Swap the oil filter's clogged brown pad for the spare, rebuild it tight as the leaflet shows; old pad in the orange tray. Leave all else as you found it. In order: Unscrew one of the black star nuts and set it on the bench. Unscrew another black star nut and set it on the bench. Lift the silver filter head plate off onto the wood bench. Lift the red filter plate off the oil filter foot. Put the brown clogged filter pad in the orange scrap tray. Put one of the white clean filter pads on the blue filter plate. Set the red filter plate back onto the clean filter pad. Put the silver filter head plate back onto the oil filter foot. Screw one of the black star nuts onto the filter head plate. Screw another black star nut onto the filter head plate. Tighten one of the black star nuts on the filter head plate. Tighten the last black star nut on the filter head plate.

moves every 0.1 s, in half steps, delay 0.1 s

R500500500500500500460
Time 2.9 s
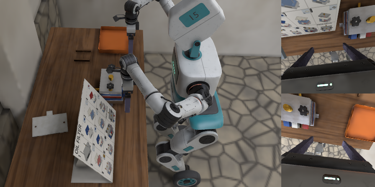C549 R499791592500600500496500600128e540737653 L498793489500600500496500600128e540738428

R498500497500510500460
R495498494500528500460
R490498487500552500460
R485498481500576500460e497476480
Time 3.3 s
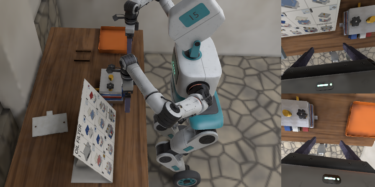C549 R498791591500600500511500599094e539737652 L498793489500600500496500600128e540738428

R483496478500590500468e497470474
R483496478500594500500e496472473
R483496478500596500500e496472473
R481496477500596500500e498472471
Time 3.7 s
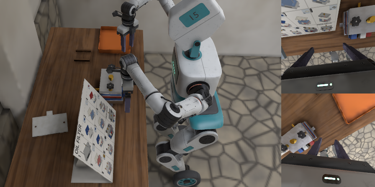C549 R494791586501600500571499570056e538731647 L498793489500600500496500600128e540738428

R481496477500596500500e499472470
R483498478498598501500e501472469
R483496478500598503500e502472468
R483496478501596502500
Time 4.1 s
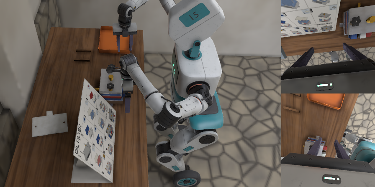C549 R491790581500600500600500503056e538724640 L498793489500600500496500600128e540738428

R481496477500596500500e489490473
R481496477498596501500
R483498478498596501500e489494476
R483496478500596500500e489492473
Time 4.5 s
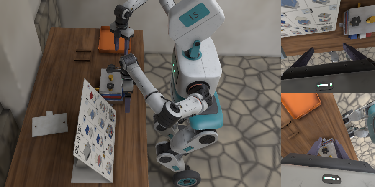C549 R487789576500600500576500435056e536721633 L498793489500600500496500600128e540738428

R481496477500596500500e484498474
R481496477500598500500e490494472
R483498478500598500500e490494472
R483496478501596502500e490496472
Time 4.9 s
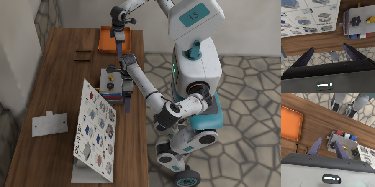C549 R483788571501600500512500401056e534720626 L498793489500600500496500600128e540738428

R481496477501596502500e489498473
R481496477500596500500e489498473
R481496477498596501500e489500473
R481498479500596500500e489500473
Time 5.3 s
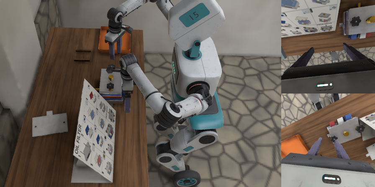C549 R479787565500600500442500418056e531719620 L498792489500600500496500600128e540738428

R483498478500596500500e486504476
R483498478500594500500e489502473
R485498481500580500500e491502476
R489496486501558502500e490506487
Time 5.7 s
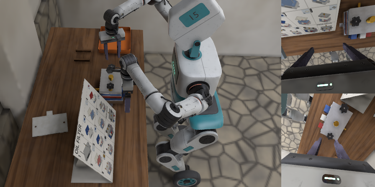C549 R475787561501600500403501476056e528719614 L498793489500600500496500600128e540738428

R495498494501532502500
R499500498500512500500
hold
hold
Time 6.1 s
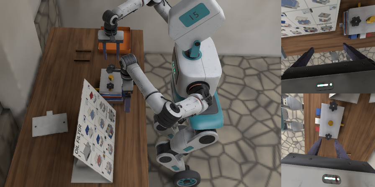C549 R474786559500600500400500498056e527720612 L498793489500600500496500600128e540738428

R500502500
R500514500
R497530500
R497550500500502500500
R499564498
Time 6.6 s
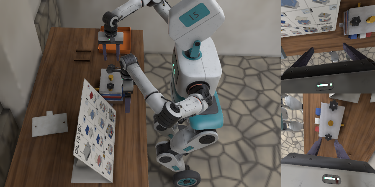C549 R474790559500600500400500497056e526721612 L498793489500600500496500600128e540738428

R499562498
R500550500
R500534500
R500522500
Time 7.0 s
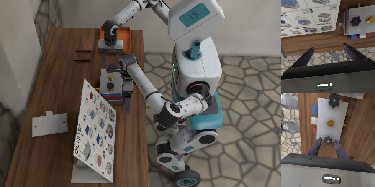C549 R473803559500600500400500498056e523724613 L498793489500600500496500600128e540738428

hold
hold
hold
R499500498500500500460
R499500498500500500460
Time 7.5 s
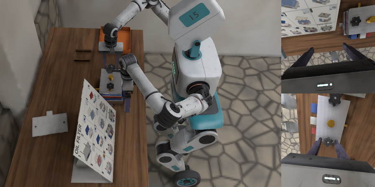C549 R473805559500600500400500498056e523725614 L498793489500600500496500600128e540738428

R500500500500500500460
R501500502500500500460
R498500501500500500490
R498500501498500501490
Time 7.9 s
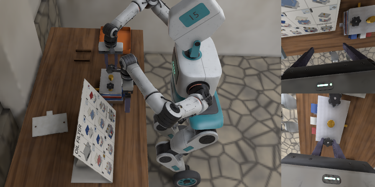C549 R473805559500600500400500498038e523725614 L498793489500600500496500600128e540738428

R498500501498500501490
hold
hold
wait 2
R498500501500456500500
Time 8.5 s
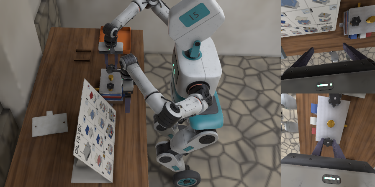C549 R473805559500600500400500498038e523725614 L498793489500600500496500600128e540738428

R498500501500410500500
R498500501500394500500
R498500501500394500500
R498500501500394500500e489520512
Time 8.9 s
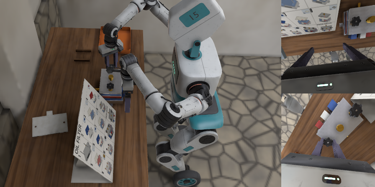C549 R473805559500600500421500439038e521729616 L498793489500600500496500600128e540738428

R498500501500394500500
R497500500500394500500
R497500500500394500500
R497500500500394500500
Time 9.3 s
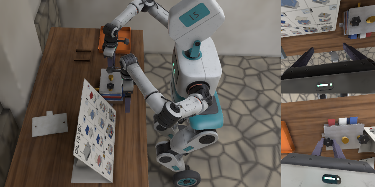C549 R474805559500600500490500401038e518734619 L498792489500600500496500600128e540738428

R497500500500394500500e492518506
R497500500500394500500
R499500498500394500500
R499500498500394500500
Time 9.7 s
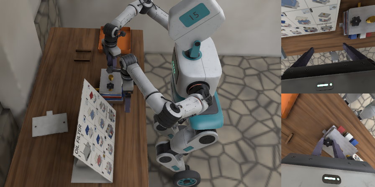C549 R473805559500600500565500424038e516738621 L498793489500600500496500600128e540738428

R499500498500392500500e492516503
R499500498500392500500
R499500498500394500500
R499500498500394500500
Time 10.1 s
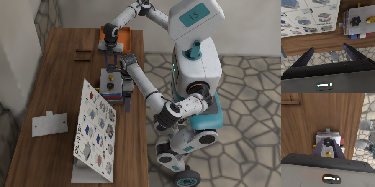C549 R473805559500600500600500495038e514742622 L498792489500600500496500600128e540738428

R499500498500394500500e494512499
R500500497500394500500
R500500497500394500500
R500500497500394500500
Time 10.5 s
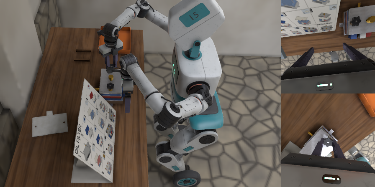C549 R473805559500600500573500569038e513746623 L498793489500600500496500600128e540738428

R500500497500394500500
R502500499500392500500e495508497
R502500499500392500500
R502500499500394500500
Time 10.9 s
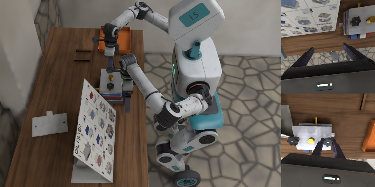C549 R473805559500600500499500600038e511749623 L498793489500600500496500600128e540738428

R502500499500402500514
R500500500500438500500
hold
hold
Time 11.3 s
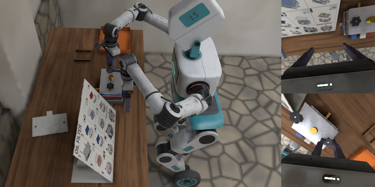C549 R473805559500600500445500583050e510752623 L498793489500600500496500600128e540738428

R500500500500508500500
R500500500500548500500
R500500500500592500500e504484499
R500500500500612500500
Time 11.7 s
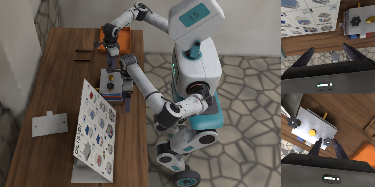C549 R473805559500600500468500595052e511752623 L498793489500600500496500600128e540738428

R500500500500614500500
R500500500500614500500
R500498500500614500500e507482499
R500500500500614500500
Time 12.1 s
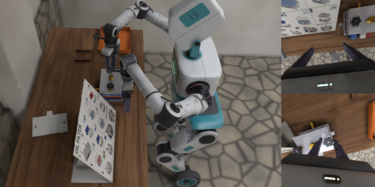C549 R473805559500600500552500586052e512748623 L498793489500600500496500600128e540738428

R502500499500614500500
R500500500500614500500e509482498
R500500500500614500500
R500500500498614501500
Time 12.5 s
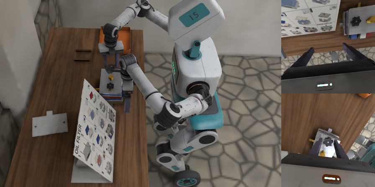C549 R473805559500600501599500515052e513744622 L498793489500600500495500600128e540738428

R500500500498614501500e510480500
R500500500500614500500
R500498500500614500500
R500500500500614500500
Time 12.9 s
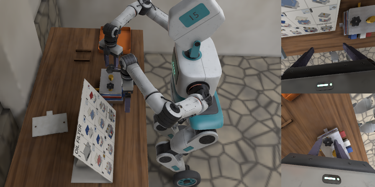C549 R473805559500600500575500434052e515740621 L498793489500600500496500600128e540738428

R500500500500614500500e512476496
R500500500500614500500
R500500500500614500500
R500500500500614500500
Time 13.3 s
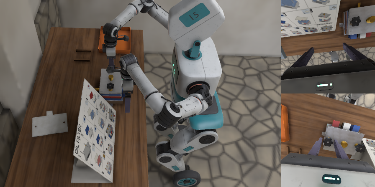C549 R473805559500600500498500400052e517735620 L498792489500600500496500600128e540738428

R500500500500614500500e516472488
R500500500500614500500
R502498499500614500500
R500500500500614500500
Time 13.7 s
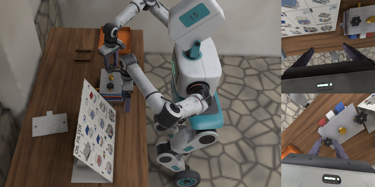C549 R473805559500600500422500437052e520730617 L498793489500600500495500600128e540738428

R500500500500606500500
R500500500500564500500
R500500500500522500500
hold
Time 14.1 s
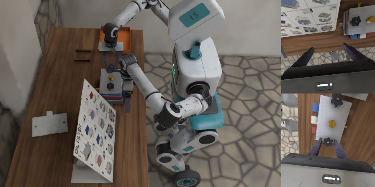C549 R473805559500600500400500494052e522726615 L498793489500600500496500600128e540738428

hold
R500500500502498499460
R500500500500500500460
R500500500500500500460
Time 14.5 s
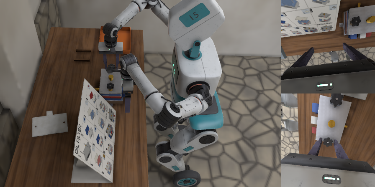C549 R473805559500600500400500494052e522726614 L498793489500600500496500600128e540738428

hold
hold
R500500500500500500490
R500500500500492500490
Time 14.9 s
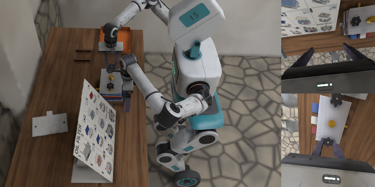C549 R473805559500600500400500494038e522726615 L498793489500600500496500600128e540738428

R500500500500452500490
R500500500500408500500e490516513
R500500500500390500500
R500500500500386500500
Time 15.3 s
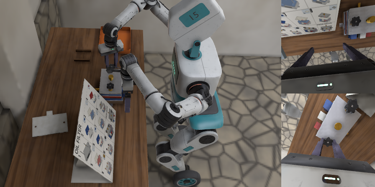C549 R473805559500600500414500450038e521728616 L498792489500600500496500600128e540738428

R499500498500386500500
R499500498500386500500
R499500498500386500500e490520510
R499500498500386500500
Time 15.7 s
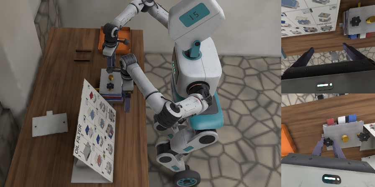C549 R473805559500600500483500401038e518734619 L498793489500600500496500600128e540738428

R499500498500386500500
R499500498500386500500
R499500498500386500500e494518505
R499500498500386500500
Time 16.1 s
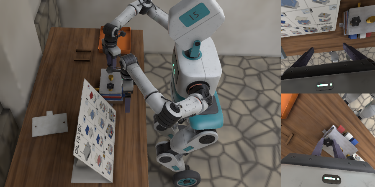C549 R473805559500600500564500424038e515739621 L498793489500600500496500600128e540738428

R499500498500386500500
R499500498500386500500
R499500498500386500500e492516503
R499500498500386500500
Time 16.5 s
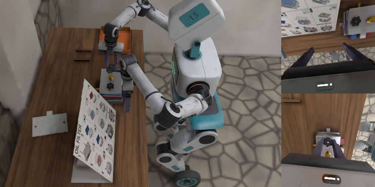C549 R473805559500600500600500500038e514743622 L498792489500600500496500600128e540738428

R499500498500384500500
R499500498500384500500
R499500498500386500500e494514499
R499500498500386500500
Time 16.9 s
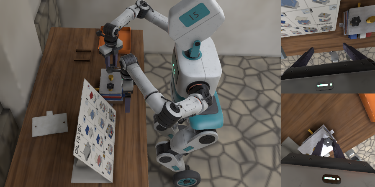C549 R473805559500600500564500577038e512747623 L498793489500600500496500600128e540738428

R499500498500386500500
R500500500500386500500
R500500500500386500500e496508498
R500500500500394500514
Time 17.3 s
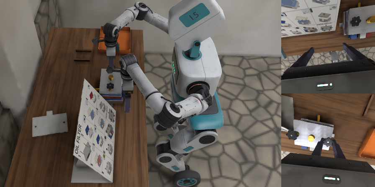C549 R473805559500600500482500598038e511751623 L498793489500600500496500600128e540738428

R500500500500434500500
hold
hold
R500500500500500500500
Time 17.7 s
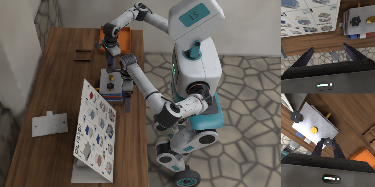C549 R473805559500600500445500584046e510752623 L498793489500600500496500600128e540738428

hold
R500500500500508500500
R500500500500548500500
R500500500500592500500
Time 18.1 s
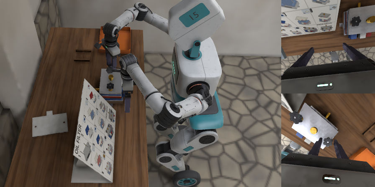C549 R473805559500600500451500587052e510752623 L498793489500600500496500600128e540738428

R502500499500610500500e506482498
R500500500500614500500
R500500500500614500500
R500500500500614500500
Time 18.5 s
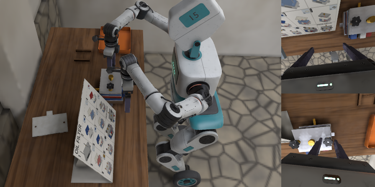C549 R473805559500600500532500595052e512749623 L498793489500600500496500600128e540738428

R500500500500614500500e506482498
R499498498500614500500
R500500500500614500500
R500502500500614500500
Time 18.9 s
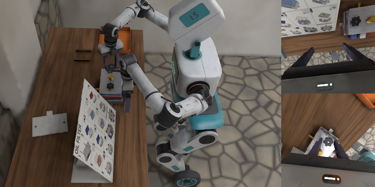C549 R473805559500600501593500537052e513745622 L498792489500600500496500600128e540738428

R500500500498614501500e510478500
R500500500498614501500
R500498500500614500500
R500500500500614500500
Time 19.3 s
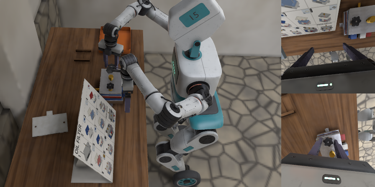C549 R473805559500600500588500452052e514741622 L498793489500600500496500600128e540738428

R500500500500614500500e511476494
R500500500500614500500
R500498500500614500500
R500500500500614500500
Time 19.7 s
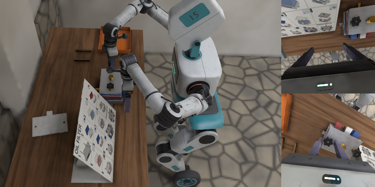C549 R473805559500600500520500402052e516737620 L498793489500600500496500600128e540738428

R500500500500614500500
R502500499500614500500e516472488
R500500500500614500500
R500500500500614500500
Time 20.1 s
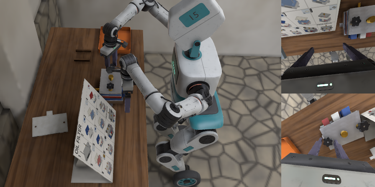C549 R473805559500600500438500422052e519732618 L498793489500600500495500600128e540738428

R500500500500614500500
R500500500500606500500
R500500500500566500500
hold
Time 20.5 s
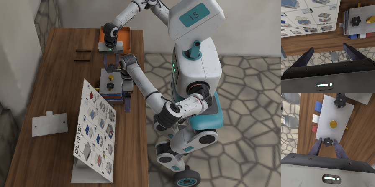C549 R473805559500600500400500490052e522727615 L498793489500600500496500600128e540738428

hold
hold
R500498500500500500460
R500498500500500500460
R500500500500500500460
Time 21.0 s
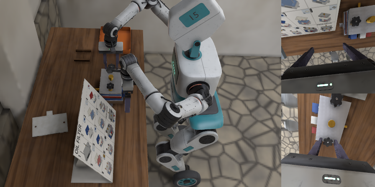C549 R473805559500600500400500494052e522726615 L498793489500600500496500600128e540738428

R500500500500500500461
hold
hold
R500500500500474500500
R500500500500428500500
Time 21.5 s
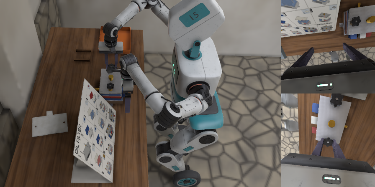C549 R473805559500600500400500494038e522726615 L498793489500600500496500600128e540738428

R500500500500396500500e489518512
R500500500500386500500
R500500500500386500500
R497500500500386500500
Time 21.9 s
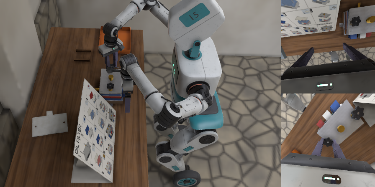C549 R473805559500600500427500432038e520730618 L498792489500600500496500600128e540738428

R499500498500386500500
R499500498500386500500
R499500498500386500500e493518508
R499500498498386501500
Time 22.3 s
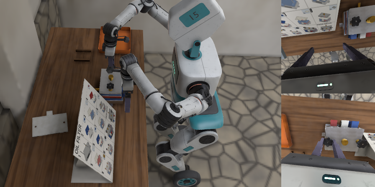C549 R473805559500600500505500400038e517736620 L498793489500600500496500600128e540738428

R499500498498386501500
R499500498500386500500
R499500498500386500500e492516503
R499500498500386500500
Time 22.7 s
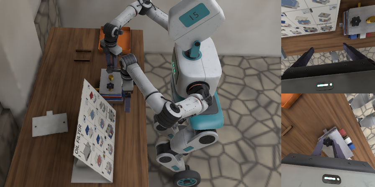C549 R473805559500600500579500439038e515741621 L498793489500600500496500600128e540738428

R499500498500386500500
R499500498500386500500
R499500498499384498500e494514502
R499500498499384498500
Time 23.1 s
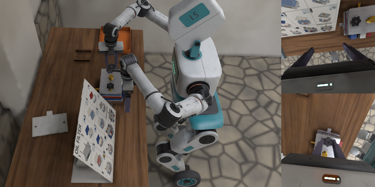C549 R473805559500600500598500522038e513745622 L498793489500600500496500600128e540738428

R499500498500386500500
R499500498500386500500
R499500498500386500500
R499500498500386500500e495510497
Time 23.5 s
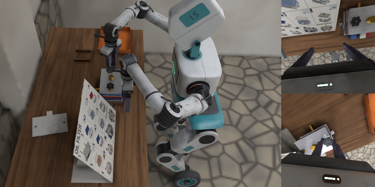C549 R473805559500600500546500589038e512748623 L498793489500600500496500600128e540738428

R500500500500386500500
R500500500500386500500
R500500500500412500514
R500500500500458500500
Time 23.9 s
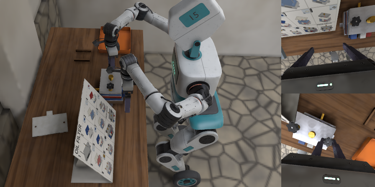C549 R473805559500600500461500592038e511751623 L498793489500600500495500600128e540738428

hold
hold
hold
hold
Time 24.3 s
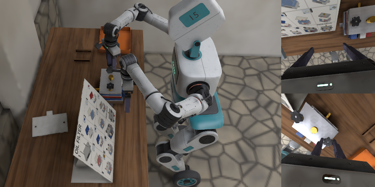C549 R473805559500600500445500584051e510752623 L498793489500600500496500600128e540738428

R500500500500526500500
R500500500500572500500
R500500500500604500500e506480498
R502500499500612500500
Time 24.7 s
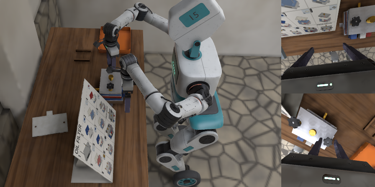C549 R473805559500600500468500595052e511752623 L498793489500600500496500600128e540738428

R500500500500614500500
R500500500499614498500
R499500498499614498500
R500500500500614500500e507482499
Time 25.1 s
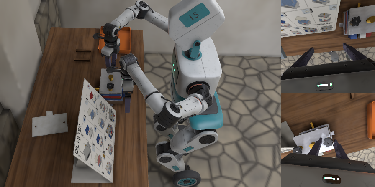C549 R473805559500600500552500586052e512748623 L498793489500600500496500600128e540738428

R502500499500614500500
R502500499500614500500
R500500500500614500500e509480498
R498498501500614500500
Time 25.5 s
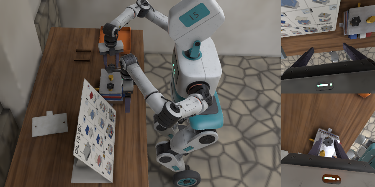C549 R473805559500600500599500516052e513745622 L498793489500600500496500600128e540738428

R500500500500614500500
R500500500500614500500
R500500500500614500500e512476496
R500500500500614500500
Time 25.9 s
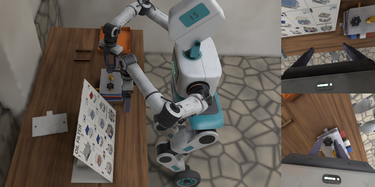C549 R473805559501600500575500434052e515740621 L498793489500600500496500600128e540738428

R500500500501614502500
R500500500501614502500
R500500500500614500500
R500500500500614500500e513474490
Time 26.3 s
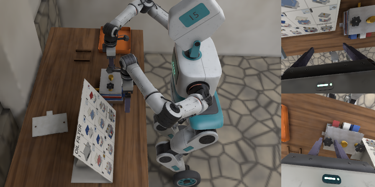C549 R473805559500600500498500400052e517735620 L498793489500600500496500600128e540738428

R500500500500614500500
R500498500500614500500
R500500500500614500500
R500500500500614500500e516472482
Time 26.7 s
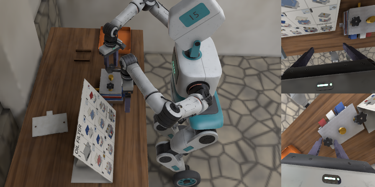C549 R473805559500600500422500437052e520730617 L498793489500600500496500600128e540738428

R500498500500588500500
R500498500500542500500
hold
hold
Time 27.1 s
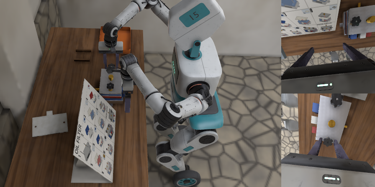C549 R473805559500600500400500494052e522726615 L498793489500600500496500600128e540738428

hold
R502500499500498500460
R500500500500500500460
R500500500500500500460
R500500500500500500460
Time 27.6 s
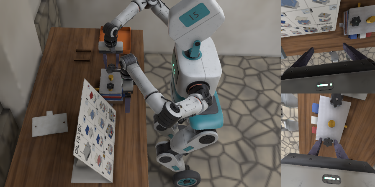C549 R473805559500600500400500494048e522726615 L498793489500600500496500600128e540738428

R500500500500500500490
R500500500500500500490
R500500500500474500490
R500500500500428500500
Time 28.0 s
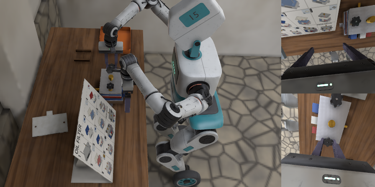C549 R473805559500600500400500494038e522726615 L498793489500600500496500600128e540738428

R500500500500396500500
R500500500500386500500
R499500498500386500500
R499500498500386500500
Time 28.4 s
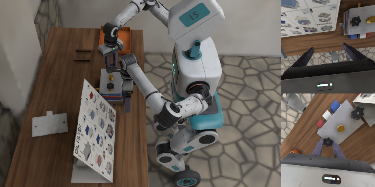C549 R473805559500600500427500432038e519731618 L498793489500600500496500600128e540738428

R499500498500386500500e492520509
R499500498500386500500
R499500498500386500500
R499500498500386500500
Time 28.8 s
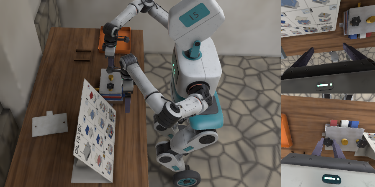C549 R473804559500600500505500400038e517736620 L498793489500600500496500600128e540738428

R499500498500386500500e492518506
R499500498500386500500
R499500498500386500500
R499500498500386500500
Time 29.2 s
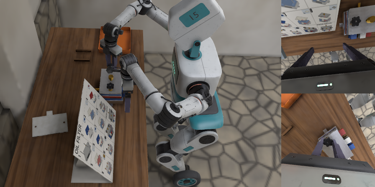C549 R473804559500600500579500439038e515740621 L498792489500600500496500600128e540738428

R499500498500384500500e494514502
R499500498500384500500
R499500498500386500500
R499500498500386500500
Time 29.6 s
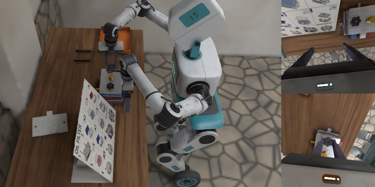C549 R473804559500600500597500522038e513744622 L498793489500600500496500600128e540738428

R499500498500386500500
R499500498500386500500e496512501
R499500498500386500500
R499500498500386500500
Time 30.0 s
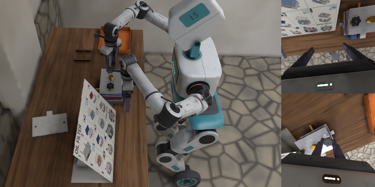C549 R473804559500600500546500589038e512748623 L498793489500600500496500600128e540738428

R499500498500386500500
R500500500500386500500e496508498
R500500500500412500514
R500500500500458500500
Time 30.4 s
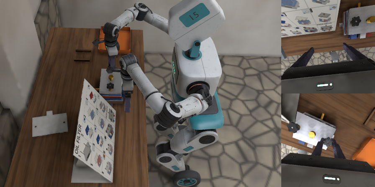C549 R473804559500600500462500592038e511751623 L498793489500600500496500600128e540738428

hold
hold
R500500500500500500500
hold
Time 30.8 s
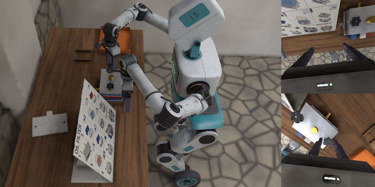C549 R473804559500600500445500584052e510752623 L498793489500600500496500600128e540738428

R500500500500526500500
R500500500500572500500
R500500500500604500500
R502500499500614500500
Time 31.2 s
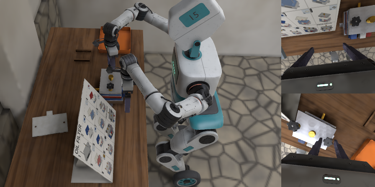C549 R473804559500600500478500598052e511751623 L498793489500600500496500600128e540738428

R500500500500614500500e506482498
R500500500500614500500
R500500500500614500500
R500500500500614500500
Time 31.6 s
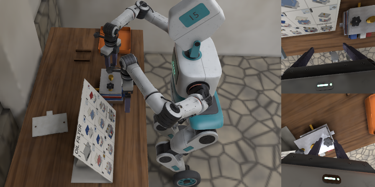C549 R473804559500600500561500580052e512748622 L498793489500600500496500600128e540738428

R500500500500614500500e507482499
R500500500500614500500
R502500499498614501500
R500500500498614501500e510478500
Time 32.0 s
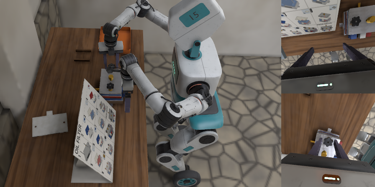C549 R473804559500600500600500505052e513744622 L498792489500600500496500600128e540738428

R500500500500614500500
R499498498500614500500
R500500500500614500500
R500500500500614500500e512478496
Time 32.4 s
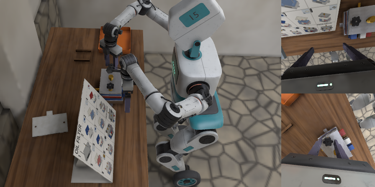C549 R473804559500600500568500426052e515740621 L498793489500600500496500600128e540738428

R500500500500614500500
R500500500500614500500
R500500500500614500500
R500500500500614500500e513474490
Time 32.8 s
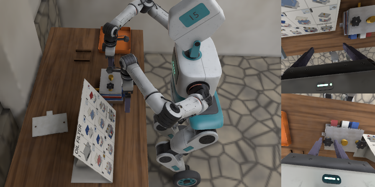C549 R473805559500600500487500401052e517736620 L498793489500600500496500600128e540738428

R500498500500614500500
R500500500500614500500
R500500500500614500500
R500500500500614500500
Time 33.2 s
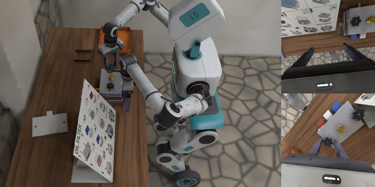C549 R473804559500600500416500446052e520731618 L498793489500600500496500600128e540738428

R500500500500588500500e515476483
R500500500500540500500
R500498500500510500500
hold
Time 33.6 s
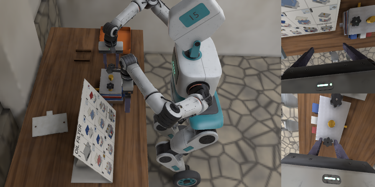C549 R473804559500600500400500494052e522726615 L498793489500600500496500600128e540738428

R500500500
R500500500500498500460
R500500500500498500460
R500500500500500500460
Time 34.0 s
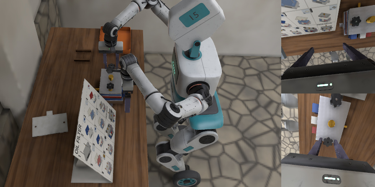C549 R473804559500600500400500494052e522726615 L498793489500600500496500600128e540738428

R500500500500500500460
R500500500500500500490
R500500500500500500490
R500500500500476500490
R500500500500432500500
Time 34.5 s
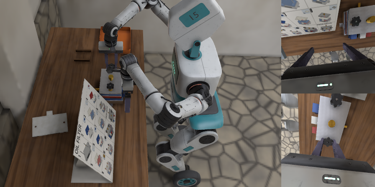C549 R473804559500600500400500492038e522726615 L498793489500600500496500600128e540738428

R500500500500404500500
R500500500500396500500
R499500498500394500500
R499500498500394500500
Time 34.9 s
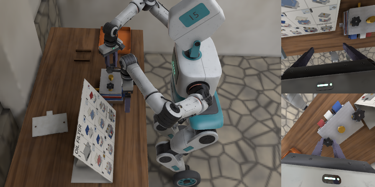C549 R473804559500600500430500428038e520731618 L498793489500600500496500600128e540738428

R499500498500396500500
R499498498498396501500e493514508
R499498498498394501500
R499498498500394500500
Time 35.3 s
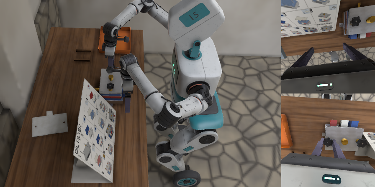C549 R473804559500600500503500400038e517735620 L498793489500600500496500600128e540738428

R499498498498394501500
R499498498498394501500
R499498498500394500500
R499498498498394501500e494514505
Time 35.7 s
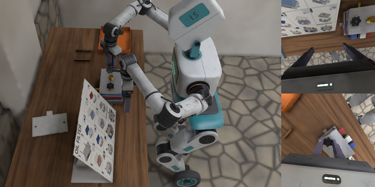C549 R473804559500600501575500433038e515740621 L498793489500600500496500600128e540738428

R499498498498394501500
R499498498500396500500
R499498498499396498500
R499496498499394498500
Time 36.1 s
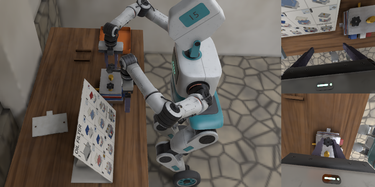C549 R473804559500600500600500507038e513744622 L498793489500600500496500600128e540738428

R499496498500394500500e496510501
R499496498499394498500
R499496498499394498500
R499496498500394500500
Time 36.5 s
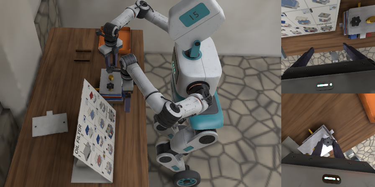C549 R473804559500600500564500577038e512747623 L498792489500600500496500600128e540738428

R499496498500394500500
R500496500500394500500e498504497
R500500500500418500500
R500500500500462500500
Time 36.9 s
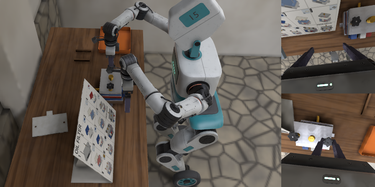C549 R473803559500600500490500600038e511750622 L498793489500600500495500600128e540738428

hold
hold
R500490500
R500476500 L498500501500502500460
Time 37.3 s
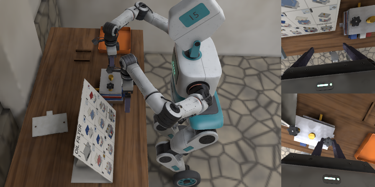C549 R473803559500600500481500598038e511750622 L498793489500600500496500600128e540738428

R497460502500502500500 L490500516500508500460
R488454507500510500500 L478500533500514500460
R462472523500530500500 L459500558500526500460
R437502537500548500500 L444500578500536500460
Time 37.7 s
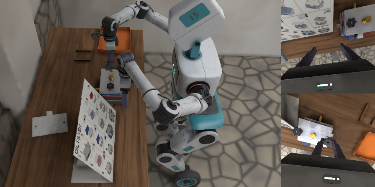C549 R471795560500600500488500599038e512747621 L494792494500600500504500600094e537737431

R424540543500556500500 L437502588500542500468e443496589
R424572543501558502500 L436502589500544500500e448498595
R427590540501556502500 L441504583500540503500
R431596539500552503500 L448508572500534503500
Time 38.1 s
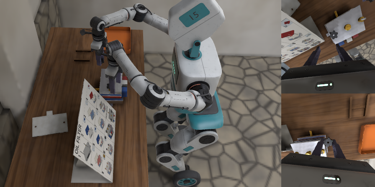C549 R455806569501600500530500595038e510751619 L481793513501600500535500594059e524737450

R436596535500548503500 L465510549501522502500
R445592531501542502500 L481510525501512502500
R462580520501528502500 L493506508
R480562511500514503500
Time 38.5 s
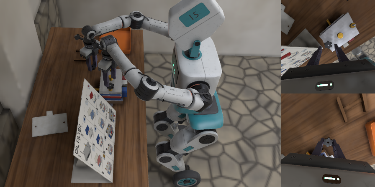C549 R442826576501600500560499580038e506761616 L474795522501600499548500587056e518739463

R492540503 L500500500
R497520500500500500518 L499500498501500502500
R502508499500500500500
R502502499
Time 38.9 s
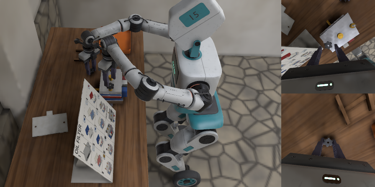C549 R440834577500600500563500578038e505766615 L474795522500600500548500587056e518740463

hold
hold
L500500500
hold
hold
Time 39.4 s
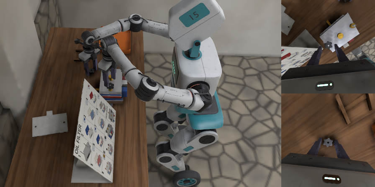C549 R440834577500600500563500578056e505766615 L474795522500600500548500587056e519740462

R500486500 L500510500
R500468500500498500500 L501522502
R500442500500484500500 L501536502
R500424500500468500500 L501542502
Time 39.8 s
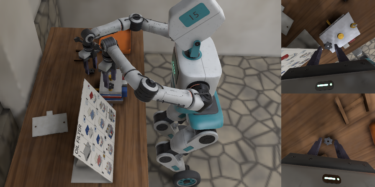C549 R441829577500600500561500579056e505765615 L474798522500600500549500587056e518740462

R500414500500444500500 L501536502
R500414500500426500500 L501526502500500500460
R500432500500436500500 L501514502500500500460
R500456500502456499500 L500504500500500500460
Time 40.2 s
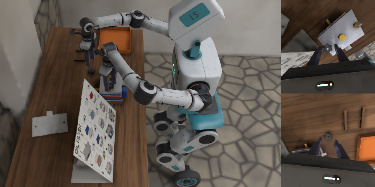C549 R440810577500600499522501598056e506757612 L474805522500600500548500587056e517744461

R500480500502478499500 L500500500500500500460
R500494500500492500500 L502500503500500500490
L502500503502500499490
L502500503502500499490
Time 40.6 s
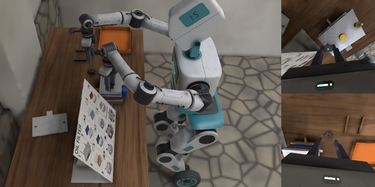C549 R440806577500600500506500600056e506754609 L474806522500600500548500588038e517744461

hold
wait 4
L502500503500454500500e505488503
L502500503500406500500
L502500503500390500500
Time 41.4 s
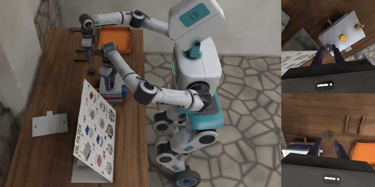C549 R440806577500600500507500600056e506754610 L474806522500600500536501593038e517743461

L502500503500390500500e509480505
L501500504500390500500
L501500504501388502500
L501500504501388502500e513474507
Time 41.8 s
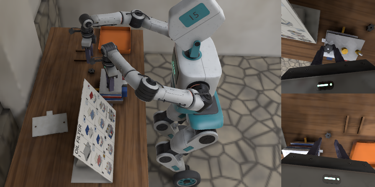C549 R440806577500600500507500600056e506755609 L474806522500600500455501589038e519739462

L502500503501390502500
L501500504501390502500
L501500504500388500500
L501500504500388500500e514474514
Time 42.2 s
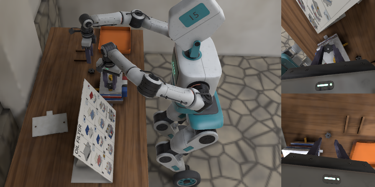C549 R440806577500600500507500600056e506755609 L474806522500600500404500526038e521735464

L500500503500390500500
L500500503498390501500
L500500503498388501500
L500500503498388501500e519472521
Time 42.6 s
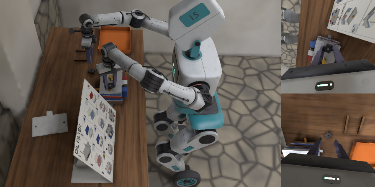C549 R440806577500600500507500600056e506754609 L474805522500600500416500446038e524730467

L500500503498388501500
L500500503498390501500e510486513
L500500503498390501500e502498503
L500500503498388501500
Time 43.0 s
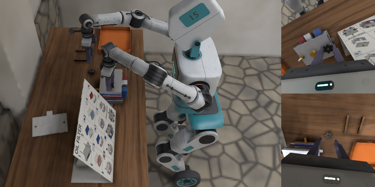C549 R440806577500600500507500600056e506754609 L474805522500600500485500401038e527725470

L500500503498388501500e502496506
L500500503498390501500e498502501
L500500503500390500500e500500503
L500500503500390500500e500500503
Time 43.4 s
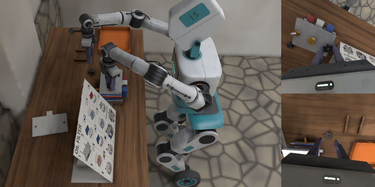C549 R440806577500600500507500600056e506755609 L474805522500600500564500423038e527725470

L500500503500390500500e497502500
L501500502500388500500e501498504
L501500502500396500514
L501500502500436500500
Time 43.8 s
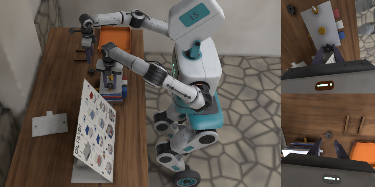C549 R440806577500600500507500600056e506755609 L474805522500600500600500496038e527725470

hold
hold
L500498500500508500500
L500500500500548500500
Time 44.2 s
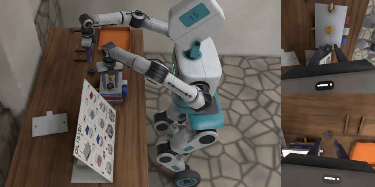C549 R440806577500600500507500600056e506755609 L474805522500600500597500524052e528723472

L500500500500592500500
L500500500500610500500
L497500500500614500500
L500500500500614500500
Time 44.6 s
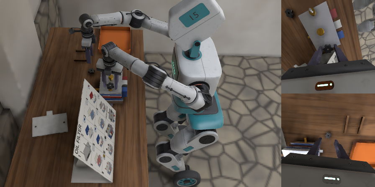C549 R440806577500600500507500600056e506755609 L474805522500600500595500468052e526727468

L500500500500614500500
L500500500500614500500
L500500500500614500500e490518490
L500500500500614500500
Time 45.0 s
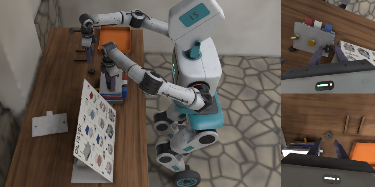C549 R440806577500600500507500600056e506755609 L474805522500600500536500407052e522733465

L500500500500614500500
L500502500500614500500
L500502500500614500500
L500500500500614500500
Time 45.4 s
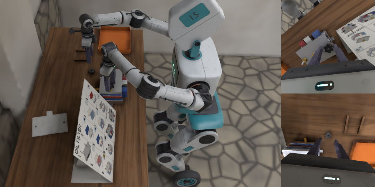C549 R440806577500600500507500600056e506755609 L474805522500600500451500413052e520738462

L500500500500614500500e493514495
L500500500500614500500
L500500500500614500500
L500500500500614500500
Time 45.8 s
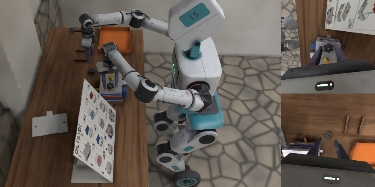C549 R440806577500600500507500600056e506754610 L474805522500600500402500481052e518742461

L500502500500614500500
L500500500499614498500e496514501
L500500500499614498500
L501500502500614500500
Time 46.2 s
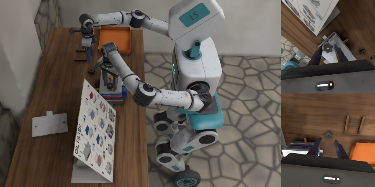C549 R440806577500600500507500600056e506755610 L474805522500600500422500563052e516746460

L500500500500614500500
L500500500500614500500
L500500500500606500500e496508501
L500500500500566500500
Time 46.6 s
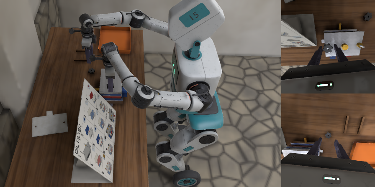C549 R440806577500600500507500600056e506755609 L474805522500600500499500600052e515750460

hold
hold
hold
L500500500498500501460
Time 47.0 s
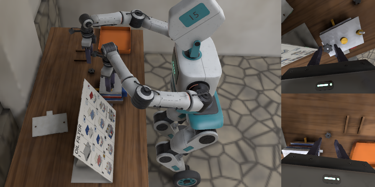C549 R440806577500600500507500600056e506754609 L474805522500600500527500596052e515750460

L500500500500500500460
L500500500500500500460
hold
L500500500500500500460
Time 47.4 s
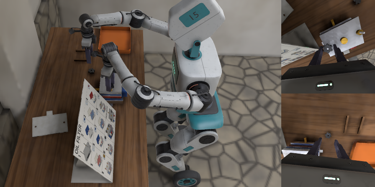C549 R440806577500600500507500600056e506754610 L474805522500600500527500596039e515750460

L500500503500500500490
L500500503500474500490
L500500503500428500490
L500500503500396500500
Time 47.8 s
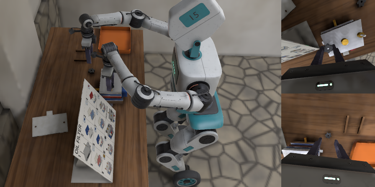C549 R440806577500600500507500600056e506754609 L474805522500600499512501599038e515750460

L500500503501386502500
L500500503501384502500e508478501
L500500503501384502500
L500500503501386502500
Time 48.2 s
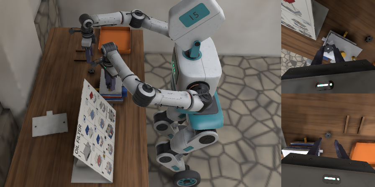C549 R440806577500600500507500600056e506755609 L474805522500600500433501574038e516747461

L500500503501386502500
L500500503501386502500
L500500503501386502500
L501500502498386501500e511476504
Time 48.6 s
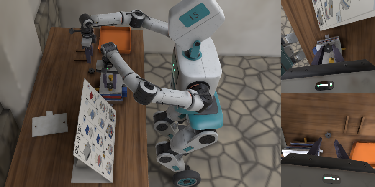C549 R440806577500600500507500600056e506755609 L474805522501600500400501496038e517744461

L501500502498386501500
L501500502498386501500
L501500502498386501500
L501500502498386501500e513474510
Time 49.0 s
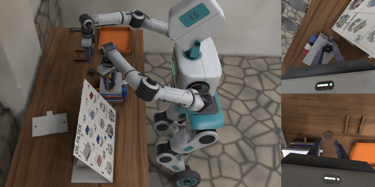C549 R440806577500600500507500600056e506755609 L474805522500600500439501421038e519739462

L501500502498386501500
L501500502498386501500
L502500503498386501500
L502500503500386500500
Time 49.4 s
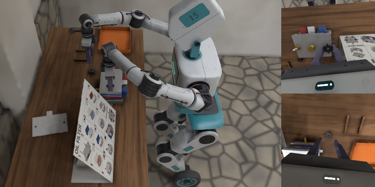C549 R440806577500600500507500600056e506755609 L474805522500600500522500402038e521735463

L502500503500388500500e515472519
L502500503499388498500
L502500503499386498500
L502500503500386500500
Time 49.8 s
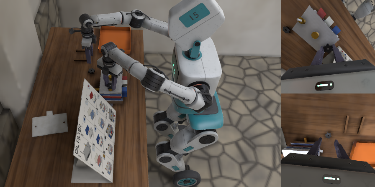C549 R440806577500600500507500600056e506755609 L474805522500600500588500453038e524729467

L501500504500386500500
L501500504500412500514
L501500504500458500500
hold
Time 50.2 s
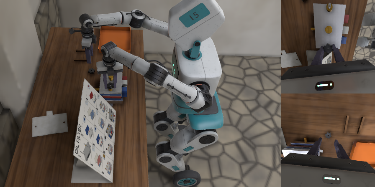C549 R440806577500600500507500600056e506755609 L474805522500600500597500523038e527725470

hold
hold
L500500497500500500500
L500500497500526500500
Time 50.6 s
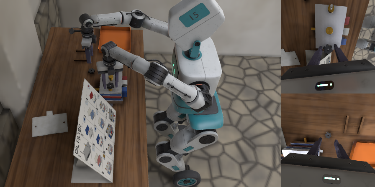C549 R440806577500600500507500600056e506755609 L474805523500600500597500524052e528724471

L499500498500572500500
L500500500499604498500e486518486
L500500500500614500500
L500500500500614500500
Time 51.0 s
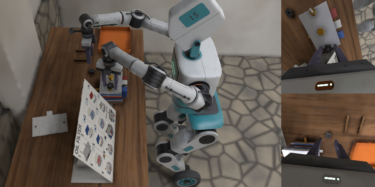C549 R440806577500600500507500600056e506754609 L474805522500600500594500467052e526727469

L500502500500614500500
L500500500500614500500
L500500500500614500500
L500500500500614500500e489520493
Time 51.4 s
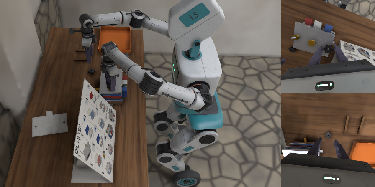C549 R440806577500600500507500600056e506754610 L474805522500600500535500406052e522732465

L500500500500614500500
L500500500500614500500
L500502500500614500500
L500502500500614500500
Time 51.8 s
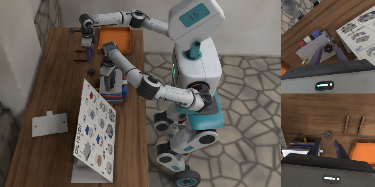C549 R440806577500600500507500600056e506755609 L474805522500600500451500413052e520737463

L500500500500614500500e492514496
L500500500500612500500
L500500500500612500500
L500500500500614500500
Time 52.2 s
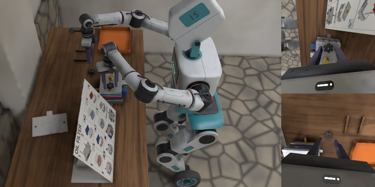C549 R440806577500600500507500600056e506754609 L474805522500600500402500481052e518741461

L500500500499614498500
L500500500500614500500
L500502500500614500500e496512498
L500500500500614500500
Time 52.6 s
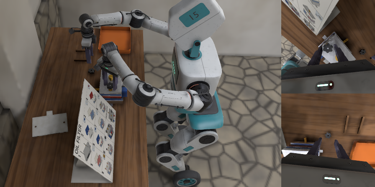C549 R440806577500600500507500600056e506754610 L474805522500600501422500563052e516746460

L500500500500614500500
L500500500500614500500
L500500500498614501500
L500500500498588501500
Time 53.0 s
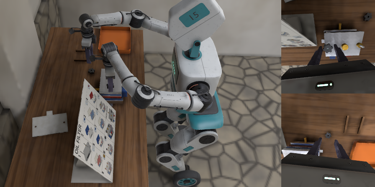C549 R440806577500600500507500600056e506755609 L474805522500600500498500600052e515749460

L500500500500542500500
hold
hold
L500500500500500500460
L500500500500500500460
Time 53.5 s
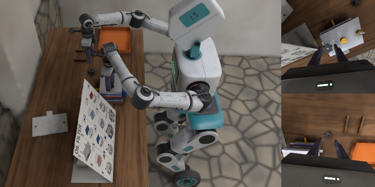C549 R440806577500600500507500600056e506755609 L474805522500600500527500596052e514751460

L500500500500500500460
L500500500500500500460
L501500504500500500490
L500500503500500500490
L500500503500492500490
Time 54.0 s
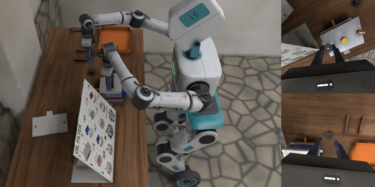C549 R440806577500600500507500600056e506755609 L474805522500600500527500596038e514751460

L501500502500452500500e502488503
L500500503500408500500
L500500503500388500500
L500500503500386500500
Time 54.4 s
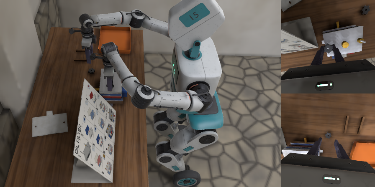C549 R440806577500600500507500600056e506755609 L474805522500600500492500600038e515749460

L500500503500386500500e507480502
L500500503500386500500
L500500503500386500500
L500500503500386500500
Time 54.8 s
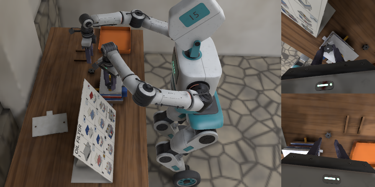C549 R440806577500600500507500600056e506754610 L474805522500600500418500558038e516746460

L500500503500386500500
L500500503500386500500e509478505
L500500503500386500500
L500500503500386500500
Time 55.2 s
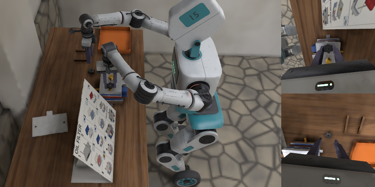C549 R440806577500600500507500600056e506754610 L474805522500600500403500475038e518742461

L500500503500386500500
L500500503500386500500e512476508
L500500503500386500500
L500500503500386500500
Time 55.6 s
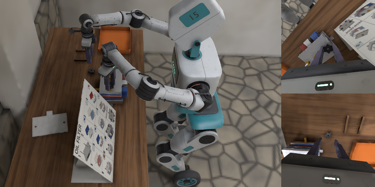C549 R440806577500600500507500600056e506754610 L474805522500600500457500410038e520738462

L500500503500386500500
L500500503498386501500
L500500503498386501500e515472516
L501500502500386500500
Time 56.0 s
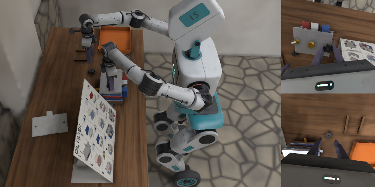C549 R440806577500600500507500600056e506754609 L474805522500600500542500409038e522733464

L501500502500386500500
L500500503500386500500
L500500503500386500500
L500500503500394500514e518474526
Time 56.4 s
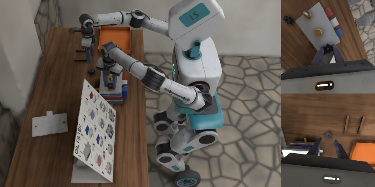C549 R440806577500600500507500600056e506754610 L474805522500600500596500473038e525728468

L500500503500434500500
L500500503500476500500
hold
hold
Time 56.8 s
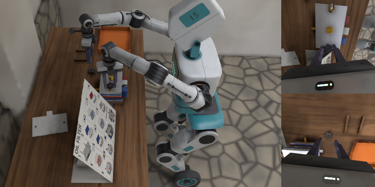C549 R440806577500600500507500600056e506755609 L474805522500600500597500525051e528724471

L502500499
L502500499500508500500
L500500500500548500500
L500500500500592500500
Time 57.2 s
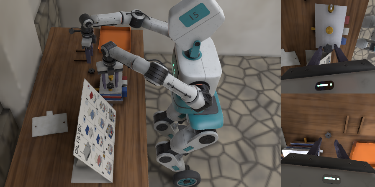C549 R440806577500600500507500600056e506755609 L474805522500600500597500522052e528724471

L500500500500612500500
L500502500500614500500
L500502500500614500500
L499500498500614500500
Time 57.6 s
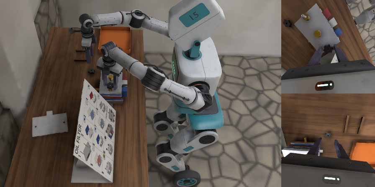C549 R440806577500600500507500600056e506755609 L474805523500600500585500448052e524729467

L500500500500614500500
L500500500500614500500e491518492
L500500500500614500500
L500500500500614500500
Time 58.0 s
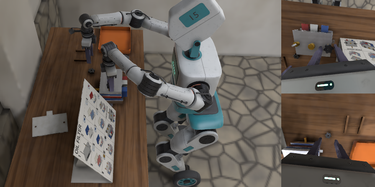C549 R440806577500600500507500600056e506755609 L474805522500600500515500401052e521734464

L500500500500614500500
L500500500500614500500
L500500500500614500500
L500502500500614500500e493514495
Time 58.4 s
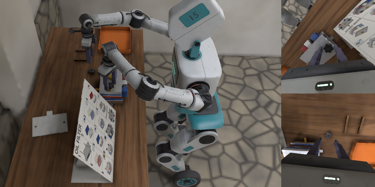C549 R440806577500600500507500600056e506755609 L474805522500600500434500425052e519740462

L500500500500614500500
L500500500500614500500
L500500500500614500500
L500500500500614500500
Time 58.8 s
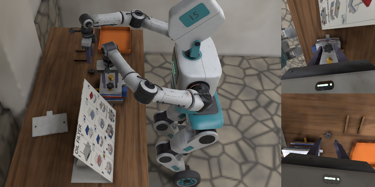C549 R440806577500600500507500600056e506755609 L474805522500600500400500503052e517743461

L501500502499614498500
L501500502499614498500e495510504
L500502500500614500500
L500500500500614500500
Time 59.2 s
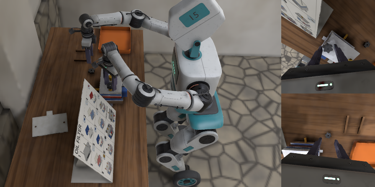C549 R440806577500600500507500600056e506755609 L474805522500600500438500578052e516747461

L500500500500614500500
L500500500500606500500
L500500500500566500500
hold
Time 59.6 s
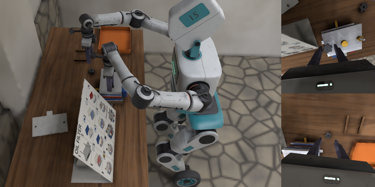C549 R440806577500600500507500600056e506755609 L474805522500600500518500598052e514751460

hold
hold
L500500500500500500460
L500500500500500500460
L500500500500500500460
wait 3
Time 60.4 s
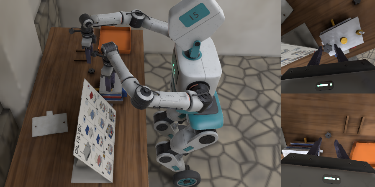C549 R440806577500600500507500600056e506755609 L474805522500600500528500596052e514751460

hold
L500500503500500500462
hold
hold
L500500503500474500500
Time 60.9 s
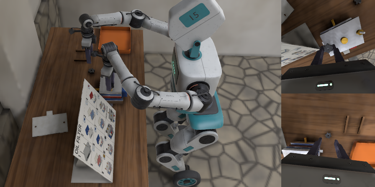C549 R440806577500600500507500600056e506755609 L474805522500600500527500596038e514751460

L500500503500428500500e506486501
L500500503500396500500
L500500503500386500500
L500500503500386500500
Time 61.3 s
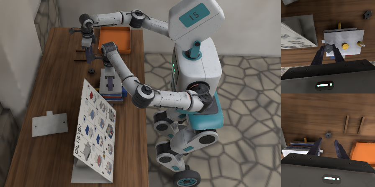C549 R440806577500600500507500600056e506755609 L474805522500600500481500598038e515749460

L500500503500386500500
L500500503500386500500e508480501
L500500503500386500500
L500500503500386500500
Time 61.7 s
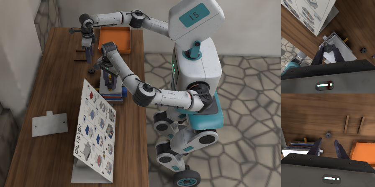C549 R440806577500600500507500600056e506755609 L474805522500600500413500549038e516746461

L501500502500386500500
L501500502500386500500
L501500502500386500500e509476505
L501500502500386500500
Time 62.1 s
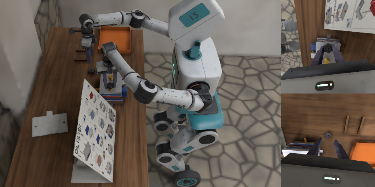C549 R440806577500600500507500600056e506755609 L474805522500600500407500464038e518742461

L501500502500386500500
L501500502500386500500
L501500502500386500500
L502500503500386500500e513474513
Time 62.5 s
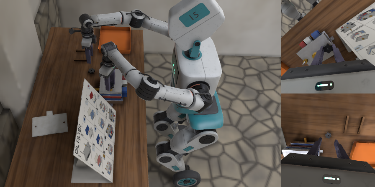C549 R440806577500600500507500600056e506754610 L474805522500600500467500406038e520737462

L502500503500386500500
L502500503500386500500
L502500503500386500500
L502500503500386500500
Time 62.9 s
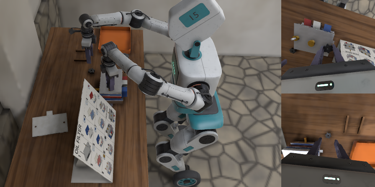C549 R440806577500600500507500600056e506755609 L474805522500600500551500414038e522732465

L502500503500386500500e516474520
L501500504500386500500
L501500504500386500500
L501500504500412500514
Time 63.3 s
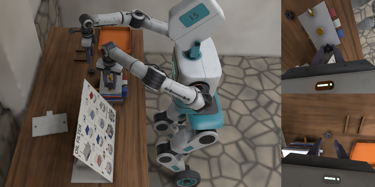C549 R440806577500600500507500600056e506755609 L474805522500600500599500484038e526727468

L501500504500458500500
hold
hold
hold
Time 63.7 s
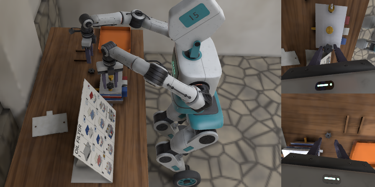C549 R440806577500600500507500600056e506755609 L474805523500600500597500525052e527725471

L500500497500500500500
L499500498500526500500
L500500500500572500500
L500500500500604500500
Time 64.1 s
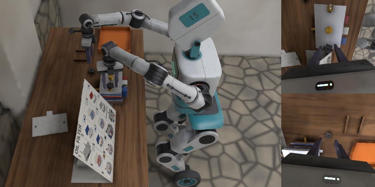C549 R440806577500600500507500600056e506755609 L474804523500600500599500517052e527725470

L502500499500614500500
L499500498500614500500e486520486
L500500500500614500500
L500500500500614500500
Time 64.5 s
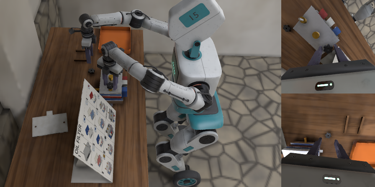C549 R440806577500600500507500600056e506755609 L474804522500600500579500439052e524730466

L500502500500614500500
L500500500500614500500
L500500500500614500500
L500500500500614500500e492516496
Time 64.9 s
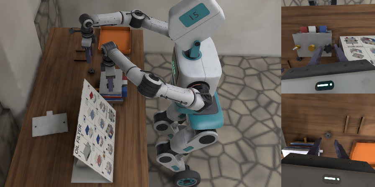C549 R440806577500600500507500600056e506755609 L474804522500600500504500400052e521736463

L500500500500614500500
L500500500500614500500
L499502498500614500500
L500500500500614500500
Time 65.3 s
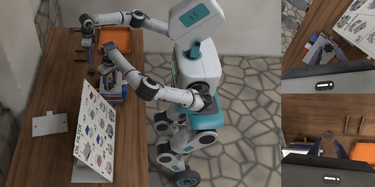C549 R440806577500600500507500600056e506755609 L474804522500600500426500433052e519740462

L500500500500614500500
L500500500500614500500e494510499
L500502500500612500500
L501500502500614500500
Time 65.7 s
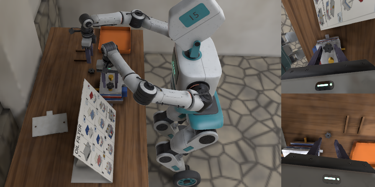C549 R440806577500600500507500600056e506755609 L474804522500600500401500514052e517744461

L500500500500614500500
L500500500500614500500
L500502500500614500500
L500500500498614501500
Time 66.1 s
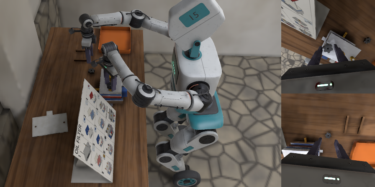C549 R440806577500600500507500600056e506755609 L474804522500600500447500585052e515748460

L500500500497614500500e497508502
L500500500499588498500
L500500500500542500500
hold
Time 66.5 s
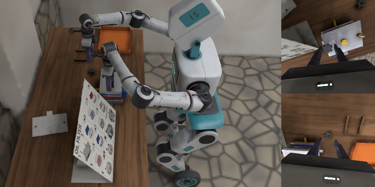C549 R440806577500600500507500600056e506754610 L474804522500600500523500597052e514750460

hold
L500500500500498500460
L500500500500500500460
L500500500500500500460
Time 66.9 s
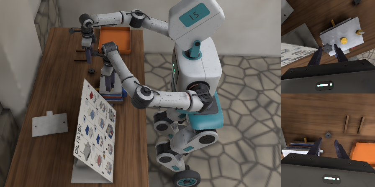C549 R440806577500600500507500600056e506754610 L474804522500600500527500596052e514751460

L500500503500500500460
L500500503500492500500
L500500503502452499500
L500500503502410499500
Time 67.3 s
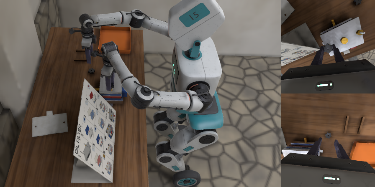C549 R440806577500600500507500600056e506754610 L474804522500600500525500597038e514751460

L500500503500392500500
L500500503500390500500e508480501
L500498503501390502500
L500498503500388500500
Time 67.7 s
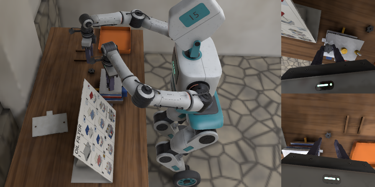C549 R440806577500600500507500600056e506755609 L474804522500600500453500588038e515748461

L500498503501388502500
L500498503501390502500
L500498503500390500500
L500498503501390502500e510478503
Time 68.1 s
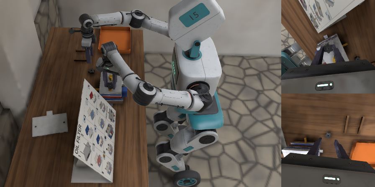C549 R440806577500600500507500600056e506755609 L474804522500600500403500523038e517745461

L501498502501388502500
L501498502500388500500
L501498502500390500500
L501498502498390501500
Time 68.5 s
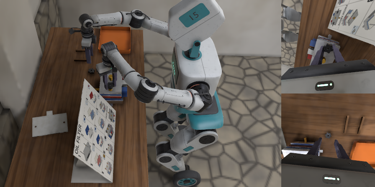C549 R440806577500600500507500600056e506755609 L474804522501600500419500442038e518741462

L501496502498390501500e512474508
L501496502498390501500
L501496502498388501500
L502496503498388501500
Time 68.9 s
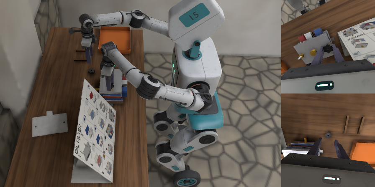C549 R440806577500600500507500600056e506754609 L474804522500600500490500401038e520736463

L502496503498390501500e515472516
L502496503500390500500
L502496503500390500500
L501496502500398500500
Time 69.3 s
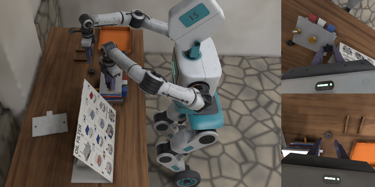C549 R440807577500600500507500600056e506755609 L474804522500600500568500427038e523731465

L501498502500436500500
hold
L501500502
L501500502500500500500
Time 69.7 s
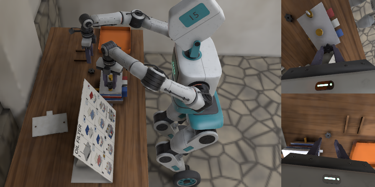C549 R440806577500600500507500600056e506755609 L474804522500600500595500468038e525728467

hold
hold
L501488502
L501476502
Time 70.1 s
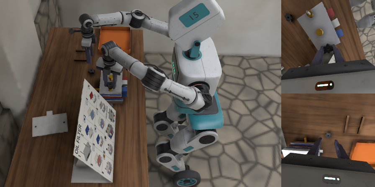C549 R440806577500600500507500600056e506755609 L474804522499600500595500468038e525728467

L504460499502506499500
R503498498500500500494 L509452493502514499500
R516494482 L522466470500538500500
R533486464501498502500 L539486449499564498500e524490440
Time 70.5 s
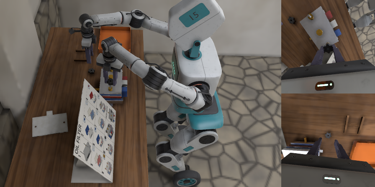C549 R441806577500600500507500600056e506755610 L475796522500600500593500464038e527726466

R554476436501496502500 L551508436499584498500
R572468417499494498500e508472501 L558528428500594500500
R580464408499494498500 L558550428500594500500
R583466406499494498500 L556570430499592498500
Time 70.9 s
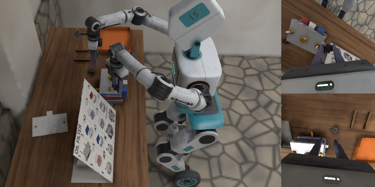C549 R452802565499600500504500600050e508750612 L486797509499600500556501417038e532727449

R582474410499494498500 L555584434499590498500
R574482416500494497500 L553590435499588498500
R554494439 L551590439499582498500e526554433
R531504465499498498500 L545586447499572498500
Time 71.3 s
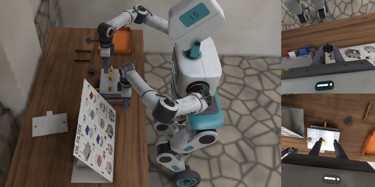C549 R469796545499600500499500600050e509745606 L498815494500600500490500400038e537739430

R513506487 L531574465499550498500
L516560482500526500500
L505538493
L500520497500502500518
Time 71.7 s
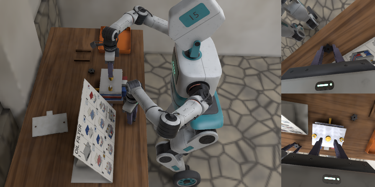C549 R474796540500600500499500600050e509745605 L505831486500600500453500412038e541748421

R500500500 L500508500
hold
hold
hold
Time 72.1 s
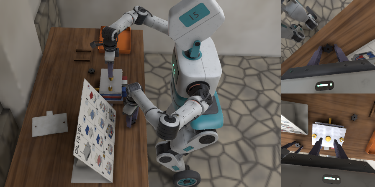C549 R474796540500600500499500600050e509745605 L505834485500600500452500412056e540750421

hold
R500510500 L500486500
R500522500 L500470500500498500500
R500536500 L498446501500488500500
R500546500 L500426500500476500500e517466505
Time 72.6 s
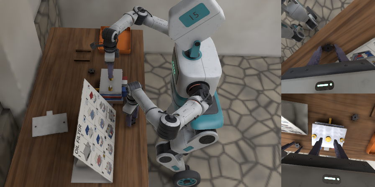C549 R474799540500600500499500600050e509747605 L505831485500600500453500412056e541749421

R500540500500498500500 L500412500500454500500e522458505
R500528503500498500460 L500412500499438498500e520458509
R498514501500500500460 L500430500499444498500e516464510
R500504500500500500460 L500452500500460500500
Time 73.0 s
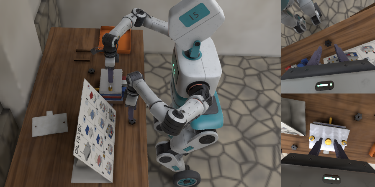C549 R474807540500600500498500600050e507751607 L505813485500600500483500401056e545740422

L500476500500480500500
R500500500500500500471
hold
hold
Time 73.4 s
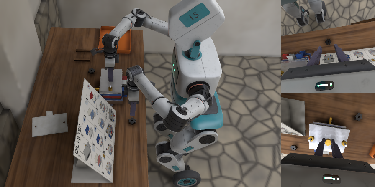C549 R474807541500600500498500600028e507751607 L505806485500600500502500400056e547737423

L500500500500500500500
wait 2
R500490500
R500478500
R500458500 L500500500
R502442499
R502432499
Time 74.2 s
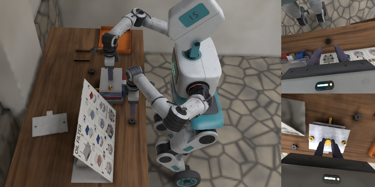C549 R473804541501600500498500600028e508749606 L505806485500600500502500400056e547737423

R500434500
R501440502498502501500e513468490
R502448506500506500500e512472493
R502462519501516502500e509480508
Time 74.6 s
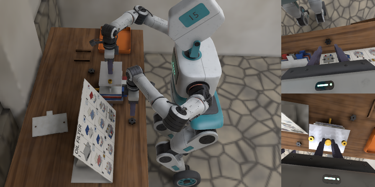C549 R474791541500600500498500600028e510743604 L505806485500600500502500400056e547737423

R503478533501526502500e508488527
R503490546500534500500e508494539
R503494549499538498500e510496545
R504496550500540500500e512496547
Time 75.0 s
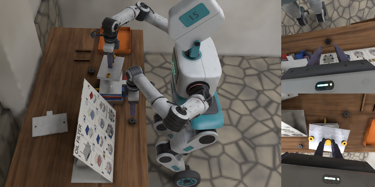C549 R474787547500600500517500599028e512741609 L505807485500600500502500400056e547737423

R506496549500540500500e513496546
R506496549500540500500
R504496550500538500500
R505496552500538500500
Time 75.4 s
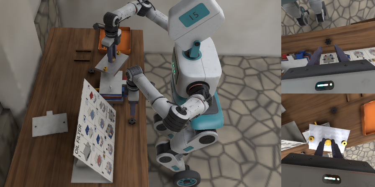C549 R475788558500600500547500588028e514740619 L505806485500600500502500400056e547737423

R507496551500540500500
R506496549500540500500
R504496550500540500500
R504498550500538500500
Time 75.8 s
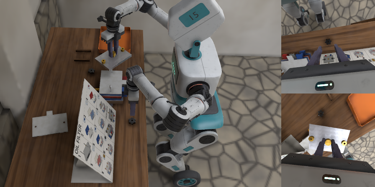C549 R476788570499600500571501570028e518741629 L505806485500600500502500400056e547737423

R506500549502538499500 L500500503500500500486
R505506547502538499500e522500534 L498500520
R505518547500538500500e523506538 L494498543
R503546546500536500500e519522543 L489498576
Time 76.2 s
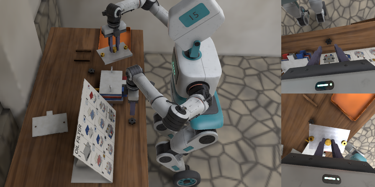C549 R476790581500600500589500546028e522742637 L505806487500600500502500400050e546736424

R504572543499532498500e515534542 L484498602
R504588540500530497500e515538542 L480498613
R504590537502530499500e514538537 L481498617
R505586535500528500500e516534533 L481496617
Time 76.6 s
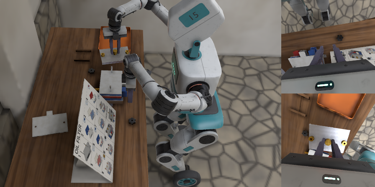C549 R477806590500600500598500521028e526749647 L501806508500600499502499400042e534731441

R505580529500524500500 L481498617
R502562519500514500500 L481498617
R501542507500506500500 L481498615
R501520502 L482502606501498502500
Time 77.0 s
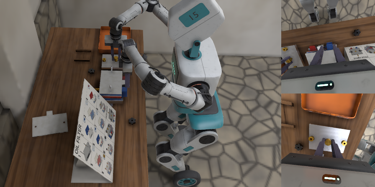C549 R477825597500600500600500503028e528756653 L496806534501600499502499400042e525729465

R503512500500500500522 L485506591
L489512557
R502500499 L493514526
L495510507
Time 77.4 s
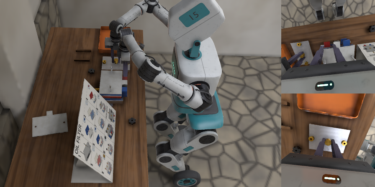C549 R477828597500600500600500502036e528758653 L493807553501600499502499400042e521733484

hold
hold
hold
hold
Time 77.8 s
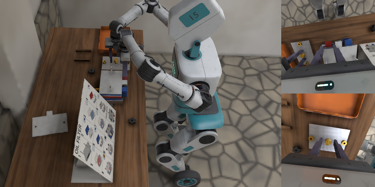C549 R477828597500600500600500502050e528758653 L493808554500600500503500400042e521733485

hold
R500486500 L500508500
R500470500500502500500 L500520500
R499454498500510500500 L499534498
R500444500500522500500 L500544497
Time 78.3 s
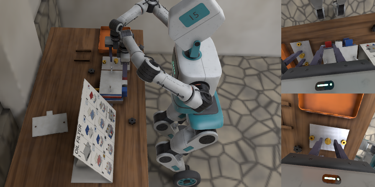C549 R478825597500600500600500502050e528757653 L493810554500600500502500400042e520734485

R500452500500546500500e505472493 L502550499
R500464500500570500500 L499548498
R500474500502584499500 L499538498
R500478500502590499500 L500524500500500500460
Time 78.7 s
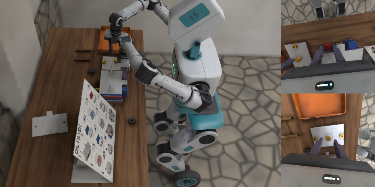C549 R477815597499600500595500468050e529752652 L493821553500600500503500400042e518738485

R500478500500592500500 L502512499500500500460
R500478500498590501500e506482498 L500504500500500500460
R500478500500590500500e506478495 L500500500
R500480500500584500500e505478493 L500500500500500500466
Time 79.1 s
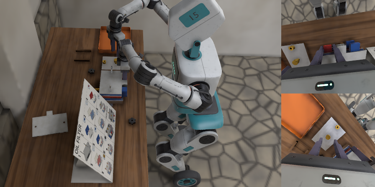C549 R477810597500600500553500415050e530748651 L493824553500600500502500400034e517739485

R500484500500564500500
R500488500500544500500
R500496500500522500500
R500500500500506500500
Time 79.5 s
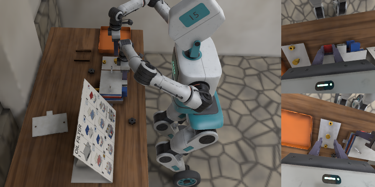C549 R478807597500600500505500400050e530745650 L493824553500600500502500400034e517739485

hold
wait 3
L500494500
L500486500
L500470500
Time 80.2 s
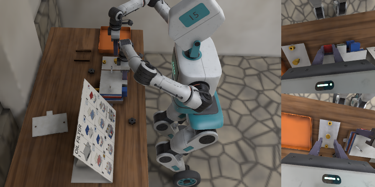C549 R477807597500600500502500400050e530745650 L493824553501600500502500400034e517739485

L499456498
L497442500498500504500
L500436500e518468503
L500436500e518470503
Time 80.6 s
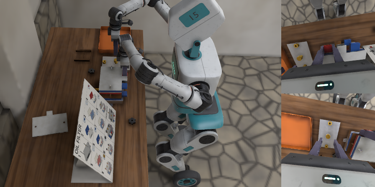C549 R477807597500600500502500400050e530745650 L493814553501600500503500400034e519736484

L500438500e518474503
L499438498e517478505
L500438497e515478503
R500498500 L505442481e516476488
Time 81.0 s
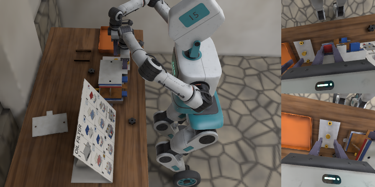C549 R477807597500600500502500400050e530745650 L493801553501600500503500400034e522731484

L510450458e517474464
L518462432e521474433
R502498496500500500491 L525472409e523478410
R507492479 L528486396e527486399
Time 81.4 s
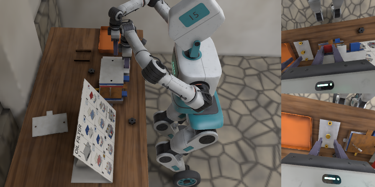C549 R477807597500600500502500400050e530745650 L496791542500600501502501400034e526726475

R512482457 L529498392e532494398
R520470428 L528506391e534502401
R525464403 L528508391e538508403
R530474390 L529506392e545514406
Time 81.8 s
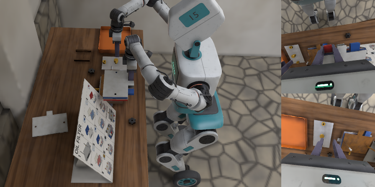C549 R481802585500600500502500400041e528741645 L503791519500600501502501400034e532725452

R532490385 L529506392e550520409
R530506384 L528506394e553528412
R530518384 L528506394e558534416
R530528390 L529508395e562540420
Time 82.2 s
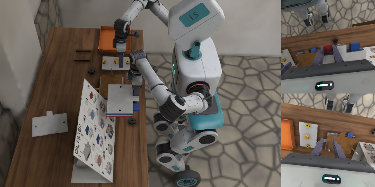C549 R488801559500600501502501400041e521735629 L509793495500600501502501400034e543730431

R527534405 L527506399e561544429
R517542435 L521504420e550534450
R509550467 L513502446
R503544490 L507500474
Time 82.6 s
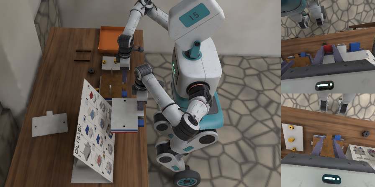C549 R493809541500600501502501400041e516735613 L515795476500600501503501400034e556740416

R502532499
R500516500
hold
hold
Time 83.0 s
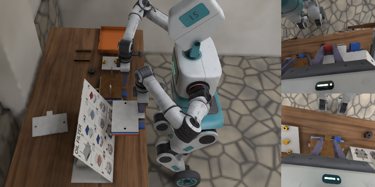C549 R493815541500600500502500400041e514737612 L516795474501600500502500400034e558742414

hold
R501508502 L500496500498500504500
R501520502
R500532500
R500540500
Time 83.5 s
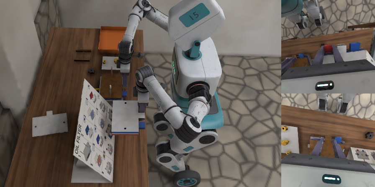C549 R493818541500600500502500400041e513738612 L516795474500600500502500400034e559742414

R501536502
R500524500
R500512500
hold
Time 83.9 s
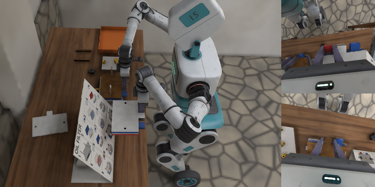C549 R493825541500600500502500400041e512741612 L516795474500600500502500400034e559742414

hold
R500500500500500500460
hold
hold
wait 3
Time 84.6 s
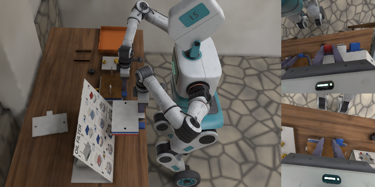C549 R493825541500600500502500400031e512742612 L516795474500600500502500400034e559742414

hold
hold
R501488502
R501474502
R500454500
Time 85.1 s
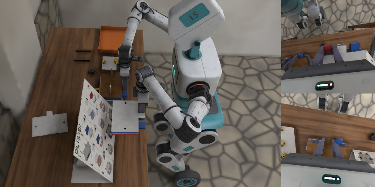C549 R493823541500600500502500400031e512741612 L516795474500600500502500400034e559742414

R500440500
R500434500
R500434500
R500434500
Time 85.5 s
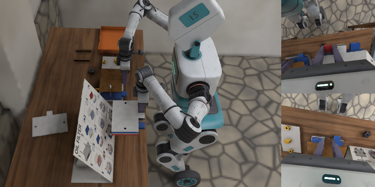C549 R493810541500600500502500400031e514737613 L516795474500600500502500400034e559742414

R501436502e518472496
R500442513
R499452531
R498472565
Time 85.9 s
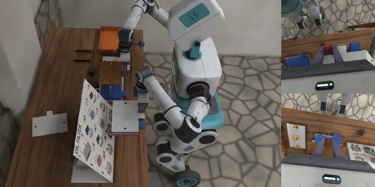C549 R493797543500600500502500400031e518731613 L516795474500600500502500400034e559742414

R497492597
R497502615
R497506622
R497508625e545524592
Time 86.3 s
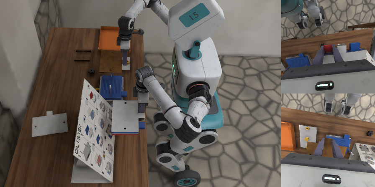C549 R492795565500600499502499400031e523733630 L516795474500600500502500400034e559742414

R496510623e550526585
R496518621
R498528619
R496536618
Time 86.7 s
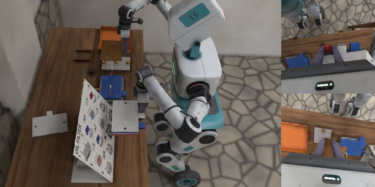C549 R491798591500600499502499400031e533740650 L516795474500600500502500400034e559742414

R496540618
R498542616
R497542615e556544545
R495540616e551540536
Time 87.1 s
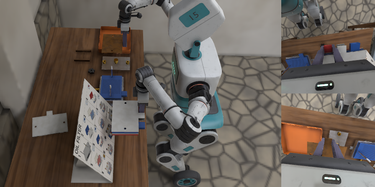C549 R490807617500600499502499400031e545752664 L516795474500600500502500400034e559742414

R495538616e550540531
R497540615
R496538608
R496530585
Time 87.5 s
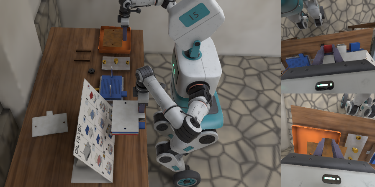C549 R489816643500600499502499400031e556761671 L516795474500600500502500400034e559742414

R498520558
R497508528
R499502508
hold
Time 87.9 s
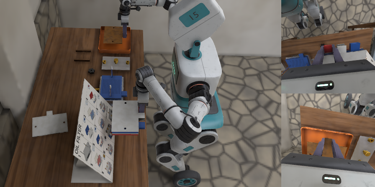C549 R489820653500600500502500400031e560765673 L516795474500600500502500400034e559742414

hold
R500510500
R501522502
R505538506
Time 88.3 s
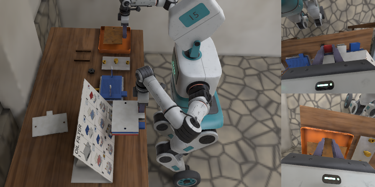C549 R489822653500600500502500400031e560766673 L516795474500600500502500400034e559742414

R508548507
R507546505
R502536503
R501522502
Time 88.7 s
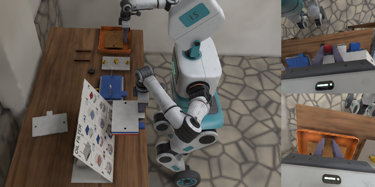C549 R490831655500600500502500400031e562768674 L516795474500600500502500400034e559742414

R501512502500500500515
R500506500
hold
hold
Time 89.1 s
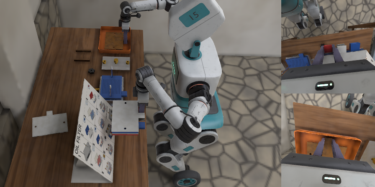C549 R490834655500600500502500400032e562769674 L516795474500600500502500400034e559742414

hold
hold
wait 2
R500482500
R498462501500500500504
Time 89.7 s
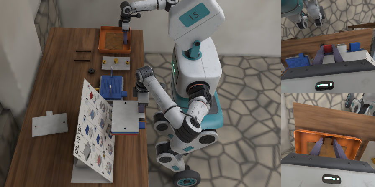C549 R490834655500600500502500400046e562769674 L516795474500600500502500400034e559742414

R491444505500494500500
R477436513500482500500
R445448531500458500500e455462482
R416468549500436500500e430454469
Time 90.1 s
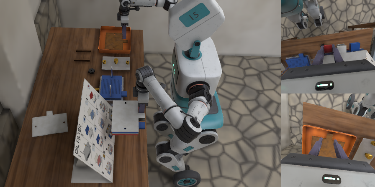C549 R486821657500600500513500401050e560766673 L516795474500600500502500400034e559742414

R404482556500428500500
R405490555500428500500
R418494548501438502500
R436496535502452503500
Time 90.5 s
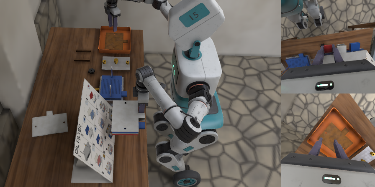C549 R466817668501600499561498421050e542758664 L516795474500600500502500400034e559742414

R463498521502472503500
R486500508
R498502504501498502500
hold
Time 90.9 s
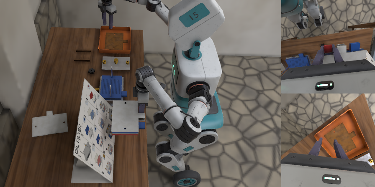C549 R459817672500600499574499433050e532758657 L516795474500600500502500400034e559742414

hold
hold
B500500503
B502500511
B503500521
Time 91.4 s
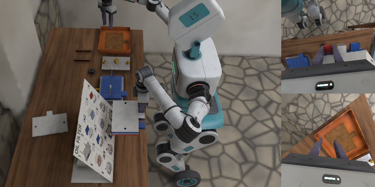C549 R459817672500600500574500433050e532758657 L516795474500600500503500400034e559742414

R498500497 B504500531
B506500540
R499498498 B507500548
L499498498 B508501555
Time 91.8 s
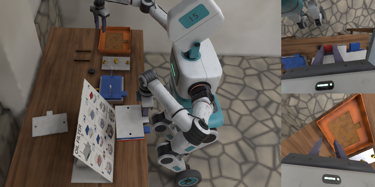C549 R446817658500600499580500440050e520758651 L520795467500600500512500401034e568742411

R499500498 B509501562
B510501568
B510500573
R500500500 L502496499 B511500576
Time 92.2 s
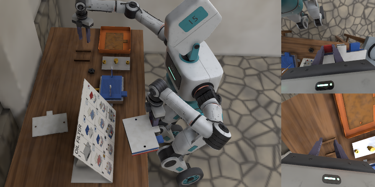C549 R422817627500600499590500456050e496758633 L531795453500600500530500405034e589742407

L502496499 B511501578
B511501578
R502500499501498502500 B511501578
R500500500 B511501577
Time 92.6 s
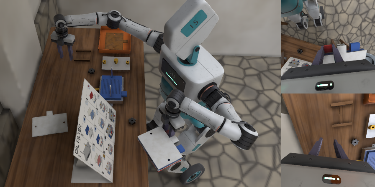C549 R401817583500600500598499479050e472758606 L549795439500600500552500415034e616742409

R498500501500500500500 B511501574
B510500569
B509500564
B508501558
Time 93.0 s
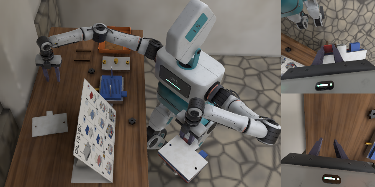C549 R391817536500600500600500502050e455758575 L568795430500600500570500429034e641742416

R501498502 B507501551
B506500543
R498500504 L498496501 B505500534
B504500524
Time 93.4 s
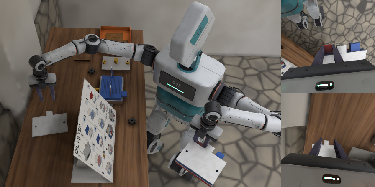C549 R392817503500600500598500518050e448758552 L583795427500600500581500441034e657742424

R500500503 B502500515
R500500503 L497496500
hold
hold
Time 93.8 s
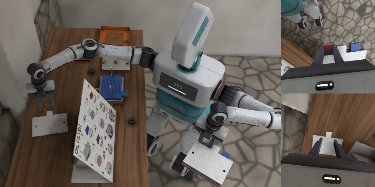C549 R392817493500600500597500523050e446758545 L587795426500600500583500445034e661742427

R500500500
hold
hold
R501516504
R501534507
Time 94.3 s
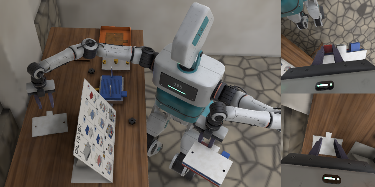C549 R392817494500600500597500523050e446758545 L587795427500600500583500445034e661742427

R499554511
R500566513
R500562510
R500548503
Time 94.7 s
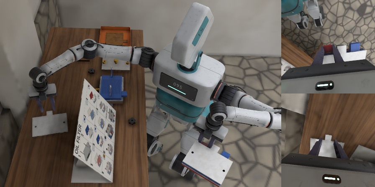C549 R392828496500600500597500523050e445762549 L587795426500600500583500445034e661742427

R500530500
R500514500
R501506502
R500502500
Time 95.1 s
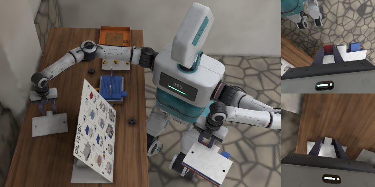C549 R392835496500600500597500523050e445765550 L587795426500600500583500445034e661742427

hold
R500502500500500500460
R500502500500500500460
R500502500500500500460
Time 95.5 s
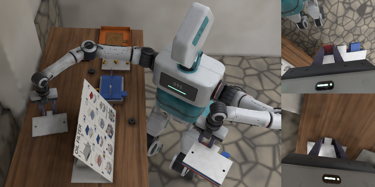C549 R392835496500600500597500523048e445765550 L587795427500600500583500445034e661742427

R498502501500500500462
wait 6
R500496500
R500490500
R500472500
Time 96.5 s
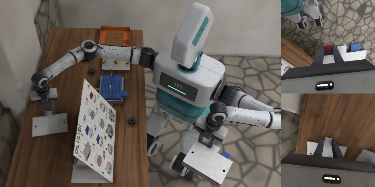C549 R392835496500600500597500523031e445765550 L587795427500600500583500445034e661742427

R500452500
R500438500
R500432500
R501444502
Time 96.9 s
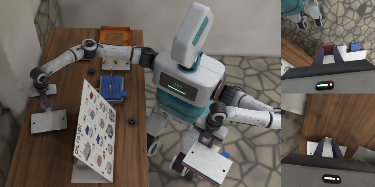C549 R392826496500600500597500523031e445762549 L587795427500600500583500445034e661742427

R501464502
R500482500
hold
hold
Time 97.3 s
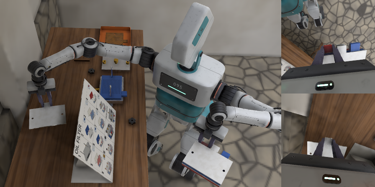C549 R392817496500600500597500523031e446759548 L587795427500600500583500445034e661742427

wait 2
B500500499
B499500495
B498500487
B497500476
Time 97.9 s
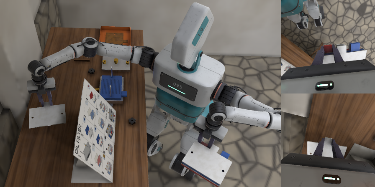C549 R392817498500600500598500522031e446759549 L586795427500600500583500444034e660742427

R500500503 L498496501 B496500466
R498500504 B494500458
B493500450
B492501443
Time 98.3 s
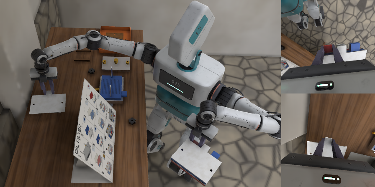C549 R391817522500600500599500511031e450759563 L575795428500600500576500435034e651742421

R501500502 B491501436
R501500502 B490501431
L498496501 B490500426
B490500423
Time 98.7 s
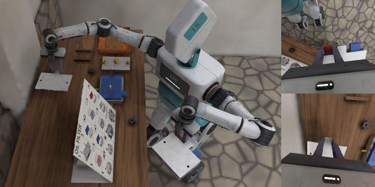C549 R396817563500600500600500490031e461759591 L558795434500600500561500421034e631742412

R501500502 B489501422
R501500502500502500500 B489501422
B489501422
B490501423
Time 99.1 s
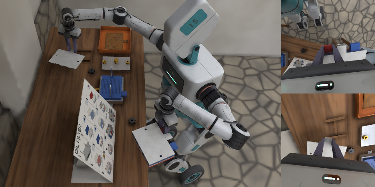C549 R412817610500600500594500466031e482759622 L538795446500600500540500409034e604741407

B490501426
B491501431
B491500437
R499498498 B492500443
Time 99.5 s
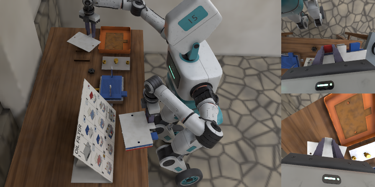C549 R437817649500600500584500446031e508759645 L524795461500600500519500402034e578741408

B493500450
B495500459
R500500497 L500498497 B496500468
R499500498 B497500477
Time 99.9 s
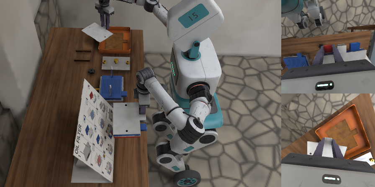C549 R457817670500600500576500434031e529759657 L516795472500600500505500400034e561741413

R499500498500498500500 B498500486
R499500498
R499500498
hold
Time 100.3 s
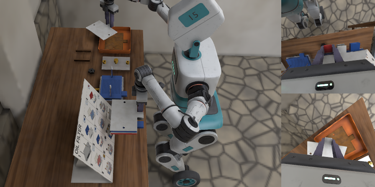C549 R462817675500600500574500432031e535759660 L514795475500600500501500400034e556742414

hold
hold
R500486497
R503472488500502500500
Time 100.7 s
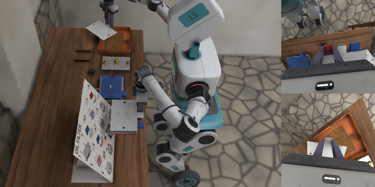C549 R462817674500600500574500433031e535759659 L514795475500600500502500400034e557742414

R510462461500506500500
R516462431500512500500
R522468406500518500500
R524476389499520498500
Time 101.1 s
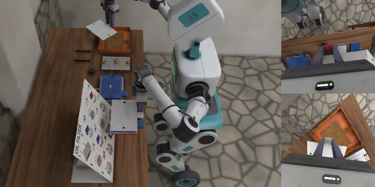C549 R464809663499600501569501428031e538756661 L514795475500600500502500400034e557742414

R526478382497520500500
R528478381497520500500e502482496
R529478380497520500500e494478489
R528480378496520498500e486478483
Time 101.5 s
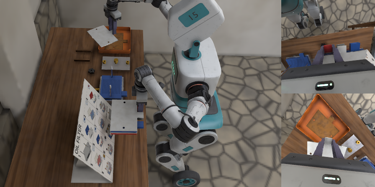C549 R470804638499600501557501418031e540753662 L514795475500600500501500400034e557742414

R527480379498520497500e477476475 L500498500
R525478380499522498500e472472468
R527478379497522500500e471470464
R527480379497520500500e472466458
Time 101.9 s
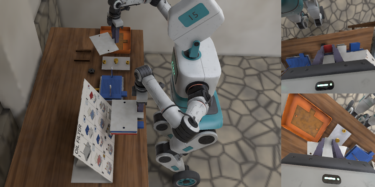C549 R476799611500600501543501410031e536748656 L514795475500600500501500400034e557741414

R528482381497520500500
R527484379497520500500
R527490379499520498500
R527496379500520500500
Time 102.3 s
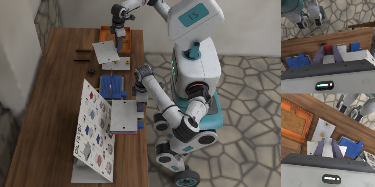C549 R483795585500600500529500404031e529740645 L514795475500600500501500400034e557742414

R526498382498520501500e472468426
R526498382497522500500e475468420
R526498382497522500500
R524500386498520501500
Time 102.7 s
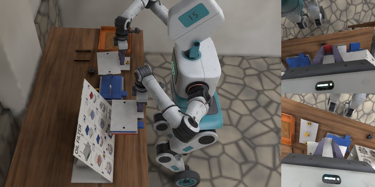C549 R489795559500600501513501401031e522733628 L514795475500600500501500400034e557742414

R522510411498514501500
R514518440498510501500
R505520471
R501518492
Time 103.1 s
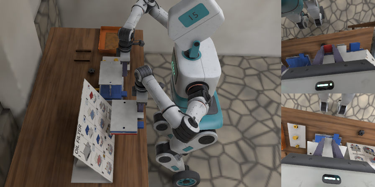C549 R493798541500600501503501400031e518731612 L514795475500600500501500400034e557742414

hold
hold
R501500502
hold
hold
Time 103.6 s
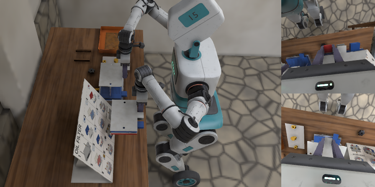C549 R493800541500600500503500400031e518731612 L514795475500600500501500400034e557742414

R498502501
R498506501
R500510500
R500512500
R500510500
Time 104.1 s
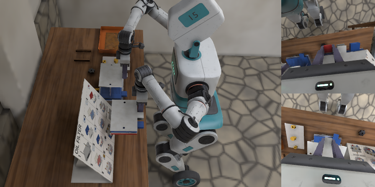C549 R493801541500600500503500400031e517732612 L514795475500600500502500400034e557742414

R500506500
R500504500
hold
hold
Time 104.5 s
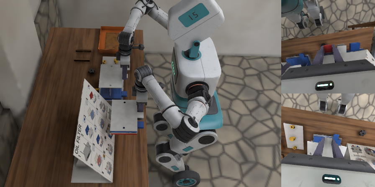C549 R493803541500600500503500400031e517733612 L514795475500600500502500400034e557742414

hold
R501510502
R501522502
R500536500
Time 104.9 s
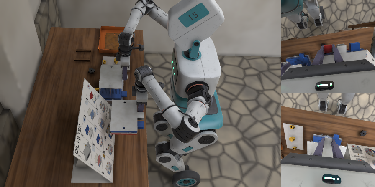C549 R493804541500600500503500400031e517733612 L514795475500600500502500400034e557742414

R500548500
R500554500
R500556500
R500550500e492514499
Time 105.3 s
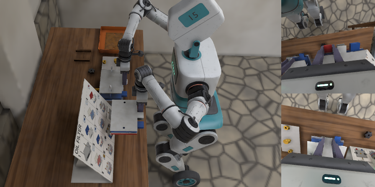C549 R493815541500600500503500400031e514737612 L514795475500600500502500400034e557742414

R500544500e493512498
R500530500e494510499
R501518502499500498510e497506500
R500506500500500500509e500500500
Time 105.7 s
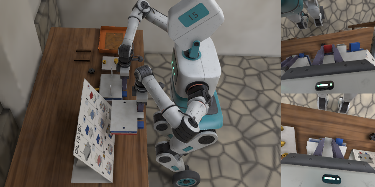C549 R493824541500600500503500400031e513740612 L514795475500600500501500400034e557742414

hold
R500500500500500500500
hold
hold
hold
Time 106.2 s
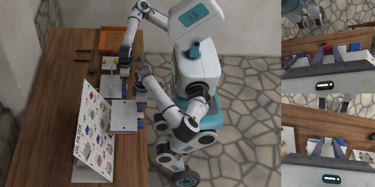C549 R493824541500600500503500400040e512740612 L514795475500600500502500400034e557742414

R500484500
R500466500
R502444499
R500428503 L500496503
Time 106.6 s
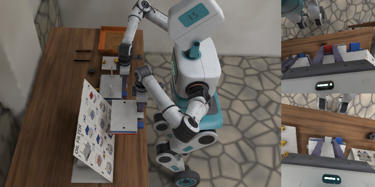C549 R493819541500600500503500400040e513739612 L514795475500600500502500400034e557742414

R494424518 L495494519
R486430537 L490494542
R474444564 L480492572
R460456588 L474490592
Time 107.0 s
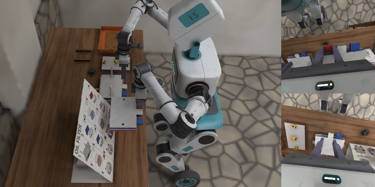C549 R490803546500600500503500400040e517734615 L513795481500600500502500400034e554739417

R454466600 L472488604e443452579
R454472606 L472488606e448456585
R454482606 L471486605e451464590
R452490607 L471488605e454470593
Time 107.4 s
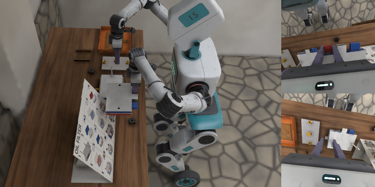C549 R480796569500600499503499400040e521735629 L507793504500600499501499400034e540730434

R453496609 L471488605e459476596
R452498610 L471488605499498506500e466482599
R452500607 L474490605e470490600
R457500600 L472494604e474496602
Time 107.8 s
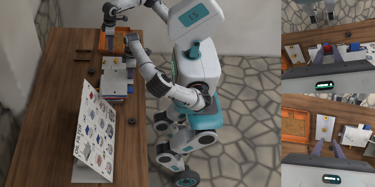C549 R469795593500600499503499400040e525739640 L500791527500600499502499400034e530725455

R465500579501502502500 L470508600e478506601
R477500551 L472522594e481514595
R489498524 L479532573e484518574
L486536550e489518550
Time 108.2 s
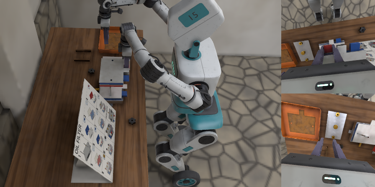C549 R463795608500600499502499400040e527742644 L495794549500600499502499400034e524727478

L490530523e493512523
L494520505e498502507
R500500500 Le500498500
hold
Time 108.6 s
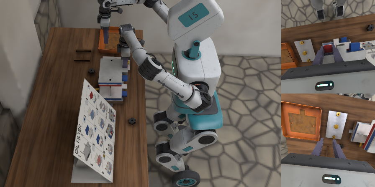C549 R462795608500600500502500400040e527742644 L493801554499600500502500400034e522730484

L499496498497500502500
hold
hold
hold
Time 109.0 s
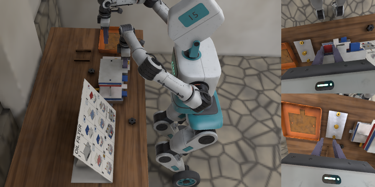C549 R462795608500600500502500400040e527742644 L493801553499600499502499400034e522730484

hold
hold
L499496498
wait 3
L500500500
L500504500
L499510498498500504500
L499512498
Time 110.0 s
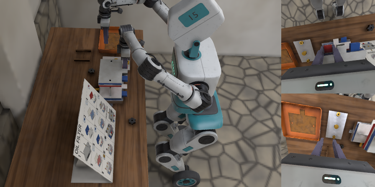C549 R462795608500600500502500400040e527742644 L493802553499600499502499400034e522730484

L500508500
L500504500
hold
hold
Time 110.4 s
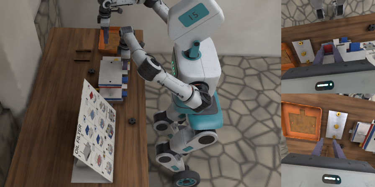C549 R462795608500600500502500400040e527742644 L493804553499600499502499400034e521731484

hold
L500502500500500503500
L500508500
L499518498
L499526498
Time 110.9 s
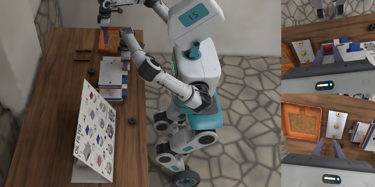C549 R462795608500600500502500400040e527742644 L493806553498600500502500400034e521731484

L500532500
L500536500
L502542499
L502546499
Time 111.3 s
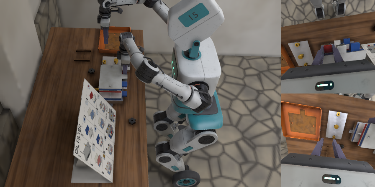C549 R462795608500600500502500400040e527742644 L493814553498600500502500400034e519734484

L500542500
L499534498e495508507
L500522500e499504506
L500512500500500500510e501500504
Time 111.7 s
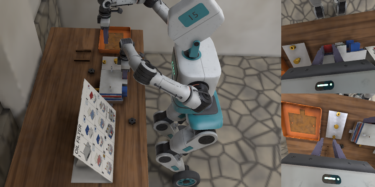C549 R462795608500600500502500400040e527742644 L493823553498600500502500400034e517738484

L499504498500500500507
hold
hold
L500500500
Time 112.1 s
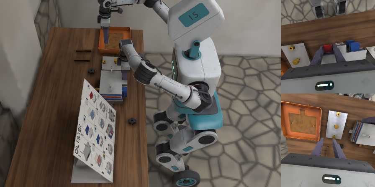C549 R462795608500600500502500400040e527742644 L493824553499600500502500400044e517738485

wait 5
L501500502
hold
hold
hold
R502490499500494500500 L500486500
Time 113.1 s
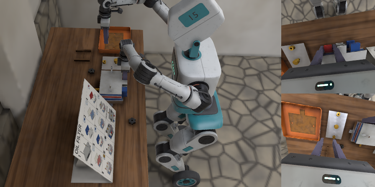C549 R462795608500600500502500400040e527742644 L493824553498600500502500400041e517738485

R506484495500484500516 L500466500
R516498488500456500500 L500442500
R523520481500428500500 L502428496500498500516
R529540479500410500500e508516519 L504432479500494500500
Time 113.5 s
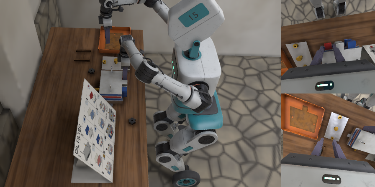C549 R465794606500600500526500403040e527742645 L493815553498600500502500400041e518735484

R533550477500402500500 L508450455500490500500
R536554474500398500500 L515474422499484498500
R534556475500398500500 L516496395499478498500
R533556477502404499500 L519508383499474498500
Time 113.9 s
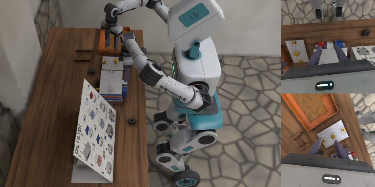C549 R472805601499600500585501448056e529747649 L495806540498600500512500401057e522729474

R528552478500414497500e500522510 L519512380500474497500
R519542485499442498500e501514507 L521518381500474497500
R509530493499470498500 L521526381499474498500
R503516498499488498500 L520536384499474498500e547514409
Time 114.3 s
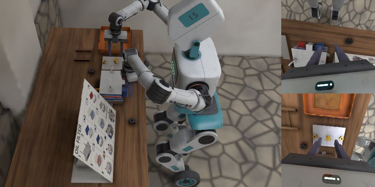C549 R477816597500600500600500499056e529752652 L500809514499600501532501405057e530728450

R502506499 L518546388499476498500
L518548397499478498500
L516548411499480498500
L510540441499486498500
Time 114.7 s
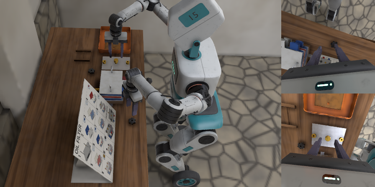C549 R478817597500600500600500502056e528753652 L504819491499600501548501412057e541734429

L505528471
L501514489497498500500
hold
hold
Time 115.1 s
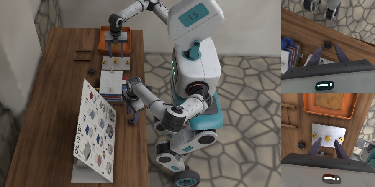C549 R478817597500600500600500502056e528753652 L505824485500600500552501415057e545738423

hold
R500510500
R500522500
R500538500
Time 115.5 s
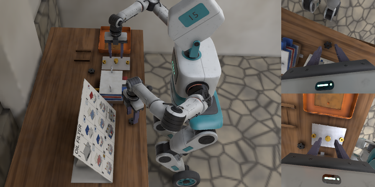C549 R478819597500600500600500502056e528754652 L505824485500600500552500415057e544738423

R498546501
R498540501
R500528500
R500514500
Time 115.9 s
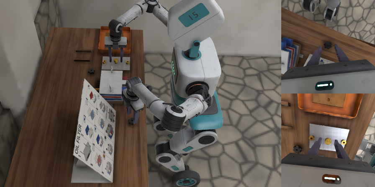C549 R477827597500600500600500502056e528757653 L505824485500600500552500415057e544738423

hold
hold
R500500500500500500460
R500500500500500500460
R500500500500500500460
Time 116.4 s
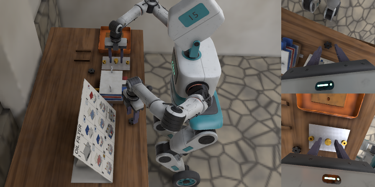C549 R477828597500600500600500502056e528758653 L505824485500600500552500415057e544738423

R500500500500500500460
R500500500500500500469
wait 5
R502484499
R500466497500496500500
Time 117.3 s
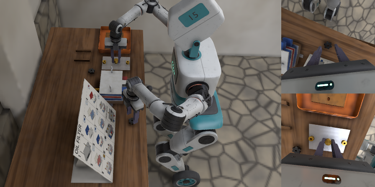C549 R477828597500600500600500502028e528758653 L505824485500600500552500415057e544738423

R497432487500490503500
R497402477500482503500e497456480
R497392467501476502500
R497396461500472500500
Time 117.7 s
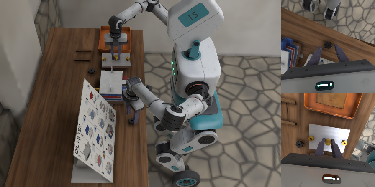C549 R477817595500600500600500510028e527753651 L505824485500600500552500415057e544738423

R497402461500470500500
R497404461500470503500
R498424458500468503500
R497448454498466501500
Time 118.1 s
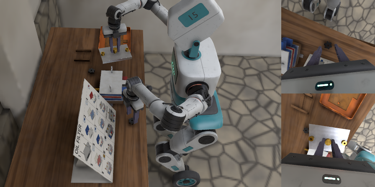C549 R477795586501600500595499532028e524744642 L505824485500600500552500415057e544738423

R495470453500464500500
R495486453501462502500e484488464
R497492451500462500500e485492466
R498492453500462500500e484496464
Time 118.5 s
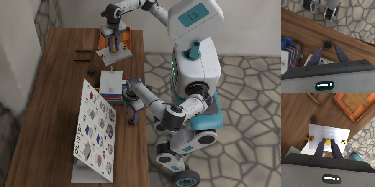C549 R476789576500600500582500557028e520741633 L505824485500600500552500415057e544738423

R497494451500462500500e484498464
R497494451500462500500e485496461
R497492451500462500500
R497492451498462501500
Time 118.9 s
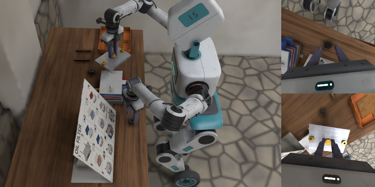C549 R475789565501600500561499579028e516741625 L505824485500600500552500415057e544738423

R497494451498462501500
R497494451500462500500
R499494450501462502500
R500494452501462502500
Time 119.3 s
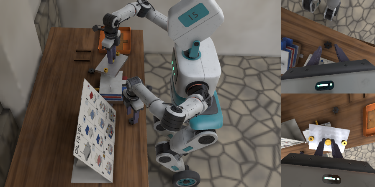C549 R474788554501600500535500594028e513741615 L505824485500600500552500415057e544738423

R498492453500462500500
R497494454498464501500
R497504464498474501500
R500514477500482500500
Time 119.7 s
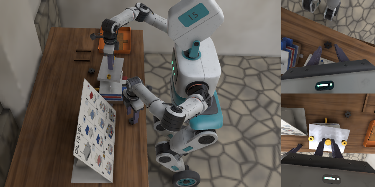C549 R474788544500600500506500600028e511742606 L505824485500600500552500415057e544738423

R500516490
R500512497
hold
hold
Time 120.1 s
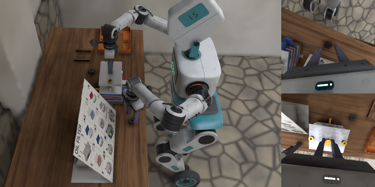C549 R474793540500600500498500600028e510744604 L505824485500600500552500415057e544738423

hold
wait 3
R503492500
hold
hold
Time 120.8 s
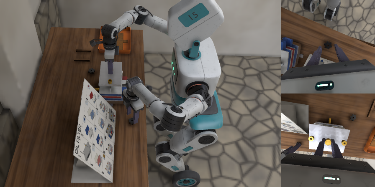C549 R474793541500600500498500600028e510744604 L505824485500600500552500415057e544738423

R502494499
L500502500
R502498499 L500508500
R500500500500498500500 L503518500e493514498
R500504500 L503532500500498500500e487528493
R502506499 L501540502500496500500
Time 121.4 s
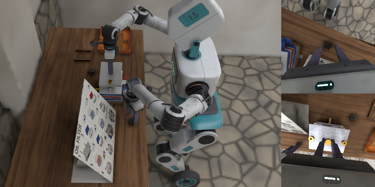C549 R474794540500600500498500600028e509744604 L505826485500600500552500415057e543739423

R502506499 L501536502
R501502502498500501500 L501524502
R501498502 L502512499
hold
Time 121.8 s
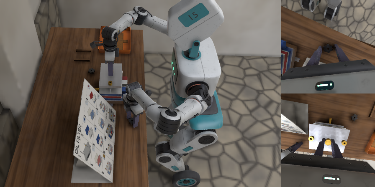C549 R474796540500600500498500600028e509746605 L505833485500600500554500416057e541743423

hold
L500498500500500500460
L500498500500500500460
L500500500500500500460
hold
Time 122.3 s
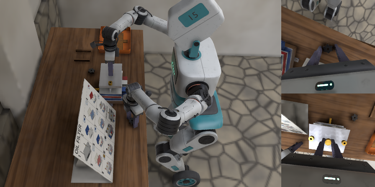C549 R474796540500600500498500600028e509746605 L505834485500600500554500416057e541744423

L501500502500500500460
L501498502500500500490
L500498500500500500490
L502500499500500500490
L502500499
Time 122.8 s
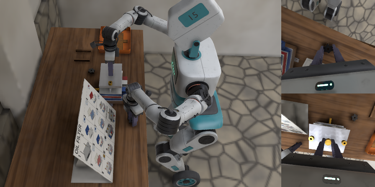C549 R474796540500600500498500600028e509746605 L505834485500600500554500416038e540744423

hold
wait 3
R500500500
R500508500
R500518500
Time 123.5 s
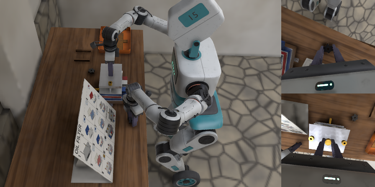C549 R474797540500600500498500600028e509746605 L505834485501600500554500416038e541744423

R502524499
R503530500e497510505
R503534500e496512508
R500528500e497512510
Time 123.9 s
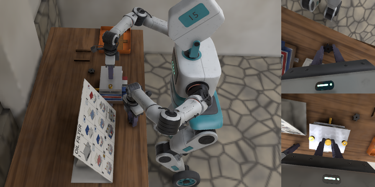C549 R474804540499600501498499600028e508748606 L506834485500600500554500416038e541744423

R500516500500500500522e498504501
hold
hold
hold
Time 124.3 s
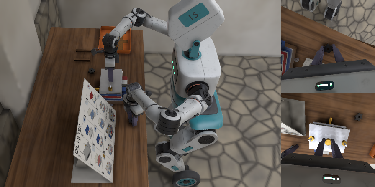C549 R474808540500600500498500600028e508750607 L505834485500600500554500416038e541744423

hold
hold
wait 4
R500502500
hold
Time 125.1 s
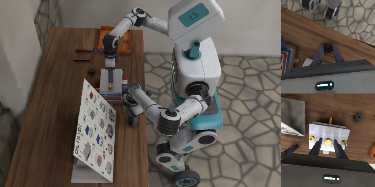C549 R474807540500600500498500600050e508750607 L506834485500600500554500416038e540744423

hold
hold
R500484500 L498486501500498500500
R498466501500500500506 L497468505500494500500
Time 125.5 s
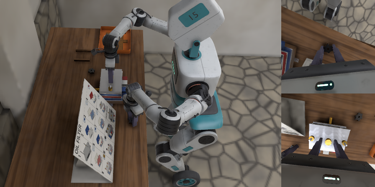C549 R474807540500600500498500600050e508750607 L506834485501600500554500416038e540744423

R493448511500506500500 L487446518500482500500
R480444523500512500500 L472430532500466500500
R456466550500526500500 L459422548500448500500
R435496572500540500500 L450422563500434500500e475444571
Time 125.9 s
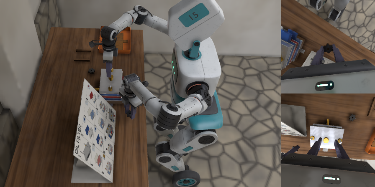C549 R471797544500600500505500600056e509746606 L501821490500600500569500428038e540739426

R426528584500544500500 L445422569500428500500
R428550583500544500500 L444422568500428500500
R430568579500542500500 L442424569500428500500
R433576573500540500500 L442430569500426500500
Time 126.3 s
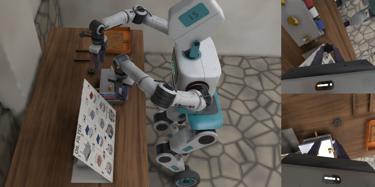C549 R455804562500600500537500593056e508749612 L489803505501600500597499474038e534728443

R438578570501538502500 L441450570500424503500
R446574561501534502500 L444472568500426503500
R464556539501522502500 L459498551501446502500
R482536519501510502500 L474518528501468502500
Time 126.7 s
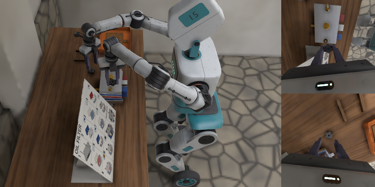C549 R442821576501600500561500579056e506759614 L477794520501600500596499529038e529723464

R494516505 L489524509501486502500
L497518502
L500510500
hold
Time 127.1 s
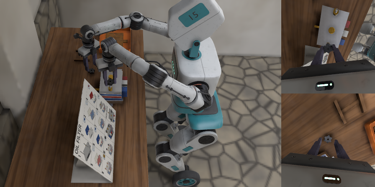C549 R441824577500600500563500578056e506761614 L474798522500600500592500538038e526725468

hold
hold
R500508500 L500502500
R500520500500498500500 L500506500
R500534500500494500500 L499512498
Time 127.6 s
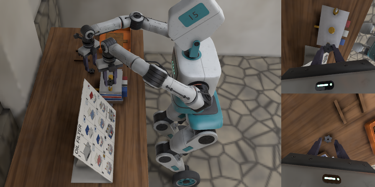C549 R441824577500600500563500578056e506762614 L474799522500600500592500538038e526725468

R499540498498492501500 L499514498
R500536500500494500500 L500512500
R498526501500494500500 L500508500
hold
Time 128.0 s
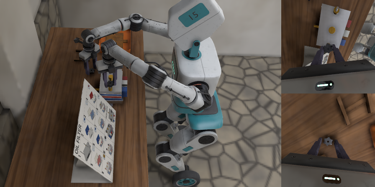C549 R441832577500600500559500581056e505765615 L474801522500600500593500538038e526725468

R500504500
hold
R500500500500500500460
R500500500500500500460
R500500500500500500460
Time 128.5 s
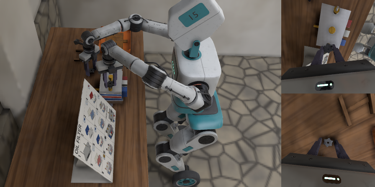C549 R440834577500600500558500582056e505766615 L474802522500600500592500538038e526726468

R500500500500500500460
R500500500500500500490
R502500499500500500490
R502500499500500500490
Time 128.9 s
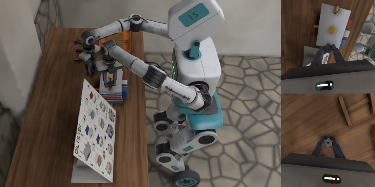C549 R440834577500600500558500582038e505766615 L474802522500600500592500538038e526726468

hold
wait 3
L500506500
L500510500
L500512500
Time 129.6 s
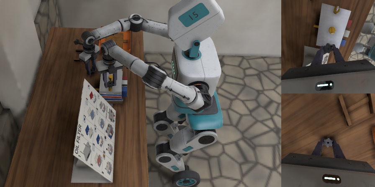C549 R441834577500600500558500582038e505766615 L474802522500600500593500538038e526726468

L500512500500508500500
L500508500500548500500
L500502500501592502500
L500502500500610500500
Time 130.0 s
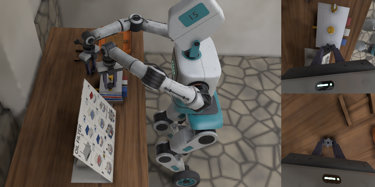C549 R441834577500600500558500582038e505766615 L474804522500600500597500523038e524727467

L500502500500614500500e490520487
L500502500500614500500
L502502499500614500500
L502502499503614500500
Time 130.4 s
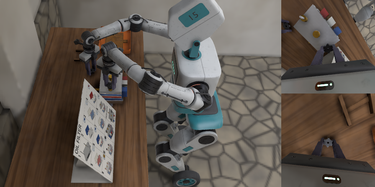C549 R441834577500600500558500582038e505766615 L474804522500600500581500442038e522732464

L502502499500614500500
L502502499500614500500
L502502499502614499500
L502502499500614500500e492518493
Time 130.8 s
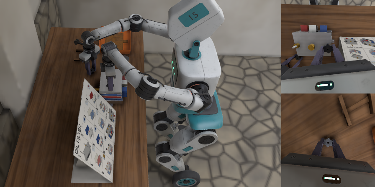C549 R441834577500600500558500582038e505766615 L474804522500600500508500400038e519738462

L502502499500614500500
L502502499502614499500
L502502499502614499500
L502502499500614500500
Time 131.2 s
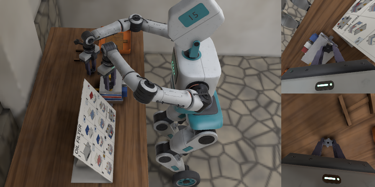C549 R441834577500600500558500582038e505766615 L474804522500600500429500430038e517742460

L502502499500614500500e495514494
L502502499502614499500
L502502499500614500500
L502502499500614500500
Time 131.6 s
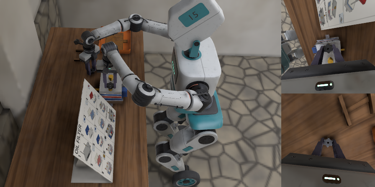C549 R441834577500600500558500582038e505766615 L474804522500600500400500510038e515746460

L502502499502614499500
L502502499500614500500e496512498
L502502499500614500500
L502502499500614500500
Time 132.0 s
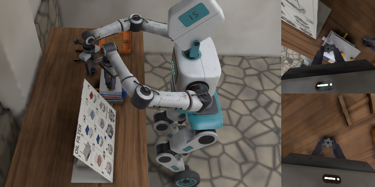C549 R441834577500600500558500582038e505766615 L474804522500600500443500582038e514749459

L502502499500614500500
L502502499500614500500
L500502500500606500514
L500502500500566500500
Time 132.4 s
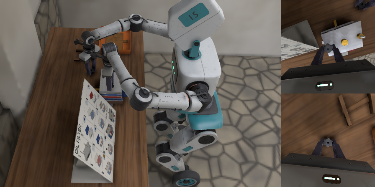C549 R441834577500600500558500582038e505766615 L474805522500600500526500597038e513753459

hold
hold
L500500500500492500500
L500500500500452500500e504488499
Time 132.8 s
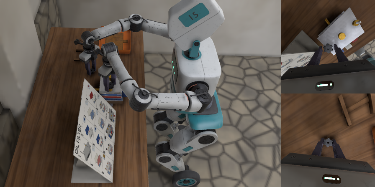C549 R441834577500600500558500582038e505766615 L474805522500600500553500585052e512754459

L500498500500408500500
L500498500500390500500
L500500500502386499500
L500500500500386500500
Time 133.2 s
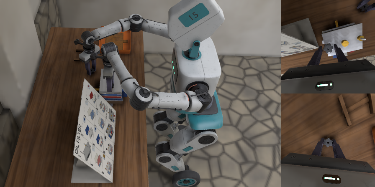C549 R441834577500600500558500582038e505766615 L474805522500600500498500600052e513751459

L500500500500386500500e507482499
L501500502500386500500
L500498500500386500500
L500500500500386500500
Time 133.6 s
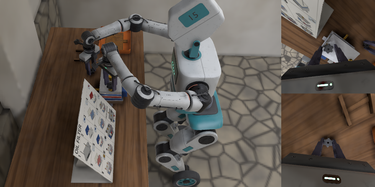C549 R441834577500600500558500582038e505766615 L474805522500600500422500563052e515748459

L500500500502386499500
L500500500502386499500e508478501
L499498498500386500500
L500498500500386500500
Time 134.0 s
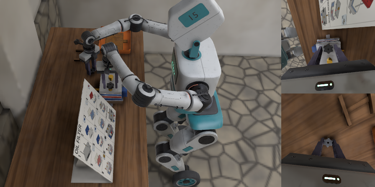C549 R441834577500600500558500582038e505766615 L474805522501600501402501481052e516745459

L500500500500386500500
L500500500500386500500
L500500500500386500500
L501500502500386500500
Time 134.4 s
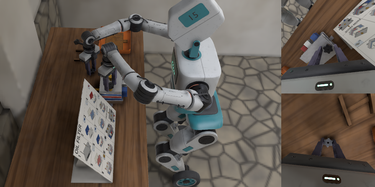C549 R441834577500600500558500582038e505766615 L474805522500600501452501412052e518741460

L500500500499386498500e512474511
L500500500499386498500
L500498500500386500500
L500498500500386500500
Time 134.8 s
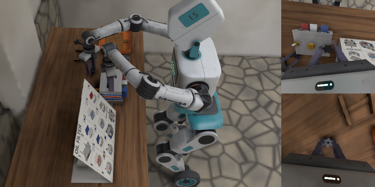C549 R441834577500600500558500582038e505766615 L474805522501600500536500407052e520736462

L500500500500386500500
L498500501500386500500
L500500500500394500500
L500498500500434500500
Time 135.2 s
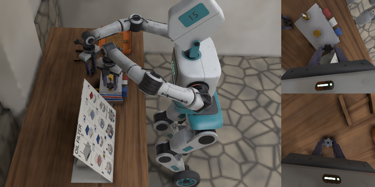C549 R441834577500600500558500582038e505766615 L474805522500600501595500468052e522731464

hold
hold
L500502500500500500500
hold
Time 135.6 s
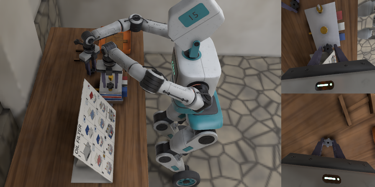C549 R441834577500600500558500582038e505766615 L474804522500600501600500496052e523729465

hold
L500500500500500500460
L500500500500500500460
L500500500500500500460
L500500500500500500460
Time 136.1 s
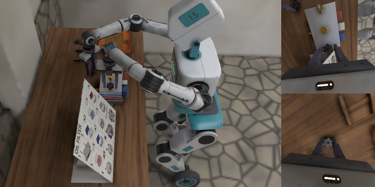C549 R441834577500600500558500582038e505766615 L474804522500600501600500497046e523730465

L502500499500500500490
L502500499500500500490
L502500499499508498490e501496504
L502500499499550498500e496506498
L502500499500592500500
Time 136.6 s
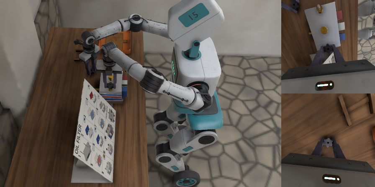C549 R441834577500600500558500582038e505766615 L474804522500600501600500495038e523729465

L502500499500610500500
L502500499500614500500
L502500499500616500500
L502500499500616500500
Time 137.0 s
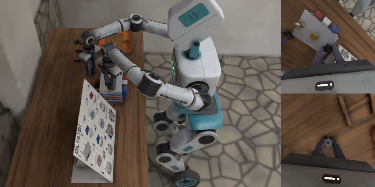C549 R441834577500600500558500582038e505766615 L474805522500600501568500426038e521734463

L502500499500614500500e492518493
L502500499500614500500
L502500499501616502500
L502500499501616502500
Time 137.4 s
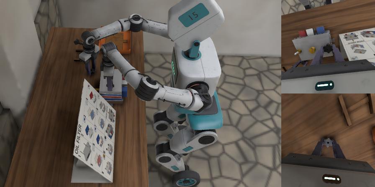C549 R441834577500600500558500582038e505766615 L474805522501600500487500401038e518739461

L502500499501614502500
L502500499500614500500
L502500499500614500500e495514494
L502500499501614502500
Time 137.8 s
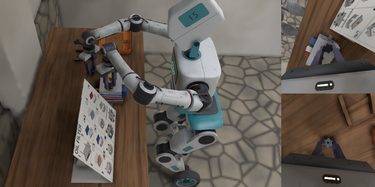C549 R441834577500600500558500582038e505766615 L474805522500600500416500446038e516744460

L502500499501614502500
L502500499500616500500
L502500499500616500500
L502500499500614500500
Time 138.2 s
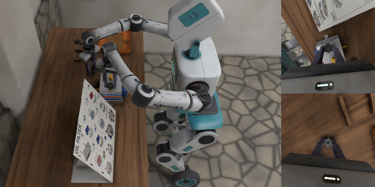C549 R441834577500600500558500582038e505766615 L474805522500600500405500530038e515747459

L502500499500614500500e499510496
L502500499500614500500
L502500499500614500500
L502500499501614502500
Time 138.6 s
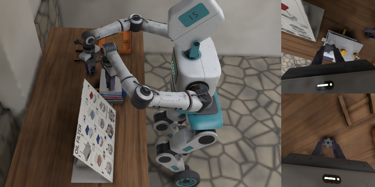C549 R441834577500600500558500582038e505766615 L474805522500600500462500593038e514750459

L502500499501614502500
L502500499500606500514
L502500499500566500500
hold
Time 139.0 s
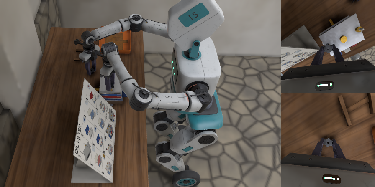C549 R441834577500600500558500582038e505766615 L474805522500600500544500590038e513753459

L502500499502504499500
hold
hold
L498500501500490500500
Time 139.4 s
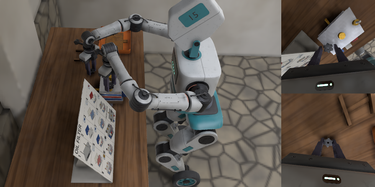C549 R441834577500600500557500582038e505766615 L475805522501600501554499584052e513754459

L498500501500450500500e502486503
L500500500500408500500
L500498500500390500500
L500500500500386500500
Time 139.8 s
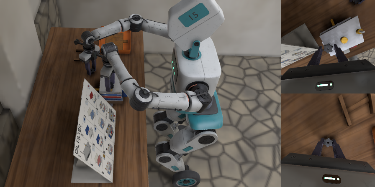C549 R441834577500600500558500582038e505766615 L474805522500600501519499598052e513752459

L500500500499386498500
L501500502499386498500
L500500500500386500500
L500500500500386500500e509480498
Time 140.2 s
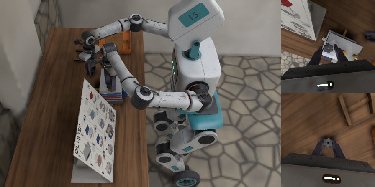C549 R441834577500600500558500582038e505766615 L474805522500600500438500578052e514750459

L500498500502386499500
L500498500500386500500
L500500500500386500500
L500500500500386500500
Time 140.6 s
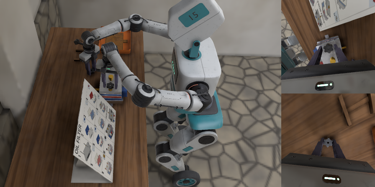C549 R441834577500600500558500582038e505766615 L474805522500600500400500502052e515746459

L500500500500386500500
L500502500500386500500e510478503
L500500500500386500500
L500498500500386500500
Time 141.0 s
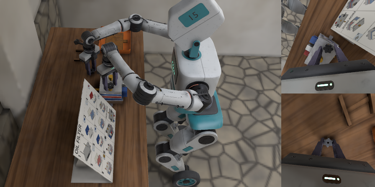C549 R441834577500600500558500582038e505766615 L474805522500600500434500425052e517742460

L500500500500386500500
L500500500500386500500
L500500500500386500500e512474508
L500500500500386500500
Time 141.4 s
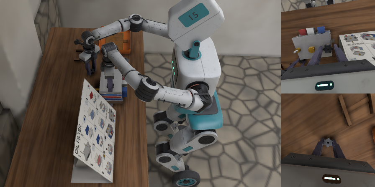C549 R441834577500600500558500582038e505766615 L474805522500600500515500401052e519738461

L500500500500386500500
L500500500500386500500
L500500500502386499500
L500500500500394497500e514476514
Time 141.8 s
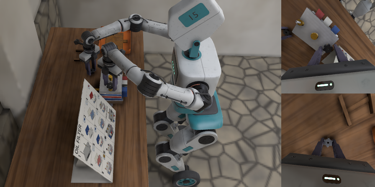C549 R441834577500600500558500582038e505766615 L474805522500600500585500448052e521733463

L500498500499434498500
hold
L500500500500498500500
hold
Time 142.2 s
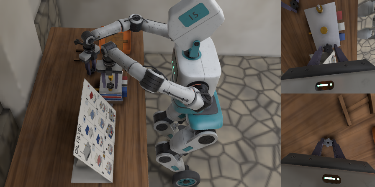C549 R441834577500600500558500582038e505766615 L474804522500600500600500497052e523729465

L500502500500500500460
L500500500500500500460
L500500500500500500460
L500500500
hold
L502500499500500500462
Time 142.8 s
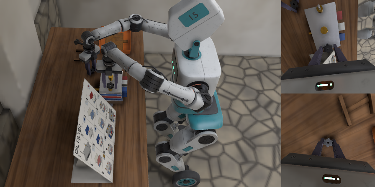C549 R441834577500600500558500582038e505766615 L474805522500600501600500497038e523729465

L502500499500508500500
L502500499500550500500
L502500499500592500500
L502500499500610500500
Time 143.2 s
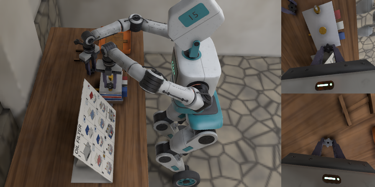C549 R441834577500600500558500582038e505766615 L474805522500600501598500481038e523730465

L502500499500616500500
L502500499500616500500
L502500499501616502500
L502500499501616502500
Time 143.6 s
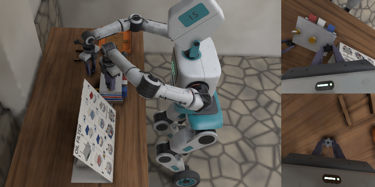C549 R441834577500600500558500582038e505766615 L474805522500600500550500414038e520736462

L502500499501616502500e494516492
L502500499501616502500
L502500499501616502500
L502500499501616502500
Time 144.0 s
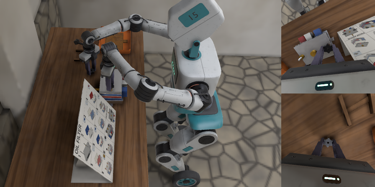C549 R441834577500600500558500582038e505766615 L474805522500600500466500406038e518740461

L502500499500614500500
L502500499500614500500
L502500499502616499500e495514494
L502500499502616499500
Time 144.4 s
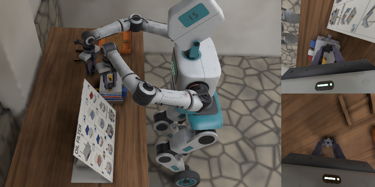C549 R441834577500600500558500582038e505766615 L474805522500600500406500465038e516745460

L502500499500614500500
L502500499500614500500
L502500499502614499500
L502500499502614499500
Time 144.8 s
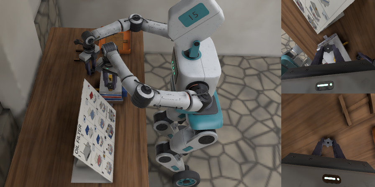C549 R441834577500600500558500582038e505766615 L474805522500600500413500550038e514748459

L502500499500614500500
L502500499500614500500e499510496
L502500499500616500500
L502500499500616500500
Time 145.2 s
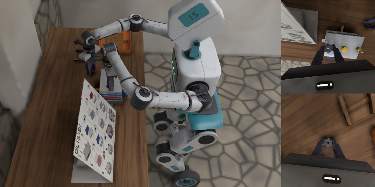C549 R441834577500600500558500582038e505766615 L474805522500600500482500598038e513751459

L502500499500606500514
L502500499500566500500
hold
hold
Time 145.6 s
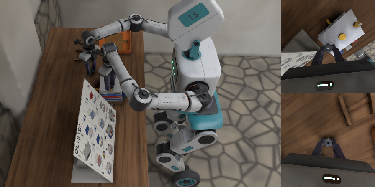C549 R441834577500600500558500582038e505766615 L474805522500600500552500585038e513754459

hold
hold
L498500501502492499500
L498500501500452500500
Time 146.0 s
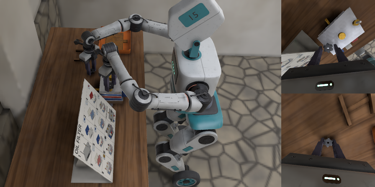C549 R441834577500600500557500582038e505766615 L475805522500600500553500585052e513754459

L500500500500408500500e504486499
L501500502500390500500
L500500500500386500500
L500500500500386500500
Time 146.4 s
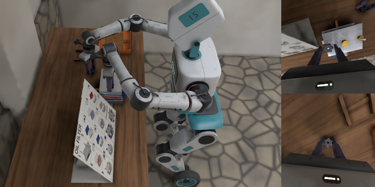C549 R441834577500600500558500582038e505766615 L474805522500600500498500600052e513752459

L500500500500386500500
L500500500502386499500e506482501
L500500500502386499500
L500498500500386500500
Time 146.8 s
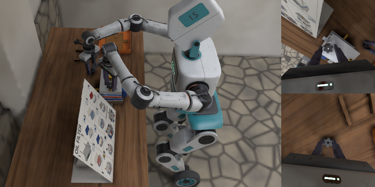C549 R441834577500600500558500582038e505766615 L474805522500600500422500563052e514749459

L500500500500386500500
L500500500500386500500
L500500500500386500500e508480501
L500500500500386500500
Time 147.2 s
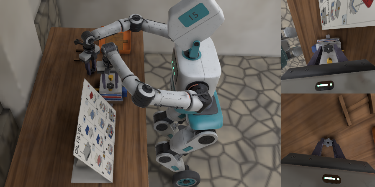C549 R441834577500600500558500582038e505766615 L474805522500600500402500481052e515746459

L500500500500386500500
L500500500500386500500
L500500500500386500500e509478505
L500500500500386500500
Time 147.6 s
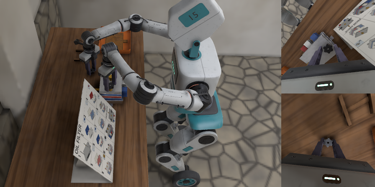C549 R441834577500600500558500582038e505766615 L474805522500600500452500413052e517742460

L500500500502386499500
L500500500500386500500
L499500498500386500500
L500498500500386500500e514472512
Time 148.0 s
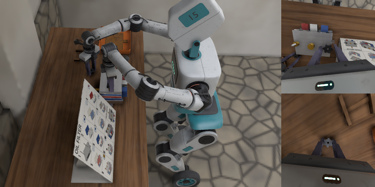C549 R441834577500600500558500582038e505766615 L474805522500600500536500407052e519737461

L500500500499386498500
L500498500500386500500
L500500500500394500500
L500500500500434500500
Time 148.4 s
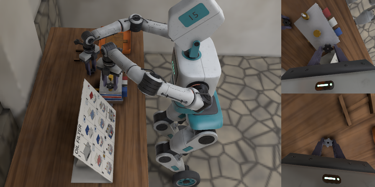C549 R441834577500600500558500582038e505766615 L474805522500600500595500468052e522732464

R498500501
hold
L500500500500500500500
hold
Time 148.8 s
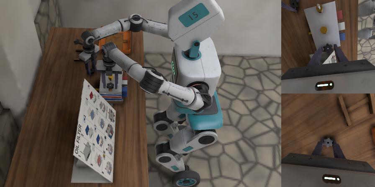C549 R440834577500600500558500582038e505766615 L474805522500600500600500497052e523730465

hold
L500500500500500500460
L500500500500500500460
L500500500500500500460
L500500500500502500460
L501500502502510499500
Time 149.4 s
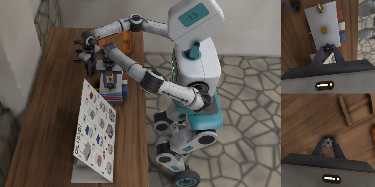C549 R440834577500600500558500582038e505766615 L474805522500600500600500497038e523730465

L501500502500548500500
L501500502500590500500
L503500500500610500500
L503500500500616500500
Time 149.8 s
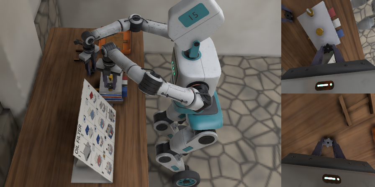C549 R440834577500600500558500582038e505766615 L474805522500600500592500462038e522732463

L503500500500616500500e491518492
L503500500500614500500
L503500500500614500500
L504500499500616500500
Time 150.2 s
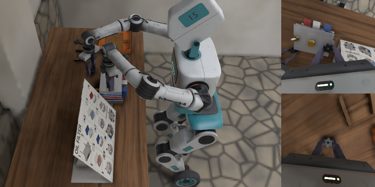C549 R440834577500600500558500582038e505766615 L474805522500600500530500405038e519737462

L504500499500616500500
L504500499500614500500
L503500498500614500500
L503500498500616500500e495514494
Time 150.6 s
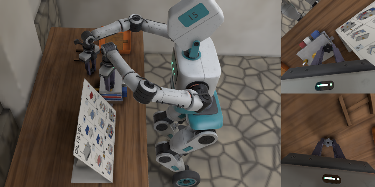C549 R440834577500600500558500582038e505766615 L474805522500600500447500415038e517742460

L503500498501616502500
L503500498501614502500
L503500498500614500500
L502500496500616500500
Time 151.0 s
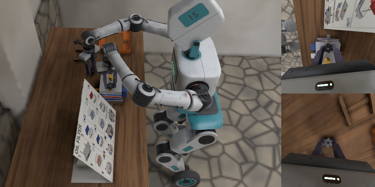C549 R440834578500600500558500582038e505766615 L474805522500600501401500487038e515746459

L502500496500616500500
L500500497500614500500e497508500
L500500497500614500500
L500500497500614500500
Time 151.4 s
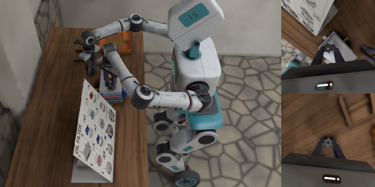C549 R440834577500600500558500582038e505766615 L474805522500600501426500568038e514749459

L500500497501614502500
L500500497501614502500
L499500498501614502500
L499500498501606502514
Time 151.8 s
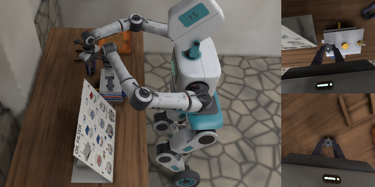C549 R440834578500600500558500582038e505766615 L474805522501600500505500600038e513753459

L500500500501566502500
hold
L500500500
L500500500500492500500
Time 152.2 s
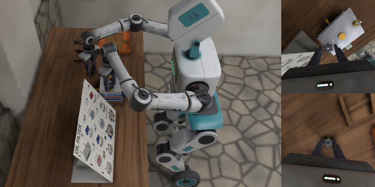C549 R440834577500600500558500582038e505766615 L474805522500600500553500585052e512754459

L500500500500452500500
L500500500500408500500e504484499
L500500500500390500500
L500500500500386500500
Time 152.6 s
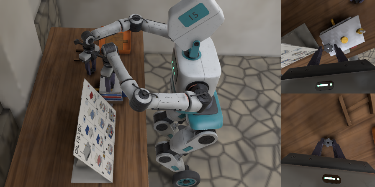C549 R440834577500600500558500582038e505766615 L474805522500600500519500598052e513753459

L500500500502386499500
L500498500502386499500
L500500500500386500500e507482499
L500500500500386500500
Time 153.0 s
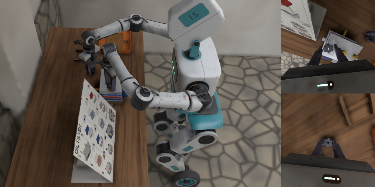C549 R440834577500600500558500582038e505766615 L474805522500600501438500578052e514750459

L500498503500386500500
L500500500500386500500
L500500500500386500500
L500500500502386499500e508480501
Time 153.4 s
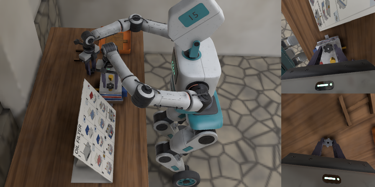C549 R440834577500600500558500582038e505766615 L474805522500600500400500502052e515747459

L500500500500386500500
L500500500500386500500
L500500500500386500500
L500500500500386500500
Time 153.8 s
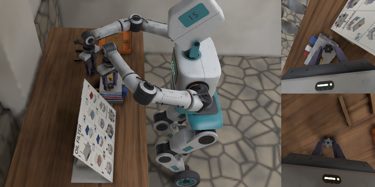C549 R440834577500600500558500582038e505766615 L474805522500600500434500425052e517743460

L500500500500386500500
L500500500500386500500e511476507
L500500500500386500500
L500498500500386500500
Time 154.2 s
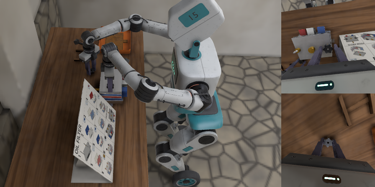C549 R440834577500600500558500582038e505766615 L474805522500600500515500401052e519739461

L500498500502386499500
L500500500502386499500
L500500500499386498500e514474514
L500500500499394498500
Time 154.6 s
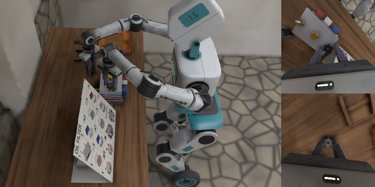C549 R440834577500600500558500582038e505766615 L474805522500600501585501448052e521734462

L500500500500434500500
L500500500500478500500
L500500500
hold
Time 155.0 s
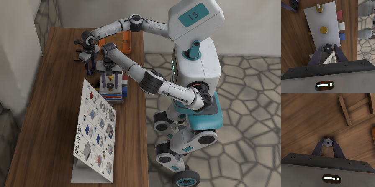C549 R440834577500600500558500582038e505766615 L474805522500600501600500497052e523731464

L500500500500500500460
L500500500500500500460
L500500500500500500460
hold
L502500499500502500462
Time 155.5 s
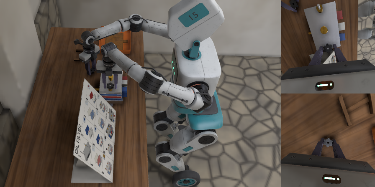C549 R440834577500600500558500582038e505766615 L474805522500600501600500497039e523731464

hold
L502500499500508500500
L502500499500546500500
L502500499500590500500
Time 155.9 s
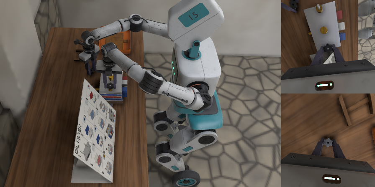C549 R440834577500600500558500582038e505766615 L474805522500600501600500494038e523731464

L502500499500610500500
L503500500500614500500
L503500500500614500500
L503500500500614500500e492516493
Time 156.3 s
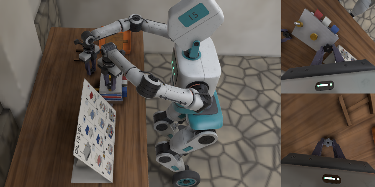C549 R440834577500600500558500582038e505766615 L474805522500600500569500427038e520736462

L502500499501614502500
L502500499501614502500
L502500499501614502500
L502500499501614502500
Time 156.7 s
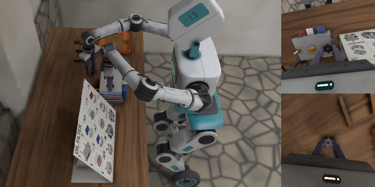C549 R440834578500600500558500582038e505766615 L474805522500600500490500401038e518740461

L503500498500614500500
L503500498500614500500
L503500498500614500500e496512495
L503500498500614500500
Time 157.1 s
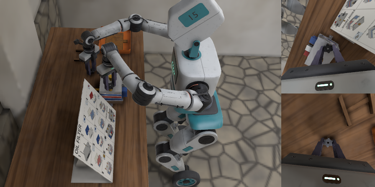C549 R440834577500600500558500582038e505766615 L474805522500600500418500443038e516745460

L502500499500614500500
L502500499501614502500
L502500499501614502500
L500500497500614500500
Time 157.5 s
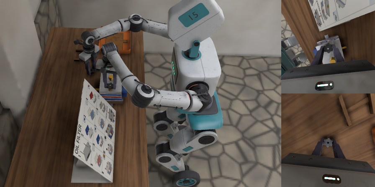C549 R440834577500600500558500582038e505766615 L474805522500600500403500525038e515748459

L500500497500614500500
L500500497501612502500e496510498
L500500497501612502500
L502500499501614502500
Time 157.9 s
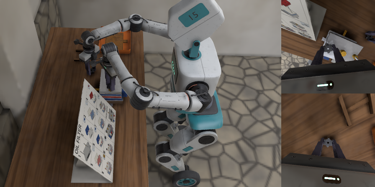C549 R440834577500600500558500582038e505766615 L474805522500600500456500590038e513751459

L502500499500614500500
L500500500500606500500
L500500500502568499500
hold
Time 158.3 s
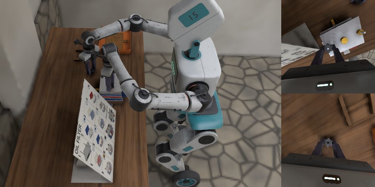C549 R440834577500600500558500582038e505766615 L474805522500600500536500593038e513754459

hold
hold
R502482499 L500500500500504500518
R506460495500494500500
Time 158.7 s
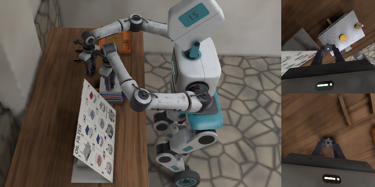C549 R440834577500600500558500582038e505766615 L474805522500600500545500589038e512754459

R521432488500474500500
R537412479500454500500
R553400471500438500500e517442515
R565398463502424499500 L502496499
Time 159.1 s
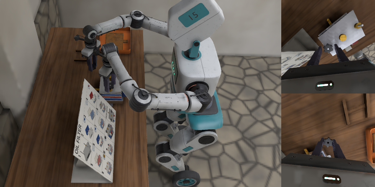C549 R445820575499600500541500591038e507760617 L474805522500600500546500589056e512754459

R573402460500416497500 L502484499
R574412459500412497500 L503470498
R576434457500410497500 L512458486500492500500e511472488
R575460456500412497500 L526454469500480500500e524460466
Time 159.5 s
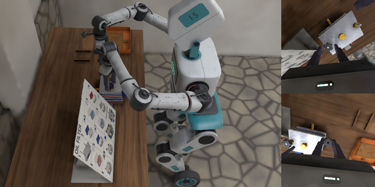C549 R460799566499600500480500598038e511748620 L475802522500600500546500589056e513753459

R557492465499432498500 L548468441500464500500e537460435
R537516479499456498500 L565488421500450500500e547478409
R518524491499478498500 L574498410500444500500e553494399
R505520496 L579500407500442497500e560502401
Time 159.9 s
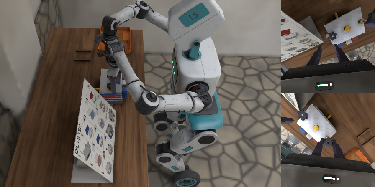C549 R473796559500600500434500575038e512747621 L484795510499600500522500598056e521746446

R500512500 L579498407500442497500e569504407
L579500407500442497500
L579500407499442498500
L576500412498444497500
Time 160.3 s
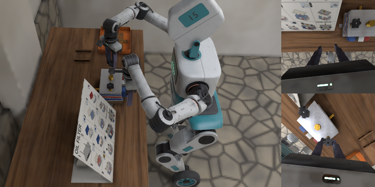C549 R473799559500600499432500573038e511749622 L502795490499600501478499598056e536747425

L559500433499458496500
L538500455500472497500
L517500476499486498500
L507500492
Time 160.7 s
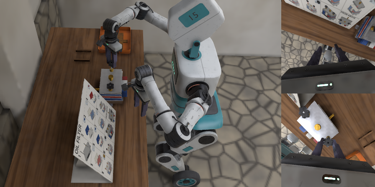C549 R473798559500600499432500573038e511749622 L515795475499600501448499586056e551752413

L502500499
L500500500499500498500
hold
R499502498
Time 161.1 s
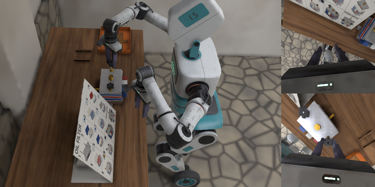C549 R473798559500600500432500573038e511749622 L516795474500600500447500585056e551752412

R499506498
R500512500503500500500
R500514500
R499512498500500500500
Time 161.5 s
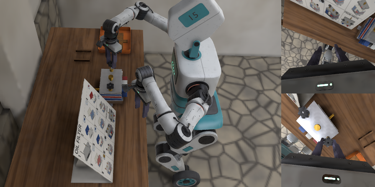C549 R473800559500600500432500573038e511749621 L516795474500600500447500585056e551752412

R500508500
R500504500
hold
hold
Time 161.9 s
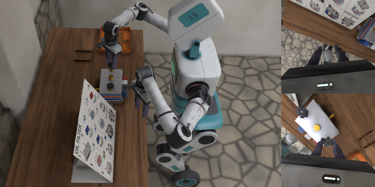C549 R473802559500600500432500573038e511750622 L516795474500600500447500585056e551752412

R500506500
R500512500
R500514500
R500510500500508500500
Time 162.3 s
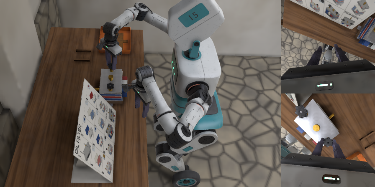C549 R473803559500600500432500573038e511751622 L516795474500600500447500585056e551752412

R500506500500548500500
R499502498498590501500
R500502500498610501500e505486503
R500502500500614500500
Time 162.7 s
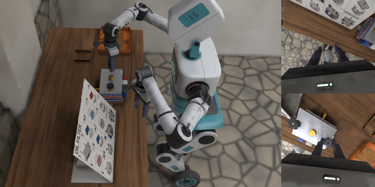C549 R473804559500600500472500596038e511751622 L516795474500600500447500585056e551752412

R500502500500614500500
R500502500501614502500e507482499
R500502500501614502500
R500502500501612502500
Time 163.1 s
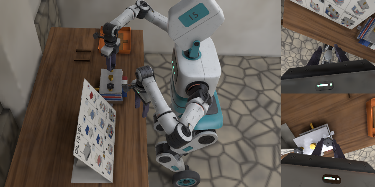C549 R473804559500600500555500583038e512747622 L516795474500600500447500585056e551752412

R500502500501612502500
R500502500501614502500e509480498
R500502500501614502500
R500502500501614502500
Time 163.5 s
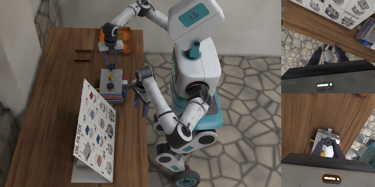C549 R473804559500600500599500512038e514744622 L516795474500600500447500585056e551752412

R500502500501614502500e509476493
R500502500501612502500
R500502500501612502500
R500502500501614502500
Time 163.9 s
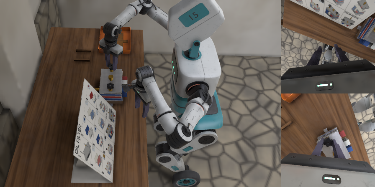C549 R473804559500600500574500432038e516739621 L516795474500600500447500585056e551752412

R500502500503614500500e511474488
R500502500502614499500
R500502500500614500500
R500502500502614499500
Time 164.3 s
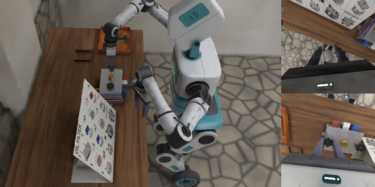C549 R473804559500600500495500400038e518734620 L516795474500600500447500585056e551751412

R499502498502614499500e512474480
R499502498500612500500
R499502498500612500500
R500502500502614499500
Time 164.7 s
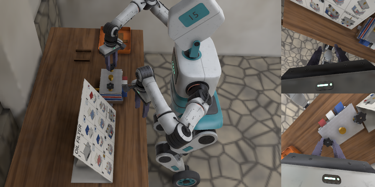C549 R473804559500600500421500438038e521729617 L516795474500600500447500585056e551752412

R499502498502614499500
R499502498500606500514e517474474
R499502498500564500500
R500502500502522499500
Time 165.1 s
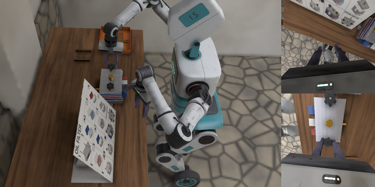C549 R473804559500600500401500514038e524723613 L516795474500600500447500585056e551752412

hold
hold
hold
R500500500500492500500
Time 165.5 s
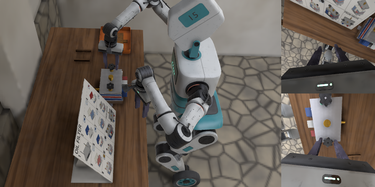C549 R473805559500600500402500518052e525723611 L516795474500600500447500585056e551752412

R500500500500450500500
R500500500500408500500
R500500500500390500500
R500500500500386500500
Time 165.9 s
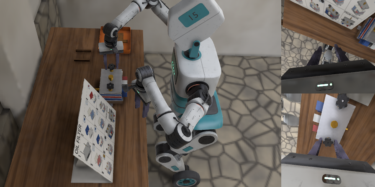C549 R473805559500600500404500471052e523725614 L516795474500600500447500585056e551752412

R500500500500386500500
R498500501500386500500
R498500501500386500500e489520512
R500500500500386500500
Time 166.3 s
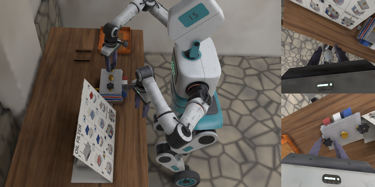C549 R473805559500600500461500408052e519732618 L516795474500600500447500585056e551752412

R502500499500386500500
R500500500502386499500
R500500503502386499500
R500500500500386500500e492518506
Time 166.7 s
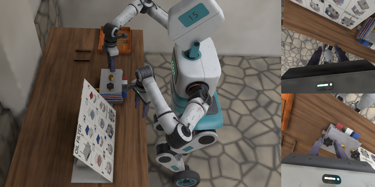C549 R473805559500600501546501411052e517736620 L516795474500600500447500585056e551752412

R500500500499386498500
R502500499499386498500
R500500500500386500500
R500500500500386500500e493512501
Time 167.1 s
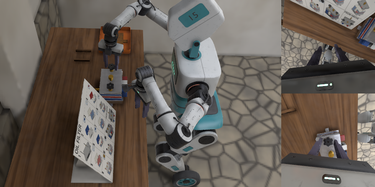C549 R473805559500600500597500478052e515741621 L516795474500600500447500585056e551752412

R500500500500386500500
R500500500500386500500
R500500500502386499500
R500500500502386499500
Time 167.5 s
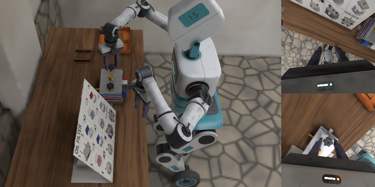C549 R473804559500600500580500560052e513745622 L516795474500600500447500585056e551752412

R502500499500386500500e496512501
R500500500500386500500
R500500500500386500500
R500500500500394500500
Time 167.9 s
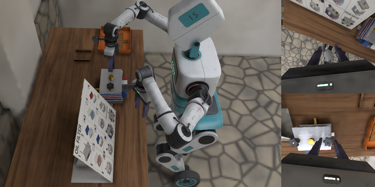C549 R473804559500600500505500600052e512748623 L516795474500600500447500585056e551752412

R500500500500434500500
hold
hold
hold
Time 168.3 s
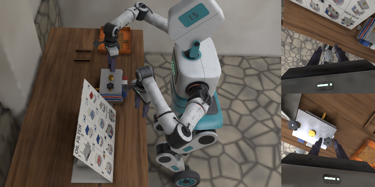C549 R473804559500600500466500594052e511751623 L516795474500600500447500585056e551752412

R500500500500500500460
R500500500500500500460
R500500500500500500460
hold
R500500500500500500460
R500500500500500500490
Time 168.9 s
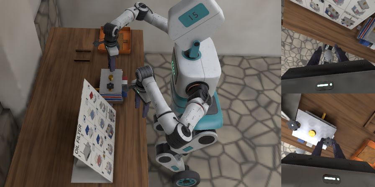C549 R473804559500600500466500594038e511751623 L516795474500600500447500585056e551752412

R500500500500526500490
R500500500500572500490e503486498
R500500500500604500500
R500500500500614500500
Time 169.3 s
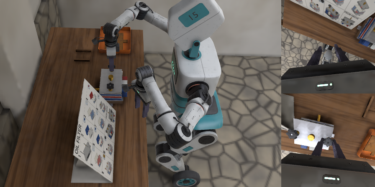C549 R473804559500600500501500600038e511750623 L516795474500600500447500585056e551752412

R500500500500614500500e507482499
R500500500500614500500
R500500500500614500500
R500500500500614500500
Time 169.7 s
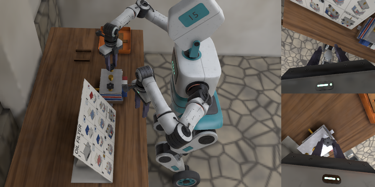C549 R473805559500600500577500563038e513746622 L516795474500600500447500585056e551752412

R500500500500614500500e509478495
R500500500500614500500
R500500500500614500500
R500500500500614500500
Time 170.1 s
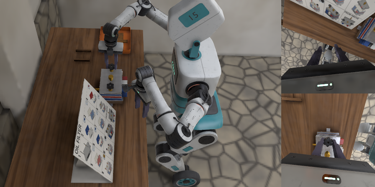C549 R473805559500600500598500482038e514742622 L516795474500600500447500585056e551752412

R500500500501614502500e509476493
R500500500500614500500
R500500500500614500500
R500500500501614502500
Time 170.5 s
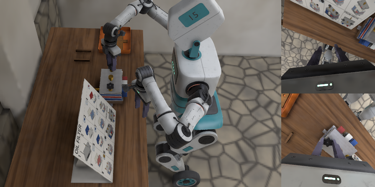C549 R473805559500600500549500413038e516738621 L516795474500600500447500585056e551752412

R500500500501614502500e513474487
R500500500500614500500
R500500500501616502500
R500500500501614502500
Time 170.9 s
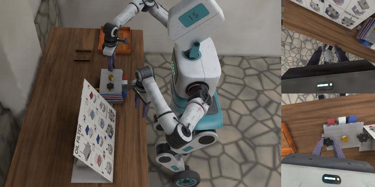C549 R473805559500600500465500406038e519733619 L516795474500600500447500585056e551752412

R500500500500614500500e515472483
R500500500500614500500
R500500500500614500500
R500500500500614500500
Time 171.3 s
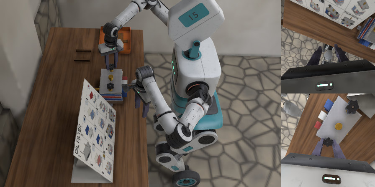C549 R473805559500600500406500467038e522727616 L516795474500600500447500585056e551752412

R500500500500588500514
R500500500500542500500
hold
hold
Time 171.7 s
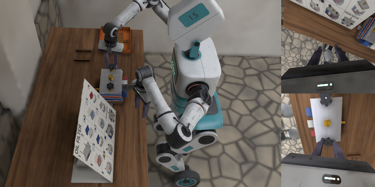C549 R473805559500600500402500517038e524724613 L516795474500600500447500585056e551752412

hold
hold
R500500500500474500500
R500500500500428500500
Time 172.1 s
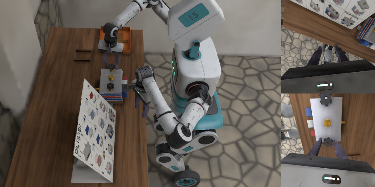C549 R473805559500600500401500514052e524724613 L516795474500600500447500585056e551752412

R500500500500396500500
R500500500500388500500e486520514
R498500501500386500500
R500500500500386500500
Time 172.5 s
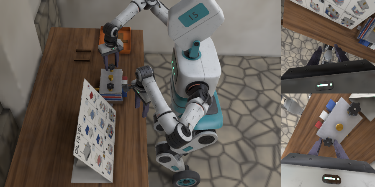C549 R473805559500600500419500442052e521728616 L516795474500600500447500585056e551752412

R500502500500386500500
R500500500500386500500
R500500500500386500500e491520507
R500500500500386500500
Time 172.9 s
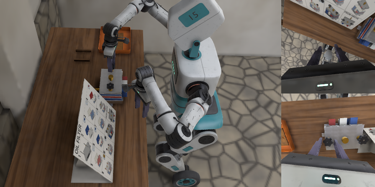C549 R473805559500600500493500400052e518734619 L516795474500600500447500585056e551751412

R500500500500386500500
R500500500500386500500
R500502500500386500500
R500500500500386500500e492516503
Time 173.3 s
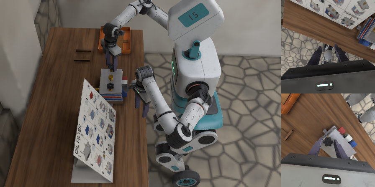C549 R473805559500600500572500430052e516739621 L516795474500600500447500585056e551752412

R500500500500386500500
R500500500500386500500
R500500500502386499500
R500500500502386499500e492514499
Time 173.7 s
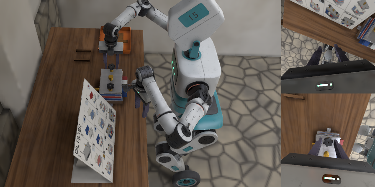C549 R473805559500600500599500510052e514743622 L516795474500600500447500585056e551752412

R500500497500386500500
R500500500500386500500
R501502502502386499500
R500500500502386499500e496512498
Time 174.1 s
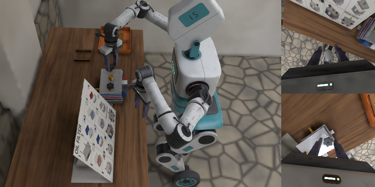C549 R473805559500600500556500583052e512747623 L516795474500600500447500585056e551751412

R500500500500386500500
R499500498500386500500
R500500500500412500500
R500500500502458499500
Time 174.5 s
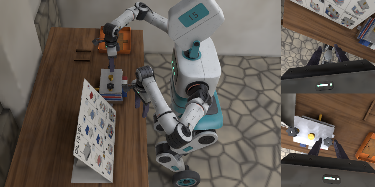C549 R473805559500600500475500597052e511750623 L516795474500600500447500585056e551752412

hold
R500500500500500500500
R500500500
R500500500500502500460
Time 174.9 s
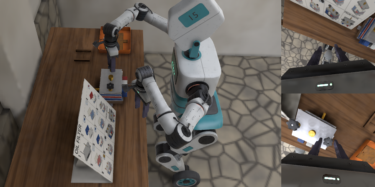C549 R473805559500600500465500594052e511751622 L516795474500600500447500585056e551752412

R500500500500500500460
R500500500500500500460
R500500500500500500462
hold
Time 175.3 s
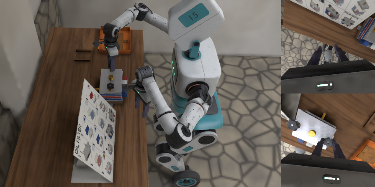C549 R473805559500600500466500594038e511751622 L516795474500600500447500585056e551752412

hold
R500500500500526500500
R500500500500572500500e506486501
R500500500500604500500
R500500500500614500500
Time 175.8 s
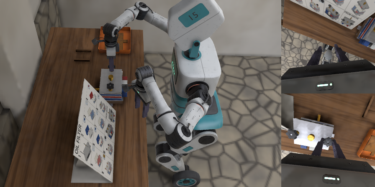C549 R473805559500600500501500600038e511750622 L516795474500600500447500585056e551752412

R500500500500614500500
R500500500501614502500e507480499
R500500500501614502500
R500500500501614502500
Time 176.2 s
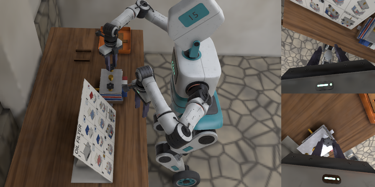C549 R473805559500600500577500564038e512746622 L516795474500600500447500585056e551752412

R500500500501614502500
R499500498501614502500e509478495
R499500498501614502500
R499500498501614502500
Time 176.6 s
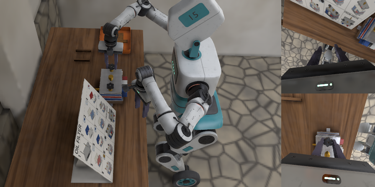C549 R473805559500600500598500482038e514743622 L516795474500600500447500585056e551752412

R499500498501614502500e509476493
R499500498501614502500
R499500498501616502500
R499500498501614502500
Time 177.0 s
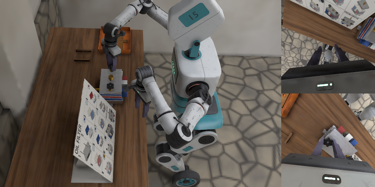C549 R473805559500600500549500413038e516738621 L516795474500600500447500585056e551751412

R499500498503614500500e513474487
R499500498502614499500
R500500500500614500500
R500500500500614500500e515472483
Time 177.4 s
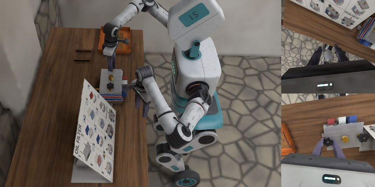C549 R473805559500600500465500406038e518733619 L516795474500600500447500585056e551751412

R500500500502614499500
R500500500502614499500
R500500500500614500500
R500500500500614500500
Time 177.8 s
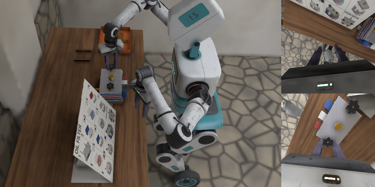C549 R473805559500600500406500466038e521728616 L516795474500600500447500585056e551752412

R500500500500588500514
R500500500500542500500
hold
hold
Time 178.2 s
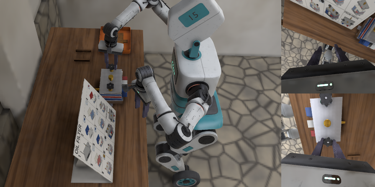C549 R473805559500600500402500517039e524724613 L516795474500600500447500585056e551752412

hold
R500500500500500500500
R500500500500474500500
R500500500502428499500
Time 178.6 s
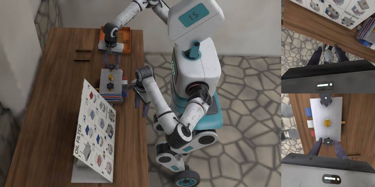C549 R473805559500600500401500515052e524724613 L516795474500600500447500585056e551752412

R498500501502396499500
R498502501500388500500e487522516
R500500500500386500500
R502500499500386500500
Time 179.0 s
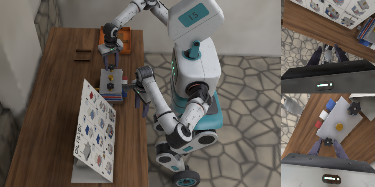C549 R473805559500600501419500442052e521728616 L516795474500600500447500585056e551752412

R500500500500386500500
R500500500500386500500
R500500500500386500500e489520509
R500502500500386500500
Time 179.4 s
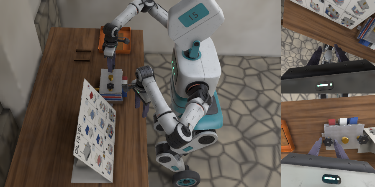C549 R473805559500600500493500400052e518734619 L516795474500600500447500585056e551752412

R500502500500386500500
R500500500499386498500
R500500500502386499500e492518503
R498500501500386500500
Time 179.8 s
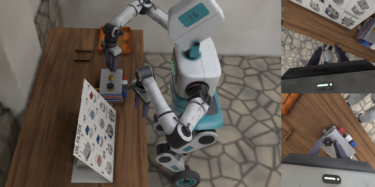C549 R473805559500600500572500430052e515739621 L516795474500600500447500585056e551752412

R500500500500386500500
R500500500500386500500
R500500500502386499500e493514501
R500500500502386499500
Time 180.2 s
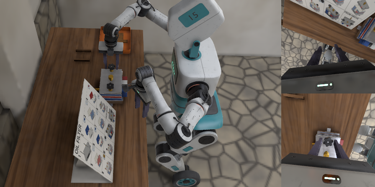C549 R473805559500600500599500510052e514744622 L516795474500600500447500585056e551752412

R500500500500386500500
R500500500500386500500
R500500500502386499500e496514501
R500500497502386499500
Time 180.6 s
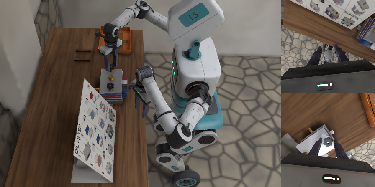C549 R473805559500600500556500583052e512747623 L516795474500600500447500585056e551752412

R500502500500386500500
R500502500500386500500
R500500500502412499500e499504498
R500500500502458499500
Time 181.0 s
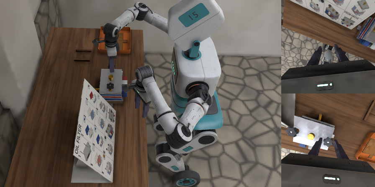C549 R473805559500600500475500597052e511751623 L516795474500600500447500585056e551752412

R500498500500490500500
R500500500
hold
R500500500500500500460
R500500500500500500460
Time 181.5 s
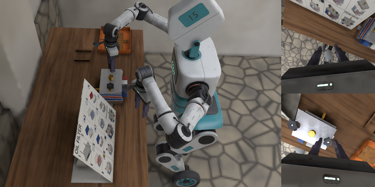C549 R473805559500600500465500594052e511751622 L516795474500600500447500585056e551752412

R500500500500500500460
hold
R500500500500500500462
hold
R500500500500526500500
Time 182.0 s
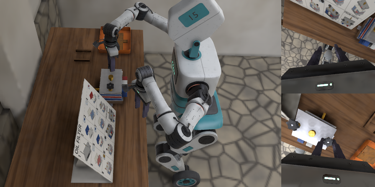C549 R473805559500600500465500594038e511751622 L516795474500600500447500585056e551752412

R500500500500574500500
R500500500500604500500
R500500500500612500500
R500500500500614500500e507482499
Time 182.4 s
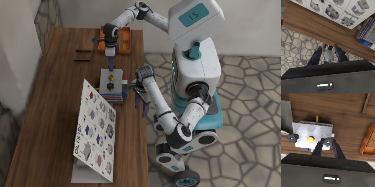C549 R473805559500600500512500599038e511749622 L516795474500600500447500585056e551752412

R500500500500614500500
R500500500500614500500
R500500500501614502500
R499500498501614502500e508480497
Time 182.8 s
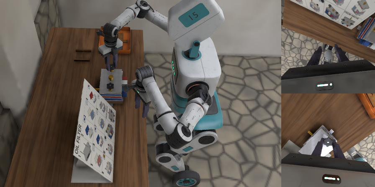C549 R473805559500600500583500555038e513746622 L516795474500600500447500585056e551752412

R499500498501614502500
R499500498501616502500
R499500498501616502500e511476494
R499500498501614502500
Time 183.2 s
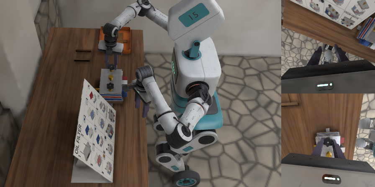C549 R473805559500600500596500471038e514742622 L516795474500600500447500585056e551752412

R499500498501614502500
R499500498501614502500
R499500498501614502500e511474488
R499500498501614502500
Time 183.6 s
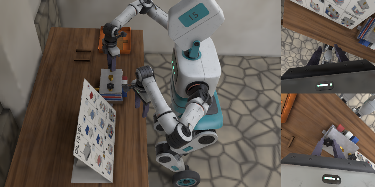C549 R473805559500600500539500408038e516738621 L516795474500600500447500585056e551752412

R499500498501614502500
R499500498500614500500
R500500500502614499500e513472484
R500500500502614499500
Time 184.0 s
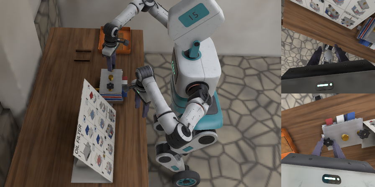C549 R473805559500600500455500411038e519733619 L516795474500600500447500585056e551752412

R500500500502614499500
R500500500502614499500
R500500500500614500500
R500500500500588500514
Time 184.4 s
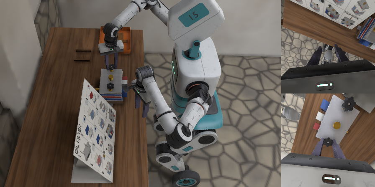C549 R473805559500600500403500477038e522727616 L516795474500600500447500585056e551751412

R500500500502542499500
hold
R500500500500500500500
R500500500500500500500
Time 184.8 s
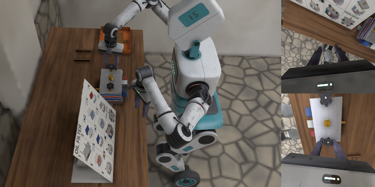C549 R473805559500600500402500517052e523725613 L516795474500600500447500585056e551751412

hold
R500500500500474500500
R500500500500428500500
R500500500500396500500e488520514
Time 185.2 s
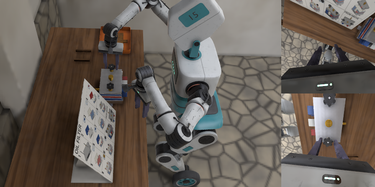C549 R473805559500600500400500502052e523725614 L516795474500600500447500585056e551751412

R500500500500386500500
R500500500500386500500
R500500500500386500500
R500500500500386500500
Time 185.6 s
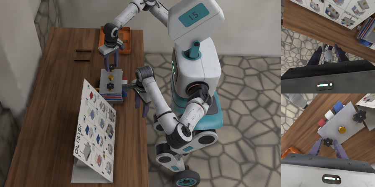C549 R473805559500600500433500425052e520730617 L516795474500600500447500585056e551752412

R500502500500386500500e489520509
R500502500502386499500
R500500500500386500500
R500500500500386500500
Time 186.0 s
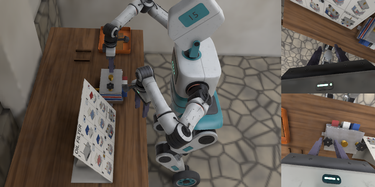C549 R473805559500600501514501401052e517735619 L516795474500600500447500585056e551752412

R501500502500386500500
R500500500500386500500e494516505
R500500500500386500500
R500500500502386499500
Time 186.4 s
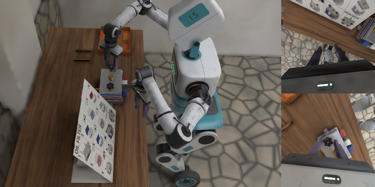C549 R473805559500600500585501447052e515740621 L516795474500600500447500585056e551752412

R498500501502386499500
R500500500499386498500
R500500500499386498500e495514504
R500502500500386500500
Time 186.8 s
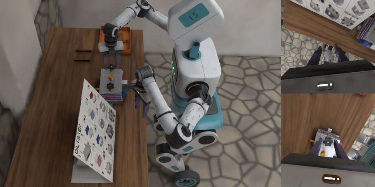C549 R473805559500600500595500531052e513745622 L516795474500600500447500585056e551752412

R502500499500386500500
R500500500502386499500
R500500500500386500500
R500502500500386500500e496510501
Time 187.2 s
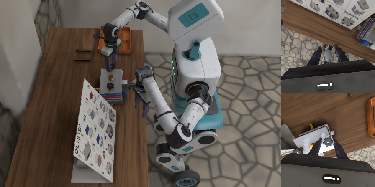C549 R473805559500600500537500593052e512749622 L516795474500600500447500585056e551752412

R500500500500386500500
R500500500500412500500
R500500500500458500500
R500500500
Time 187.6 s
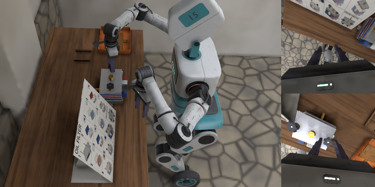C549 R473805559500600500467500594052e511751623 L516795474500600500447500585056e551752412

hold
hold
R500500500500500500460
R500500500500500500460
R500500500500500500460
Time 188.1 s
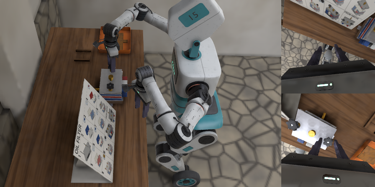C549 R473805559500600500465500594050e511751623 L516795474500600500447500585056e551752412

R500500500500500500461
hold
hold
R500500500500526500500
R500500500500572500500
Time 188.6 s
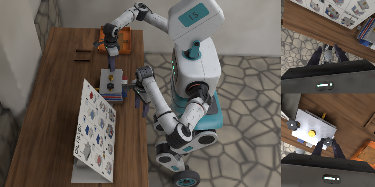C549 R473805559500600500468500595038e511751623 L516795474500600500447500585056e551752412

R500500500500604500500e506482498
R500500500500612500500
R500500500500612500500
R500500500500614500500
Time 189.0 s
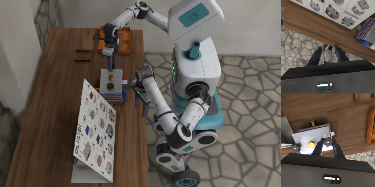C549 R473805559500600500542500591038e512749623 L516795474500600500447500585056e551752412

R500500500500614500500
R500500500500612500500e506478495
R500500500500612500500
R500500500500614500500
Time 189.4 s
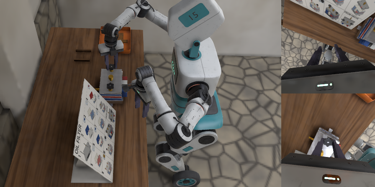C549 R473805559500600500596500527038e513745622 L516795474500600500447500585056e551752412

R500500500500614500500
R500500500500614500500
R500500500500614500500e509476493
R500500500500612500500
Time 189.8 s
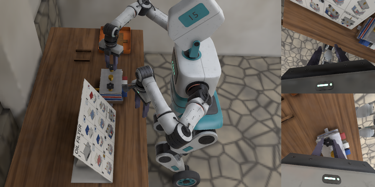C549 R473805559500600500583500444038e514742622 L516795474500600500447500585056e551752412

R500500500500612500500
R500500500500614500500
R500500500500614500500
R500500500500612500500e513472487
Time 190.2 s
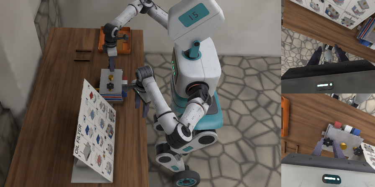C549 R473805559500600500511500401038e516737621 L516795474500600500447500585056e551752412

R500500500500612500500
R500500500500614500500
R500500500500614500500
R500500500500614500500
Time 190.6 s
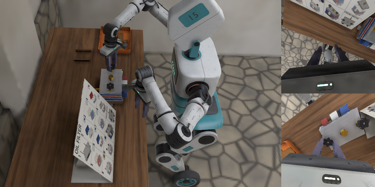C549 R473805559500600500432500427038e519732618 L516795474500600500447500585056e551752412

R500500500500614500500
R500500500500614500500e517472479
R500500500500588500500
R500500500500544500500
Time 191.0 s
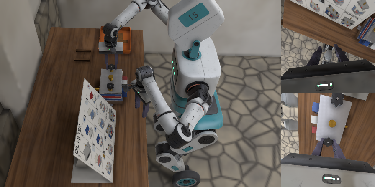C549 R473805559500600500400500501038e522726615 L516795474500600500447500585056e551752412

hold
hold
R500500500500504500518
hold
hold
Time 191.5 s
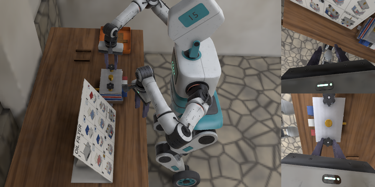C549 R473805559500600500401500511038e523725614 L516795474500600500447500585056e551752412

hold
R500496500
R500484500
R500470503500498500500
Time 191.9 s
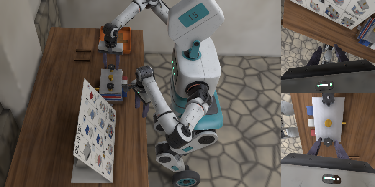C549 R473805559500600500401500512056e523725614 L516795474500600500447500585056e551752412

R495458519501488502500
R490454542501474502500
R484470574500454500500
R478488601500438497500
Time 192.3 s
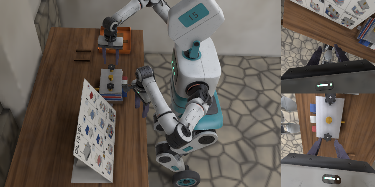C549 R472797563499600500400499502056e525724617 L516795474500600500447500585056e551752412

R475498617502430499500
R475500620500428500500
R475500617500428500500
R476500611501432502500e513526548
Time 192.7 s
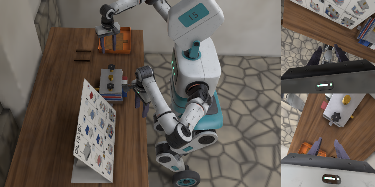C549 R467795588500600500412500453056e527730633 L516795474500600500447500585056e551752412

R482500586503446500500e511516533
R489500557503464500500e505512519
R494500528500480500500
hold
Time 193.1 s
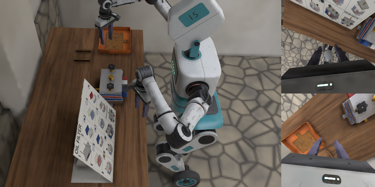C549 R463795607500600500437500422056e529735641 L516795474500600500447500585056e551752412

hold
hold
hold
hold
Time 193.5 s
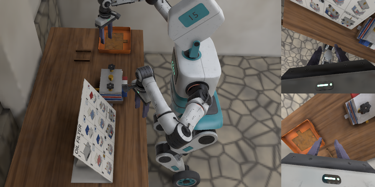C549 R462795608500600500440500420056e529736642 L516795474500600500447500585056e551752412

R499500498
hold
hold
hold
hold
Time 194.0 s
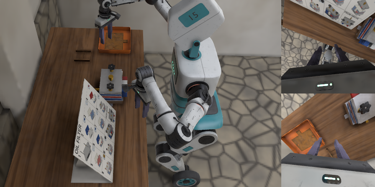C549 R462795608500600500440500420056e529735641 L516795474500600500447500585056e551752412

hold
hold
hold
hold
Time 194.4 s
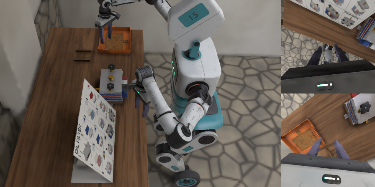C549 R462795608500600500440500420056e529735641 L516795474500600500447500585056e551752412

done
